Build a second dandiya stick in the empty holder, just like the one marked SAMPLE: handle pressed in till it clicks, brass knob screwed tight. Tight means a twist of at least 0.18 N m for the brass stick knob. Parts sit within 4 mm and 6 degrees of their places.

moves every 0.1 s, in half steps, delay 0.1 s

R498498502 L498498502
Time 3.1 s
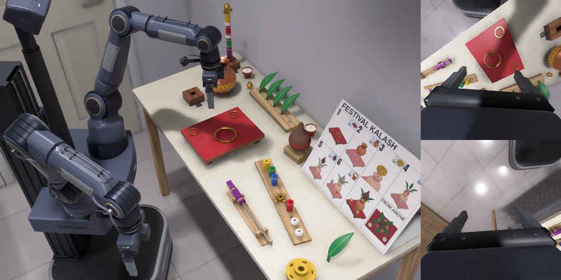C543 R434783440500600500510500599110e370705482 L486768591500600500510500599110e415708625

B504497501
B515490503
B527482506
B534477507
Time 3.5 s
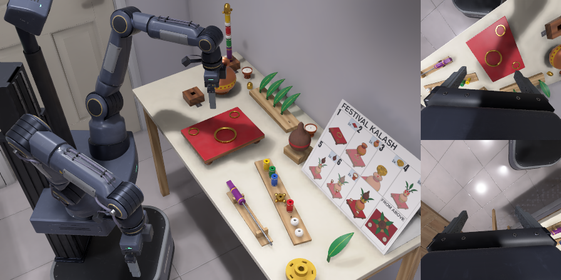C543 R438782438500600500510500600110e373705480 L489768589500600500510500600110e417708623

B533478506
B523484505
hold
B502498501
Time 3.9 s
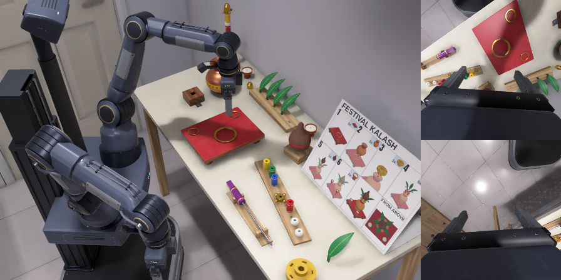C543 R452783429500600500508500600110e386705470 L501769581500600500508500600110e428708614

hold
B502499500
L502502498 B503498500
B504497501
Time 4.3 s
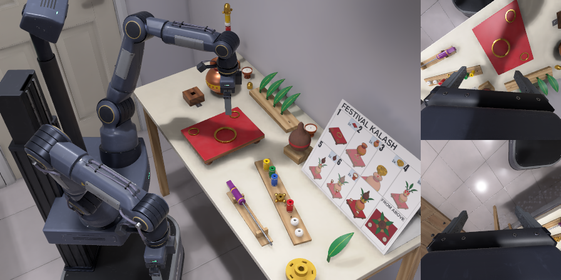C543 R452782429500600500508500600110e387705470 L500768581500600500508500600110e428708614

B504497501
B505497501
B506497501
B506496501
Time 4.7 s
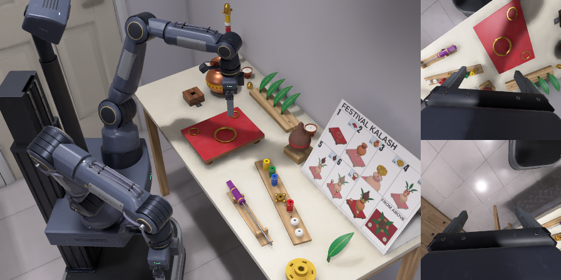C543 R454782428500600500507500600110e389705468 L502768580500600500508500600110e430708612

B506495501
B507495502
B508495502
B508495502
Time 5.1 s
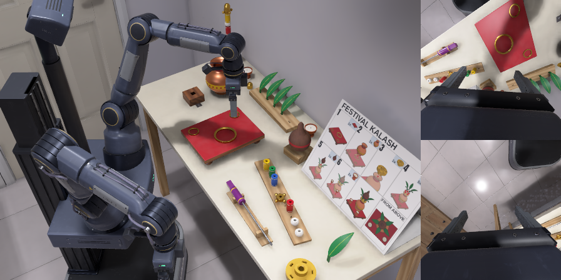C543 R458782426500600500507500600110e392705466 L505768578500600500507500600110e433708610

B508494501
B509494501
B509494502
B509494502
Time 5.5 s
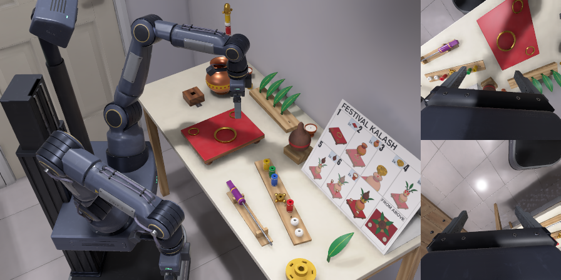C543 R462782424500600500507500600110e396705463 L508768576500600500507500600110e436708608

B509494502
B509494502
B508494502
B508494502
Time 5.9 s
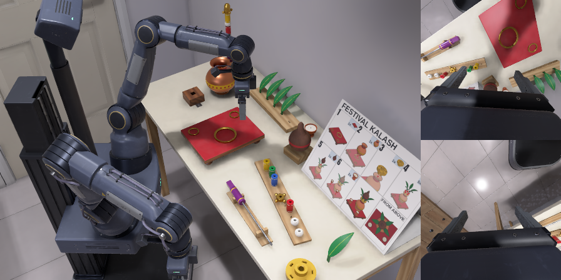C543 R466782421500600500506500600110e400705461 L512768574500600500506500600110e439708605

B509494502
B509494502
B508495501
B507495501
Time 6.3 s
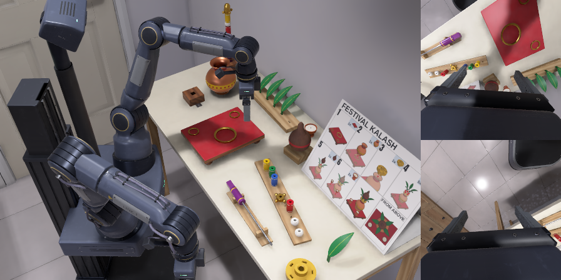C543 R470783419500600500505500600110e404705458 L515768572500600500506500600110e442708603

B507495501
B507495502
B506496502
B505497501
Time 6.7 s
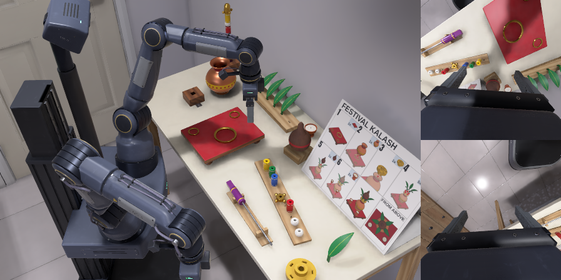C543 R474782417500600500505500600110e407705456 L518768570500600500505500600110e445708601

B504497501
B504497501
B503498501
B503498500
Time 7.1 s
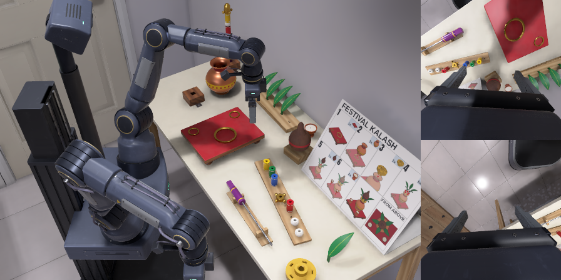C543 R476782416500600500505500600110e410705454 L519768569500600500505500600110e447708599

hold
hold
hold
hold
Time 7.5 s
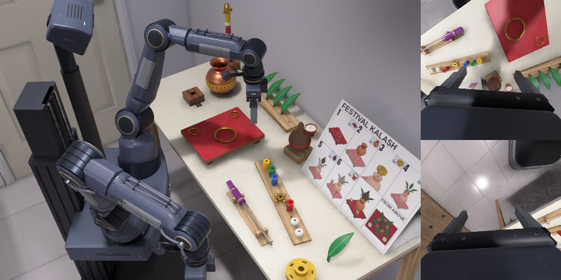C543 R476782416500600500505500600110e410705454 L520768569500600500505500600110e447708599

hold
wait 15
L495508491502492500460
L493522479504482501460
L489542458508468499460
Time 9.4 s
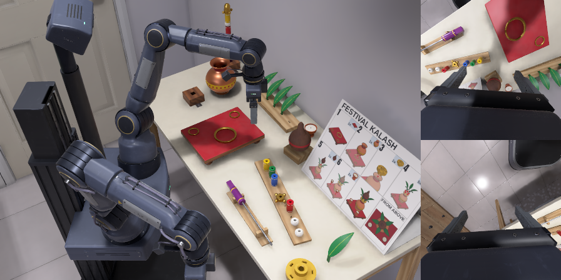C543 R476782416500600500505500600110e410705454 L520769568500600501503499600110e447708599

L485556443511454498500
L479566432511446496460
L475568431513444494460
L474566435513446494473
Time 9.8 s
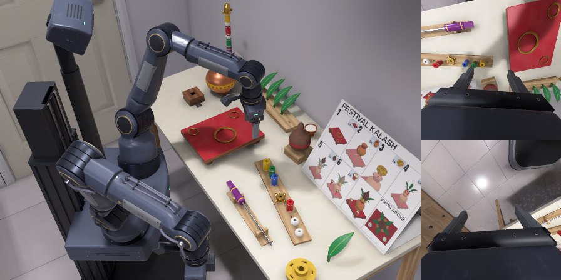C543 R476782416500600500505500600110e410705454 L517780557500600508472493596070e450708591

L476562439511446494500
L475556445511444494500
L474550451511442496500
L477542456511442496500
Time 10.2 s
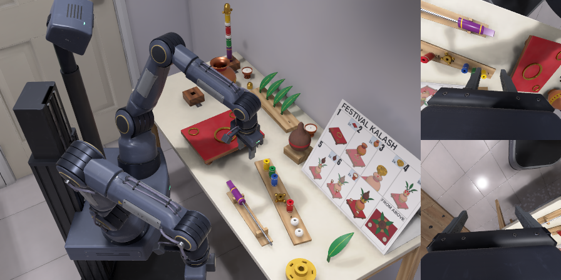C543 R476782416500600500505500600110e410705454 L512794543499598517436486575043e454710578

L480536462511444496500
L479534466513444494500
L481532470513444494500
L482528475513444494500
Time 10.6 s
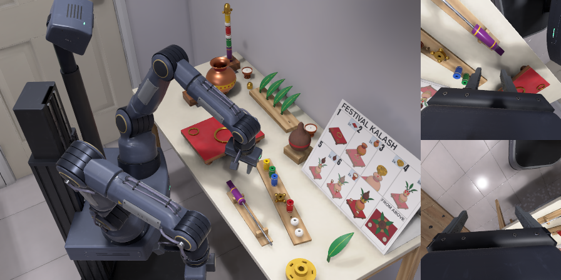C543 R476783416500600500505500600110e410705454 L507803534493597525410483540043e456714565

L483524479513444492500
L485520481516446490500
L485518483518446489500
L486518486518448489500
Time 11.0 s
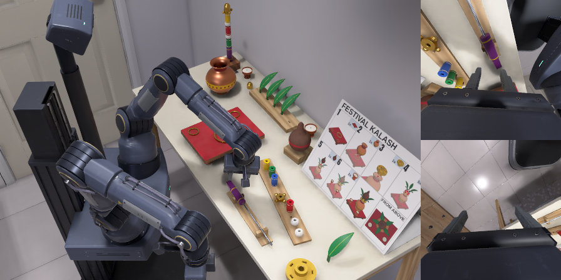C543 R476782416500600500505500600110e410705454 L504809529487594531401487498043e456718554

L487516490518450489500
L491510494514462490500
L492506497510474491500
L494502499505488495500
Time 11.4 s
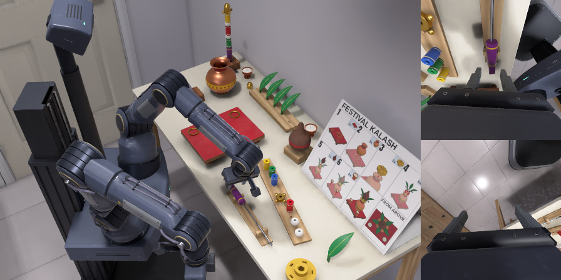C543 R476783416500600500505500600110e410705454 L501812526482591537407497463043e456722545

hold
L500500502500500500500
hold
L498502502
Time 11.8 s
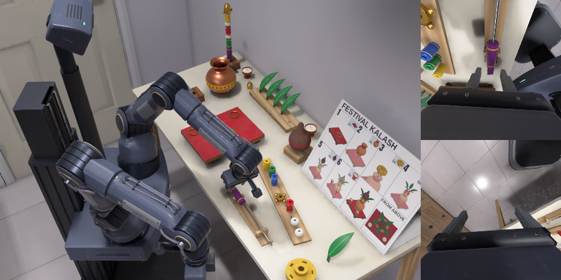C543 R476782416500600500505500600110e410705454 L501813526482590539409500458043e455723544

L497512504
L497528506498498500500
L499540506
L499544504
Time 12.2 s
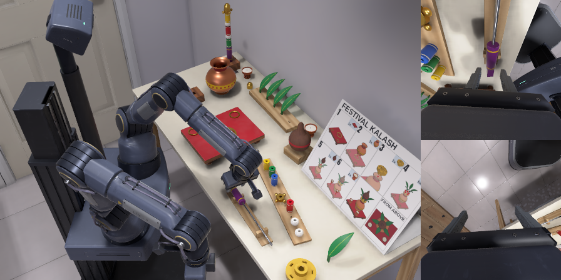C543 R476783416500600500505500600110e410705454 L501816526482591538410500457043e456724544

L497536504
L498524502
L500510502
hold
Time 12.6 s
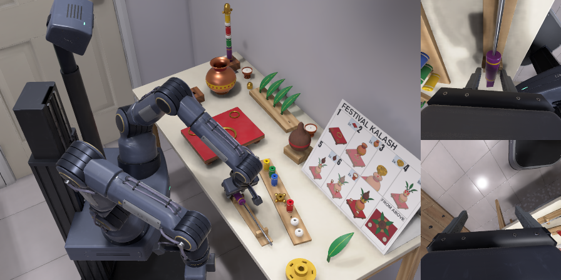C543 R476783416500600500505500600110e410705454 L501824527482591538410500457043e458727542

hold
L498498502500500500460
L498498500500500500460
L498498500500500500460
hold
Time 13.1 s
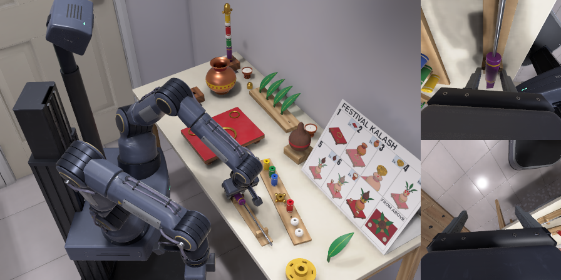C543 R476783416500600500505500600110e410705454 L501824527482591538410500457039e458727542

L500498502500500500468
hold
hold
L498500502
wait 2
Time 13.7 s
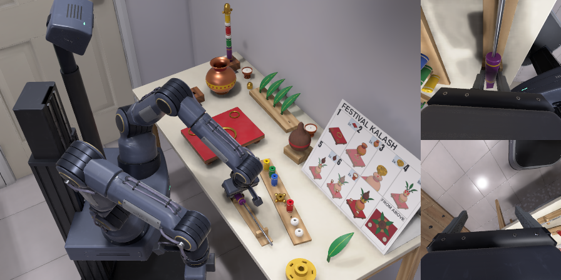C543 R476783416500600500505500600110e410705454 L501824527482591538410500457024e458727542

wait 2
L498484502
L498468502
L497462506500504502500
L494464511499508506500
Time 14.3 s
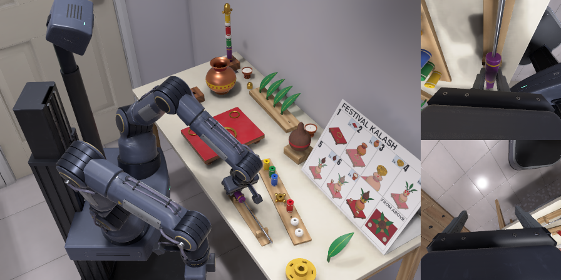C543 R476783416500600500505500600110e410705454 L501820527481591538410499457024e457726542

L488468524495520517500
L481468541491532529500
L475470553490540537500
L474474557490542539500
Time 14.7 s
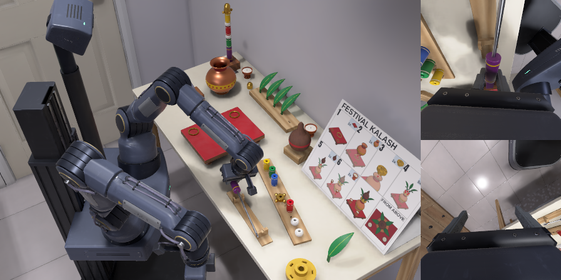C543 R476782416500600500505500600110e410705454 L498813533474589538405484474024e457722548

L474476561488544538500
L473476564486544538500
L471476566484544538500e513486559
L471478566484542538500
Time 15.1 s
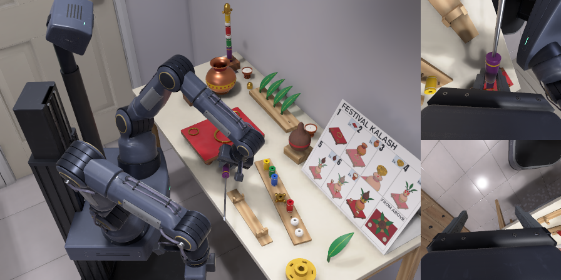C543 R476782416500600500505500600110e410705454 L493808546463583540411456509024e460718559

L472480570484544538500
L472482570484544536500
L471482576482544538500
L471484578482544538500
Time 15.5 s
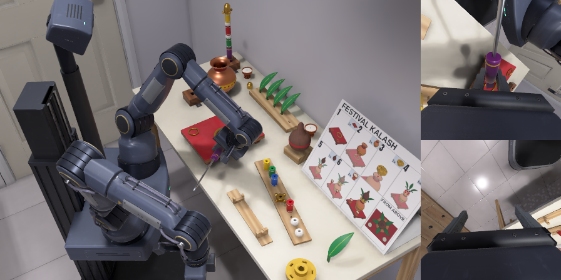C543 R476783416500600500505500600110e410705454 L487804561454577544434437542024e461715571

L470484582482544536500
L470486586480544535500
L469488588482544536500
L466488594482546536500
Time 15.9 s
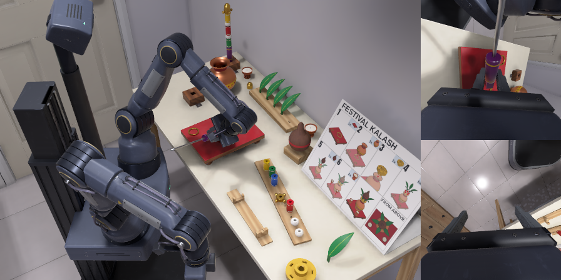C543 R476783416500600500505500600110e410705454 L481801579450571550471432567024e459713583

L466490596484546534500
L465492600485546532500
L465494604487548532500
L462498605489548533500
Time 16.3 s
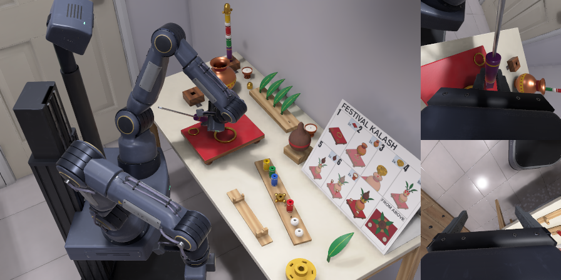C543 R476782416500600500505500600110e410705454 L474800601452565559514439578024e453710595

L460500605491548533500
L460502607490550535500
L456504606492552537500
L455504600496548536500
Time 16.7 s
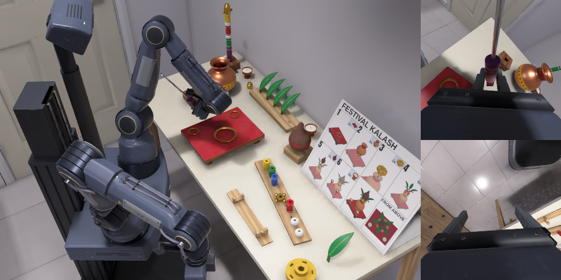C543 R476782416500600500505500600110e410705454 L465800624459558571555453569024e444708604

L454504594497544540500
L453504588497542542500
L455504576497538544500
L457504564496534546500
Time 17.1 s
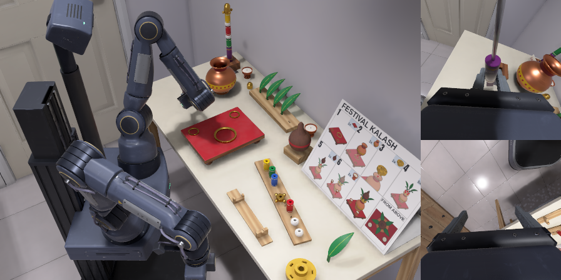C543 R476782416500600500505500600110e410705454 L456801643468548582585476547024e436707610

L466502545498524538500
L477500529498514526500
L488500514498506512500
hold
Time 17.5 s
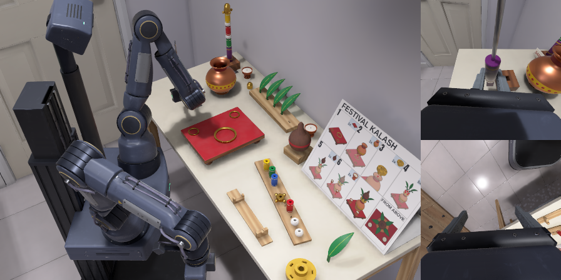C543 R476782416500600500505500600110e410705454 L449802652470542586594500533024e434707612

hold
hold
L508500511498500498500
L516500523494500497500
L526502539490498496500
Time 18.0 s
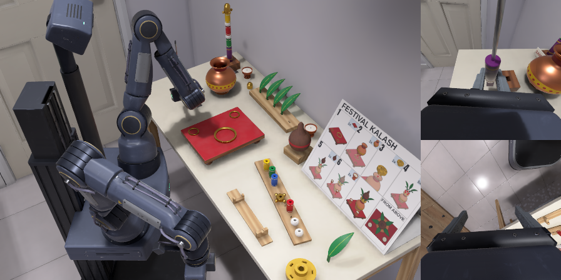C543 R476782416500600500505500600110e410705454 L450802653470543585595500533024e434707613

L534504550487498494500
L534506552487500494500
L529508543489500494500
L521512530492500497500
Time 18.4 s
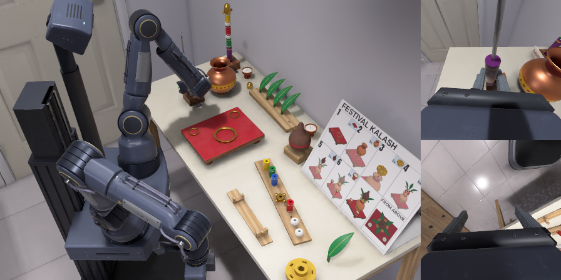C543 R476782416500600500505500600110e410705454 L457803663471551581594500534024e432707614

L515518521494500497500
L507518509
L500518502
L498516500500500500500
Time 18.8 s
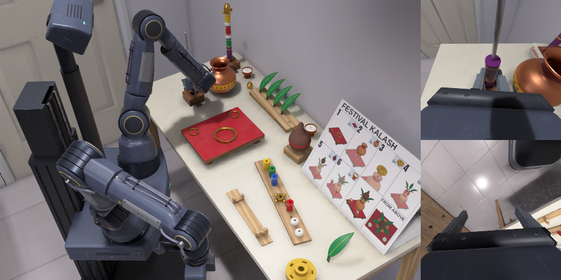C543 R476782416500600500505500600110e410705454 L461807668472555578594500534024e436708615

L498516500
L498514500
L500518500
L500520502
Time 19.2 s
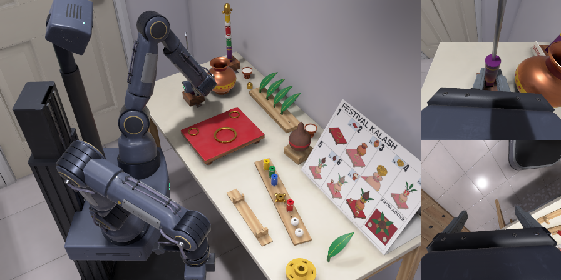C543 R476782415500600500505500600110e410705454 L461809668471554579594500535024e439709615

hold
hold
hold
L499516504
L499512504
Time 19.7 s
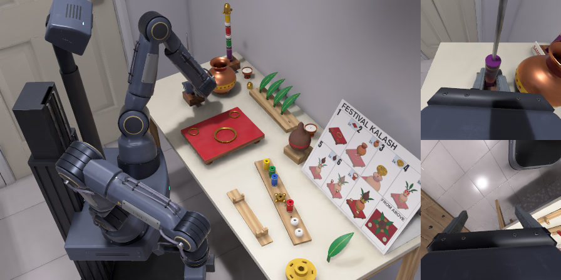C543 R476783415500600500505500600110e410705454 L461809667471553579594500535024e440710615

L500508502
L498506500
hold
hold
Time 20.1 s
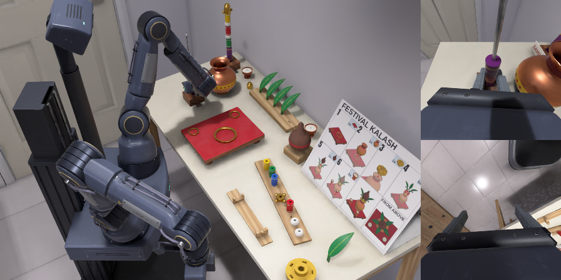C543 R476782416500600500505500600110e410705454 L460809667471554579594500535024e439710615

L500504500
hold
hold
L500504498
L503504496
L501504496
L499504494
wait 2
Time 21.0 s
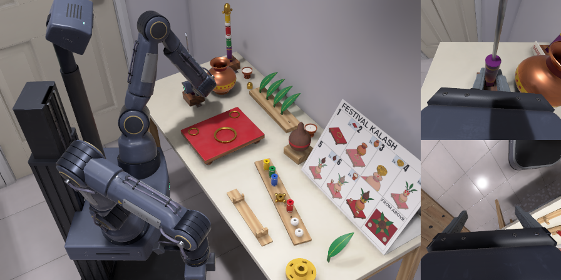C543 R476782416500600500505500600110e410705454 L460809667471554579594499535024e439709615

L499506496
hold
L498504498
hold
L500504498
L502504500
L502504498
L504504499
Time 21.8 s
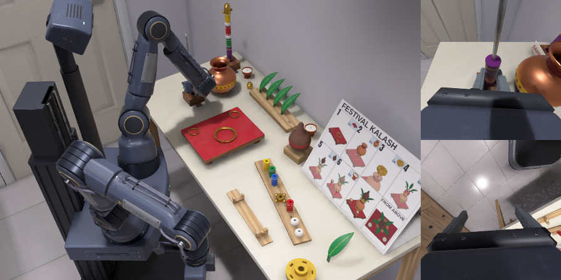C543 R476782416500600500505500600110e410705454 L460809668471554579594500535024e439709615

L507504497
hold
L507504495
L507506493
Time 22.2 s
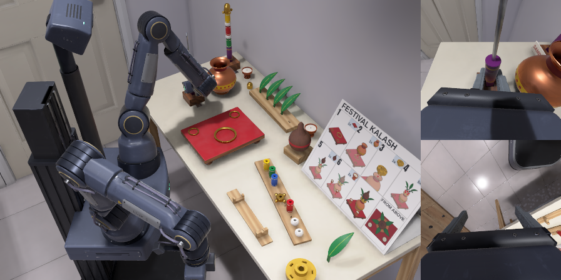C543 R476782416500600500505500600110e410705454 L461809668470554579594500535024e440710615

L507504493
L508504491
hold
L506504489
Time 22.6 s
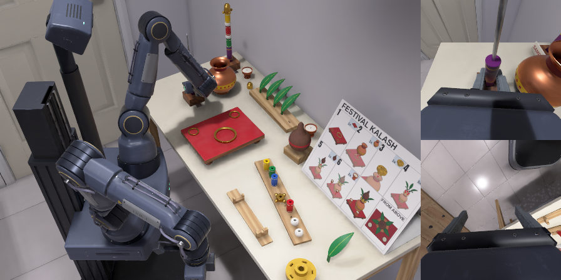C543 R476782416500600500505500600110e410705454 L461809667470553579594500535024e440710615

L504506490
L501504492
L499504496
hold
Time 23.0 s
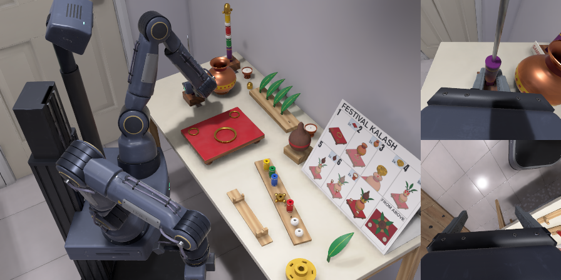C543 R476782416500600500505500600110e410705454 L461809667471553579594500535024e440710615

L496504497
L494504499
L494504501
L496502499
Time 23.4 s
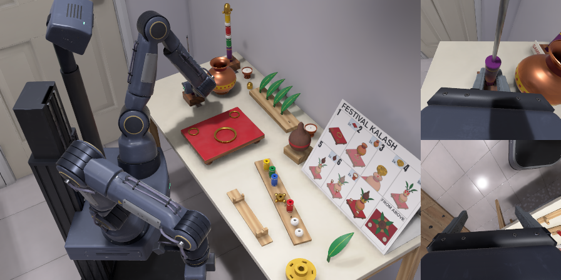C543 R476782416500600500505500600110e410705454 L461809667472555579594499534024e439709615

L498502498498502500500
L498502498
L498502498496502497500
L500504498497502495500
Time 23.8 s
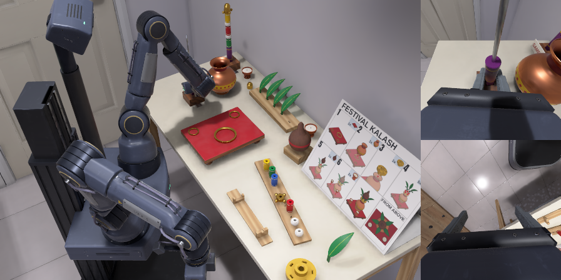C543 R476782416500600500505500600110e410705454 L461810667473555579594499533024e439709615

L500504498497502495500
L500504498497502495500
L502504498497502495500
L502504498497504495500
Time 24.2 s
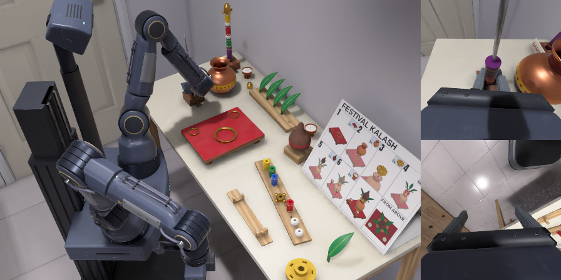C543 R476782416500600500505500600110e410705454 L460811667475557578595497533024e437709616

L502506498497504495500
L502508498495502495500
L502508500
hold
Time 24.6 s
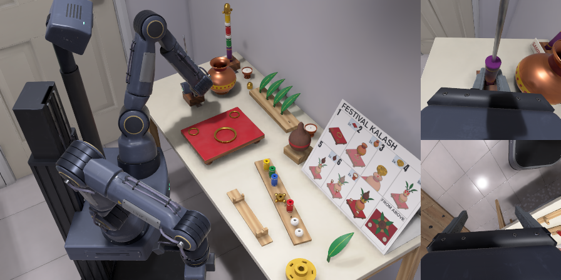C543 R476782416500600500505500600110e410705454 L460811667476558578594496532024e436709616

L500506500496502497500
L500504500496500497500
L500504498496500497500
L500498500500500500500
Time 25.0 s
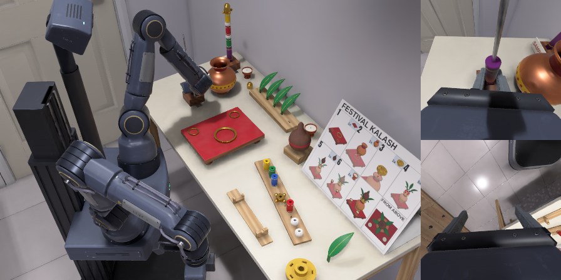C543 R476782416500600500505500600110e410705454 L460811667476560577594495533024e436708616

hold
hold
hold
hold
L500508500
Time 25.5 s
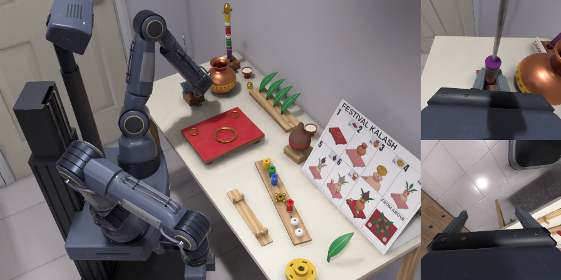C543 R476782416500600500505500600110e410705454 L460811667476560577594496533024e436708616

L498516500
L498522500
L498528500
L498528502
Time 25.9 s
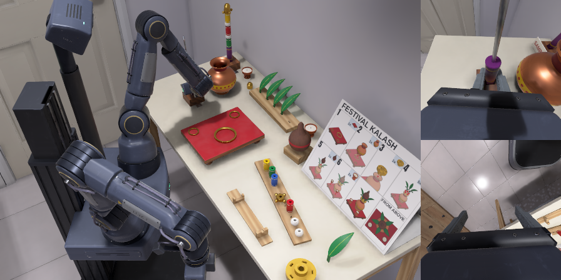C543 R476782416500600500505500600110e410705454 L460813667475559577594495534024e439709616

L498526502
L498524500
L498528502
L498528500
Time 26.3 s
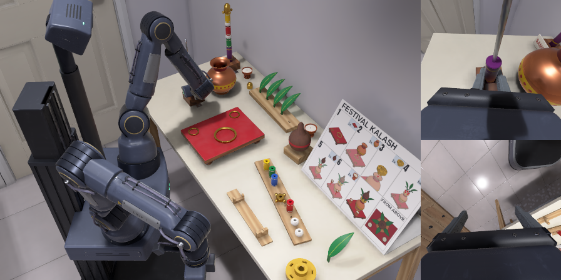C543 R476783415500600500505500600110e410705454 L460815667475558577594496533024e442711616

hold
hold
hold
L498510502
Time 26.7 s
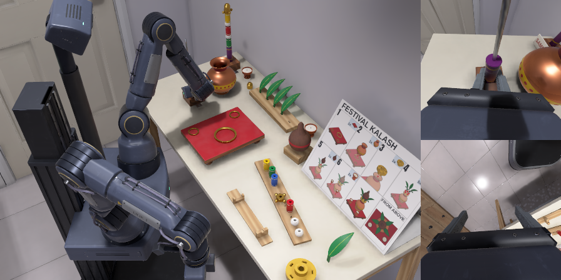C543 R476783415500600500505500600110e410705454 L460816667475557578594497533024e444711616

L498500502
L496490501
L496484499499500496500
hold
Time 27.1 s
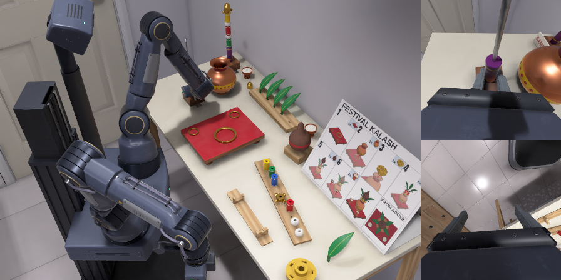C543 R476782416500600500505500600110e410706454 L460816667476559577595497532024e441711616

L498490500
hold
hold
L498494500
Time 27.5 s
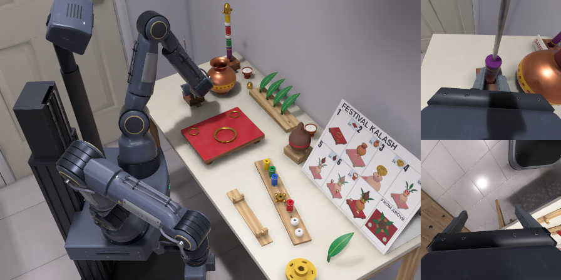C543 R476782416500600500505500600110e410705454 L460814667476559577594496532024e439710616

L498488500
hold
hold
hold
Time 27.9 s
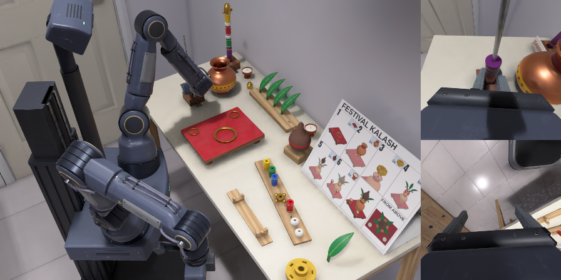C543 R476782416500600500505500600110e410705454 L460812667476559577595496532024e437709616

L498508500
L498518500
L498520502
L498518502
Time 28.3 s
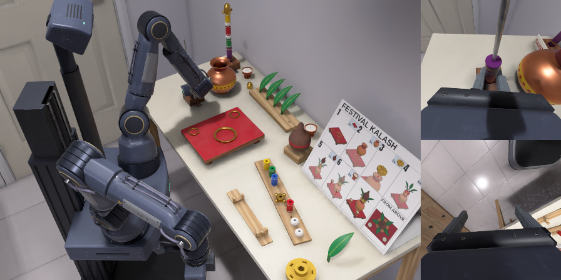C543 R476782416500600500505500600110e410705454 L460815667476559577595496532024e439710616

L498516500
L498522500
L498528502
L498532502
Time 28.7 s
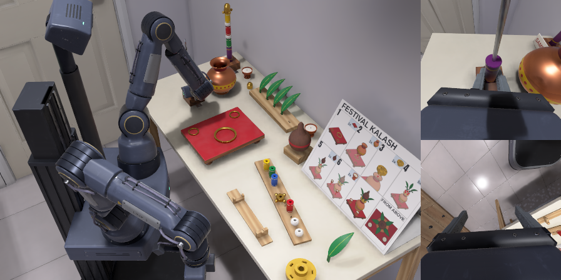C543 R476783415500600500505500600110e410705454 L460816667475558578595497532024e443711616

hold
hold
hold
L496510501
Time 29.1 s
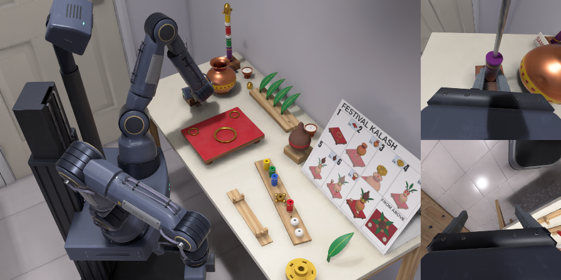C543 R476783415500600500505500600110e410705454 L460817667475557578595497532024e445712616

L496500501
L496492501
L496486501
L496484501
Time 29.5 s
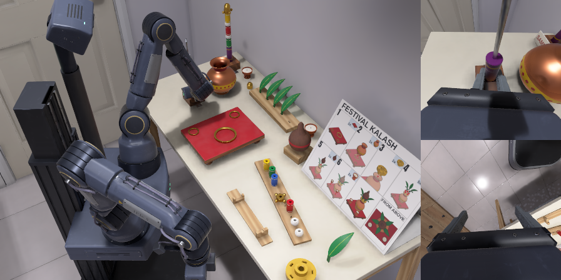C543 R476782416500600500505500600110e410706454 L461817667476559577595497531024e443711616

hold
hold
hold
L498496500499498504500
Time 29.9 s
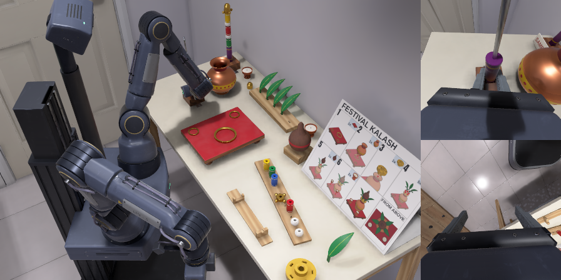C543 R476782416500600500505500600110e410705454 L460816667477559577595495532024e440710616

L500494500
L500492502497500506500
L500492502497502506500
L500502502
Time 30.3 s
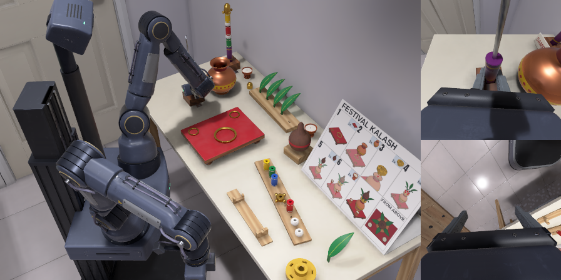C543 R476782416500600500505500600110e410705454 L461814667474560576595499533024e440710616

L498514500
L498518500
L498516500
L498514502
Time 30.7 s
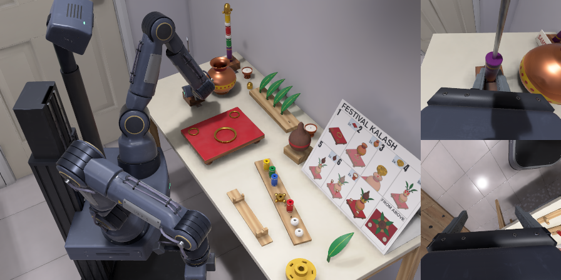C543 R476782416500600500505500600110e410705454 L461817667474559576595500532024e443711616

L498516502
hold
L498514502
hold
hold
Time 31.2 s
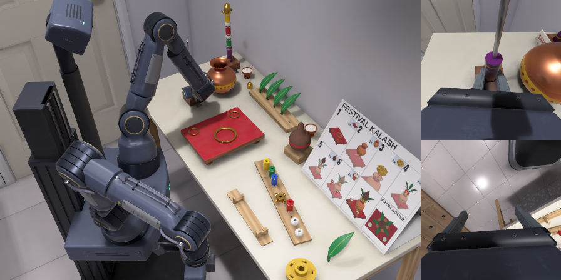C543 R476783415500600500505500600110e410705454 L461817667474559577595500532024e445712616

L498508502
L498504502
L498500502
L498498502
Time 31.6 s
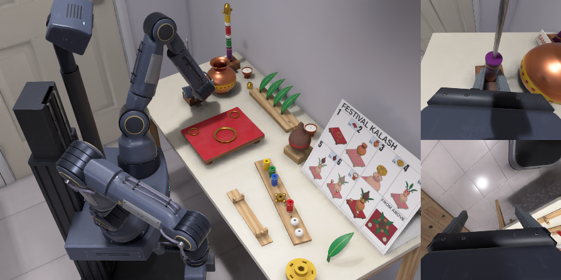C543 R476783416500600500505500600110e410705454 L461817667474559577595500532024e444712616

L498496502
hold
hold
L498498502
L498500502500500500513
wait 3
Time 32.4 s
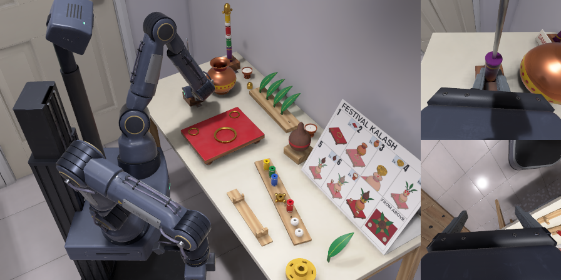C543 R476782416500600500505500600110e410705454 L461817667474559576595500532025e444712616

hold
L500500500
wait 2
L505500485
L509500469
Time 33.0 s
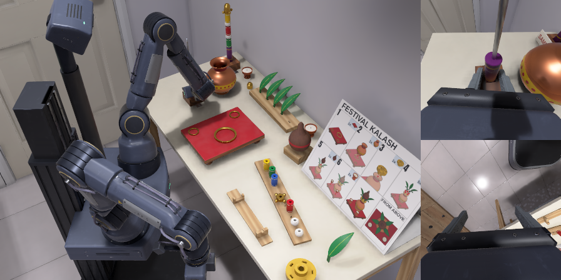C543 R476782416500600500505500600110e410705454 L461818668474559576595500532037e444712616

L512498462
L517494460498502500497
L527484446496504501500
L540476428494506501500
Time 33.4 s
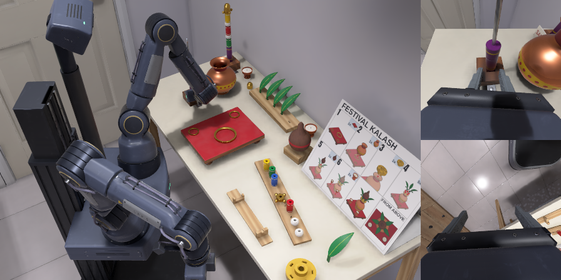C543 R476782416500600500505500600110e410705454 L464817660474559577595500532037e445711614

L552472415494508501500
L554474416496510501500
L557476414496510501500
L557478410496512501500
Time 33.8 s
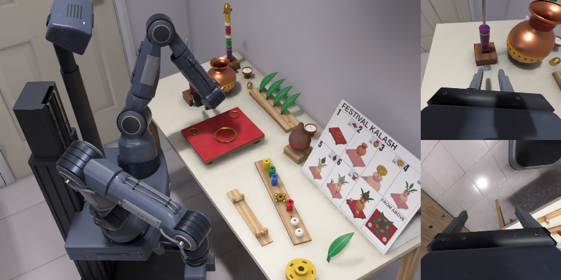C543 R476782416500600500505500600110e410705454 L474812643478562576597502526034e445710610

L557480410496512501500
L560482409494510501500
L561484411494510499500
L561486411496512499500
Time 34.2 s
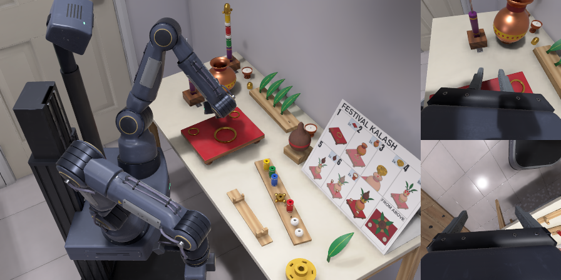C543 R476782416500600500505500600110e410705454 L487807623484564575598504518034e451710603

L559488410496512499500
L562490409496512499500
L562492409498510498500
L561496411498510498500
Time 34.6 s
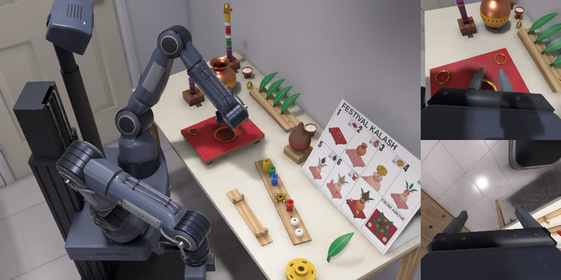C543 R476782416500600500505500600110e410705454 L500805603491567574600504509034e459713594

L561498411496512497500
L562500409496512497500
L559502410498510498500
L559506410498510498500
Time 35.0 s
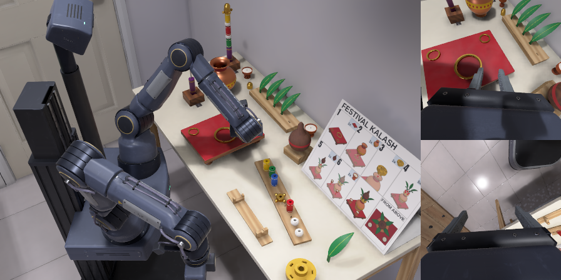C543 R476782416500600500505500600110e410705454 L514804583498568573600503501034e468719583

L560508409498510498500
L557512412499510496500
L555516412499510496500
L548518421
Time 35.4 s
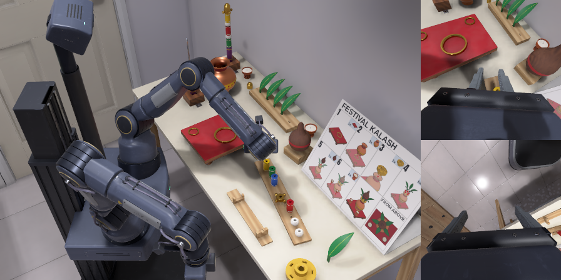C543 R476782416500600500505500600110e410705454 L527806563504568573600501494034e475729568

L534516441500504498500
L520512463
L509504485
hold
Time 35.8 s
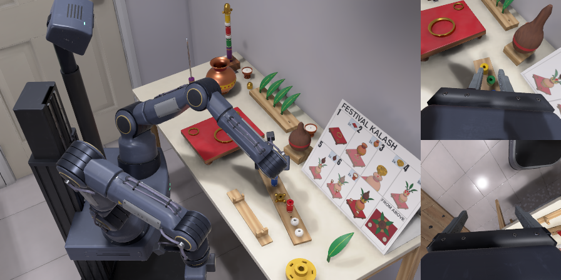C543 R476783415500600500505500600110e410705454 L535809549506568573600500491034e479739557

hold
L498500502
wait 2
L497498504
hold
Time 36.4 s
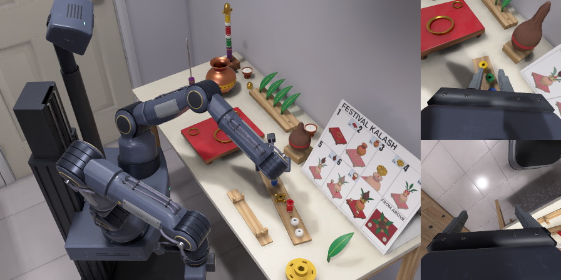C543 R476783416500600500505500600110e410705454 L535810548507568573600500490034e479739557

hold
L498498502
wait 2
L500512502500502500500
L500526502
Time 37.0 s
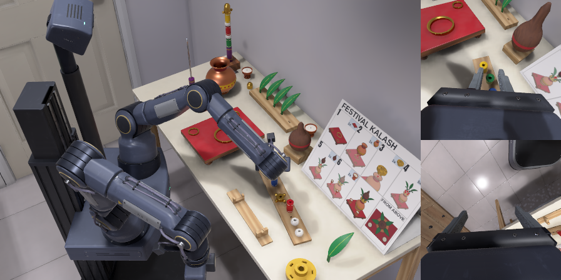C543 R476783416500600500505500600110e410705454 L535810548507568573600500490034e479739557

L497536504
L498538502
L498532502
L500522502
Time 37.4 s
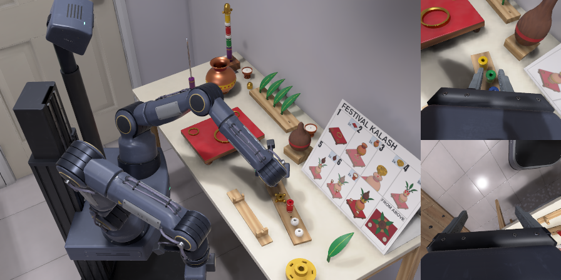C543 R476783416500600500505500600110e410705454 L535818548507568573599500490034e481742556

hold
L498502502
hold
L498498502500500500466
hold
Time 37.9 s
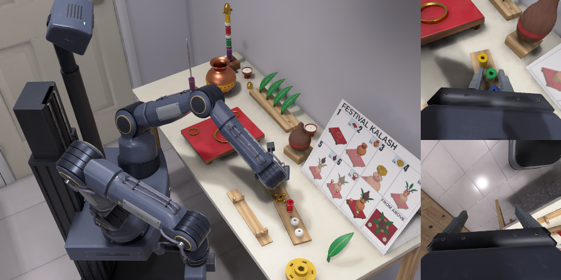C543 R476783416500600500505500600110e410705454 L535820548507568573599500490034e481743555

hold
hold
hold
hold
hold
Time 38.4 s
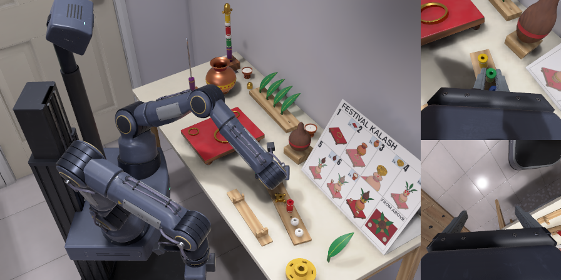C543 R476783416500600500505500600110e410705454 L535820548507568573599500490020e482743555

hold
L500482502
L498464502e496486512
L497446504
L494434511
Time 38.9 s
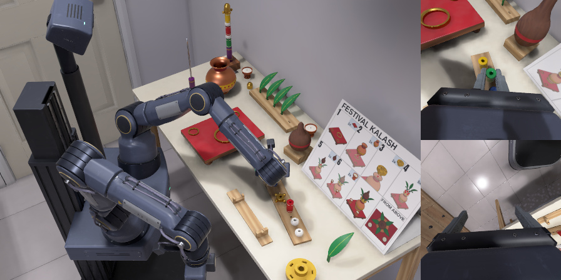C543 R476782416500600500505500600110e410705454 L535815548508568573599500489020e481742556

L483426530
L469426554
L455430578498498500500
L446434596498496500500
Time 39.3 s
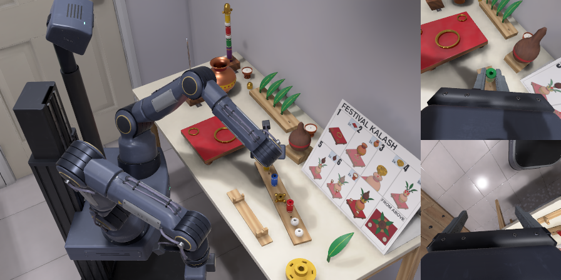C543 R476783416500600500505500600110e410705454 L530800556508568573599500489020e476731564

L440438606
L438444607
L436446607500496500500
L436446607
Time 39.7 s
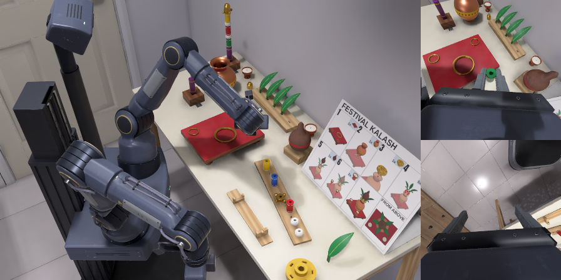C543 R476782416500600500505500600110e410705454 L518787579507569572600499491020e463715582

L435444609500496500500
L435444609
L436444605
L434442605500496502500
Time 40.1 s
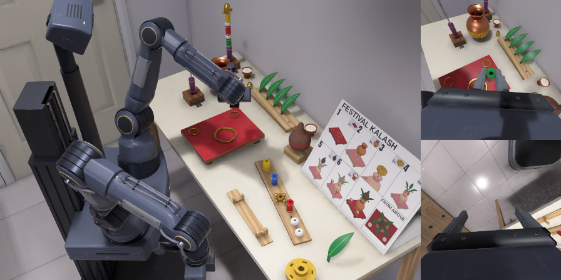C543 R476782416500600500505500600110e410705454 L505775602506569572600499492020e444706599

L434440605
L435438601502498500500
L435436599
L435434599502498500500
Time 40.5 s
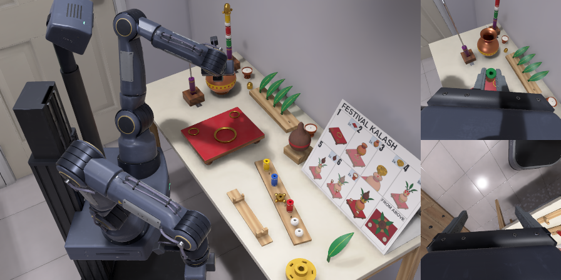C543 R476782416500600500505500600110e410705454 L491762624505569572600499494020e421704612

L433436596
L433436596502498500500
L431440600502496500500
L431446598
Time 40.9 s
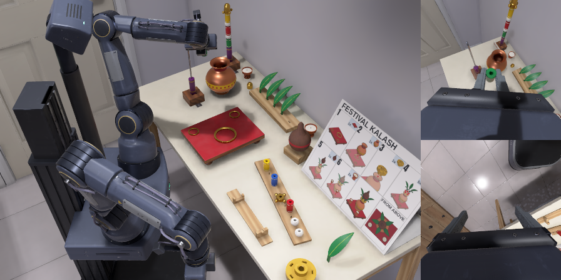C543 R476782416500600500505500600110e411705454 L477749645503569572600500495020e400707618

L437464589
L442480580502498500500
L458494560
L473500538
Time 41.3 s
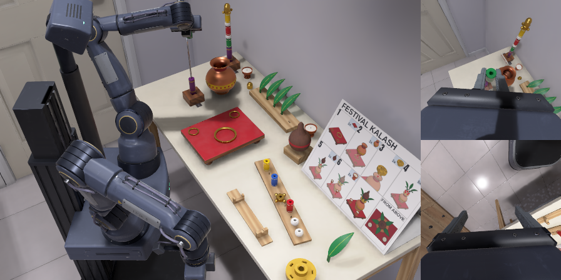C543 R476782416500600500505500600110e411705454 L464742664502569573600500497020e386711618

L487502520
hold
hold
hold
hold
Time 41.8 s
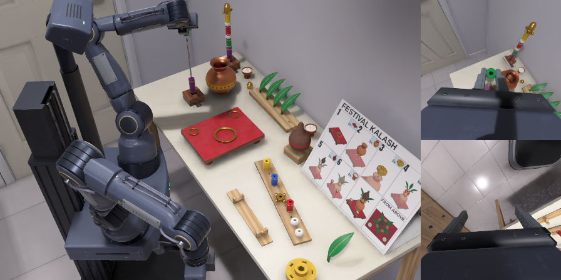C543 R476782416500600500505500600110e410705454 L461743668502568573600500497020e383712618

hold
L500500498
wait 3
L498506500
L498514500500500498500
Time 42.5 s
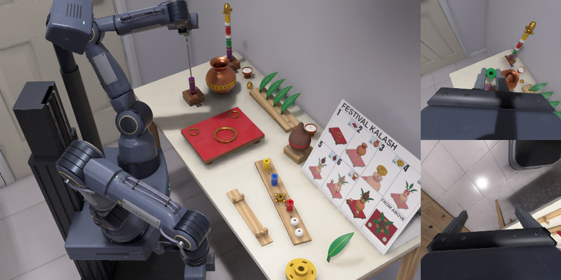C543 R476782416500600500505500600110e410705454 L462743667502568573600500497020e383712618

L498520500
L498524500
L498534500
L498548502
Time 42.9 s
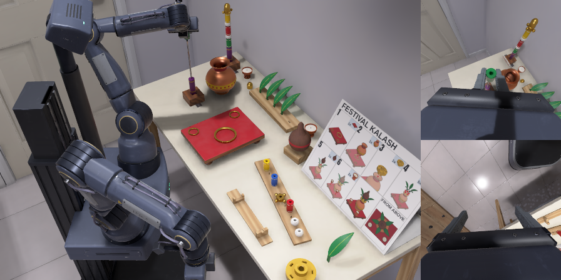C543 R476782416500600500505500600110e410705454 L462747667502568573600500497020e382713618

L500570502
L500590500
L500598500
L500598500
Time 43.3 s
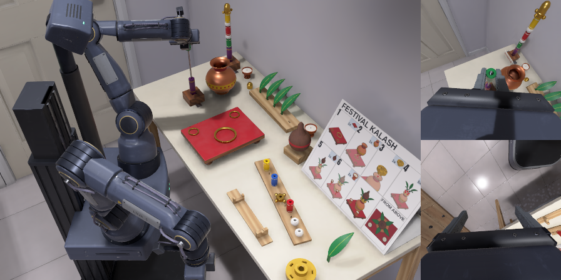C543 R476782416500600500505500600110e410705454 L462761667502568573600500497020e383712617

L500600500
L498598500
L500582500
L500564500
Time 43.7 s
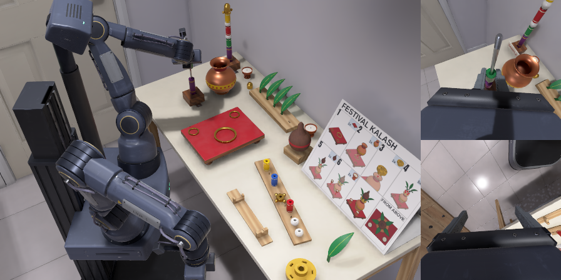C543 R476782416500600500505500600110e410705454 L462783667502568573600500497020e391709616

L498546500
L498528500
L498512500
hold
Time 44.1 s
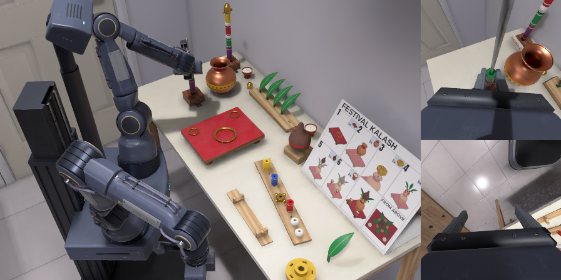C543 R476782416500600500505500600110e410705454 L462794667503568573600499497020e399706615

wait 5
L500500500500500500513
hold
hold
hold
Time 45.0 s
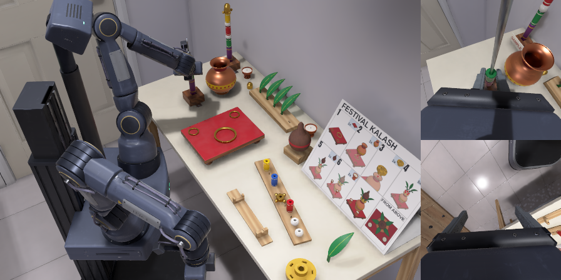C543 R476782416500600500505500600110e410705454 L462794667502568573600500497030e399706615

L498498502
hold
hold
hold
L499500484
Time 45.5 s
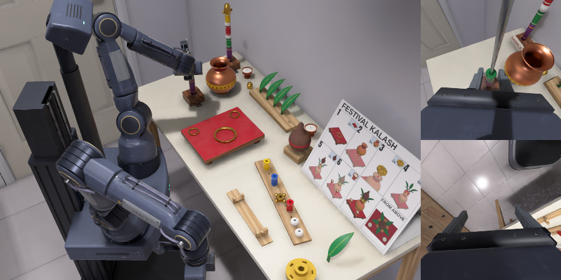C543 R476782416500600500505500600110e410705454 L462794667502568573600500497033e399706615

L499500469498500500500
L500500462498498500500
L507502459497492495504
L522502441490480488500
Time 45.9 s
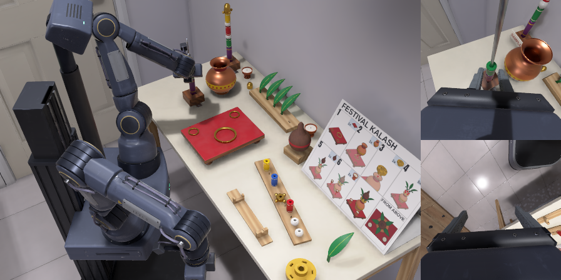C543 R476782416500600500505500600110e410705454 L462794662502569573600499498033e398707615

L535504421481470483500
L549506401475460478500
L554506391476452476500
L557506388476448476500
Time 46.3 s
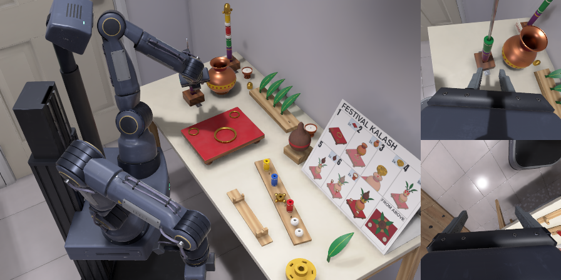C543 R476782416500600500505500600110e410705454 L469795645497577564597488519037e407705616

L557508388476446476500
L556508392477446478500
L556508392479446480500
L557508390479444482500
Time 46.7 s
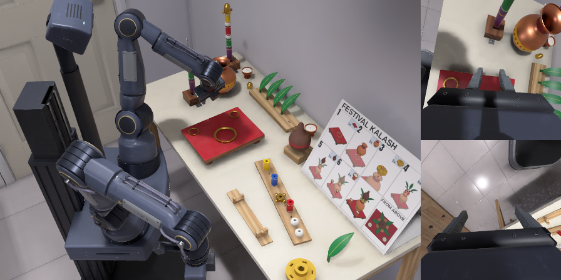C543 R476782416500600500505500600110e410705454 L481797621489587547579479557037e423704612

L556508392480444485500
L556508392480442485500
L556508392482442487500
L556508392482442489500
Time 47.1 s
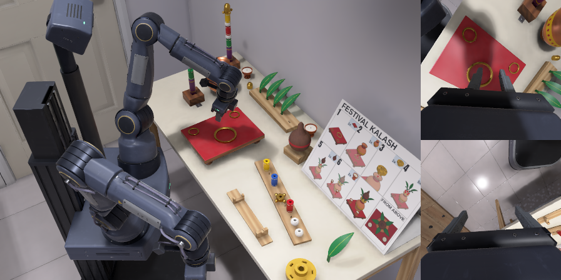C543 R476782416500600500505500600110e410705454 L493798597484594528546482587037e438705605

L559510390482440489500
L558510392483440491500
L558510394483440495500
L556510394483440495500
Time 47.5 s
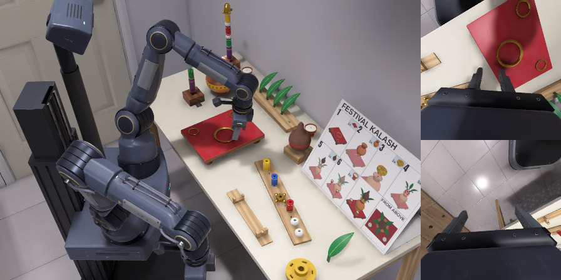C543 R476782416500600500505500600110e410705454 L505800573482598509503492600037e451709596

L558510392482440497500
L558510392482440499500
L561512390482440501500
L558512394481442503500
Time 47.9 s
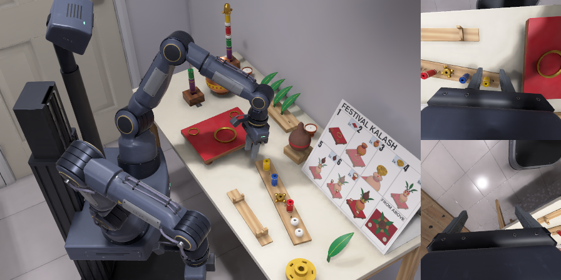C543 R476782416500600500505500600110e410705454 L517803550483598489459504591037e461714586

L561514390479440505500
L560512394481440507500
L560512392480440509500
L560514394478444513500
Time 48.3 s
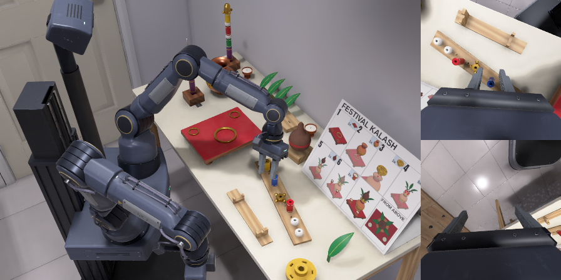C543 R476782416500600500505500600110e410705454 L530806526488594470424511564037e471722576

L560514394477444514500
L559514398479448517500
L552510407479454519500
L540508432483466515500
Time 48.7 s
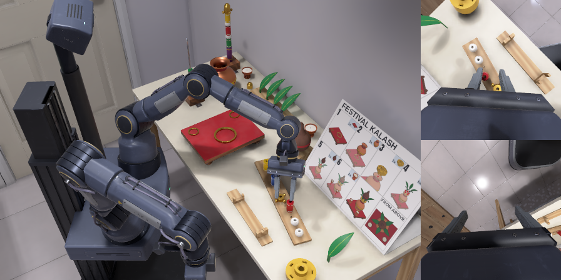C543 R476783416500600500505500600110e410705454 L542809503493588452404507528037e479734565

L527504458488478510500
L513500482493488505500
hold
hold
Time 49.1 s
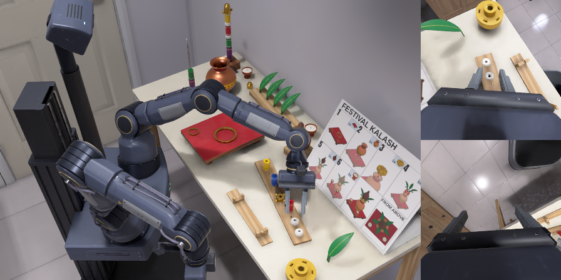C543 R476783416500600500505500600110e410705454 L548810492494582444401499511037e484743561

L500498502
L500500502
L500510502
L499522504
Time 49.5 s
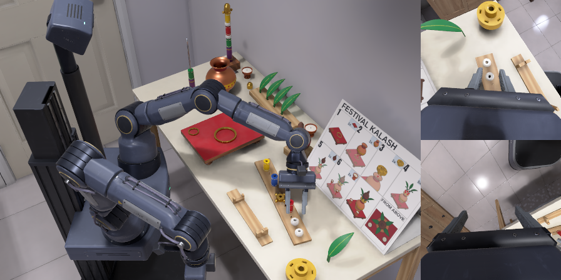C543 R476783416500600500505500600110e410705454 L548811492494582443401500510037e484743561

L499538504
L499548504
L498544502498500500500
L500534502
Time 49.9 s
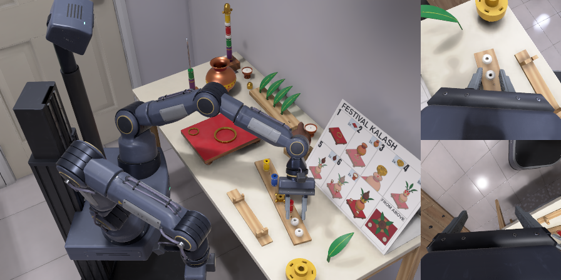C543 R476783416500600500505500600110e410705454 L548819492494582443401500510037e485746561

L498526502
L498516502
L498506502
hold
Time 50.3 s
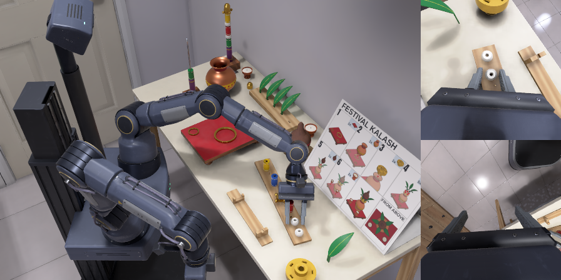C543 R476783416500600500505500600110e410705454 L548825492494582443401500510037e487749561

hold
L498498502500500498463
hold
L500498502500500500500
hold
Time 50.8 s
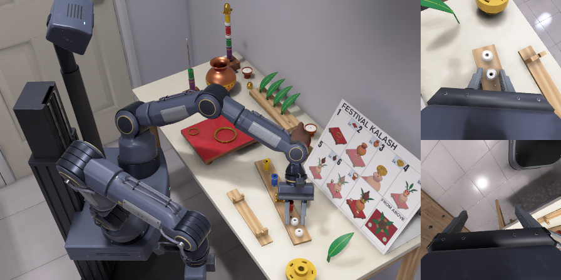C543 R476783416500600500505500600110e410705454 L548825492495582443401501510037e486748561

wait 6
L498498502
hold
hold
L498482502
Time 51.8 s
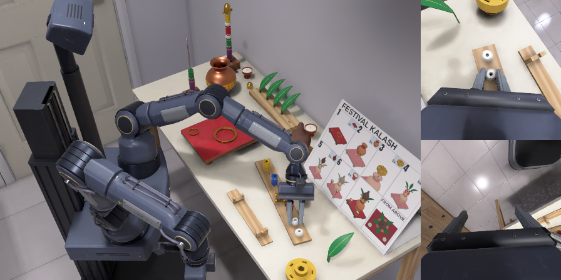C543 R476783416500600500505500600110e410705454 L548825493495582443400500510024e486749561

L497464504
L495444507
L489434516500498500500
L478426537500494500500
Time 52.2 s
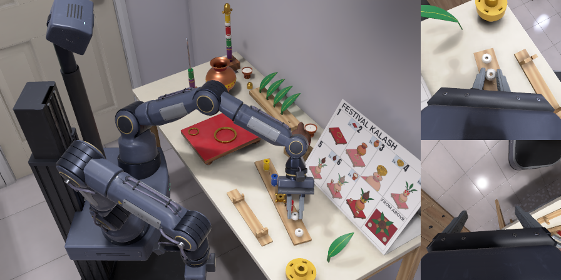C543 R476783416500600500505500600110e410705454 L548816493495582443400501510024e485745562

L464426561500490500500
L452430583500488500500e440406559
L446438596500486500500
L442446604500484500500
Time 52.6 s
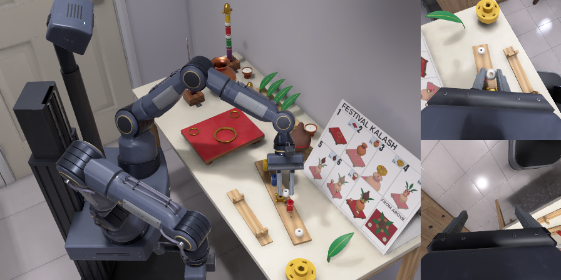C543 R476782416500600500505500600110e410705454 L540801507500582442400501502024e475728571

L444452608502482500500
L444456606502484502500
L446458607502484502500
L445458613502482502500
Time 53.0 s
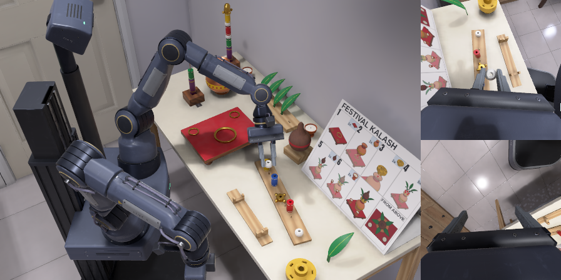C543 R476783416500600500505500600110e410705454 L528791530507582443401501489024e459712587

L445458613502480502500
L445456613502480502500
L447456611502482502500
L449458611504482503500
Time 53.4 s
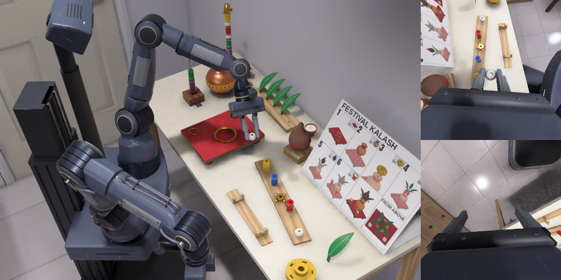C543 R476782416500600500505500600110e410705454 L517782554515582445403501474024e439705601

L451458612504480503500
L451456614504478503500
L451454614504478503500
L453452614504478503500
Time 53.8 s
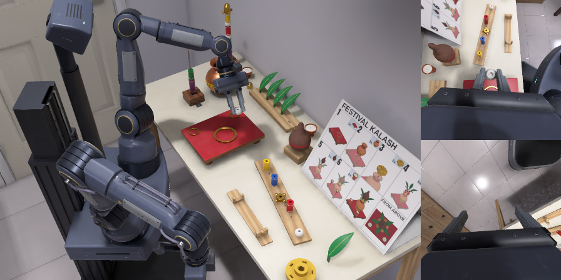C543 R476782416500600500505500600110e410705454 L506773577522583449408500460024e420704612

L452452616504476503500
L453452614504476503500
L453452614504476503500
L455450614504474503500
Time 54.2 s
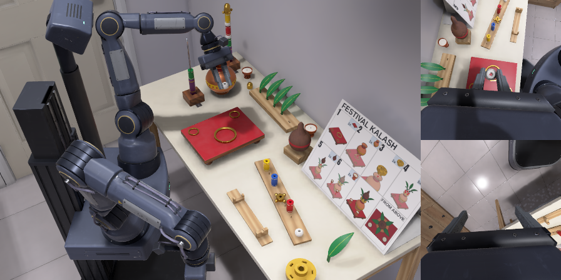C543 R476782416500600500505500600110e411705454 L496762602530584455417500444024e403707618

L455452612504474501500
L453452614504472501500e461512502
L451452615504470501500e467510501
L449456615502468500500e474506496
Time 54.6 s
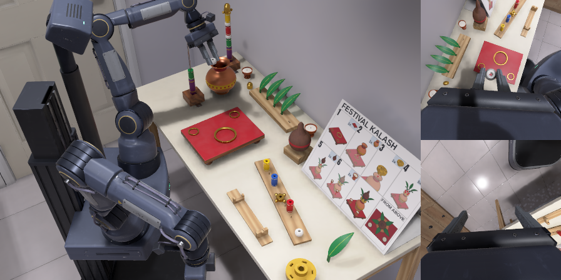C543 R476782416500600500505500600110e411705454 L486752626537585464430500429024e393709619

L447462613502466500500e481502491
L441468614500462498500e479502490
L435478609501460496500e477504490
L438494593499464496500e475506490
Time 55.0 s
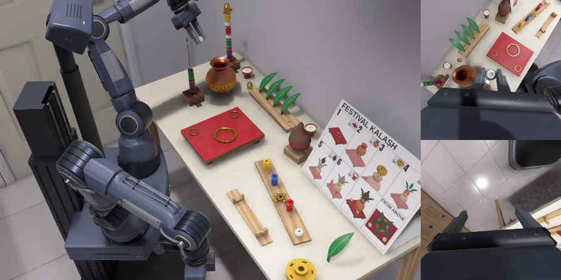C543 R476782416500600500505500600110e410705454 L475745650547585475451501413024e388710617

L443506574497468495500
L457512550497476495500
L470512532499484496500
L486508514
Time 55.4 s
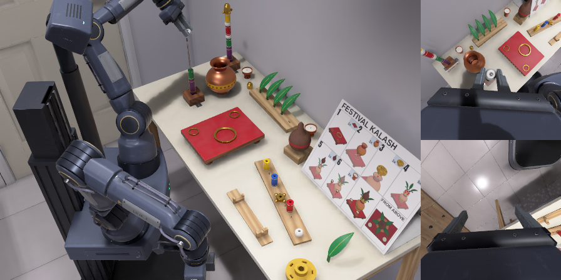C543 R476782416500600500505500600110e410705454 L464746664554582483470500405024e382712616

hold
L498500500500500500500
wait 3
L500500498
hold
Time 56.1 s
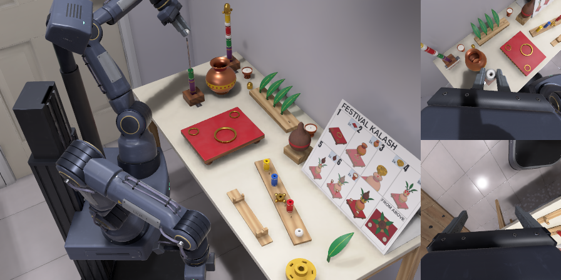C543 R476782416500600500505500600110e410705454 L463747665555582484472501404024e381712615

hold
L500498500
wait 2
L500508498
L501516496498500500500
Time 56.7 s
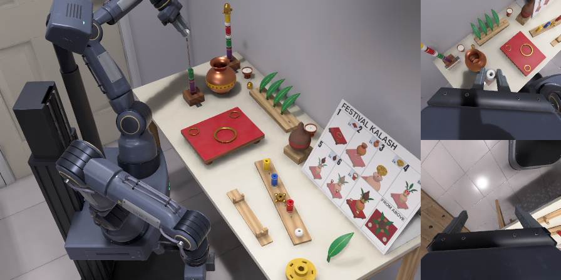C543 R476782416500600500505500600110e410705454 L463747665555582484472501404024e381712615

L500520498
L500524498
L500532500
L498546500
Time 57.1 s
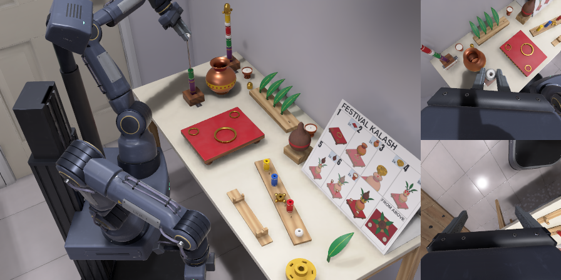C543 R476782416500600500505500600110e410705454 L463752664555582483471500404024e381712615

L500568500e487508506
L500590500e486510510
L500600500e494508511
L498598500e500506514
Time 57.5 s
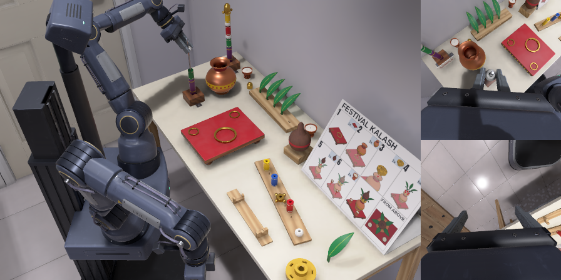C543 R476782416500600500505500600110e411705454 L463769665555582483471500404024e379714616

L498582500e502506514
L498566500
L498544500
L500528500
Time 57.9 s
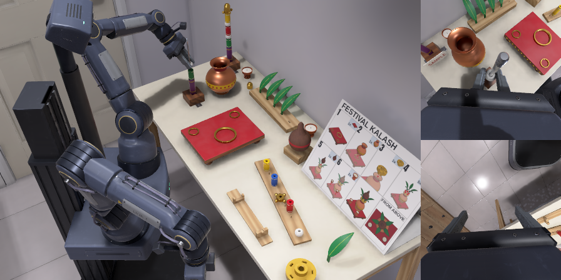C543 R476782416500600500505500600110e411705454 L463786664555582483471500404024e379715620

L500512500
hold
hold
L498500500500500500513
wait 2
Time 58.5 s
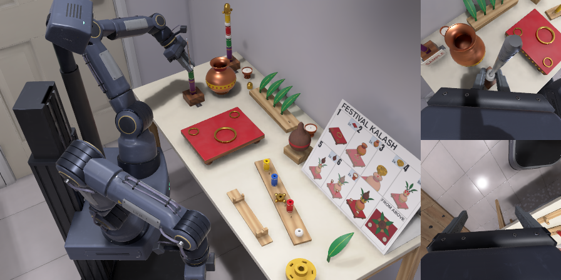C543 R476782416500600500505500600110e410705454 L463788665555582484472500404024e379715621

hold
hold
L500500500
hold
hold
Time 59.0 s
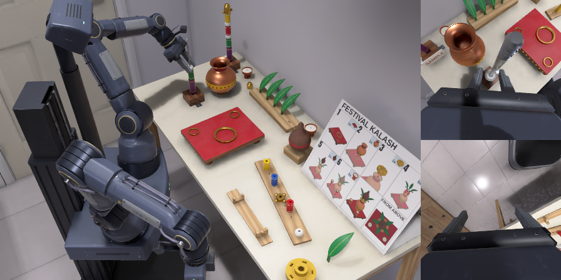C543 R476782416500600500505500600110e410705454 L463788665555582484471500404037e379715621

L483498505
L466498509
L452500508500502500500
L447502499500504502497
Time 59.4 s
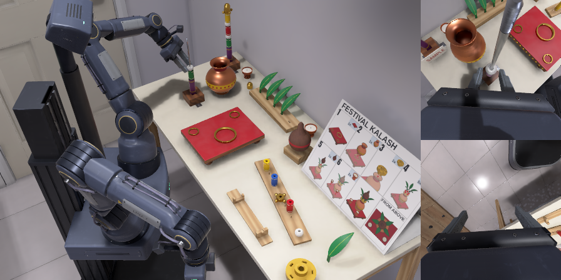C543 R476782416500600500505500600110e410705454 L458788666555582483471500404037e378716620

L459504481501508504500e473506481
L475506455501512506500e480502476
L499510423498518510500e490494474
L517512395498524512500e498492475
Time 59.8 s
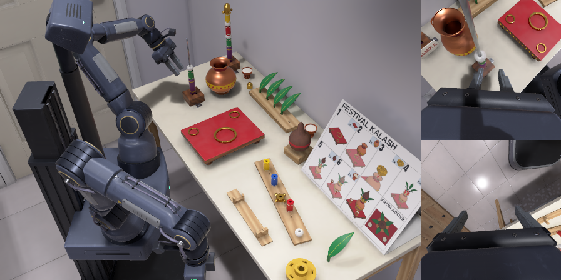C543 R476782416500600500505500600110e410705454 L451789660551584480465499406034e372717616

L536514380498526512500e505490485
L546514378498526510500e513490496
L554512381499526508500e525488508
L560512382497526506500e538486516
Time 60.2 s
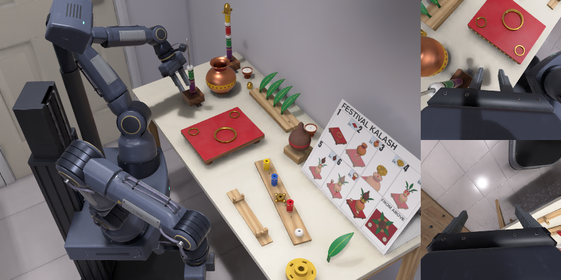C543 R476782416500600500505500600110e410705454 L459792634539587471448495415034e373715612

L566510385495524503500e551484523
L568510385495524503500e565482525
L569510388496524501500e577478523
L573510390496522499500
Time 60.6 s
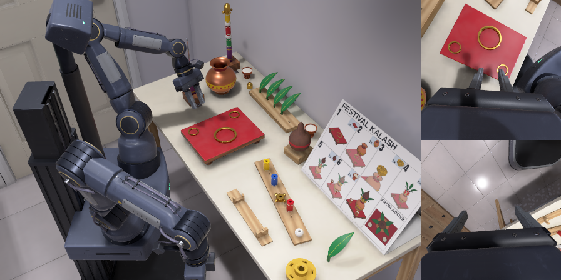C543 R476782416500600500505500600110e410705454 L473795609530588463433491426034e383711616

L575508391494520497500
L577508391494520497500
L580508394495520495500
L582508398497518495500
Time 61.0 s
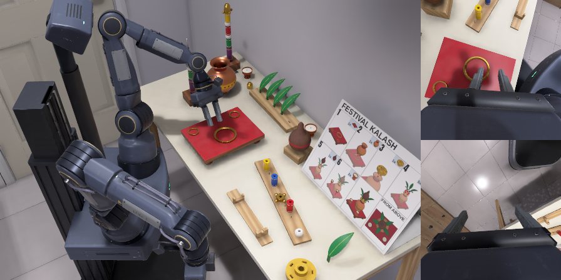C543 R476782416500600500505500600110e410705454 L488797586523587456422490438034e405706617

L582508396497516493500
L582510394495516493500
L584510396495514491500
L585510401497512491500
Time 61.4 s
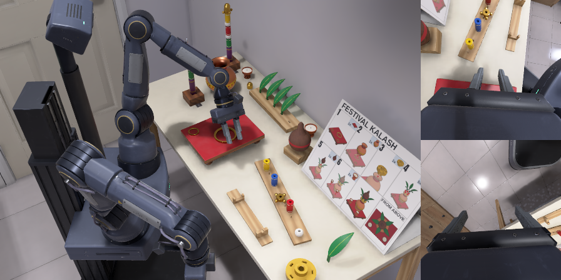C543 R476782416500600500505500600110e410705454 L505800564520585452415491448034e429704608

L586510399498512489500
L586512395498510489500
L582514396497508491500
L580514396497506491500
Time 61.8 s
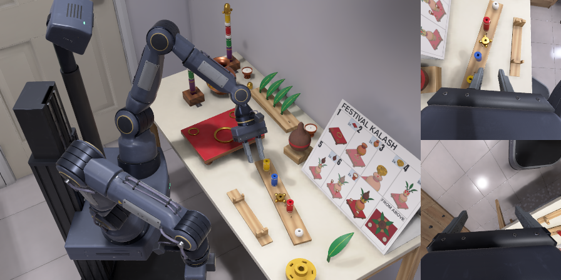C543 R476782416500600500505500600110e410705454 L523803541521584449410495456034e449708596

L578516397499504492500
L576516393499504492500
L567516400
L555516412499500496500
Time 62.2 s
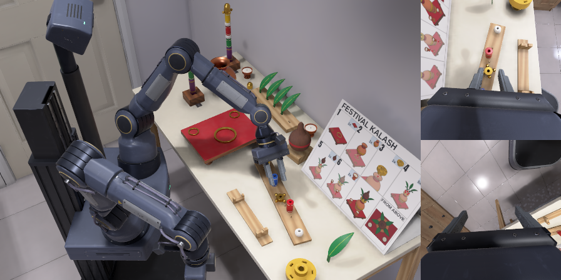C543 R476783416500600500505500600110e410705454 L539807519522583448409499459034e464716580

L539512434
L525506458499500496500
L513498480
hold
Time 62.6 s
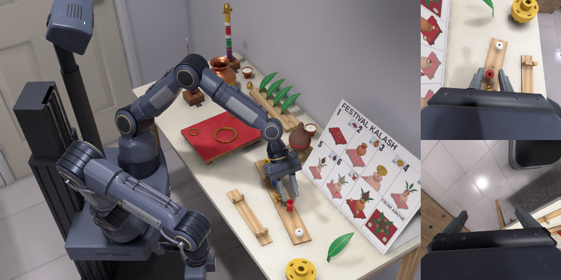C543 R476783416500600500505500600110e410705454 L546810506523582448409500460034e471724569

hold
L500498502
hold
hold
L499498504
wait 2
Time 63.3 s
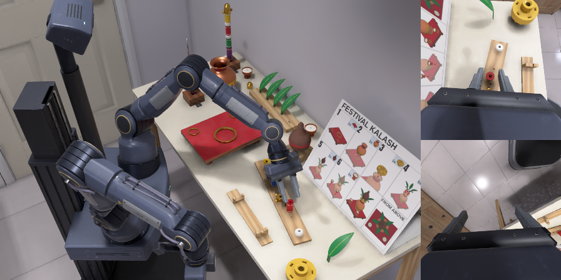C543 R476783416500600500505500600110e410705454 L547810506523582448409500459034e471724568

hold
L498512502
L496526501
L495538503
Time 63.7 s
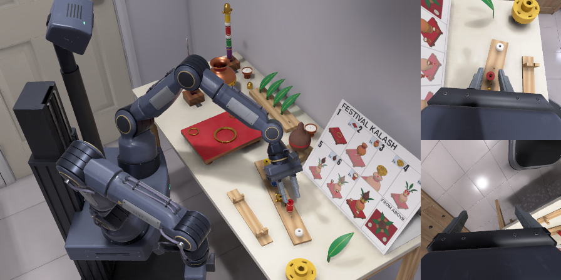C543 R476782416500600500505500600110e410705454 L546812506524582448409500460034e472725568

L497538504500498500500
L500530502
L498520500
L498510502
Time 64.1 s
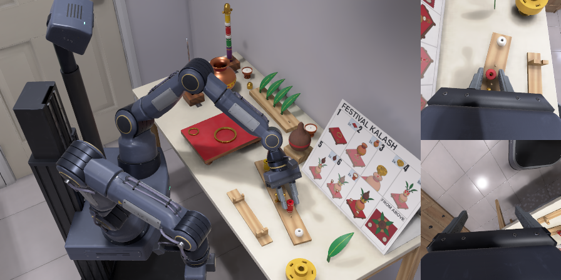C543 R476783416500600500505500600110e410705454 L546819506524582448409500459034e474728568

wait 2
L500498502500500500466
hold
L498498502
hold
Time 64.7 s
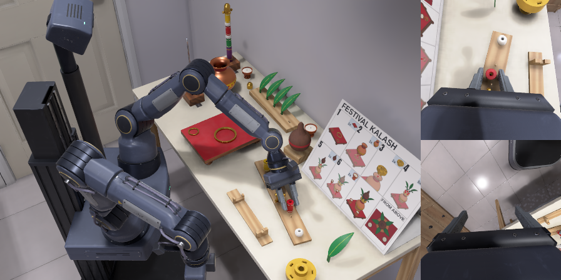C543 R476783416500600500505500600110e410705454 L546820506524582448409500459034e475728568

hold
hold
hold
hold
L500482502
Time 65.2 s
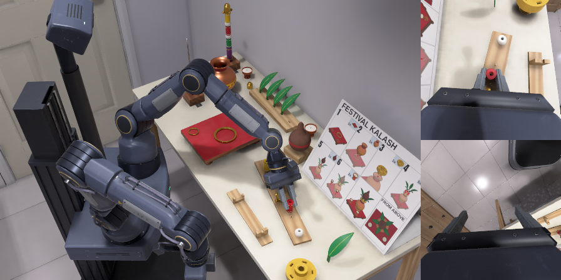C543 R476783416500600500505500600110e410705454 L546820506524582448409500459021e475728568

L500464502
L498454502
L495454505
L488462524498500500500
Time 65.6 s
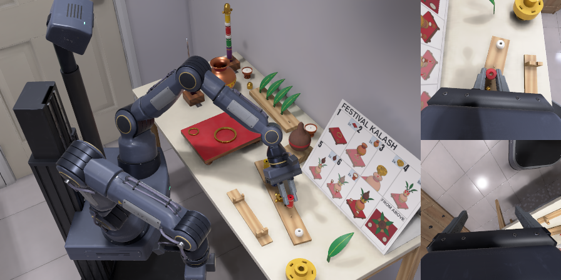C543 R476783416500600500505500600110e410705454 L546813506524582448409500459021e473726568

L476468547
L459466574498498500500
L448458597498496502500
L441454610498494502500
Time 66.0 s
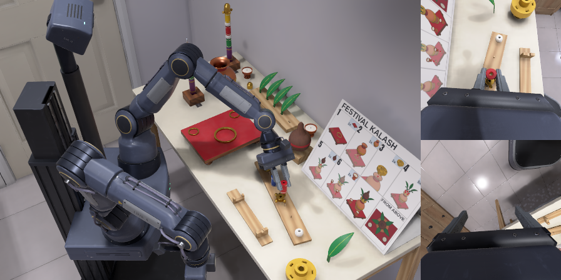C543 R476783416500600500505500600110e410705454 L540806518525581447409500458021e467719576

L441454612498492502500
L439452612498492502500
L441452610500492502500
L441452612502490502500
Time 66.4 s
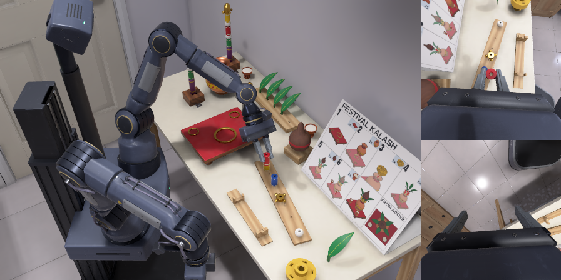C543 R476782416500600500505500600110e410705454 L528796542528580447412499452021e451708593

L441452610501488504500
L441450610499488504500
L442448608502488502500
L442448606502486502500
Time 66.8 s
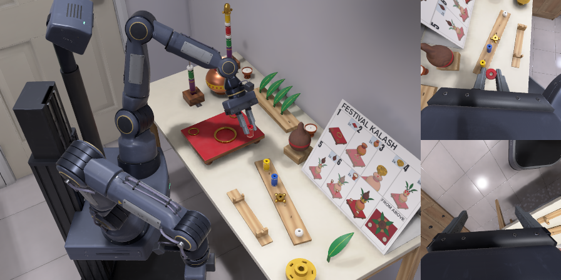C543 R476782416500600500505500600110e410705454 L516785566531581450417497445021e431704606

L444448608502486502500
L443446610501484504500
L441442610503482505500
L442442608504482503500
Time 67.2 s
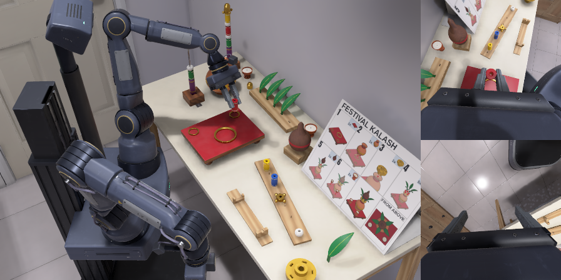C543 R476782416500600500505500600110e411705454 L504774589535581454424497436021e410705616

L444444608504480503500
L443442610504480503500
L444442606504480503500
L442442608502476500500e447518499
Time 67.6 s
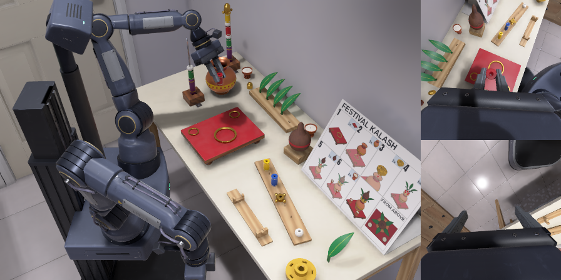C543 R476782416500600500505500600110e411705454 L492761612540583461433497425021e393710620

L441444610502474500500e456516499
L441446612502474500500e466510494
L441448610504474501500e477506490
L439454610502474498500e484504489
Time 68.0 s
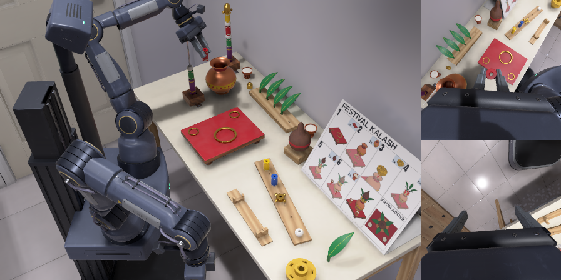C543 R476782416500600500505500600110e411705454 L480750635547583470449498414021e383713619

L439460610502472498500e489502492
L445472598502474498500
L453484586500478498500
L463496565500484498500
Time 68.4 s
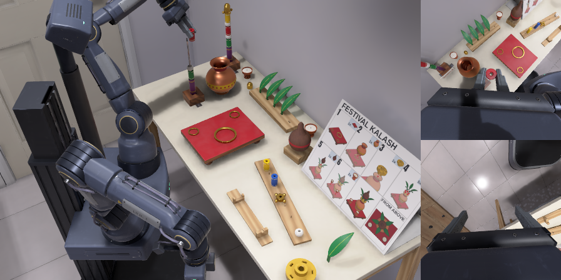C543 R476782416500600500505500600110e410705454 L467743657553583481466500406021e380713617

L477502541500490498500
L489502520
hold
hold
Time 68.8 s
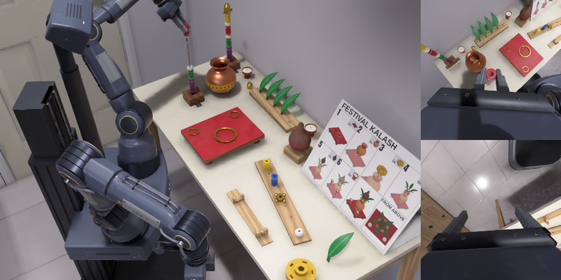C543 R476782416500600500505500600110e410705454 L463743665555582484472500404021e380713617

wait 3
L498500498
hold
L500500498
hold
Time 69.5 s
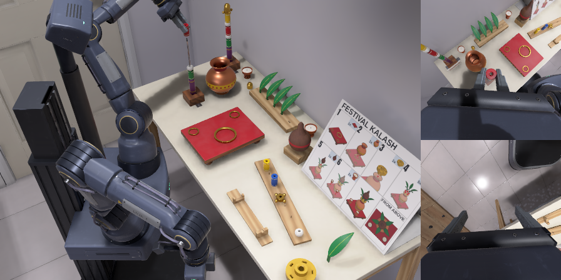C543 R476782416500600500505500600110e410705454 L463743665555582484472500404021e380713617

hold
L498506500
L498514502
L498518502
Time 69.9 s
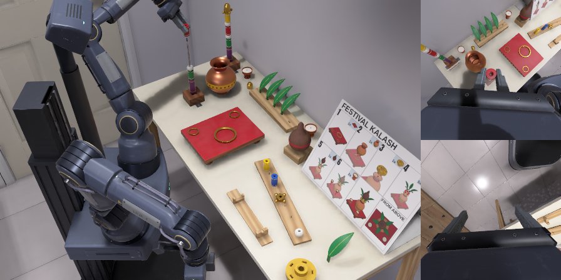C543 R476782416500600500505500600110e410705454 L463744664555582484472500404021e380713617

L498522500
L498528500e489506504
L498538500e489508506
L500558500e487508504
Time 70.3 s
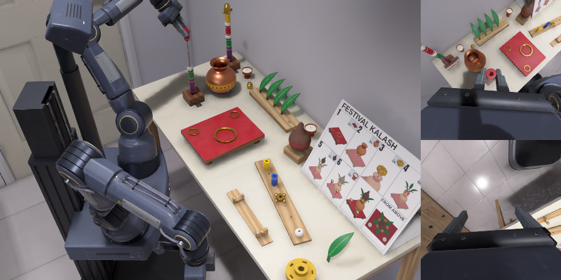C543 R476782416500600500505500600110e410705454 L463749665555582484472500404021e378714618

L500578500e487510504
L500588500e489510506
L500590500e492508509
L500574500e494506509
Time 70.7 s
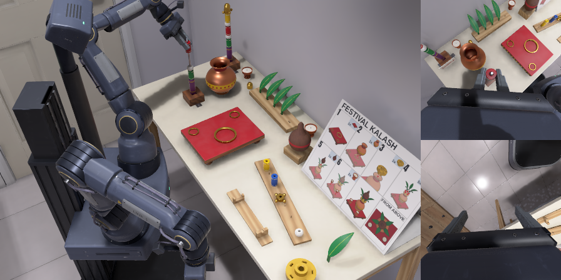C543 R476782416500600500505500600110e410705454 L463764665555582483471500404021e376716619

L498560500e496506510
L498540500e499504506
L500524500e501504504
L500510500
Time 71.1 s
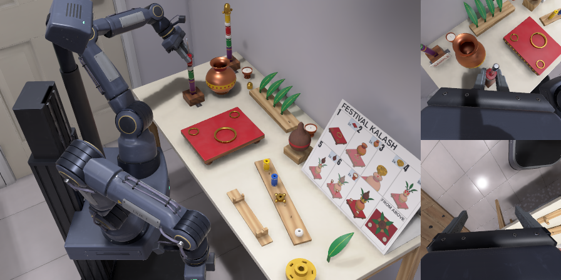C543 R476782416500600500505500600110e411705454 L463778665555582484472500404021e375717621

hold
hold
L500500500500500500513
hold
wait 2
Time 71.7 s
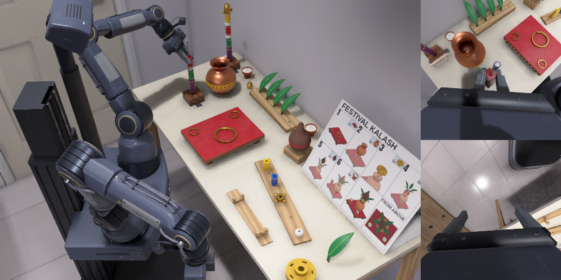C543 R476782416500600500505500600110e410705454 L463779665555582484472500404021e375718621

hold
hold
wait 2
L483500503
L466500509
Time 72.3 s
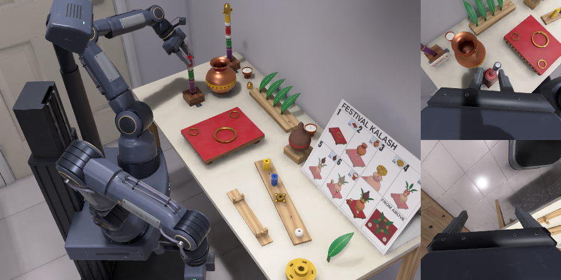C543 R476782416500600500505500600110e410705454 L463779665555582484472500404034e375718621

L448500510
L440500504500502502503
L454502484499506504500
L472506461499510504500e473508481
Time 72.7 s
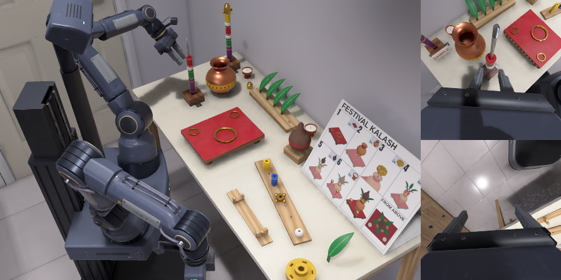C543 R476782416500600500505500600110e410705454 L453779666555582484471500404034e370720618

L496510428497514506500e477506478
L514514401497516506500e484500473
L533516388499518506500e494496477
L544514384497518506500e502492488
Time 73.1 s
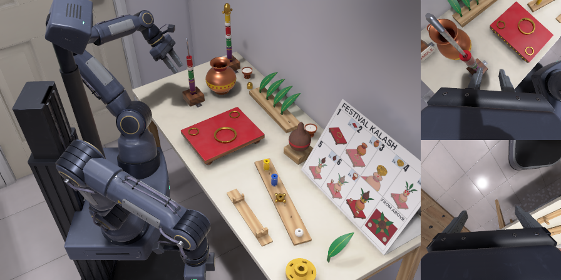C543 R476782416500600500505500600110e410705454 L452782652550584478462498407037e365720613

L552516381497520506500e512490500
L556516384497518504500e521488510
L559516386498518502500e532486517
L561516386498518502500e545480524
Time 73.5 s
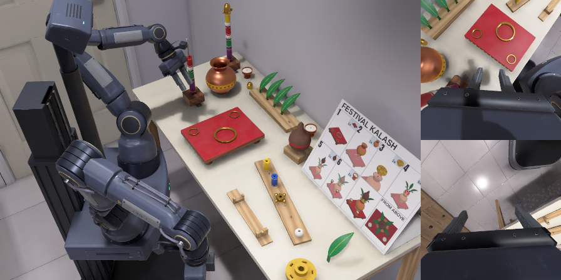C543 R476782416500600500505500600110e410705454 L462785627543585471450495413037e367718612

L563516387496518501500e559476526
L565516389496518499500e571474524
L565516391498516500500e584470520
L567516389498516500500e599468514
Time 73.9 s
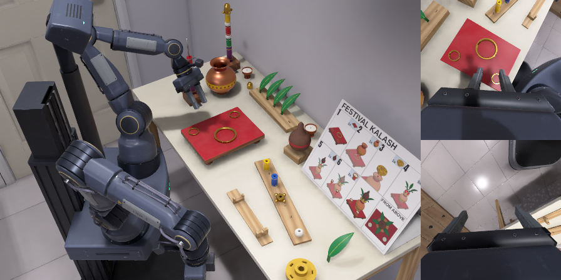C543 R476782416500600500505500600110e410705454 L475789602537586464439493421037e380713617

L569516390496516497500
L571516388496516497500
L569516390496516497500
L571516390496516497500
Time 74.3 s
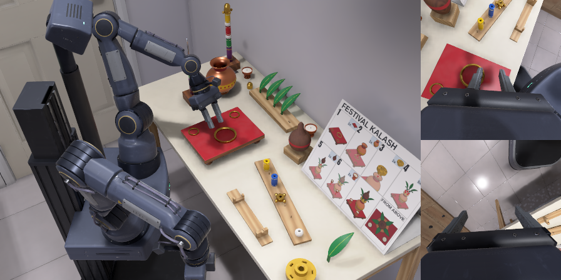C543 R476782416500600500505500600110e410705454 L489793578532585459430492429037e403707617

L570516394499516496500
L573516392499514496500
L573516390497514495500
L571516390497514493500
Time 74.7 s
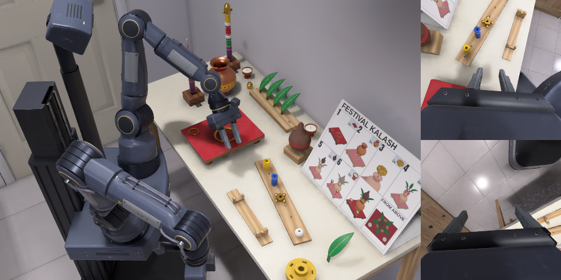C543 R476782416500600500505500600110e410705454 L504797555528585455422493438037e428704608

L573518392499514494500
L572518394499514494500
L573518390499512494500
L573518390499512494500
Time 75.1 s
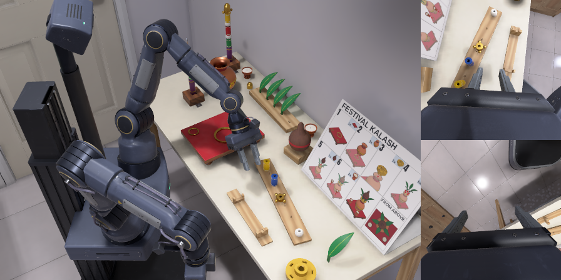C543 R476782416500600500505500600110e410705454 L519802532525584452416495447037e449708595

L570516394499512494500
L573518392499510494500
L573516390499508494500
L571516392499508496500
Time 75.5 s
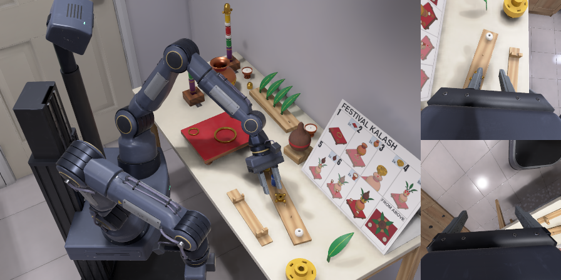C543 R476782416500600500505500600110e410705454 L534806509524583449411497454037e465717577

L563512399499508496500
L555510412
L539506436499502496500
L525502460
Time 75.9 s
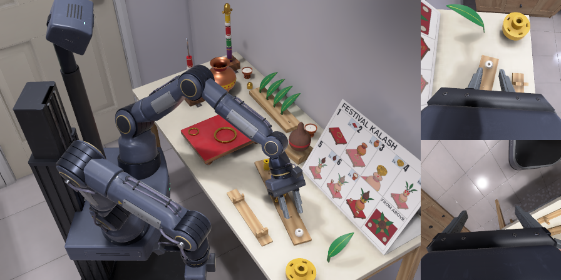C543 R476783415500600500505500600110e410705454 L547810487522583448409499459037e475732560

L513498480
hold
hold
hold
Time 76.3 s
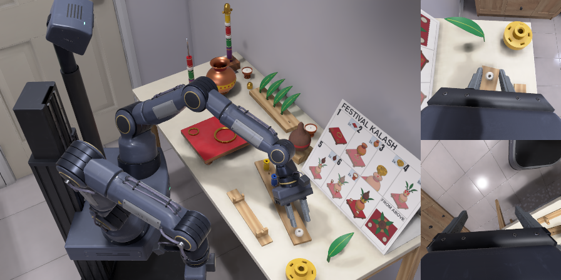C543 R476782416500600500505500600110e410705454 L551810482523582448409500459037e477736556

hold
hold
L498496502
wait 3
L499510504
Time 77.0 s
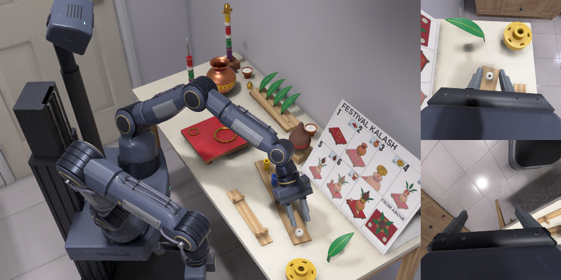C543 R476783416500600500505500600110e410705454 L551810482523582448409500459037e477736556

L499524504
L498540502
L498548502500502498500
L498546502
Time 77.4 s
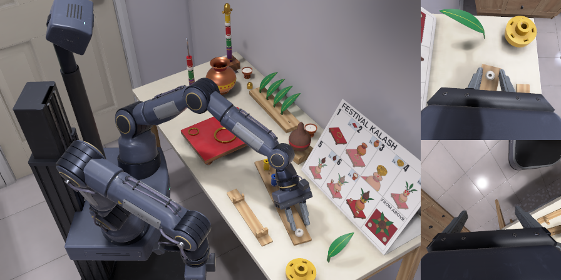C543 R476782416500600500505500600110e410705454 L551817482523582448409500459037e478738556

L500534502
L498526502
L498516502
L498506502
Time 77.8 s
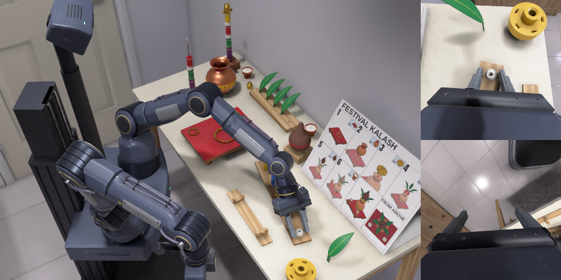C543 R476783416500600500505500600110e410705454 L551824482523582448408500460037e480742555

hold
hold
L500498502500500500463
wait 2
L498498502
hold
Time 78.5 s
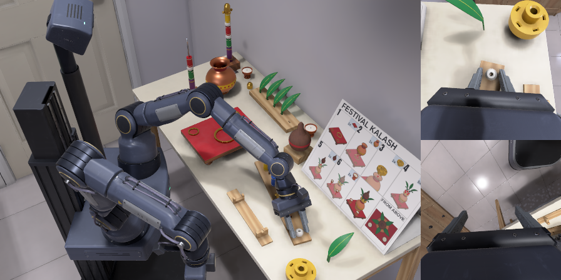C543 R476783416500600500505500600110e410705454 L551825482523582448409500460032e481742555

hold
hold
hold
L498484502
L498468502
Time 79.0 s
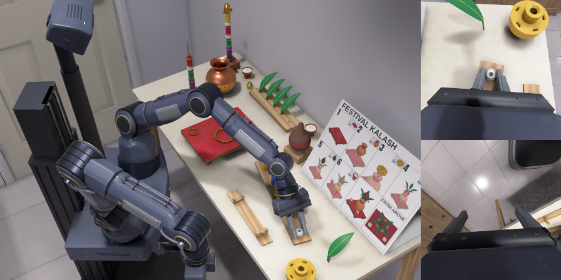C543 R476783416500600500505500600110e410705454 L551824482523582448409500460024e481742555

L497462506
L491466515
L479470539500498502500
L465466563500496502500
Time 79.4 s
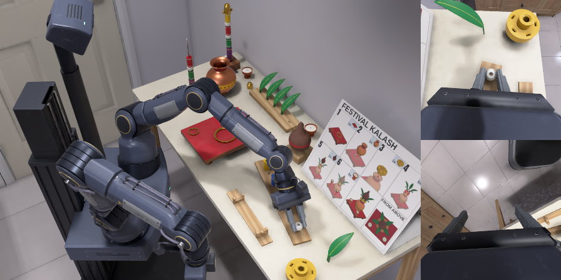C543 R476783415500600500505500600110e410705454 L550817484523582448409500460024e479738556

L455462586500494502500
L447458603499492504500e460430585
L445456611501492504500
L446456609501492504500
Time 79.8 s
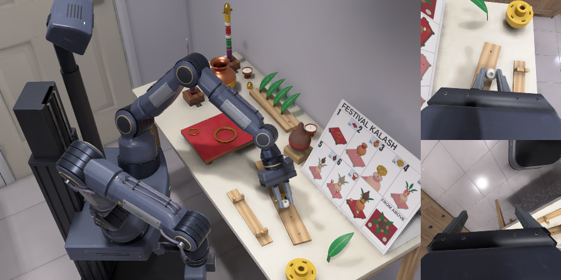C543 R476782416500600500505500600110e410705454 L540809503525582449411499455024e471724571

L446454609501492504500
L447452611501490504500
L449452613502490502500
L449452611502490502500
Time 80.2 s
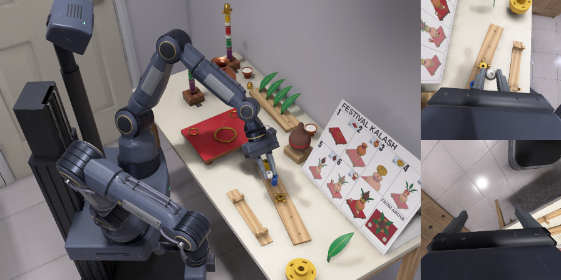C543 R476783416500600500505500600110e410705454 L529799526527583451414497449024e457712588

L450450609502488502500
L451450612503488505500
L451448612503488505500
L454450608502488502500
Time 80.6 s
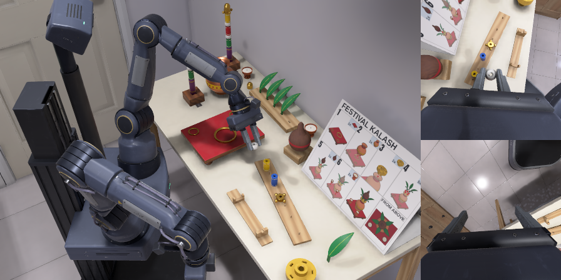C543 R476782416500600500505500600110e410705454 L519789550529584454419496442024e439705602

L453448610502486500500
L453446612504486503500
L453446614504486503500
L456448608502484500500
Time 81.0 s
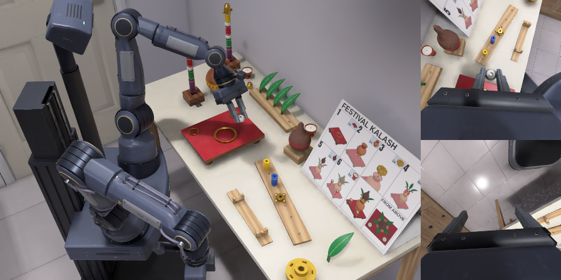C543 R476782416500600500505500600110e410705454 L509778574533585458425497434024e418704613

L456446608502484500500
L455444612502484500500
L455446612502482500500
L455446610502482500500
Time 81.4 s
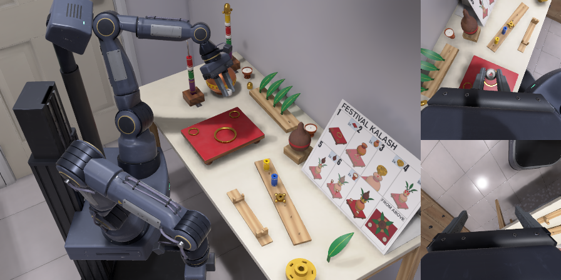C543 R476782416500600500505500600110e411705454 L499767597538585463434497425024e401707618

L453446612502482500500
L453448612502482498500
L451448614502480498500
L451450612502480498500
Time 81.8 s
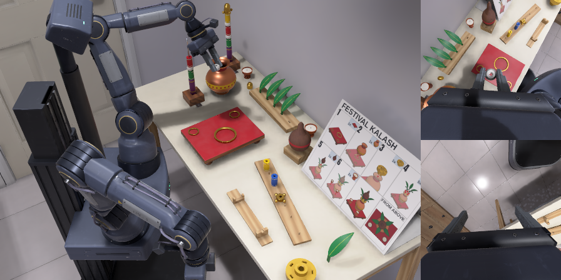C543 R476782416500600500505500600110e411705454 L489756620544585470444499417024e389710618

L447456613502480498500
L445460615501478496500e482506497
L442470608501478496500e484508501
L436478605501478496500
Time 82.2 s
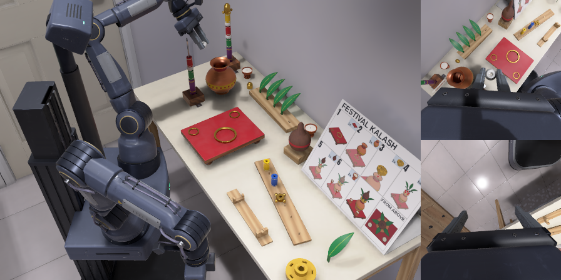C543 R476782416500600500505500600110e411705454 L478747644550584477458500409024e384711617

L439492589501482496500
L444504572498484498500
L455510549500488498500
L468512531500492498500
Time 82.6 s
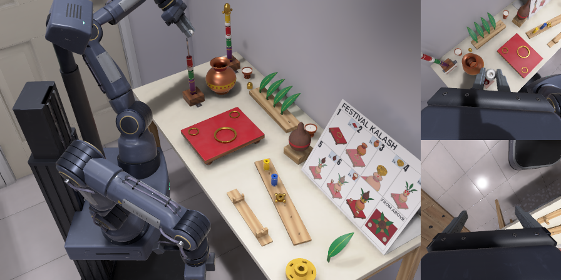C543 R476782416500600500505500600110e410705454 L466746662554582483470500405024e381713617

L484508514
hold
hold
L500498500
L500500500
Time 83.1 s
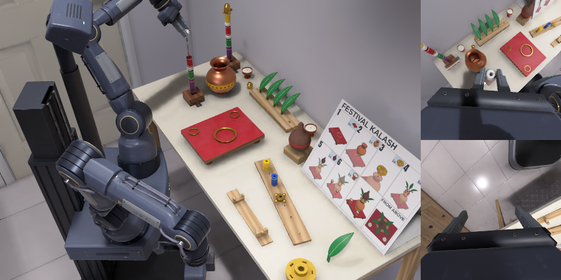C543 R476782416500600500505500600110e410705454 L463747665555582485472501404024e379713616

L500506500500500502500
L500514498
L500518498
L500522500e493506505
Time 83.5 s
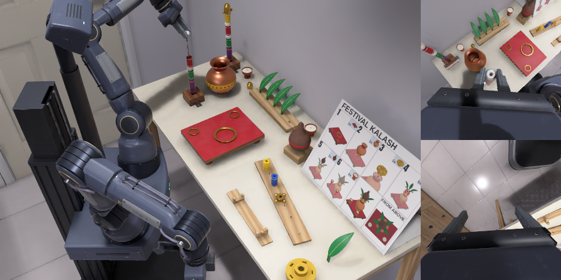C543 R476782416500600500505500600110e410705454 L463749665555582484472500404024e380713616

L500528500e491506507
L500536500
L502560500
L500574500
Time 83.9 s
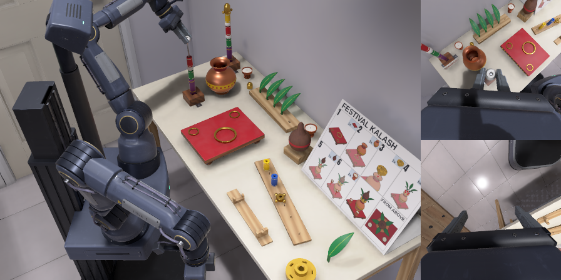C543 R476782416500600500505500600110e411705454 L463756665555582484472500404024e378714617

L500572500500500500500
L500556500e496508510
L500538500
L500524500
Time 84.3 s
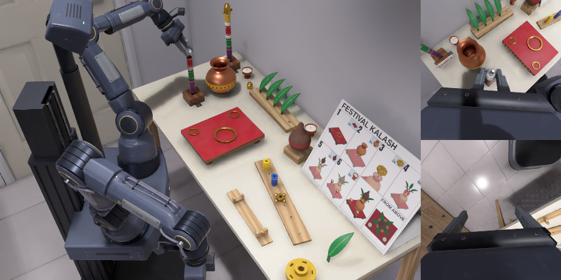C543 R476782416500600500505500600110e411705454 L463770665555582484472500404024e377715618

L500512500
hold
hold
L502500500500500500513
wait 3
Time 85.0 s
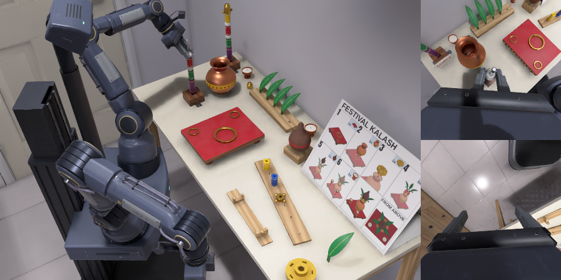C543 R476782416500600500505500600110e410705454 L463773665555582484472500404024e377716618

L500500500
hold
hold
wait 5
L483500503
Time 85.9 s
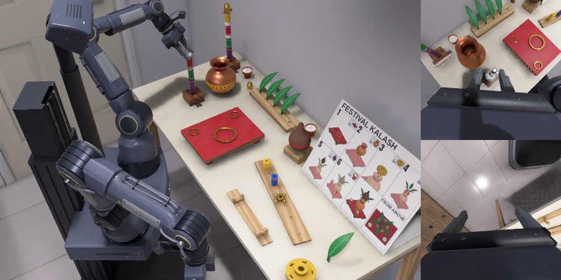C543 R476782416500600500505500600110e410705454 L463773665555582484472500404037e377716618

L466500509
L450502508
L443504501500502502497
L452508482499504504500
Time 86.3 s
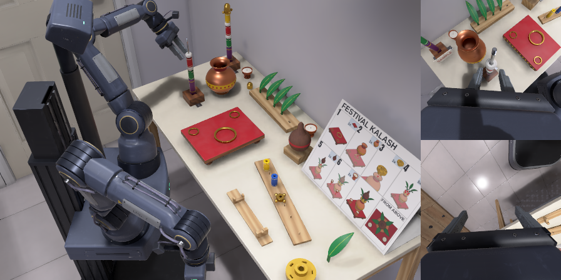C543 R476782416500600500505500600110e410705454 L455773666555582484472500404037e373717617

L472514459501508506500e473508479
L496524428501512508500e478504476
L518530404500516510500e488498476
L536532390500518510500e501494484
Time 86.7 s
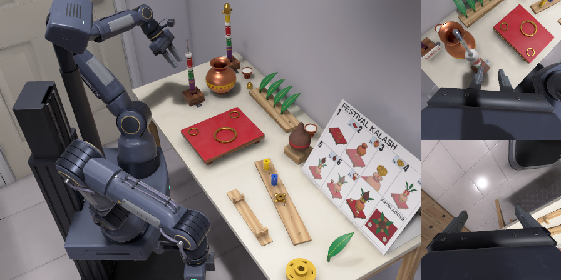C543 R476782416500600500505500600110e410705454 L451777655549585481465499406034e367719612

L549532388498520510500e512490498
L561534388497522508500e528486513
L569534392497524504500e541484523
L572534396498524502500e556480530
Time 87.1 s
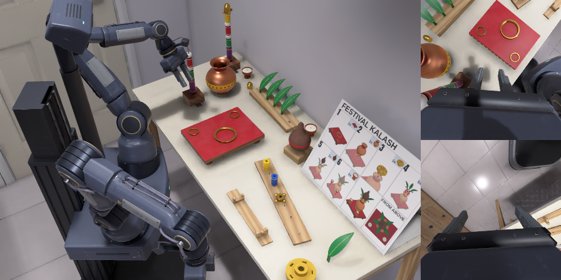C543 R476782416500600500505500600110e410705454 L462785631540588474451496413034e370716611

L577532401498524502500e574474532
L583532404496524499500
L584532407495524495500
L590532407495524493500
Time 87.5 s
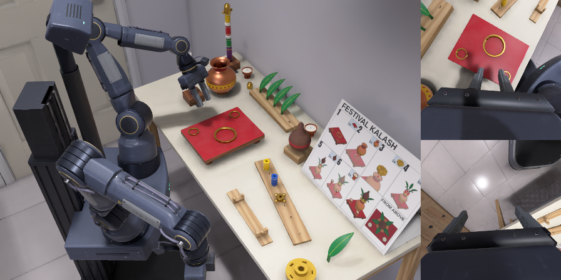C543 R476782416500600500505500600110e410705454 L479792609534588466436494423034e385711617

L592530412495522493500
L594530412497520491500
L596530412498520489500
L593528414496516489500
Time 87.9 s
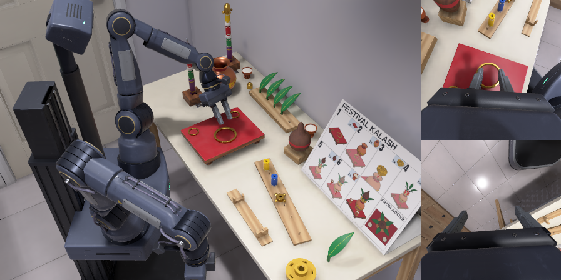C543 R476782416500600500505500600110e410705454 L498799590531585458425495435034e412705615

L594528410495514491500
L592526408497510491500
L588526409497508491500
L577522415
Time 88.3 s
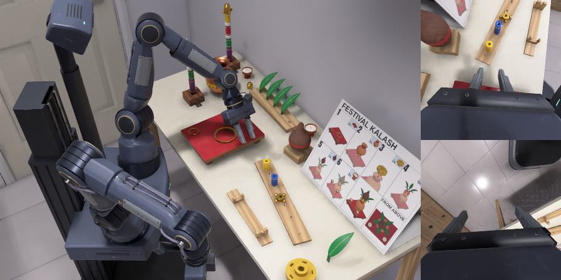C543 R476782416500600500505500600110e410705454 L518806570531583453418498442034e438705605

L567518424499502496500
L548512441
L533508461
L515502482
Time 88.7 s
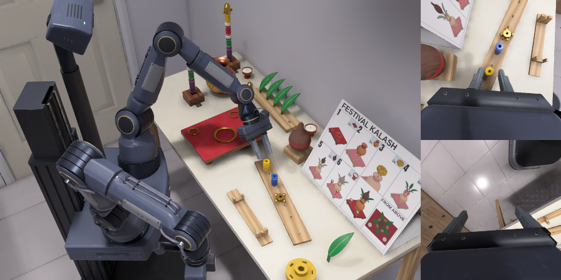C543 R476783416500600500505500600110e410705454 L530810555531582452417499444034e453710595

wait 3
L500498502
hold
L499498504
hold
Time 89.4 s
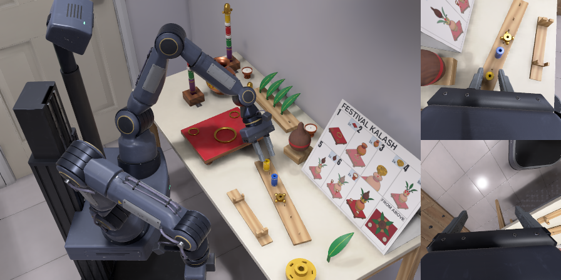C543 R476782416500600500505500600110e410705454 L531810554532582452417499444034e455711594

hold
hold
L498510500
L498524502500500498500
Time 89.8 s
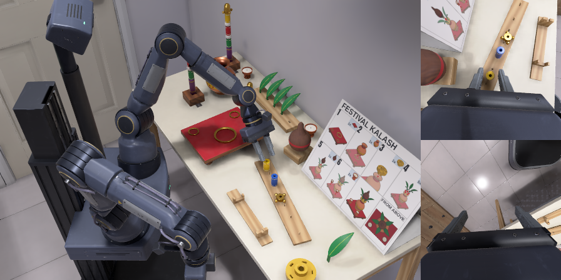C543 R476782416500600500505500600110e410705454 L531810554532582452417500444034e455711594

L500536502
L500540502
L498532502
L498520500
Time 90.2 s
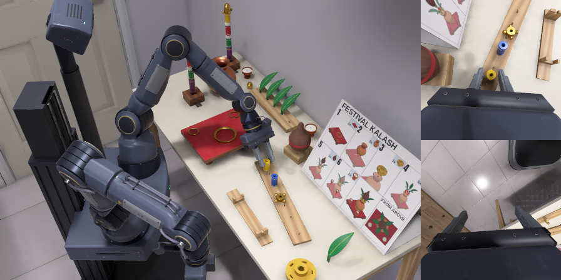C543 R476782416500600500505500600110e410705454 L531818554532582452417500444034e459713595

L498510500
hold
hold
L498498502500500500466
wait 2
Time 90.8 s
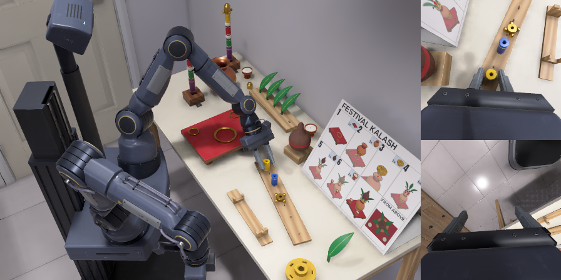C543 R476782416500600500505500600110e410705454 L531820554532582452417500444034e461715596

hold
hold
hold
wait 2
L500482500
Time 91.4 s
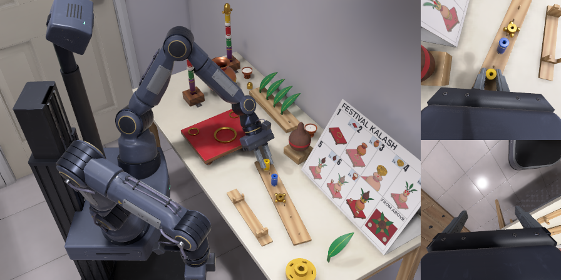C543 R476782416500600500505500600110e410705454 L531820554532582452417500444022e461715596

L500466500
L498456502
L495454505
L487456520
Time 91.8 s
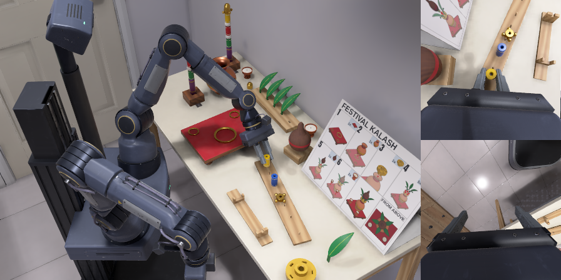C543 R476782416500600500505500600110e410705454 L531813554532582452417500444022e457712595

L475462540500498500500
L458456568500494500500
L445448586498492502500
L440442595498490502500
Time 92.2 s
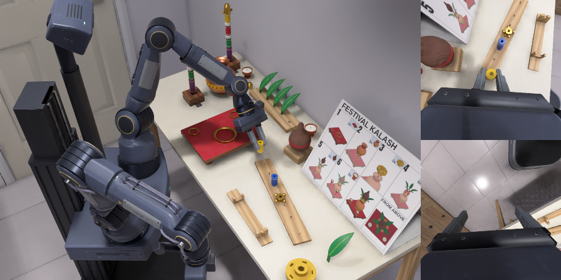C543 R476782416500600500505500600110e410705454 L525804565534582453419500441022e446707599

L439442599500488502500
L437438599500488502500
L438438595499486504500
L437434597501484504500
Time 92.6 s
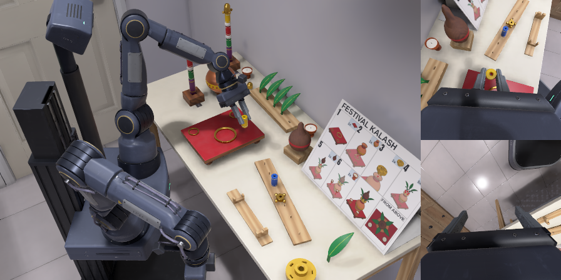C543 R476782416500600500505500600110e410705454 L512791586538581455425499434022e425704610

L437432599502484502500
L437430599502484502500
L439428597502482502500
L440426595502482502500
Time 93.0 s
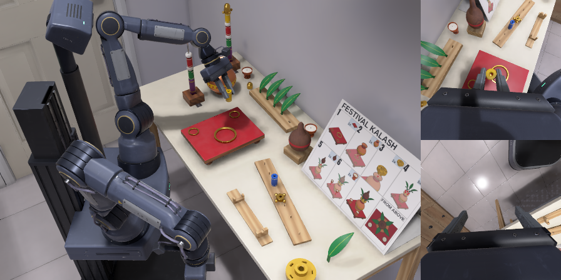C543 R476782416500600500505500600110e411705454 L499776607541582461433498426022e402707618

L440426593502482500500
L440426595502480500500
L440426593502478500500e452516496
L440426593502476500500e462514496
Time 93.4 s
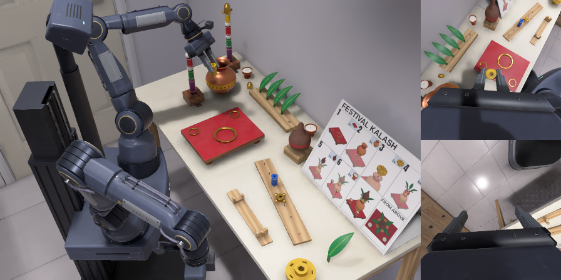C543 R476782416500600500505500600110e411705454 L486761627547582468445499417022e387712619

L440430593502476500500e473508491
L437434599502476500500e482504489
L439444597502476498500e491500492
L444462592500480498500e497500495
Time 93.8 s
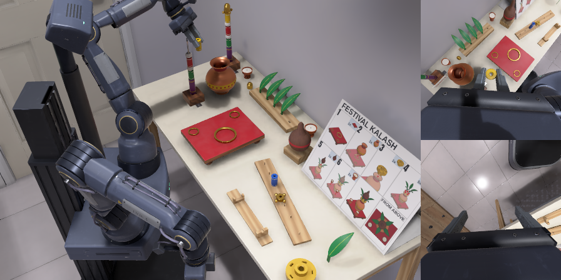C543 R476782416500600500505500600110e410705454 L473746647552583477460500408022e380714618

L450478581500484498500
L464492561500488498500
L477500541502492500500
L489502520
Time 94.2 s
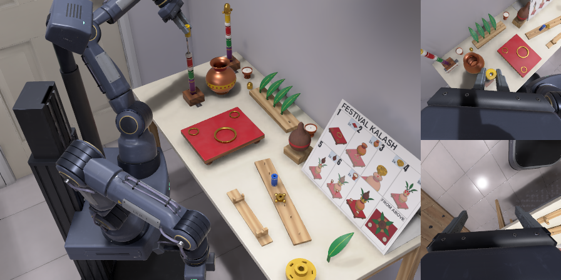C543 R476782416500600500505500600110e410705454 L464743663555582483471500404022e380714618

hold
hold
L500498500
L500500500
L500508500498500498500
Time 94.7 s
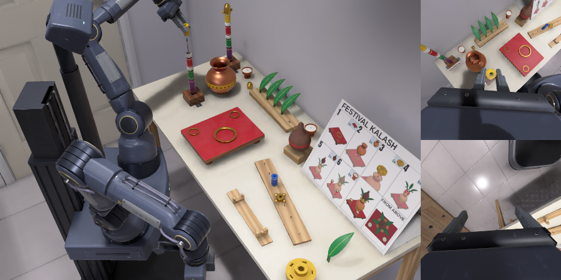C543 R476782416500600500505500600110e410705454 L463743665555582484471501404022e380714618

L500516500
L498520500
L498524500
L498536500e487508506
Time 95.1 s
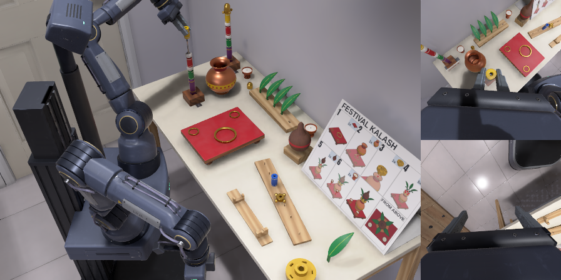C543 R476782416500600500505500600110e410705454 L463747665556581484471500404022e379714618

L500550500
L500560500
L500562500
L500548500
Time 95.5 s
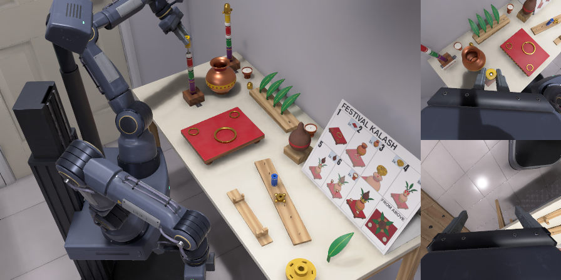C543 R476782416500600500505500600110e411705454 L463758665555582483471500404022e377716618

L500532500
L500514500
L500504500
hold
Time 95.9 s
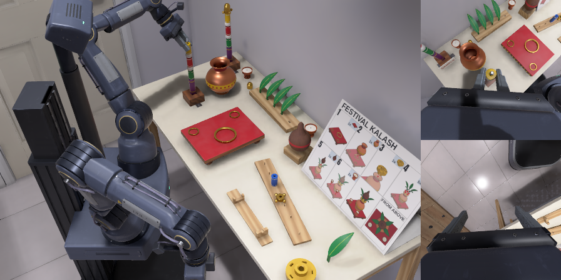C543 R476782416500600500505500600110e411705454 L463763665556581484471500404022e376716619

hold
L500500500
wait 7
L500500500500500500513
hold
hold
hold
hold
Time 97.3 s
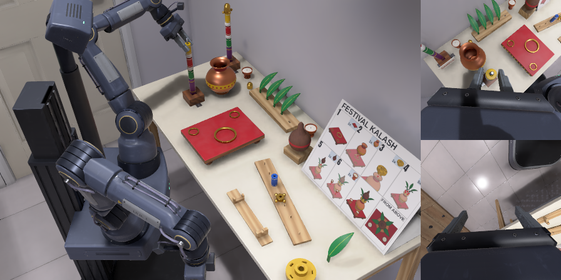C543 R476782416500600500505500600110e411705454 L463764665555582484471500404035e376716619

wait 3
L498500498
hold
hold
L496500499
L483500505
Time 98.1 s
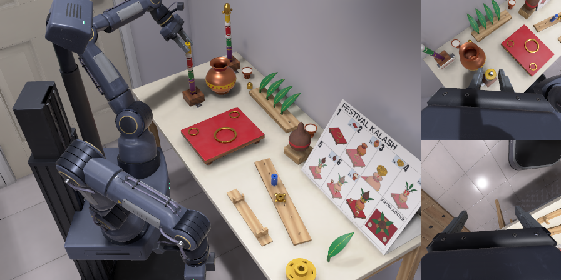C543 R476782416500600500505500600110e411705454 L463764664555582484471500404035e375716618

L468500509500500500527
L448502510500502500500
L434504505502504502500
L443508491505506505500
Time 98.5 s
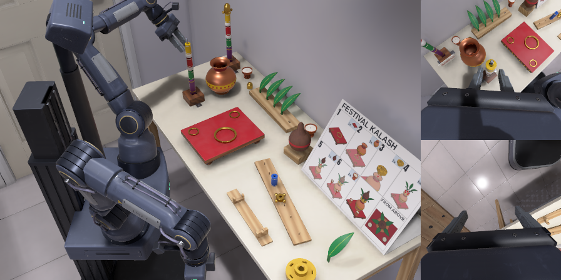C543 R476782416500600500505500600110e411705454 L457764666555582483471500404037e372718617

L461514467509510510500e468510472
L482522434512516514500e471508467
L501526409516522515500e478502464
L519530396517528517500e487498469
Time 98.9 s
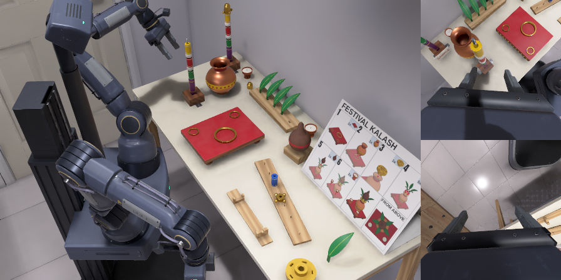C543 R476782416500600500505500600110e410705454 L448767659549586485464504407062e365720611

L535534386519534517500e497496483
L545534388518536515500e511492498
L551532389516536513500e522488512
L556530392516538513500
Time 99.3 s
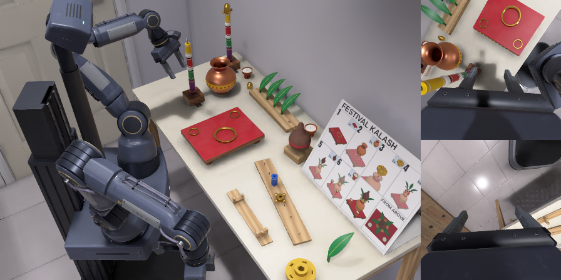C543 R476782416500600500505500600110e410705454 L454774635535593488442511419062e364719607

L560528392514540512500
L564530393513542510500
L566530393511544510500
L570528394511544510500
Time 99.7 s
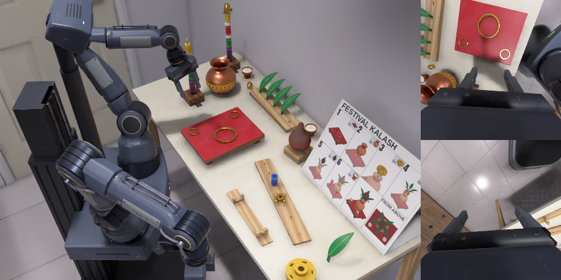C543 R476782416500600500505500600110e410705454 L466781612523597491420513441062e376713612

L570528398511544508500
L571528400509546508500
L575528399507548507500
L577528401507550507500
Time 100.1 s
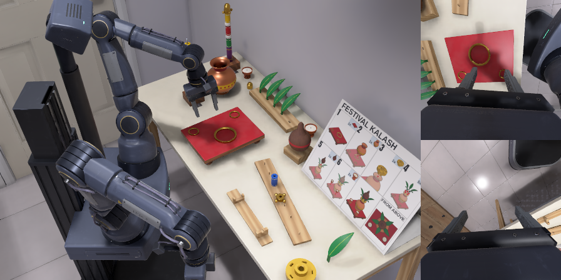C543 R476782416500600500505500600110e410705454 L481788590513599494405511472062e403706615

L579528402505550505500
L579528404505550505500
L581528402505552505500
L583528402504552503500
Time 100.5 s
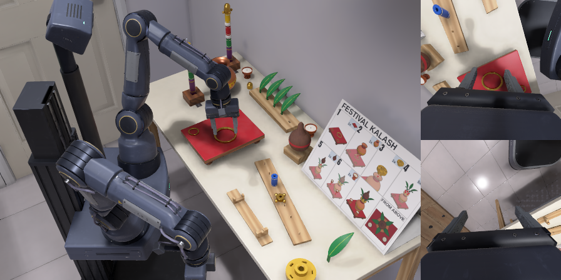C543 R476782416500600500505500600110e410705454 L497794569505600497401506509062e433705609

L585530405504552503500
L585530405504552503500
L584532407502552502500
L584534408500548500500
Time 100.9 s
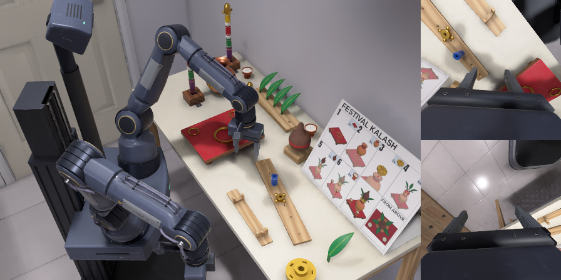C543 R476782416500600500505500600110e410705454 L515801548501600499411501546062e459713596

L584536408500544500500
L577532415500534498500
L565530426500526498500
L547522447500514498500
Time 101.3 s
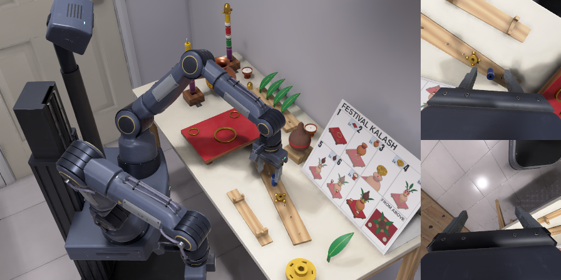C543 R476783416500600500505500600110e410705454 L532808528499600500430499572062e477728580

L530514464500506498500
L515506484
hold
hold
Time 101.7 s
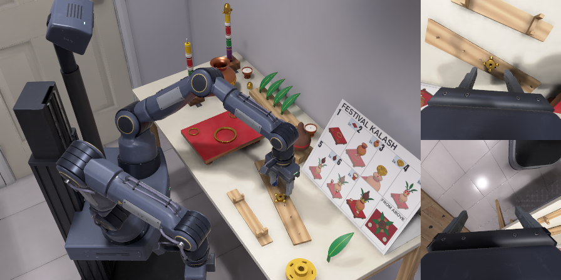C543 R476783416500600500505500600110e410705454 L539812520499600501436499576062e482736571

hold
hold
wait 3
L497498504500510500500
L497498504500520500500
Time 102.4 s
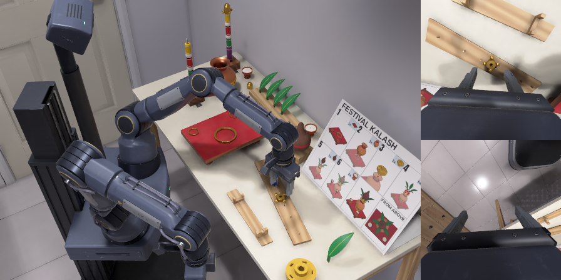C543 R476783416500600500505500600110e410705454 L539812520500600500436500577062e482736571

L500500502500528500500
L500502502498534500500
L497502504498536500500
L497500504500536498500
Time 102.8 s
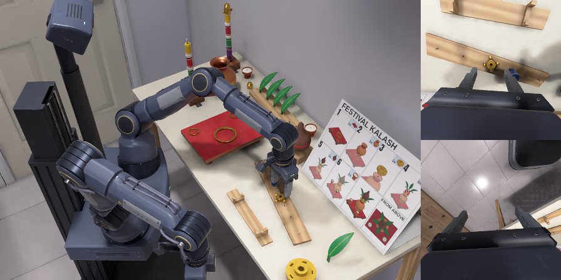C543 R476783416500600500505500600110e410705454 L539812520500600500455500589062e483737572

L498500502500536498500
L500500502500536500500
L500500502500536500500
L498500502500538500500
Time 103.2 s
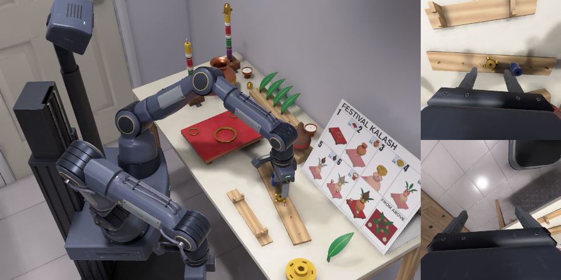C543 R476783416500600500505500600110e410705454 L539813520500600500481500598062e483737573

L498500502500538500500
L498500502500536500500
L500500502500536500500
L498498502500536500500
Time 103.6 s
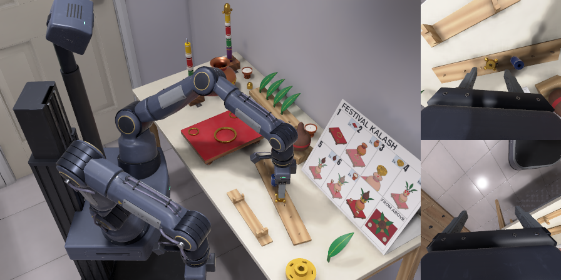C543 R476783416500600500505500600110e410705454 L539813520500600500508500600062e484738574

L498498502500538500500
L498498502500536500500
L500500502500536500500
L498500502500536500500
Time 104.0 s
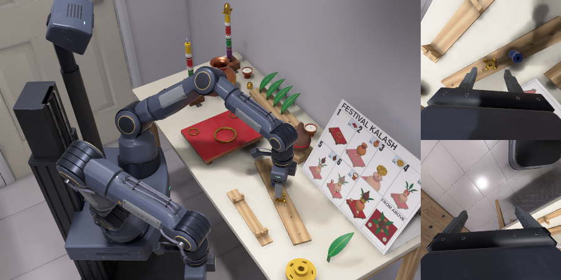C543 R476783416500600500505500600110e410705454 L539813520500600500535500594062e484739575

L498500502500538500500e509512510
L498500502500536500500
L500502502500536500500
L498504502500536500500
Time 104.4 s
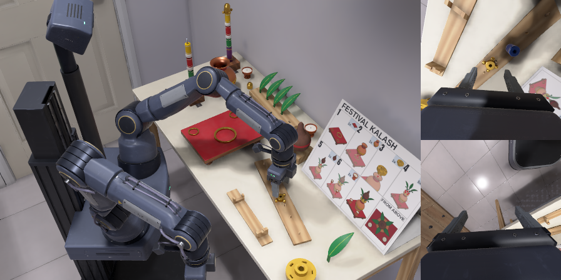C543 R476782416500600500505500600110e410705454 L539813520500600500560500580062e486741576

L499516504500532500500
L500530502498526500500
L498542502498516500500
L496546501500506500500
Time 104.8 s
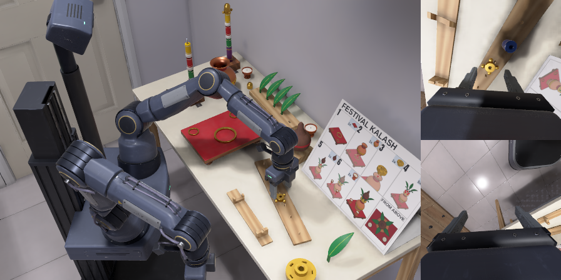C543 R476783416500600500505500600110e410705454 L539818520500600500576500565062e487743577

L498538502
L500526502
L500512502
L498502502
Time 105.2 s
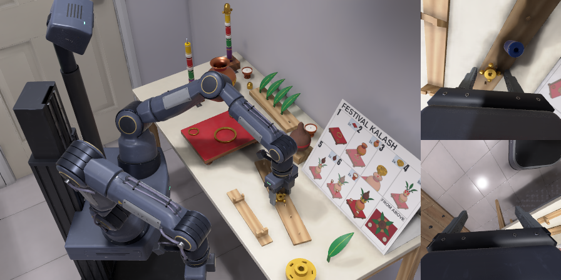C543 R476783416500600500505500600110e410705454 L539826520500600500577500564062e489746577

L498498502
L498498502500500500460
L500498502500500500460
L500498502500500500460
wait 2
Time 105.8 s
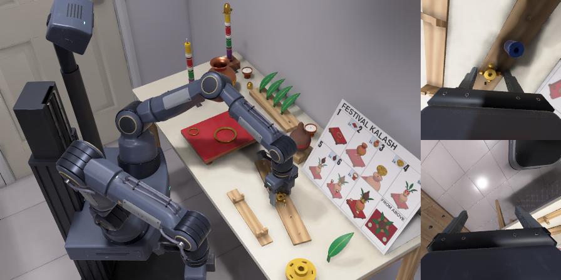C543 R476783416500600500505500600110e410705454 L539826520500600500577500564062e489746577

L498498502500500500460
L498498502500500500490
L498498500498500500490
L498498502498500500490
L500498502500500500500
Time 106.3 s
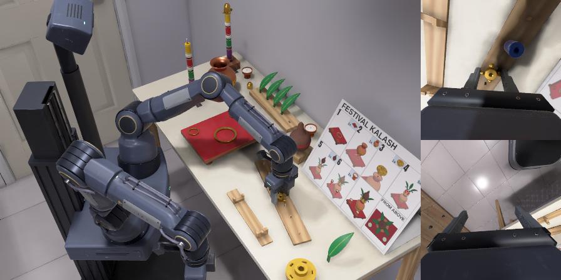C543 R476783416500600500505500600110e410705454 L539826520500600500577500564047e489746577

hold
hold
hold
L498484502
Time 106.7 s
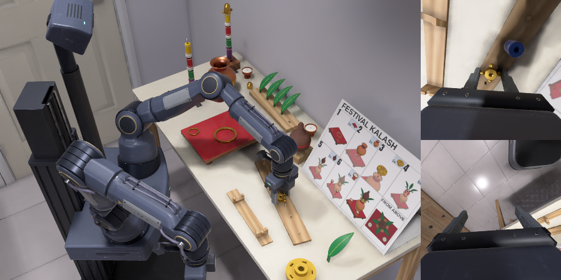C543 R476783416500600500505500600110e410705454 L539826520500600500577500564047e489746577

L497466504
L495448507
L489436516
L477426541500502498500
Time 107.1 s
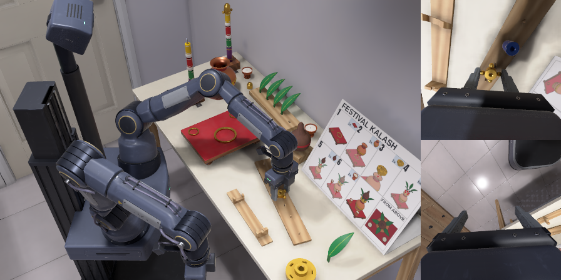C543 R476783416500600500505500600110e410705454 L539820521500600500577500564047e487743577

L465426567
L453430588500502500500e454440582
L448436597502504500500e445444586
L445440602502504500500
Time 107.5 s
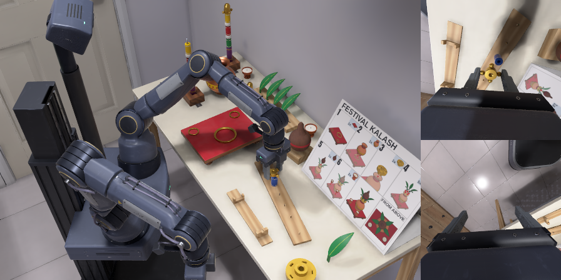C543 R476782416500600500505500600110e410705454 L532804534501600500577499563047e479730590

L442442606502504500500
L440446606502504500500
L440448604
L440448606500504500500
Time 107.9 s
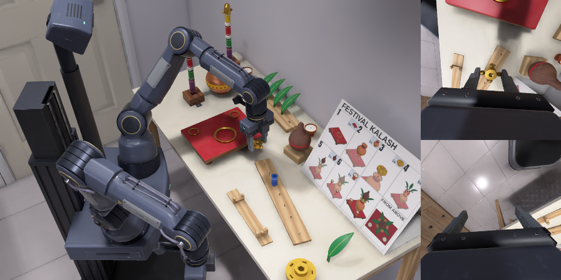C543 R476782416500600500505500600110e410705454 L521792556502600501579498561047e463719607

L440448606
L440450606502502500500
L438448607502504500500
L438448605
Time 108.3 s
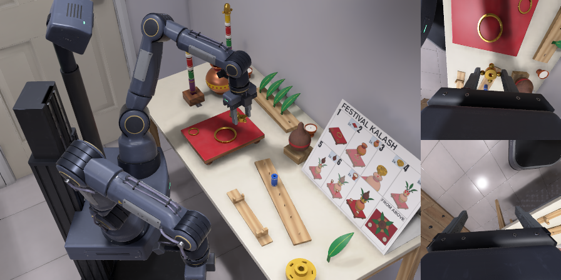C543 R476782416500600500505500600110e410705454 L508781578503600501581497559047e440710617

L440450604500504502500
L440448606
L440448604502502500500
L438448605502504500500
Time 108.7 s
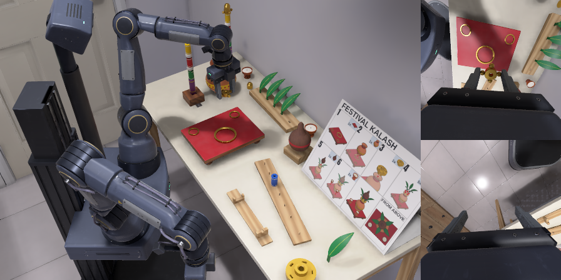C543 R476782416500600500505500600110e411705454 L496770601503600501582497557047e417705615

L438448605
L438448605500504502500
L438450603
L438450605500502502500
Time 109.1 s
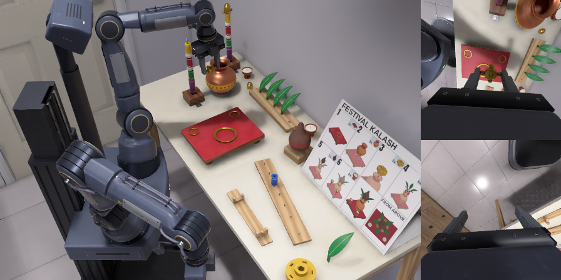C543 R476782416500600500505500600110e411705454 L483759623503600501584497554047e404703608

L440452606500504502500
L442458606500504502500
L444464606500504502500
L452478595
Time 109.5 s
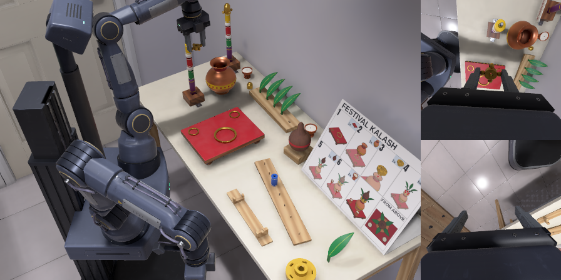C543 R476782416500600500505500600110e411705454 L470749646502600500585499552047e403703606

L462494583502502502500
L476508559502502502500
L488514538500502502500
L495510519
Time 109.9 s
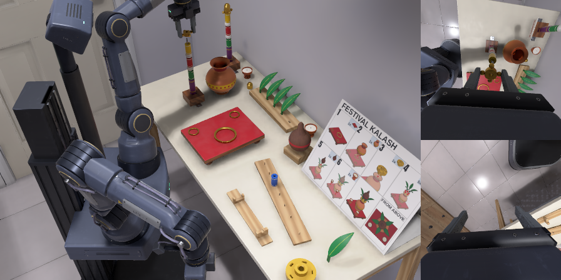C543 R476782416500600500505500600110e411705454 L462747663501600500586500551047e408703608

hold
hold
hold
hold
hold
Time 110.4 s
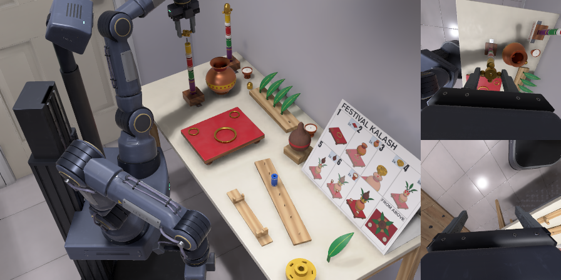C543 R476782416500600500505500600110e411705454 L461748666500600500587500550047e409703609

L498500498
hold
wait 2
L500506500
L500514500502500500500
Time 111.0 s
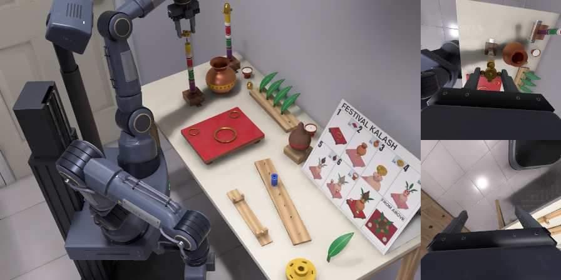C543 R476782416500600500505500600110e411705454 L461749665500600500587500550047e409703609

L498518500
L498518500
L498524502
L498528500
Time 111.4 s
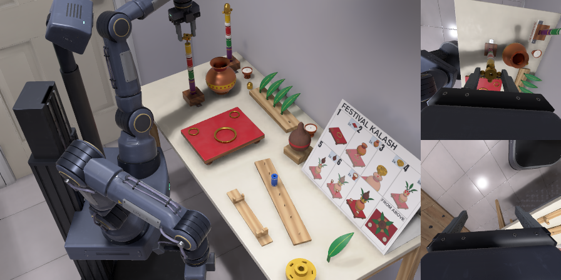C543 R476782416500600500505500600110e411705454 L462753665500600501586500550047e408703609

L498526500
L498518500
L498510500
hold
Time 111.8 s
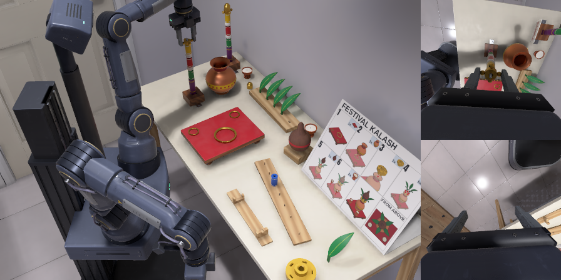C543 R476782416500600500505500600110e411705454 L461758665500600500587500550047e408703608

hold
L500500502500500500513
hold
hold
hold
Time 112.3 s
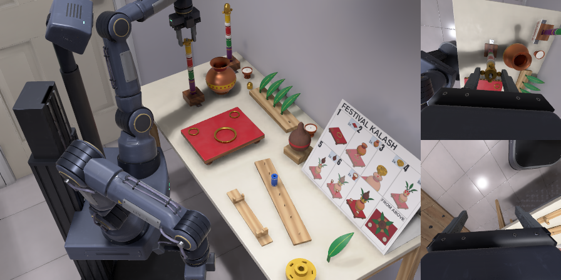C543 R476782416500600500505500600110e411705454 L461758665500600500587500550051e408703608

L498500500
hold
hold
hold
L506498487
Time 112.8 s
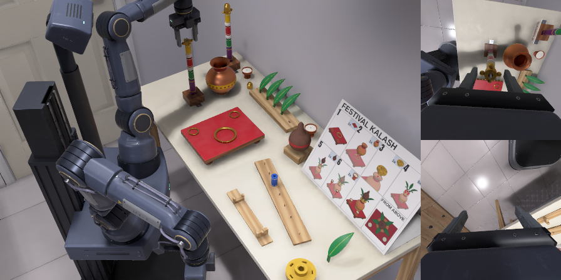C543 R476782416500600500505500600110e411705454 L461758665500600500587500550060e408703608

L515498472500498500500
L522500463500486500500
L526502464500470500480
L527504474500454500500
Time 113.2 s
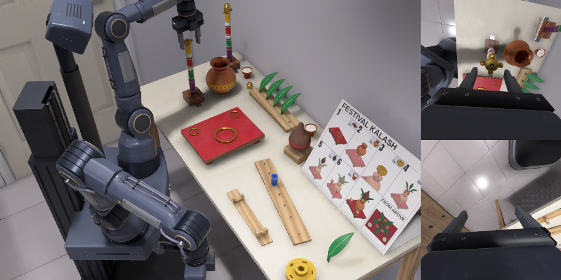C543 R476782416500600500505500600110e411705454 L465758659500600501583500556060e407703608

L521506485500444500500
L517506493500440500500
L517506497500440500500
L518508499500440500500
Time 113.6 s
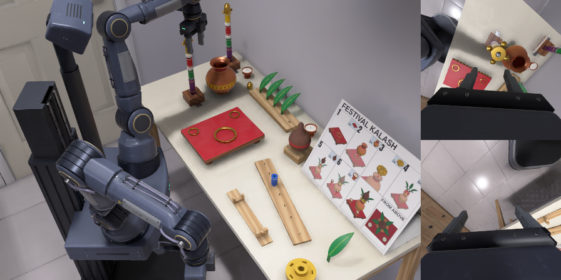C543 R476782416500600500505500600110e411705454 L470759656499600501553500585060e408703609

L518510501500438500500
L516510501500440500500
L516510501500440500500
L518510503500440500500
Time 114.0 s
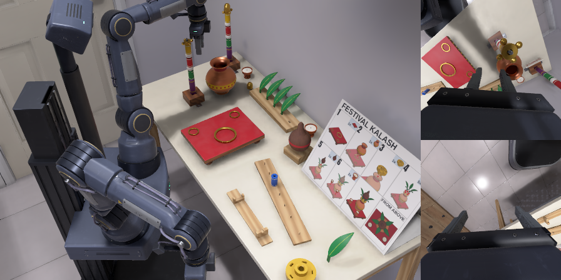C543 R476782416500600500505500600110e411705454 L474762656499600500510500600040e411703611

L520512503502440500500
L520514503502440500500
L520514503500440500500
L519514505500440498500
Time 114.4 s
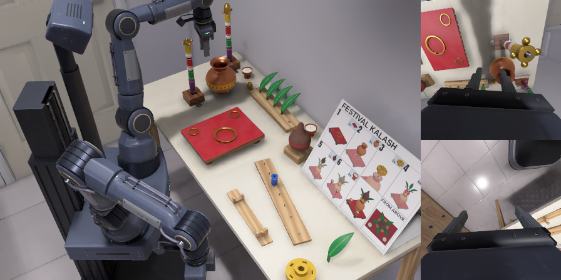C543 R476782416500600500505500600110e411705454 L479765657498600500466499594040e414704613

L519516505502440498500
L521516506502440500500
L523518506500440500500
L523520508500440500500
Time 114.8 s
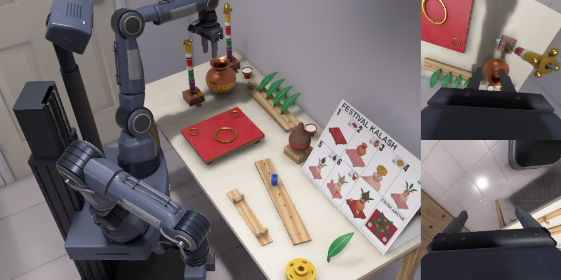C543 R476782416500600500505500600110e411705454 L484768658498600500428498569040e418705616

L523522508500440500500
L525524508500440498500
L527524510502438498500e521512520
L527524510502440500500
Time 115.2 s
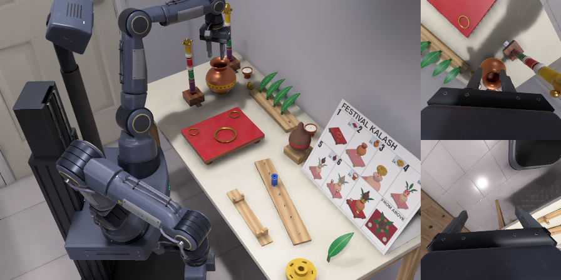C543 R476782416500600500505500600110e411705454 L489774660498600500405499531040e423707619

L529528511500440500500
L531530511500440498500
L532532513502438498500
L534534514502440498500
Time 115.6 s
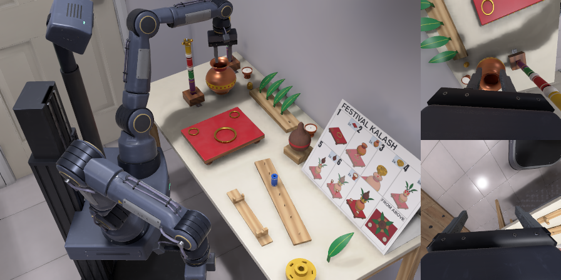C543 R476782416500600500505500600110e410705454 L496780662499600500401499486040e429710623

L534538516500440500500
L536540518500442498500
L538546518500440498500
L539548521502440498500
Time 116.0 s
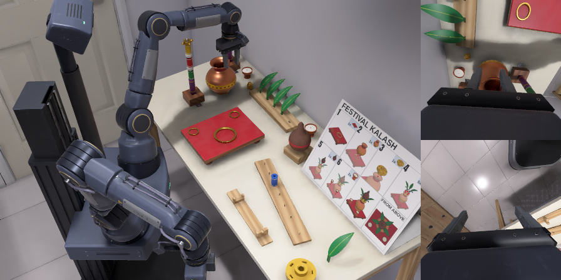C543 R476782416500600500505500600110e410705454 L504789666499600499417499444040e438714627

L540550525502440500500
L542556529500440498500
L541560531500442498500e549546524
L537560534502442498500
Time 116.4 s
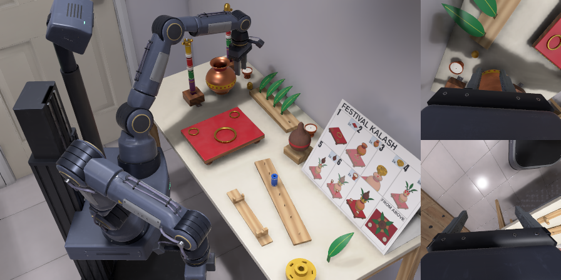C543 R476782416500600500505500600110e410705454 L514801672499600499451499413040e449722630

L535558536502444498500
L525546531500454498500
L513530522500470500500
L504512511500484500500
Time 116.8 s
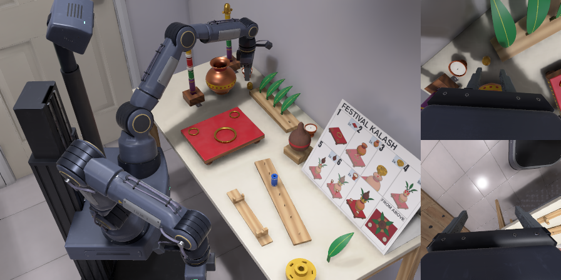C543 R476782416500600500505500600110e410705454 L521812678500600499485499401040e458732635

hold
hold
hold
hold
hold
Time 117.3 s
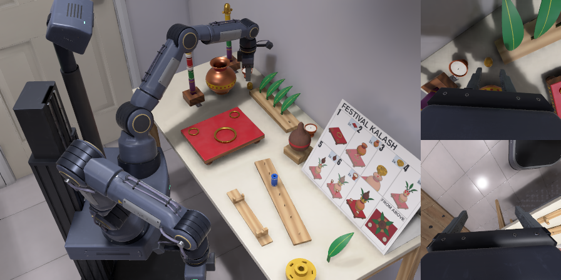C543 R476782416500600500505500600110e410705454 L521813679500600499490499401040e460734635

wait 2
L496498499502510502500
L496498499505518505500
L498500500507526507500
L500500502507532509500
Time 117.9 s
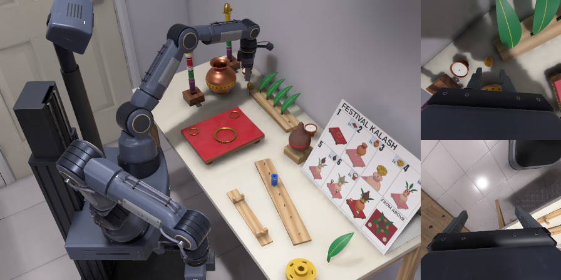C543 R476782416500600500505500600110e410705454 L521813679497600502481501402040e460734635

L499502504504534511500
L499502504504534513500
L501504504506532513500
L503508505506532513500
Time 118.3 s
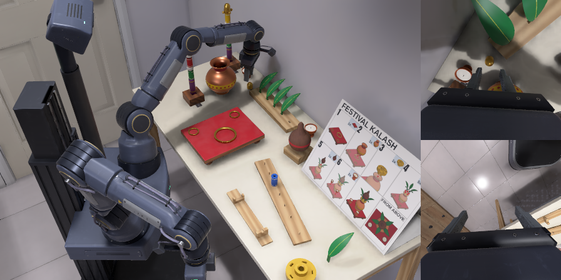C543 R476782416500600500505500600110e410705454 L521814680490599507457502410040e463736634

L501524504502526511500
L499538504503520509500
L500546502501510504500
L500546500
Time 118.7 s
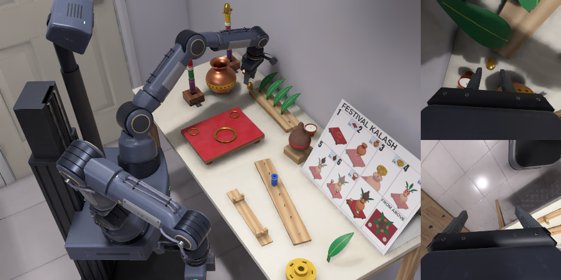C543 R476782416500600500505500600110e410705454 L522820681484598512441500419040e467740634

L498536500500500500500
L498522500
L498512500
L498502500
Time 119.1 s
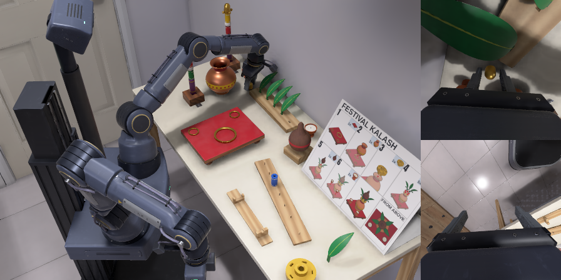C543 R476782416500600500505500600110e410705454 L522828681484598512441500419040e469743635

hold
L498496500500500500460
hold
hold
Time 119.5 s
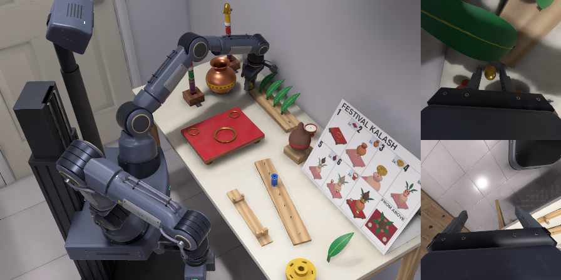C543 R476782416500600500505500600110e410705454 L522828681484598512441500419040e469743635

hold
hold
hold
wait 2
L498484500
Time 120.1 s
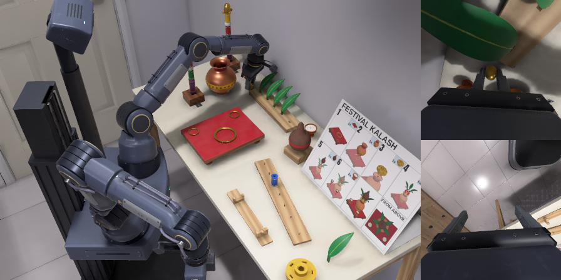C543 R476782416500600500505500600110e410705454 L522828681484598512441500419025e469743635

L498464498
L495438495e482474497
L489420490500502498500
L479404482498504498500
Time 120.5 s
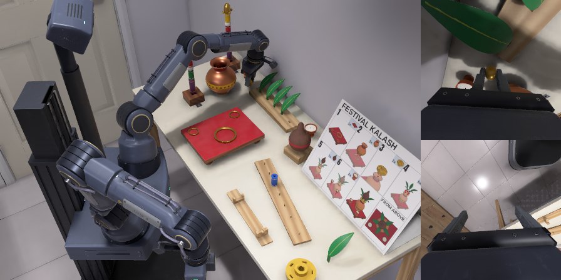C543 R476782416500600500505500600110e410705454 L521821681484598512441500419025e467740634

L468400472498504498500
L459404467498506498500
L451404466498506498500
L447406465498506498500
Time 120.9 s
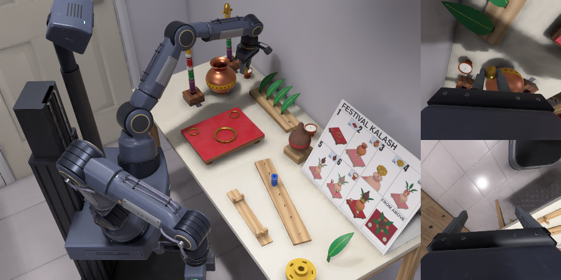C543 R476782416500600500505500600110e410705454 L515801676486598512438501421025e457727630

L443410466498506498500
L438414468498506500500
L434414469498506500500
L432416471500506500500
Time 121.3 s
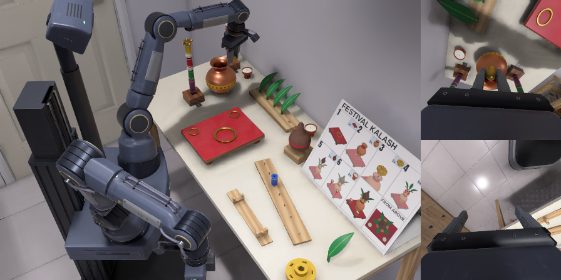C543 R476782416500600500505500600110e410705454 L503781669489599512435502424025e442714624

L431418474500506502500
L425418477500506502500
L422422481502506502500
L415424486501504504500
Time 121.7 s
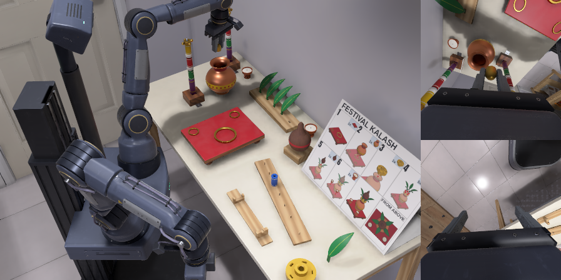C543 R476782416500600500505500600110e410705454 L488764663489599513431502428025e426707618

L414432492501504504500
L416448504501504504500
L418464515501504504500
L440486520
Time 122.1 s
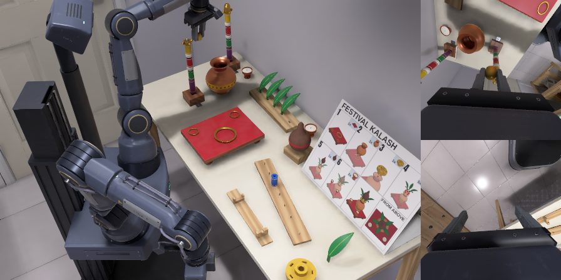C543 R476782416500600500505500600110e411705454 L470749662488598515428501430025e412704613

L458498519
L480502511
hold
hold
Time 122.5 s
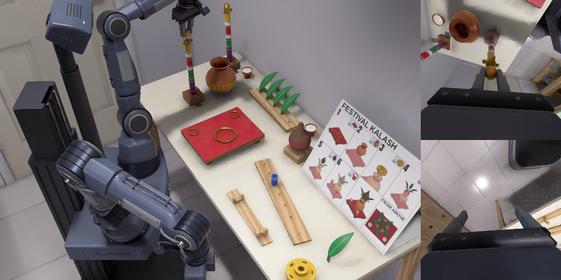C543 R476782416500600500505500600110e411705454 L461748665486598515428501431025e407703611

hold
hold
L500500502
L500502502
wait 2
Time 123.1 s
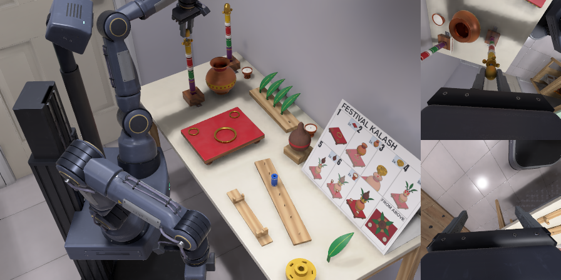C543 R476782416500600500505500600110e411705454 L461748665486598515428500431025e407703611

hold
L498504500
L498510500
L498514500500500502500
L498514500
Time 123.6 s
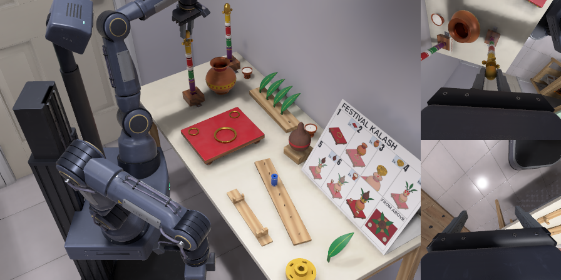C543 R476782416500600500505500600110e411705454 L461750665486598515428500431025e407703611

L498514500
L498512500
L500508500
L500502500
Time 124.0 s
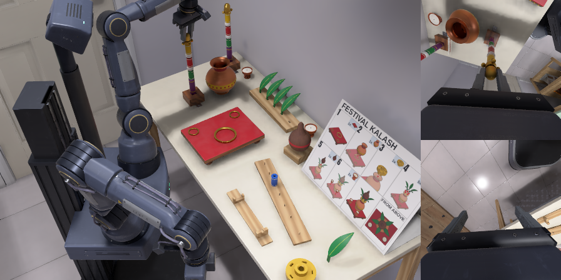C543 R476782416500600500505500600110e411705454 L461753665485598515428500431025e407703611

hold
hold
L500500500500518498500
L500500500500536498500
L500500500498552500500
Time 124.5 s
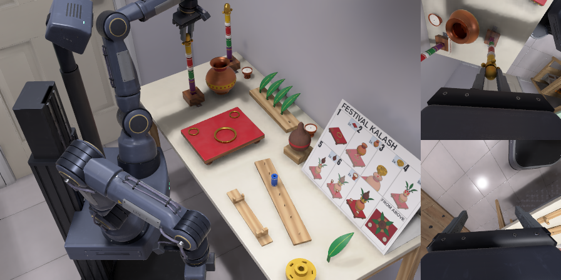C543 R476782416500600500505500600110e411705454 L461753665486598516425500434025e406703610

L500500500498560500500
L500500500500564500500
L500500500500564500500
L500500500498562500500
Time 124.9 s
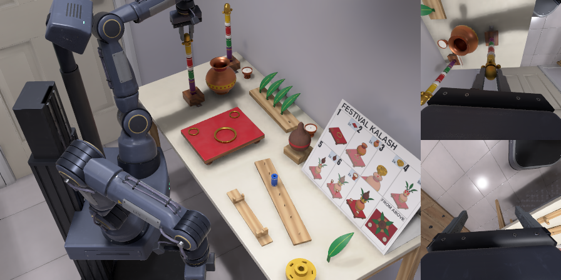C543 R476782416500600500505500600110e411705454 L461753666494598520404500471025e402703609

L500500500498562500500
L500500498500564500500
L500500498500564500500
L500500500498566500500
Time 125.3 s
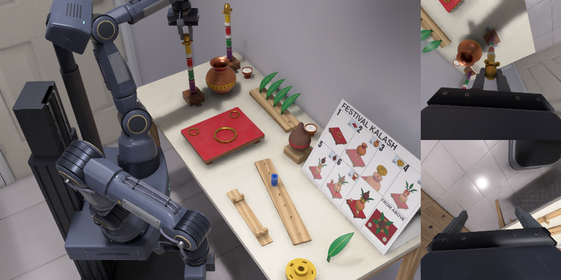C543 R476782416500600500505500600110e411705454 L462753666503598521402500517025e397704608

L498500500500564500500
L498500498500564500500
L500500500500562500500
L498500500500554500500
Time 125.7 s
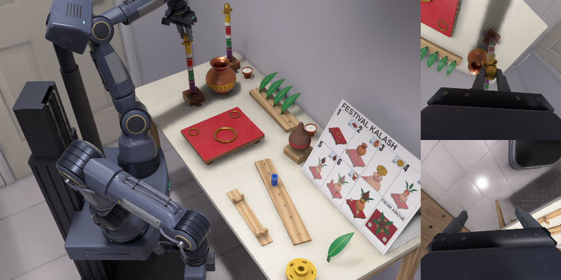C543 R476782416500600500505500600110e411705454 L462753665513598516421500562025e393705608

L498500500500544500500
L498500500500526500500
hold
hold
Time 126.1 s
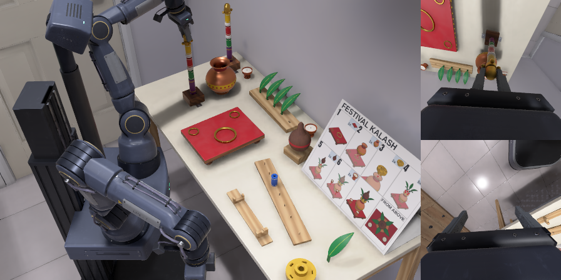C543 R476782416500600500505500600110e411705454 L462753665517598512445500583025e392705609

L498500500500500500510
L498500500500500500508
hold
hold
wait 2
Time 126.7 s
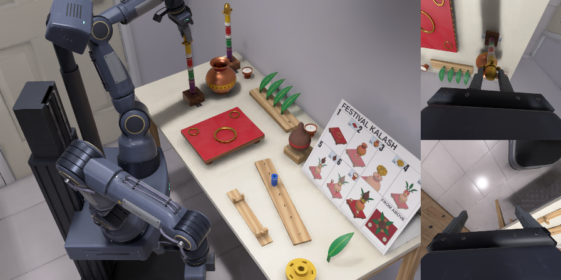C543 R476782416500600500505500600110e411705454 L462753665517598512445500583033e392706609

L500500500498496500500
L498498500494474501500
L498494500488446500500
L498494500484424499500
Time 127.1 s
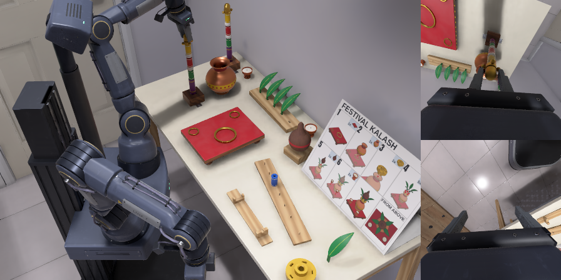C543 R476782416500600500505500600110e411705454 L462753665515598511434502575033e393705609

L498496500482410501500
L498498500484404501500
L500498502486402502500
L498498500486400502500
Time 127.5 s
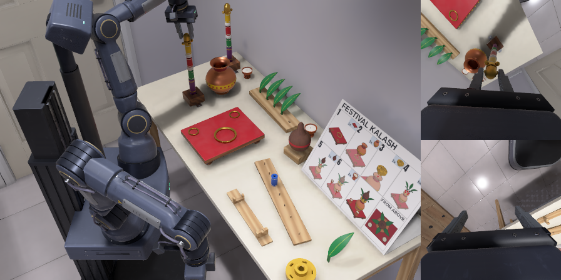C543 R476782416500600500505500600110e411705454 L462752665509599507402508517033e399704608

L498498500488400502500
L498500500489400502500
L498500500492404501500
L498500500494402501500
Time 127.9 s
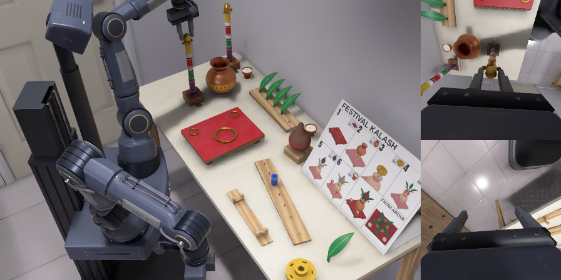C543 R476782416500600500505500600110e411705454 L461752665504600502416505446033e404703609

L498502500495402503500
L498502500495402503500
L498500500498402502500
L498502500498400500500
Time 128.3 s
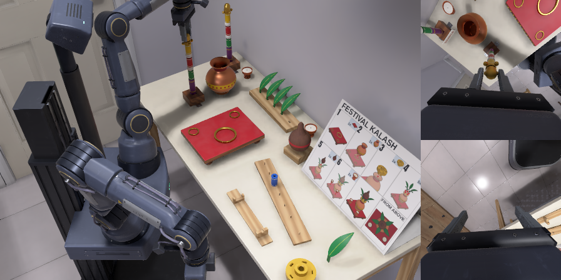C543 R476782416500600500505500600110e411705454 L461752665501600501474501403033e406703609

L498504500498404500500
L498504500500414502500
L498504500500432502467
L498504500500460500500
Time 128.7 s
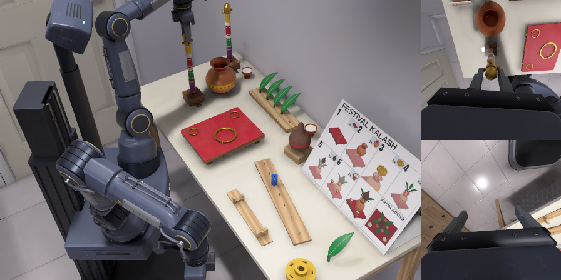C543 R476782416500600500505500600110e411705454 L461753665500600500539500408033e407703609

hold
hold
hold
hold
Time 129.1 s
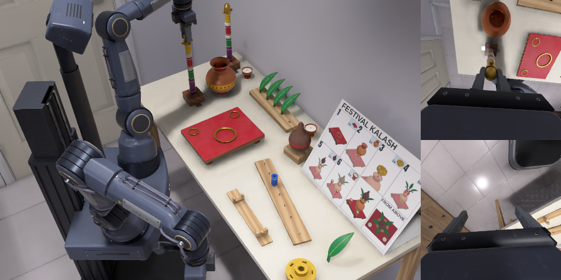C543 R476782416500600500505500600110e411705454 L461754665500600500550500413025e407703609

L498498502500506500500
L498498502500532500500
L498498500500562500500
L498498500500590500500
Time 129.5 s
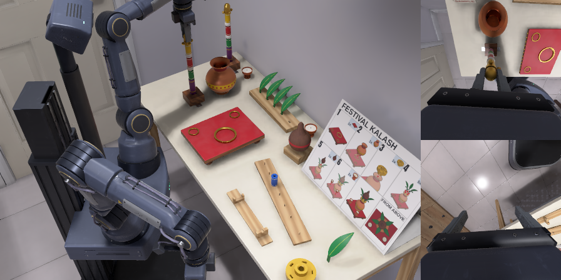C543 R476782416500600500505500600110e411705454 L461754665500600500535500406025e407703609

L498498500500608500500
L498498500500614500500
L498498500500618500500
L498498500500620500500
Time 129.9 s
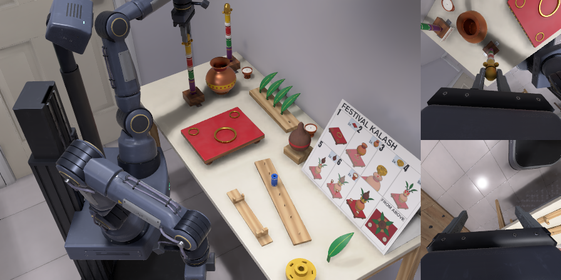C543 R476782416500600500505500600110e411705454 L461754665500600500458500409025e406703610

L498498500500618500500
L498498500500616500500
L498498500500614500500
L498498500500616500500
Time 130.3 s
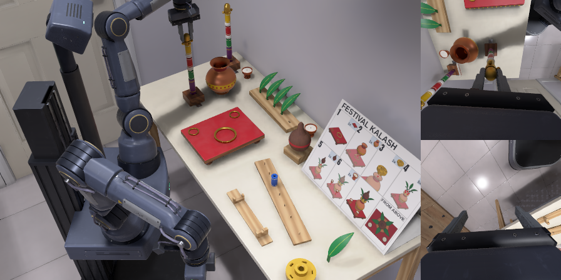C543 R476782416500600500505500600110e411705454 L461754665500600500403500475025e406703610

L498498500500616500500
L498498500500620500500
L498498500500618502500
L498498500500614502500
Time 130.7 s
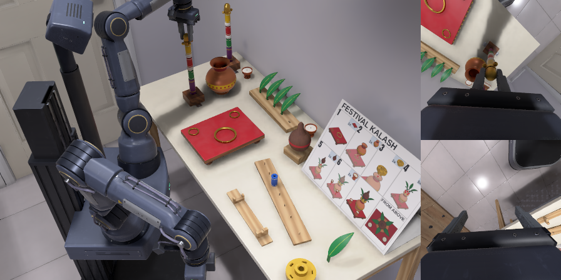C543 R476782416500600500505500600110e411705454 L461754665500600500419500558025e406703610

L498498502500616500500
L498500502500618500500
L498500500500614500500
L498500500500614500500
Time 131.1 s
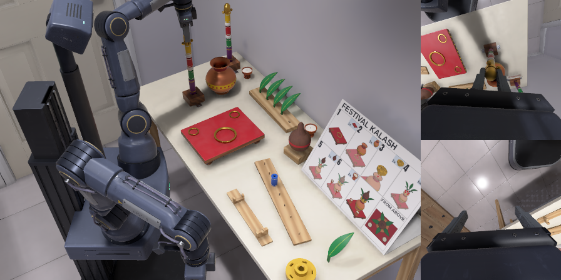C543 R476782416500600500505500600110e411705454 L461754665500600500492500600025e406704611

L498500502500616500500
L498500502500618500500
L498500500500616500500
L498500502500616500500
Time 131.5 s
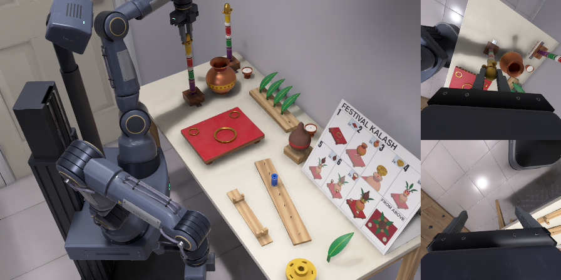C543 R476782416500600500505500600110e411705454 L461754665500600500570500571025e405704612

L498500502500618500500
L498500502500616500500
L498500502500614500500
L498500502500598500500
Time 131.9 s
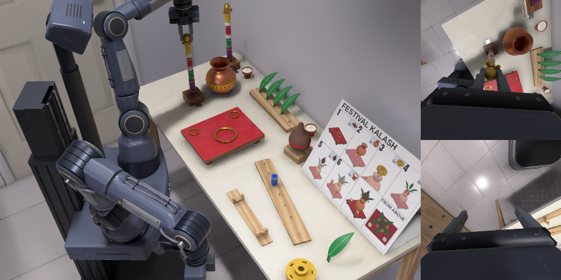C543 R476782416500600500505500600110e411705454 L461754665500600500600500491025e404704612

L498500502500578500500
L498500502500546500500
L498500502500516500500
hold
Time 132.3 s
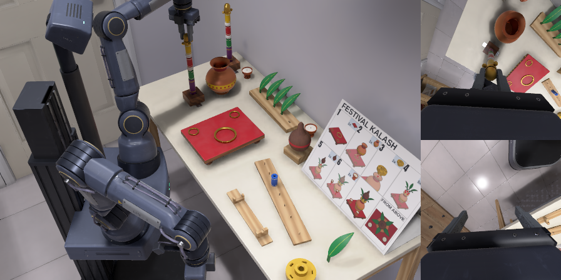C543 R476782416500600500505500600110e411705454 L461754665500600500585500447025e404704613

hold
L498500502500498500510
L498500502500498500508
hold
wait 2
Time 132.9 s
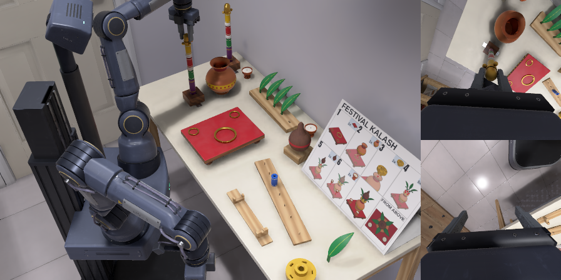C543 R476782416500600500505500600110e411705454 L461754665500600500584500446033e404704613

L500498498500500500500
L500498498500496500500
L498498500500468500500
L498500500500436500500
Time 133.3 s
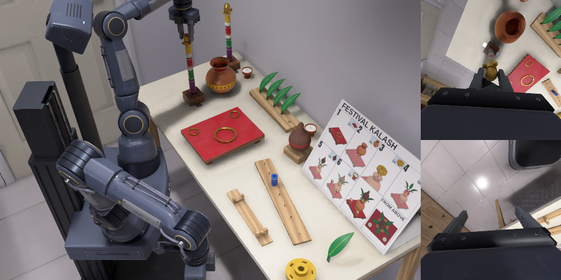C543 R476782416500600500505500600110e411705454 L461754665500600500587500450033e404704613

L498500500500410500500
L498498500500392500500
L498498500500384500500
L500498500500380500500
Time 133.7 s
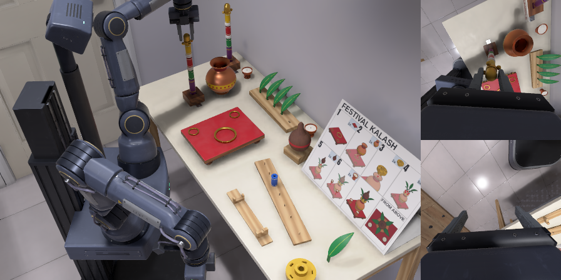C543 R476782416500600500505500600110e411705454 L461754665500600500598500517033e404704612

L500500500500380500500
L498500500500380500500
L498498500500382500500
L498498500500382500500
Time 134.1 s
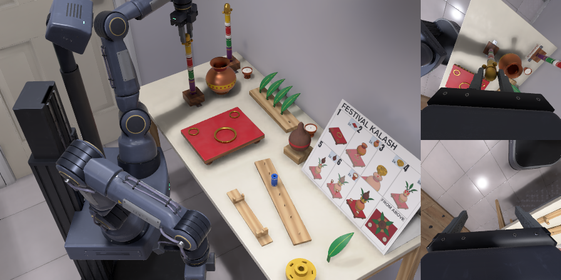C543 R476782416500600500505500600110e411705454 L461754665500600500548500588033e405704612

L498500500500382500500
L498500500500380500500
L498498500500380500500
L500498500500382500500
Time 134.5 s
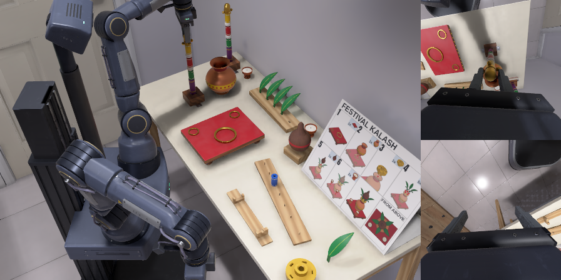C543 R476782416500600500505500600110e411705454 L461754665500600500463500593033e405704611

L498498500500382500500
L498500500500382500500
L498500500500382500500
L500498500500384500500
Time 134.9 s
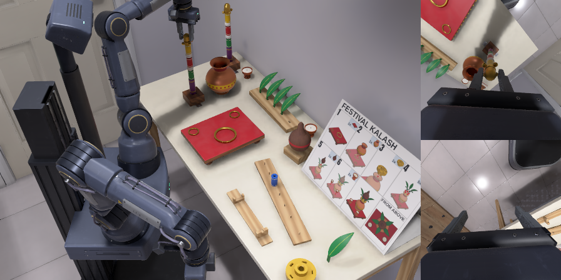C543 R476782416500600500505500600110e411705454 L461754665500600500405500530033e406703610

L500498500500384500500
L498500500500380500500
L498500500500382500500
L498498500500384498500
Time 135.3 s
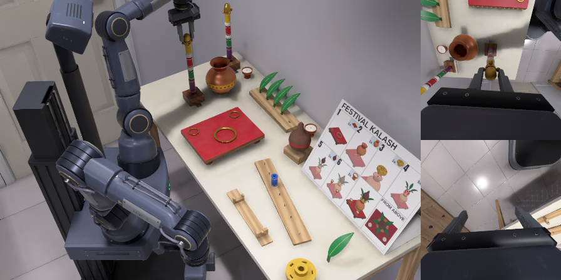C543 R476782416500600500505500600110e411705454 L461754665500600500416500445033e407703610

L500498500500384498500
L498500500500382500500
L498500502500380500500
L498500500500384500500
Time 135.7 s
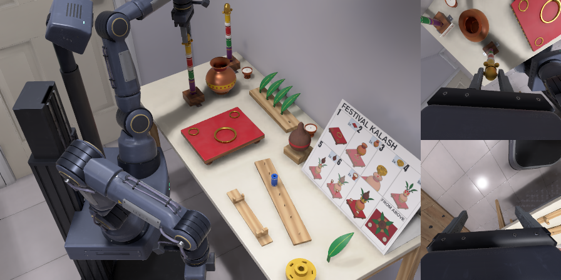C543 R476782416500600500505500600110e411705454 L461754665500600500487500401033e407703610

L498498500500396500500
L498498500500420500467
L498500502500454500500
L500500500500484500500
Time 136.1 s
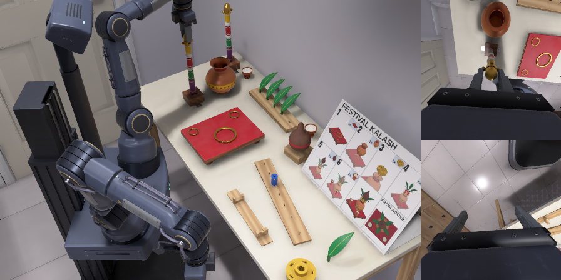C543 R476782416500600500505500600110e411705454 L461754665500600500553500415033e407703609

hold
L498498500
hold
L498498500500506500500
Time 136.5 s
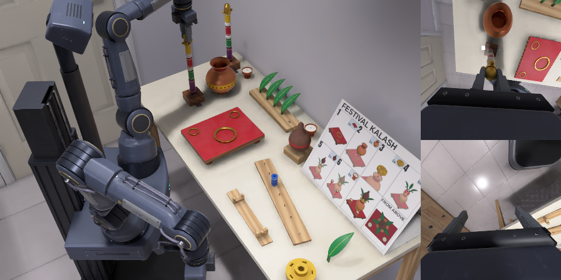C543 R476782416500600500505500600110e411705454 L461754665500600500555500417025e407703609

L498498500500532500500
L498498500500562500500
L498498500500590500500
L498498502500610500500
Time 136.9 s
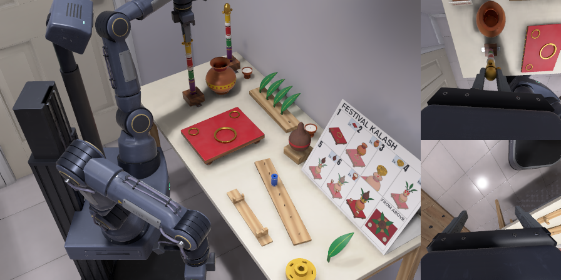C543 R476782416500600500505500600110e411705454 L461754665500600500527500404025e407703609

L498498502500618500500
L498498500500620500500
L498498500500616500500
L498498500500620500500
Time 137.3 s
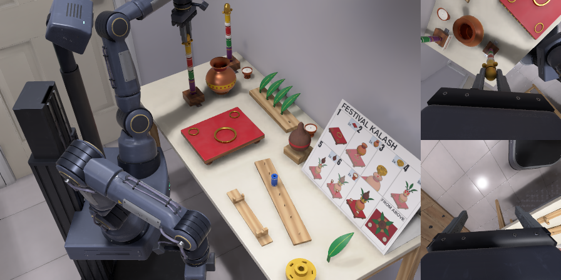C543 R476782416500600500505500600110e411705454 L461754665500600500444500417025e407703610

L498498502500620500500
L498498500500618500500
L498498500500618500500
L498498502500618500500
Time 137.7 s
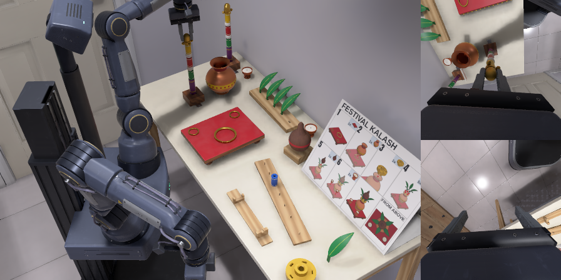C543 R476782416500600500505500600110e411705454 L461754665500600500400500491025e406703610

L498500502500618500500
L498500500500618500500
L498500500500616500500
L498500502500616500500
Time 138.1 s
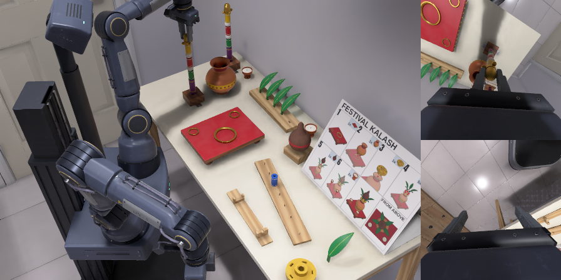C543 R476782416500600500505500600110e411705454 L461754665500600500430500572025e406703611

L498500502500618500500
L498500500500618500500
L498500500500618500500
L498500500500618500500
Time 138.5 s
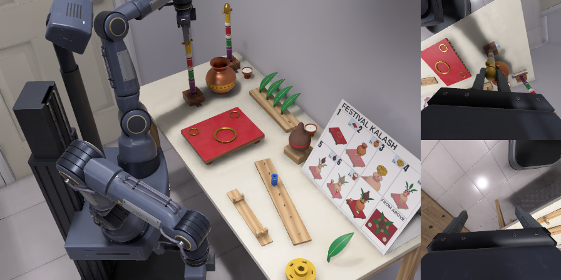C543 R476782416500600500505500600110e411705454 L461754665500600500510500600025e405704611

L498500500500620500500
L498500500500620500500
L498500502500616500500
L498500502500616500500
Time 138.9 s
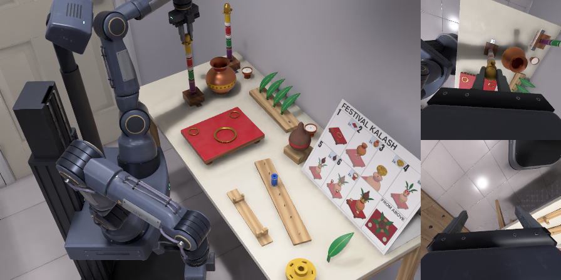C543 R476782416500600500505500600110e411705454 L461754665500600500584500555025e405704612

L498500500500618500500
L498500500500616500500
L498500500500602500500
L498500500500578500500
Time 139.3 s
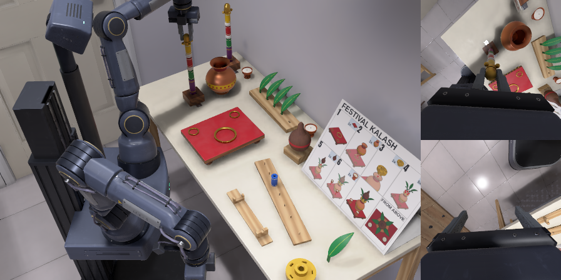C543 R476782416500600500505500600110e411705454 L461754665500600500596500473025e404704612

L498500502500546500500
hold
hold
hold
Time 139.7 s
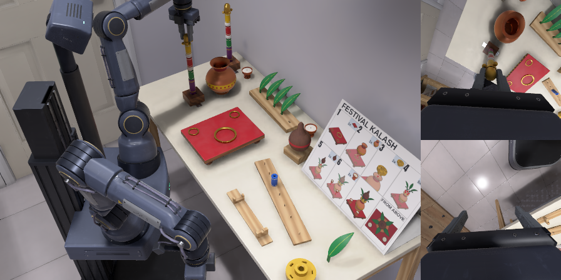C543 R476782416500600500505500600110e411705454 L461754665500600500584500446025e404704613

L498500500500500500510
L498500500500500500508
hold
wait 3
L498498500500484500500
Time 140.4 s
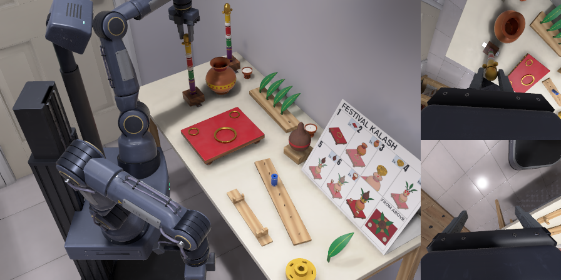C543 R476782416500600500505500600110e411705454 L461754665500600500585500447033e404704613

L498498500500454500500
L500498500500422500500
L500500500500398500500
L498500500500386500500
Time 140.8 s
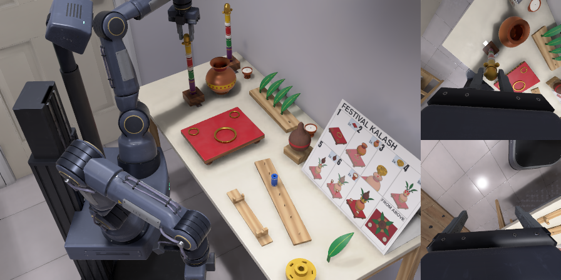C543 R476782416500600500505500600110e411705454 L461754665500600500597500475033e404704612

L498498500500386500500
L498498500500382502500
L498500500500382502500
L498500500500384500500
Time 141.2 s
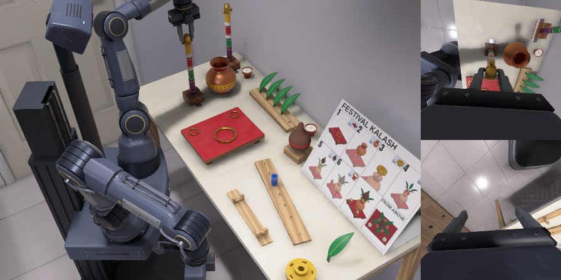C543 R476782416500600500505500600110e411705454 L461754665500600500582500557033e405704612

L498498500500382500500
L498498500500384500500
L500500500500382500500
L500500500500382500500
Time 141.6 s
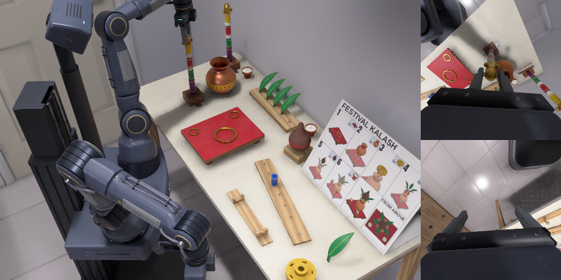C543 R476782416500600500505500600110e411705454 L461754665500600500509500600033e405704611

L498500500500384500500
L498498500500382500500
L498498500500382500500
L500500500500384500500
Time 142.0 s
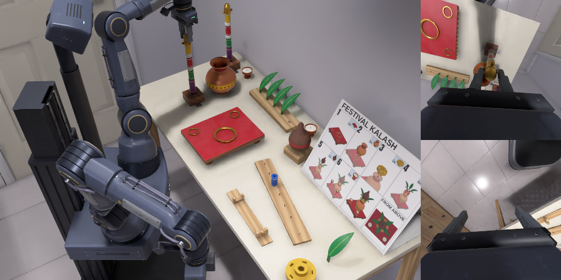C543 R476782416500600500505500600110e411705454 L461754665500600500430500571033e406703611

L498500502500384500500
L498500500500382500500
L498498500500382500500
L500498500500384500500
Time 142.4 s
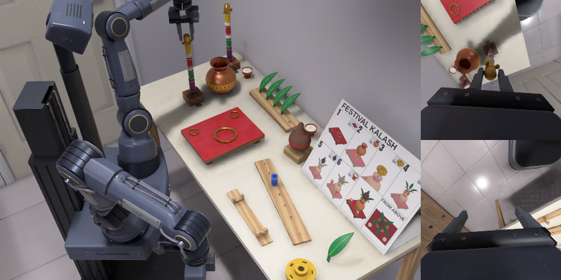C543 R476782416500600500505500600110e411705454 L461754665500600500400500491033e406703610

L500500500500386500500
L498500500500382500500
L498500500500382500500
L498498500500384500500
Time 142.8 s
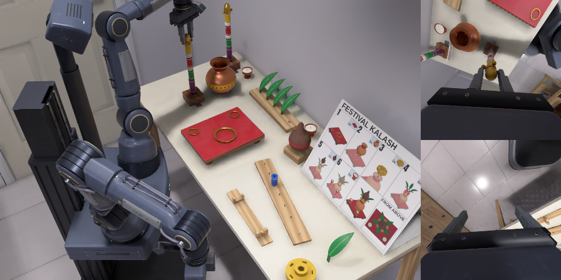C543 R476782416500600500505500600110e411705454 L461754665500600500442500418033e407703610

L498498500500386500500
L498500502502390500500
L498500502502408500500
L498498500500436500467
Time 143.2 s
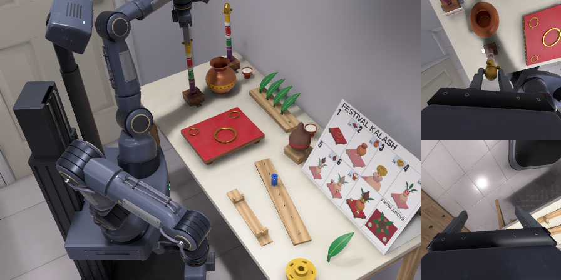C543 R476782416500600500505500600110e411705454 L461754665500600500523500403033e407703609

L498498500500472500500
hold
hold
hold
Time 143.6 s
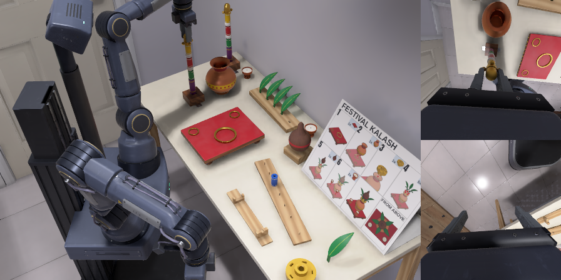C543 R476782416500600500505500600110e411705454 L461754665500600500550500413025e407703609

hold
L498500500500518500500
L498500500500548500500
L498500500500578500500
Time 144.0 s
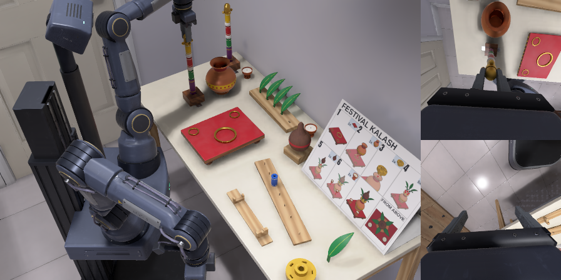C543 R476782416500600500505500600110e411705454 L461754665500600500545500411025e407703609

L498500502500600500500
L498500500498612500500
L498500500498614500500
L498500500498616500500
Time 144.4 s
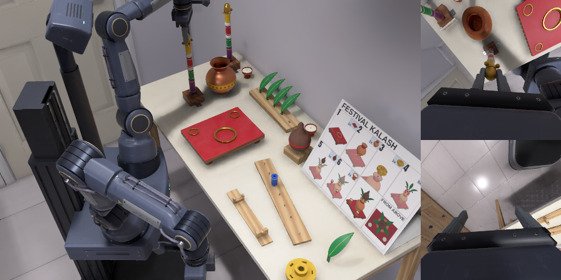C543 R476782416500600500505500600110e411705454 L461754665500600500477500403025e407703610

L498500500498618500500
L498500500498616500500
L498500500500616500500
L498500500500618500500
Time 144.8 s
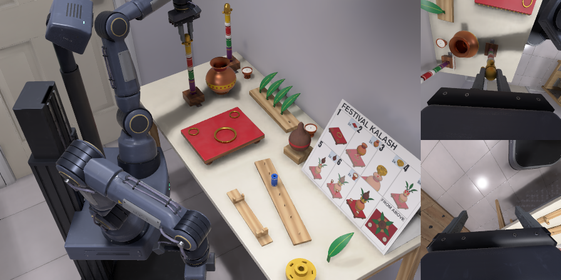C543 R476782416500600500505500600110e411705454 L461754665501600500411500454025e406703610

L498500500500618500500
L498500502500616500500
L498500502500618500500
L498500500500618502500
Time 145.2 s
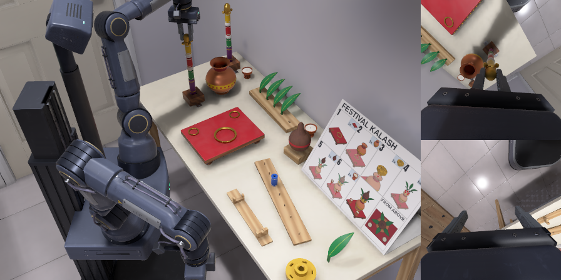C543 R476782416500600500505500600110e411705454 L461754665501600500407501538025e406703610

L498500500500618500500
L498500502500616500500
L498500502500618500500
L498500500500616500500
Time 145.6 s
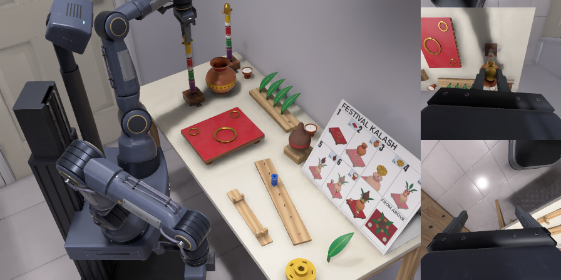C543 R476782416500600500505500600110e411705454 L461754665500600500470500596025e406704611

L498500500500618500500
L498500502500616500500
L498500502500616500500
L498500500500616500500
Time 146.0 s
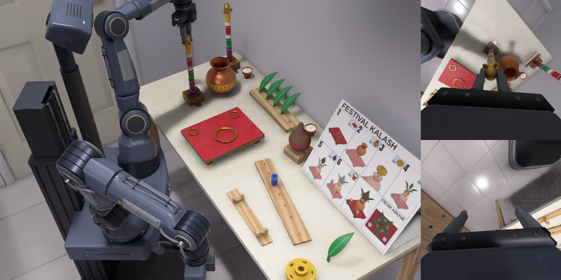C543 R476782416500600500505500600110e411705454 L461754665500600500554500584025e405704612

L498500500500616500500
L498500502500618500500
L498500502500618500500
L498500500500610500500
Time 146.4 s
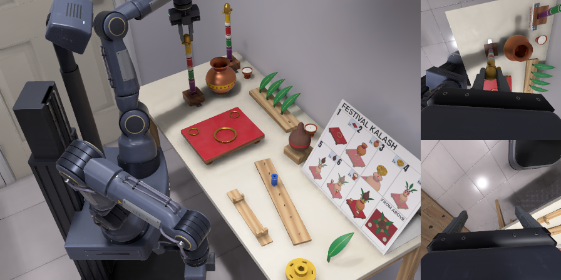C543 R476782416500600500505500600110e411705454 L461754665500600500599500514025e404704612

L498500500500590500500
L498500502500562500500
L498500502500530500500
hold
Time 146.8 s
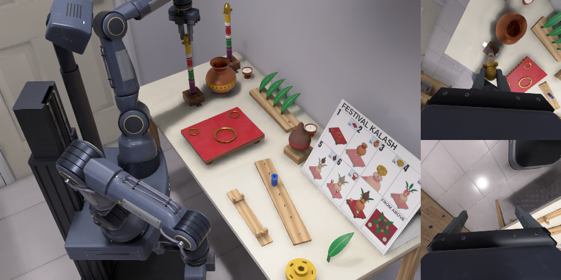C543 R476782416500600500505500600110e411705454 L461754665500600500586500450025e404704613

hold
L498500500500500500510
L498500500500500500508
hold
hold
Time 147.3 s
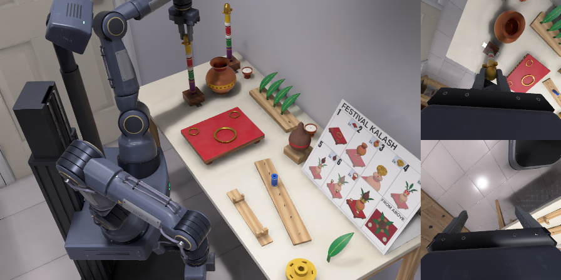C543 R476782416500600500505500600110e411705454 L461754665500600500584500446030e404704613

L500500500500494500500
L500500500500468500500
L498500500500436500500
L498498500500408500500
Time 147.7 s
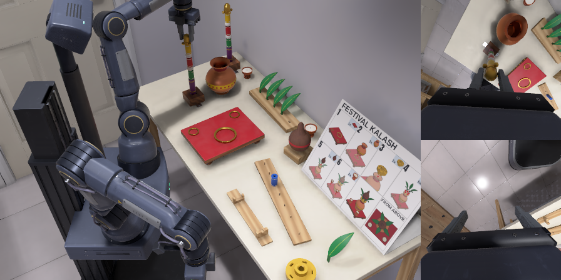C543 R476782416500600500505500600110e411705454 L461754665500600500592500461033e404704613

L498498500500392500500
L500498500500384498500
L498500502500380498500
L498500500500380500500
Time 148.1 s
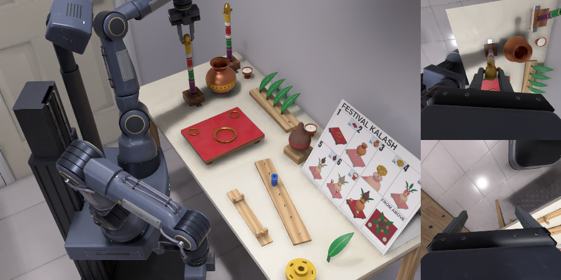C543 R476782416500600500505500600110e411705454 L461754665500600500592500539033e404704612

L498500500500380500500
L500498500500382500500
L498498500500382500500
L498500500500384500500
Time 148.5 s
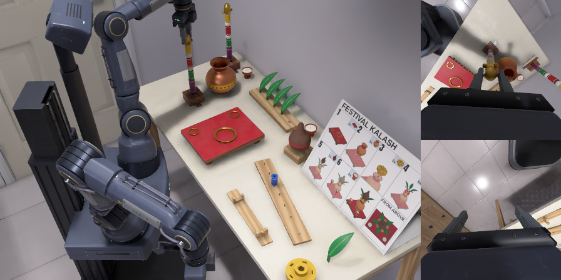C543 R476782416500600500505500600110e411705454 L461754665500600501527500596033e405704611

L498500500500384500500
L498500500500384500500
L498498500500380498500
L498498500500382498500
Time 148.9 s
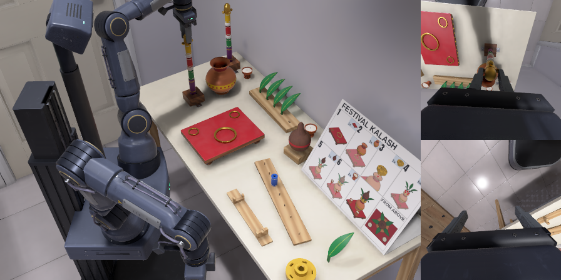C543 R476782416500600500505500600110e411705454 L461754665499600500444499583033e406704611

L498498500500382500500
L500500500500380500500
L500500500500382500500
L498500500500382500500
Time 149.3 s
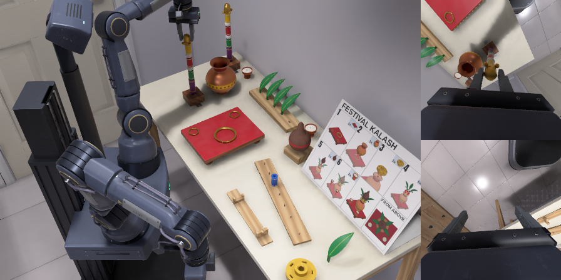C543 R476782416500600500505500600110e411705454 L461754665500600501400500510033e406703610

L498500500500380498500
L498500500500382498500
L498498500500382500500
L498498500500384500500
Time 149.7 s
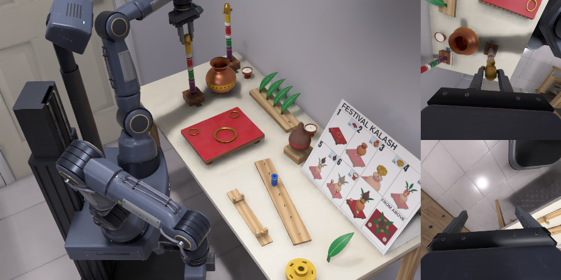C543 R476782416500600500505500600110e411705454 L461754665500600500430500428033e406703610

L498500500500384500500
L498500500500380500500
L498500500500384500500
L500498500500400498500
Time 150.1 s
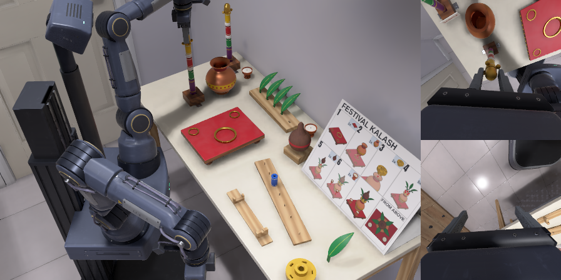C543 R476782416500600500505500600110e411705454 L461754665499600500511500401033e407703609

L500498500500420500467
L498498500500454500500
hold
hold
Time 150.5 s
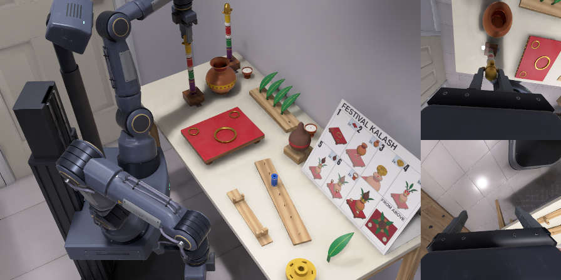C543 R476782416500600500505500600110e411705454 L461754665500600500555500417032e407703609

L498500502500500500500
hold
L498500500500504500500
L498500500500532500500
L498500502500564500500
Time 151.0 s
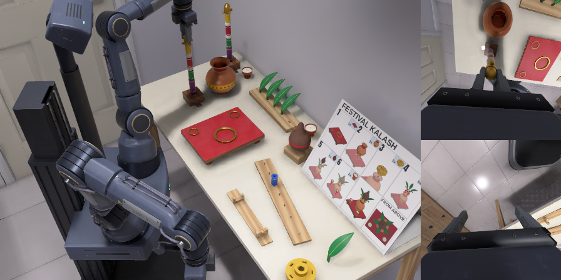C543 R476782416500600500505500600110e411705454 L461754665500600500554500416025e407703609

L498500502500590500500
L498500500500608500500
L498500500500618500500
L498500500500616500500
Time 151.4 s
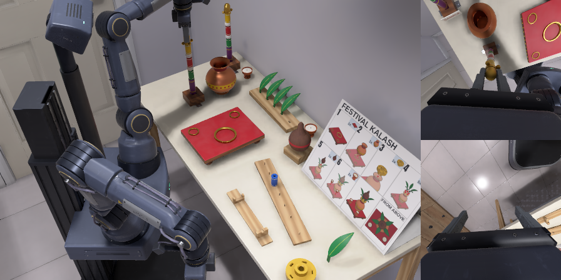C543 R476782416500600500505500600110e411705454 L461754665500600500494500400025e407703609

L498500502500618500500
L498500502500618500500
L498500500500618500500
L498500500500616500500
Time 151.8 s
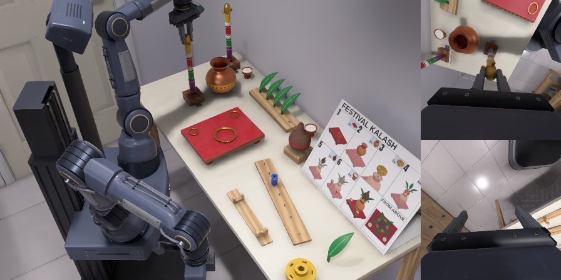C543 R476782416500600500505500600110e411705454 L461754665500600500419500441025e407703610

L498500500500618500500
L498500500500620500500
L498500500500620500500
L498500502500620500500
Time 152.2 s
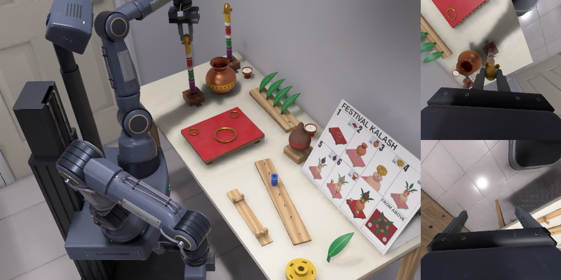C543 R476782416500600500505500600110e411705454 L461754665500600500403500524025e406703610

L498500502500618500500
L498500500500618500500
L498500500500618500500
L498500500500620500500
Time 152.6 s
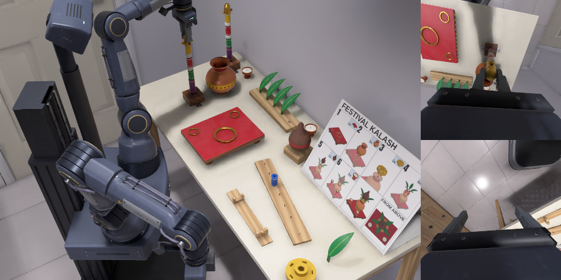C543 R476782416500600500505500600110e411705454 L461754665500600500456500590025e405704611

L498500502500618500500
L498500500500620500500
L498500500500618500500
L498500502500620500500
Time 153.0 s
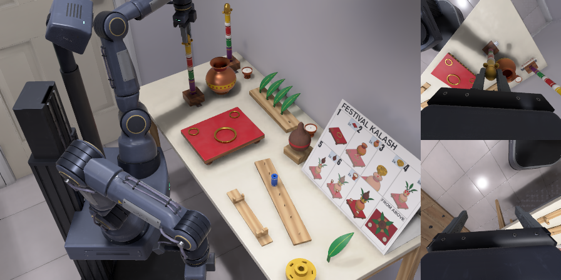C543 R476782416500600500505500600110e411705454 L461754665500600500541500591025e405704611

L498500502500620502500
L498500500500620502500
L498500500500620500500
L498500502500618500500
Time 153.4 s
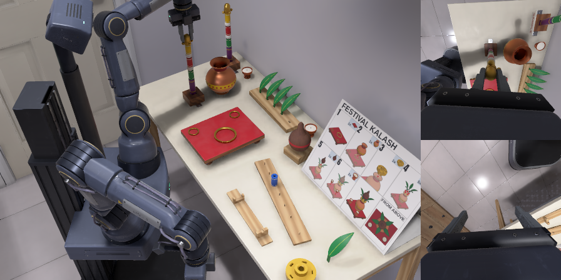C543 R476782416500600500505500600110e411705454 L461754665500600500597500526025e404704612

L498500502500602500500
L498500500500578500500
L498500502500548500500
hold
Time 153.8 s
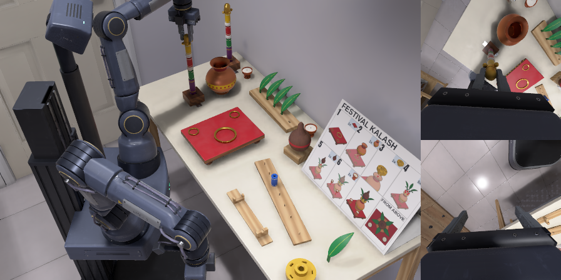C543 R476782416500600500505500600110e411705454 L461754665500600500588500453025e404704613

hold
hold
L498500500500500500510
L498500500500500500508
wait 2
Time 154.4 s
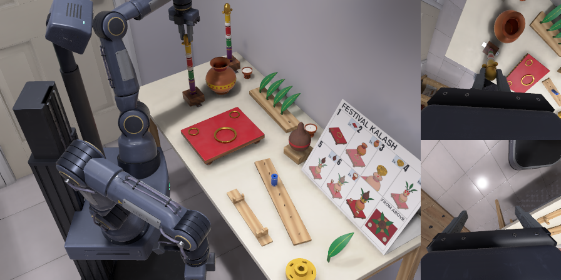C543 R476782416500600500505500600110e411705454 L461754665500600500585500447025e404704613

hold
hold
L500500500500484500500
L498500500500458500500
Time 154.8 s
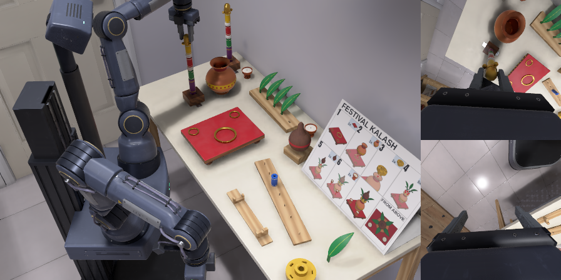C543 R476782416500600500505500600110e411705454 L461754665500600500585500447033e404704613

L498498500500432500500
L498498500502410500500
L498500502502404502500
L498500500500418500500
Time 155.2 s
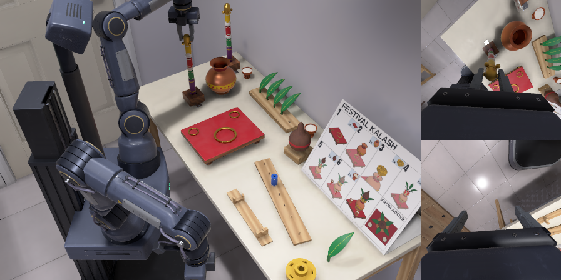C543 R476782416500600500505500600110e411705454 L461754665500600500600500491033e404704612

L500500500500442500467
L498498500500474500500
hold
hold
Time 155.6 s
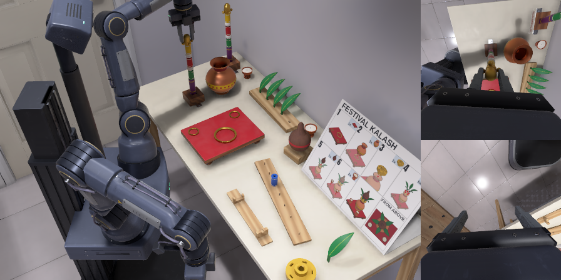C543 R476782416500600500505500600110e411705454 L461755665499600500594500533027e405704612

hold
hold
L498498500500508500500
L498498500500524500500
L498498500500538500500
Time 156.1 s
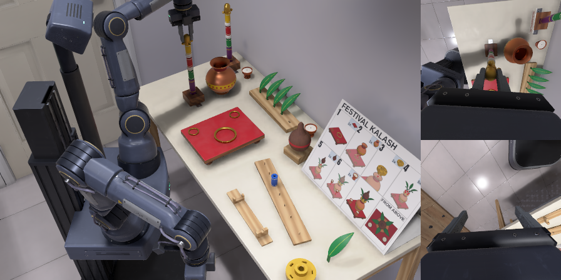C543 R476782416500600500505500600110e411705454 L461755665499600500595500532025e405704612

L498498500500544500500
L498498500500540500500
L498498500500536500500
L498498500500528500500
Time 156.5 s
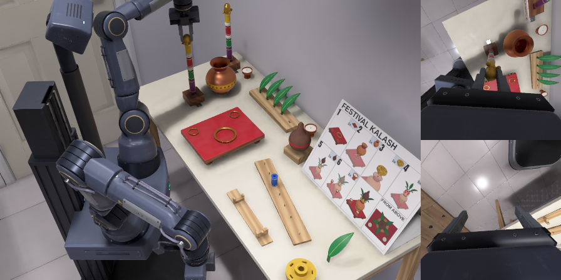C543 R476782416500600500505500600110e411705454 L461755665499600500600501504025e404704612

L498498500500522500500
L498498500500516500500
hold
hold
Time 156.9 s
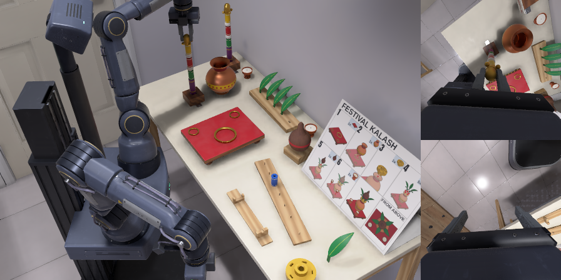C543 R476782416500600500505500600110e411705454 L461755665499600501599501489025e404704612

hold
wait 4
L496498499498502500525
hold
hold
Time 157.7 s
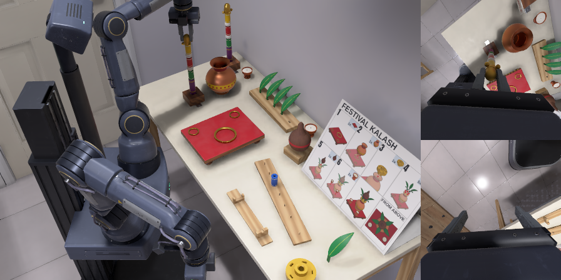C543 R476782416500600500505500600110e411705454 L461755665500600500599501488025e404704612

hold
hold
hold
hold
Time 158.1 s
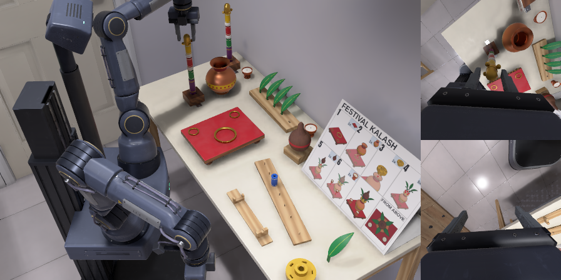C543 R476782416500600500505500600110e411705454 L461754665500600500599500487050e404704612

hold
L500490500
L500476500
L498464500
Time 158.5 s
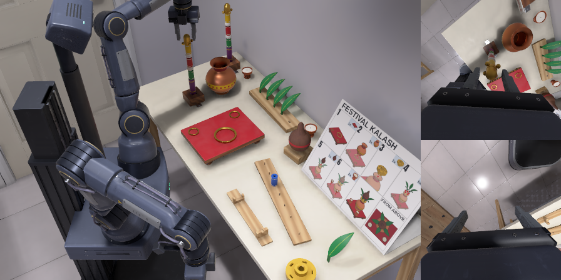C543 R476782416500600500505500600110e411705454 L461753665499600500599501487050e405704612

L498458500
L508458489502498498500
L523464469505496495500
L539474448505496495500
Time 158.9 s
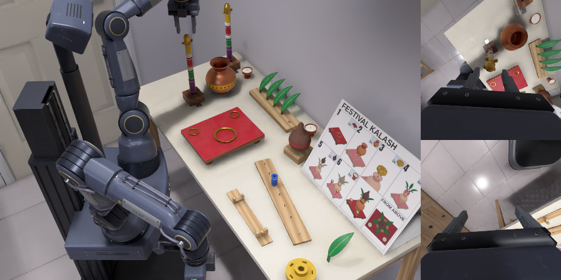C543 R476782416500600500505500600110e411705454 L463745663500600501599500488050e405704613

L556484432503494494500
L569496428500492498500
L572506433495494503500
L564508444495494507500
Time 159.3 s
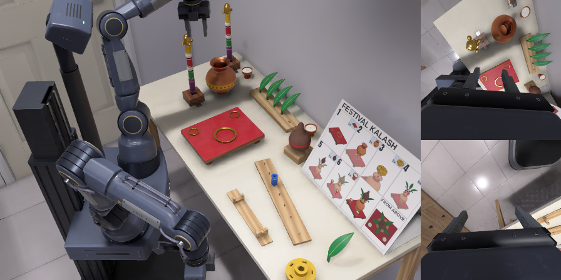C543 R476782416500600500505500600110e411705454 L475742649503600503600498493050e405704613

L545504461495496505500
L524500478
hold
hold
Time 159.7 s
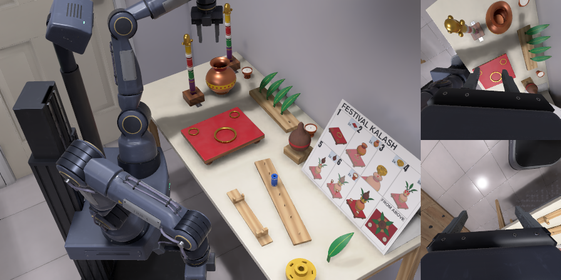C543 R476782416500600500505500600110e411705454 L484743642499600500600501495050e414704614

hold
L498500500
L498500500
hold
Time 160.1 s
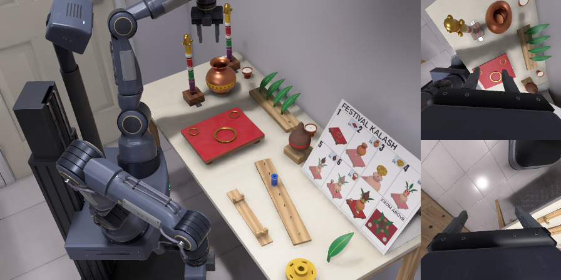C543 R476782416500600500505500600110e411705454 L484743642499600500600501495050e414704614

hold
hold
hold
hold
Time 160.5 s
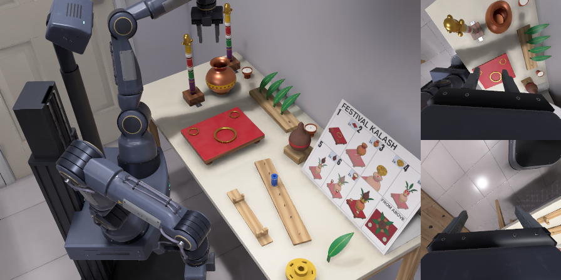C543 R476782416500600500505500600110e411705454 L484743642500600500600500495050e414704614

done
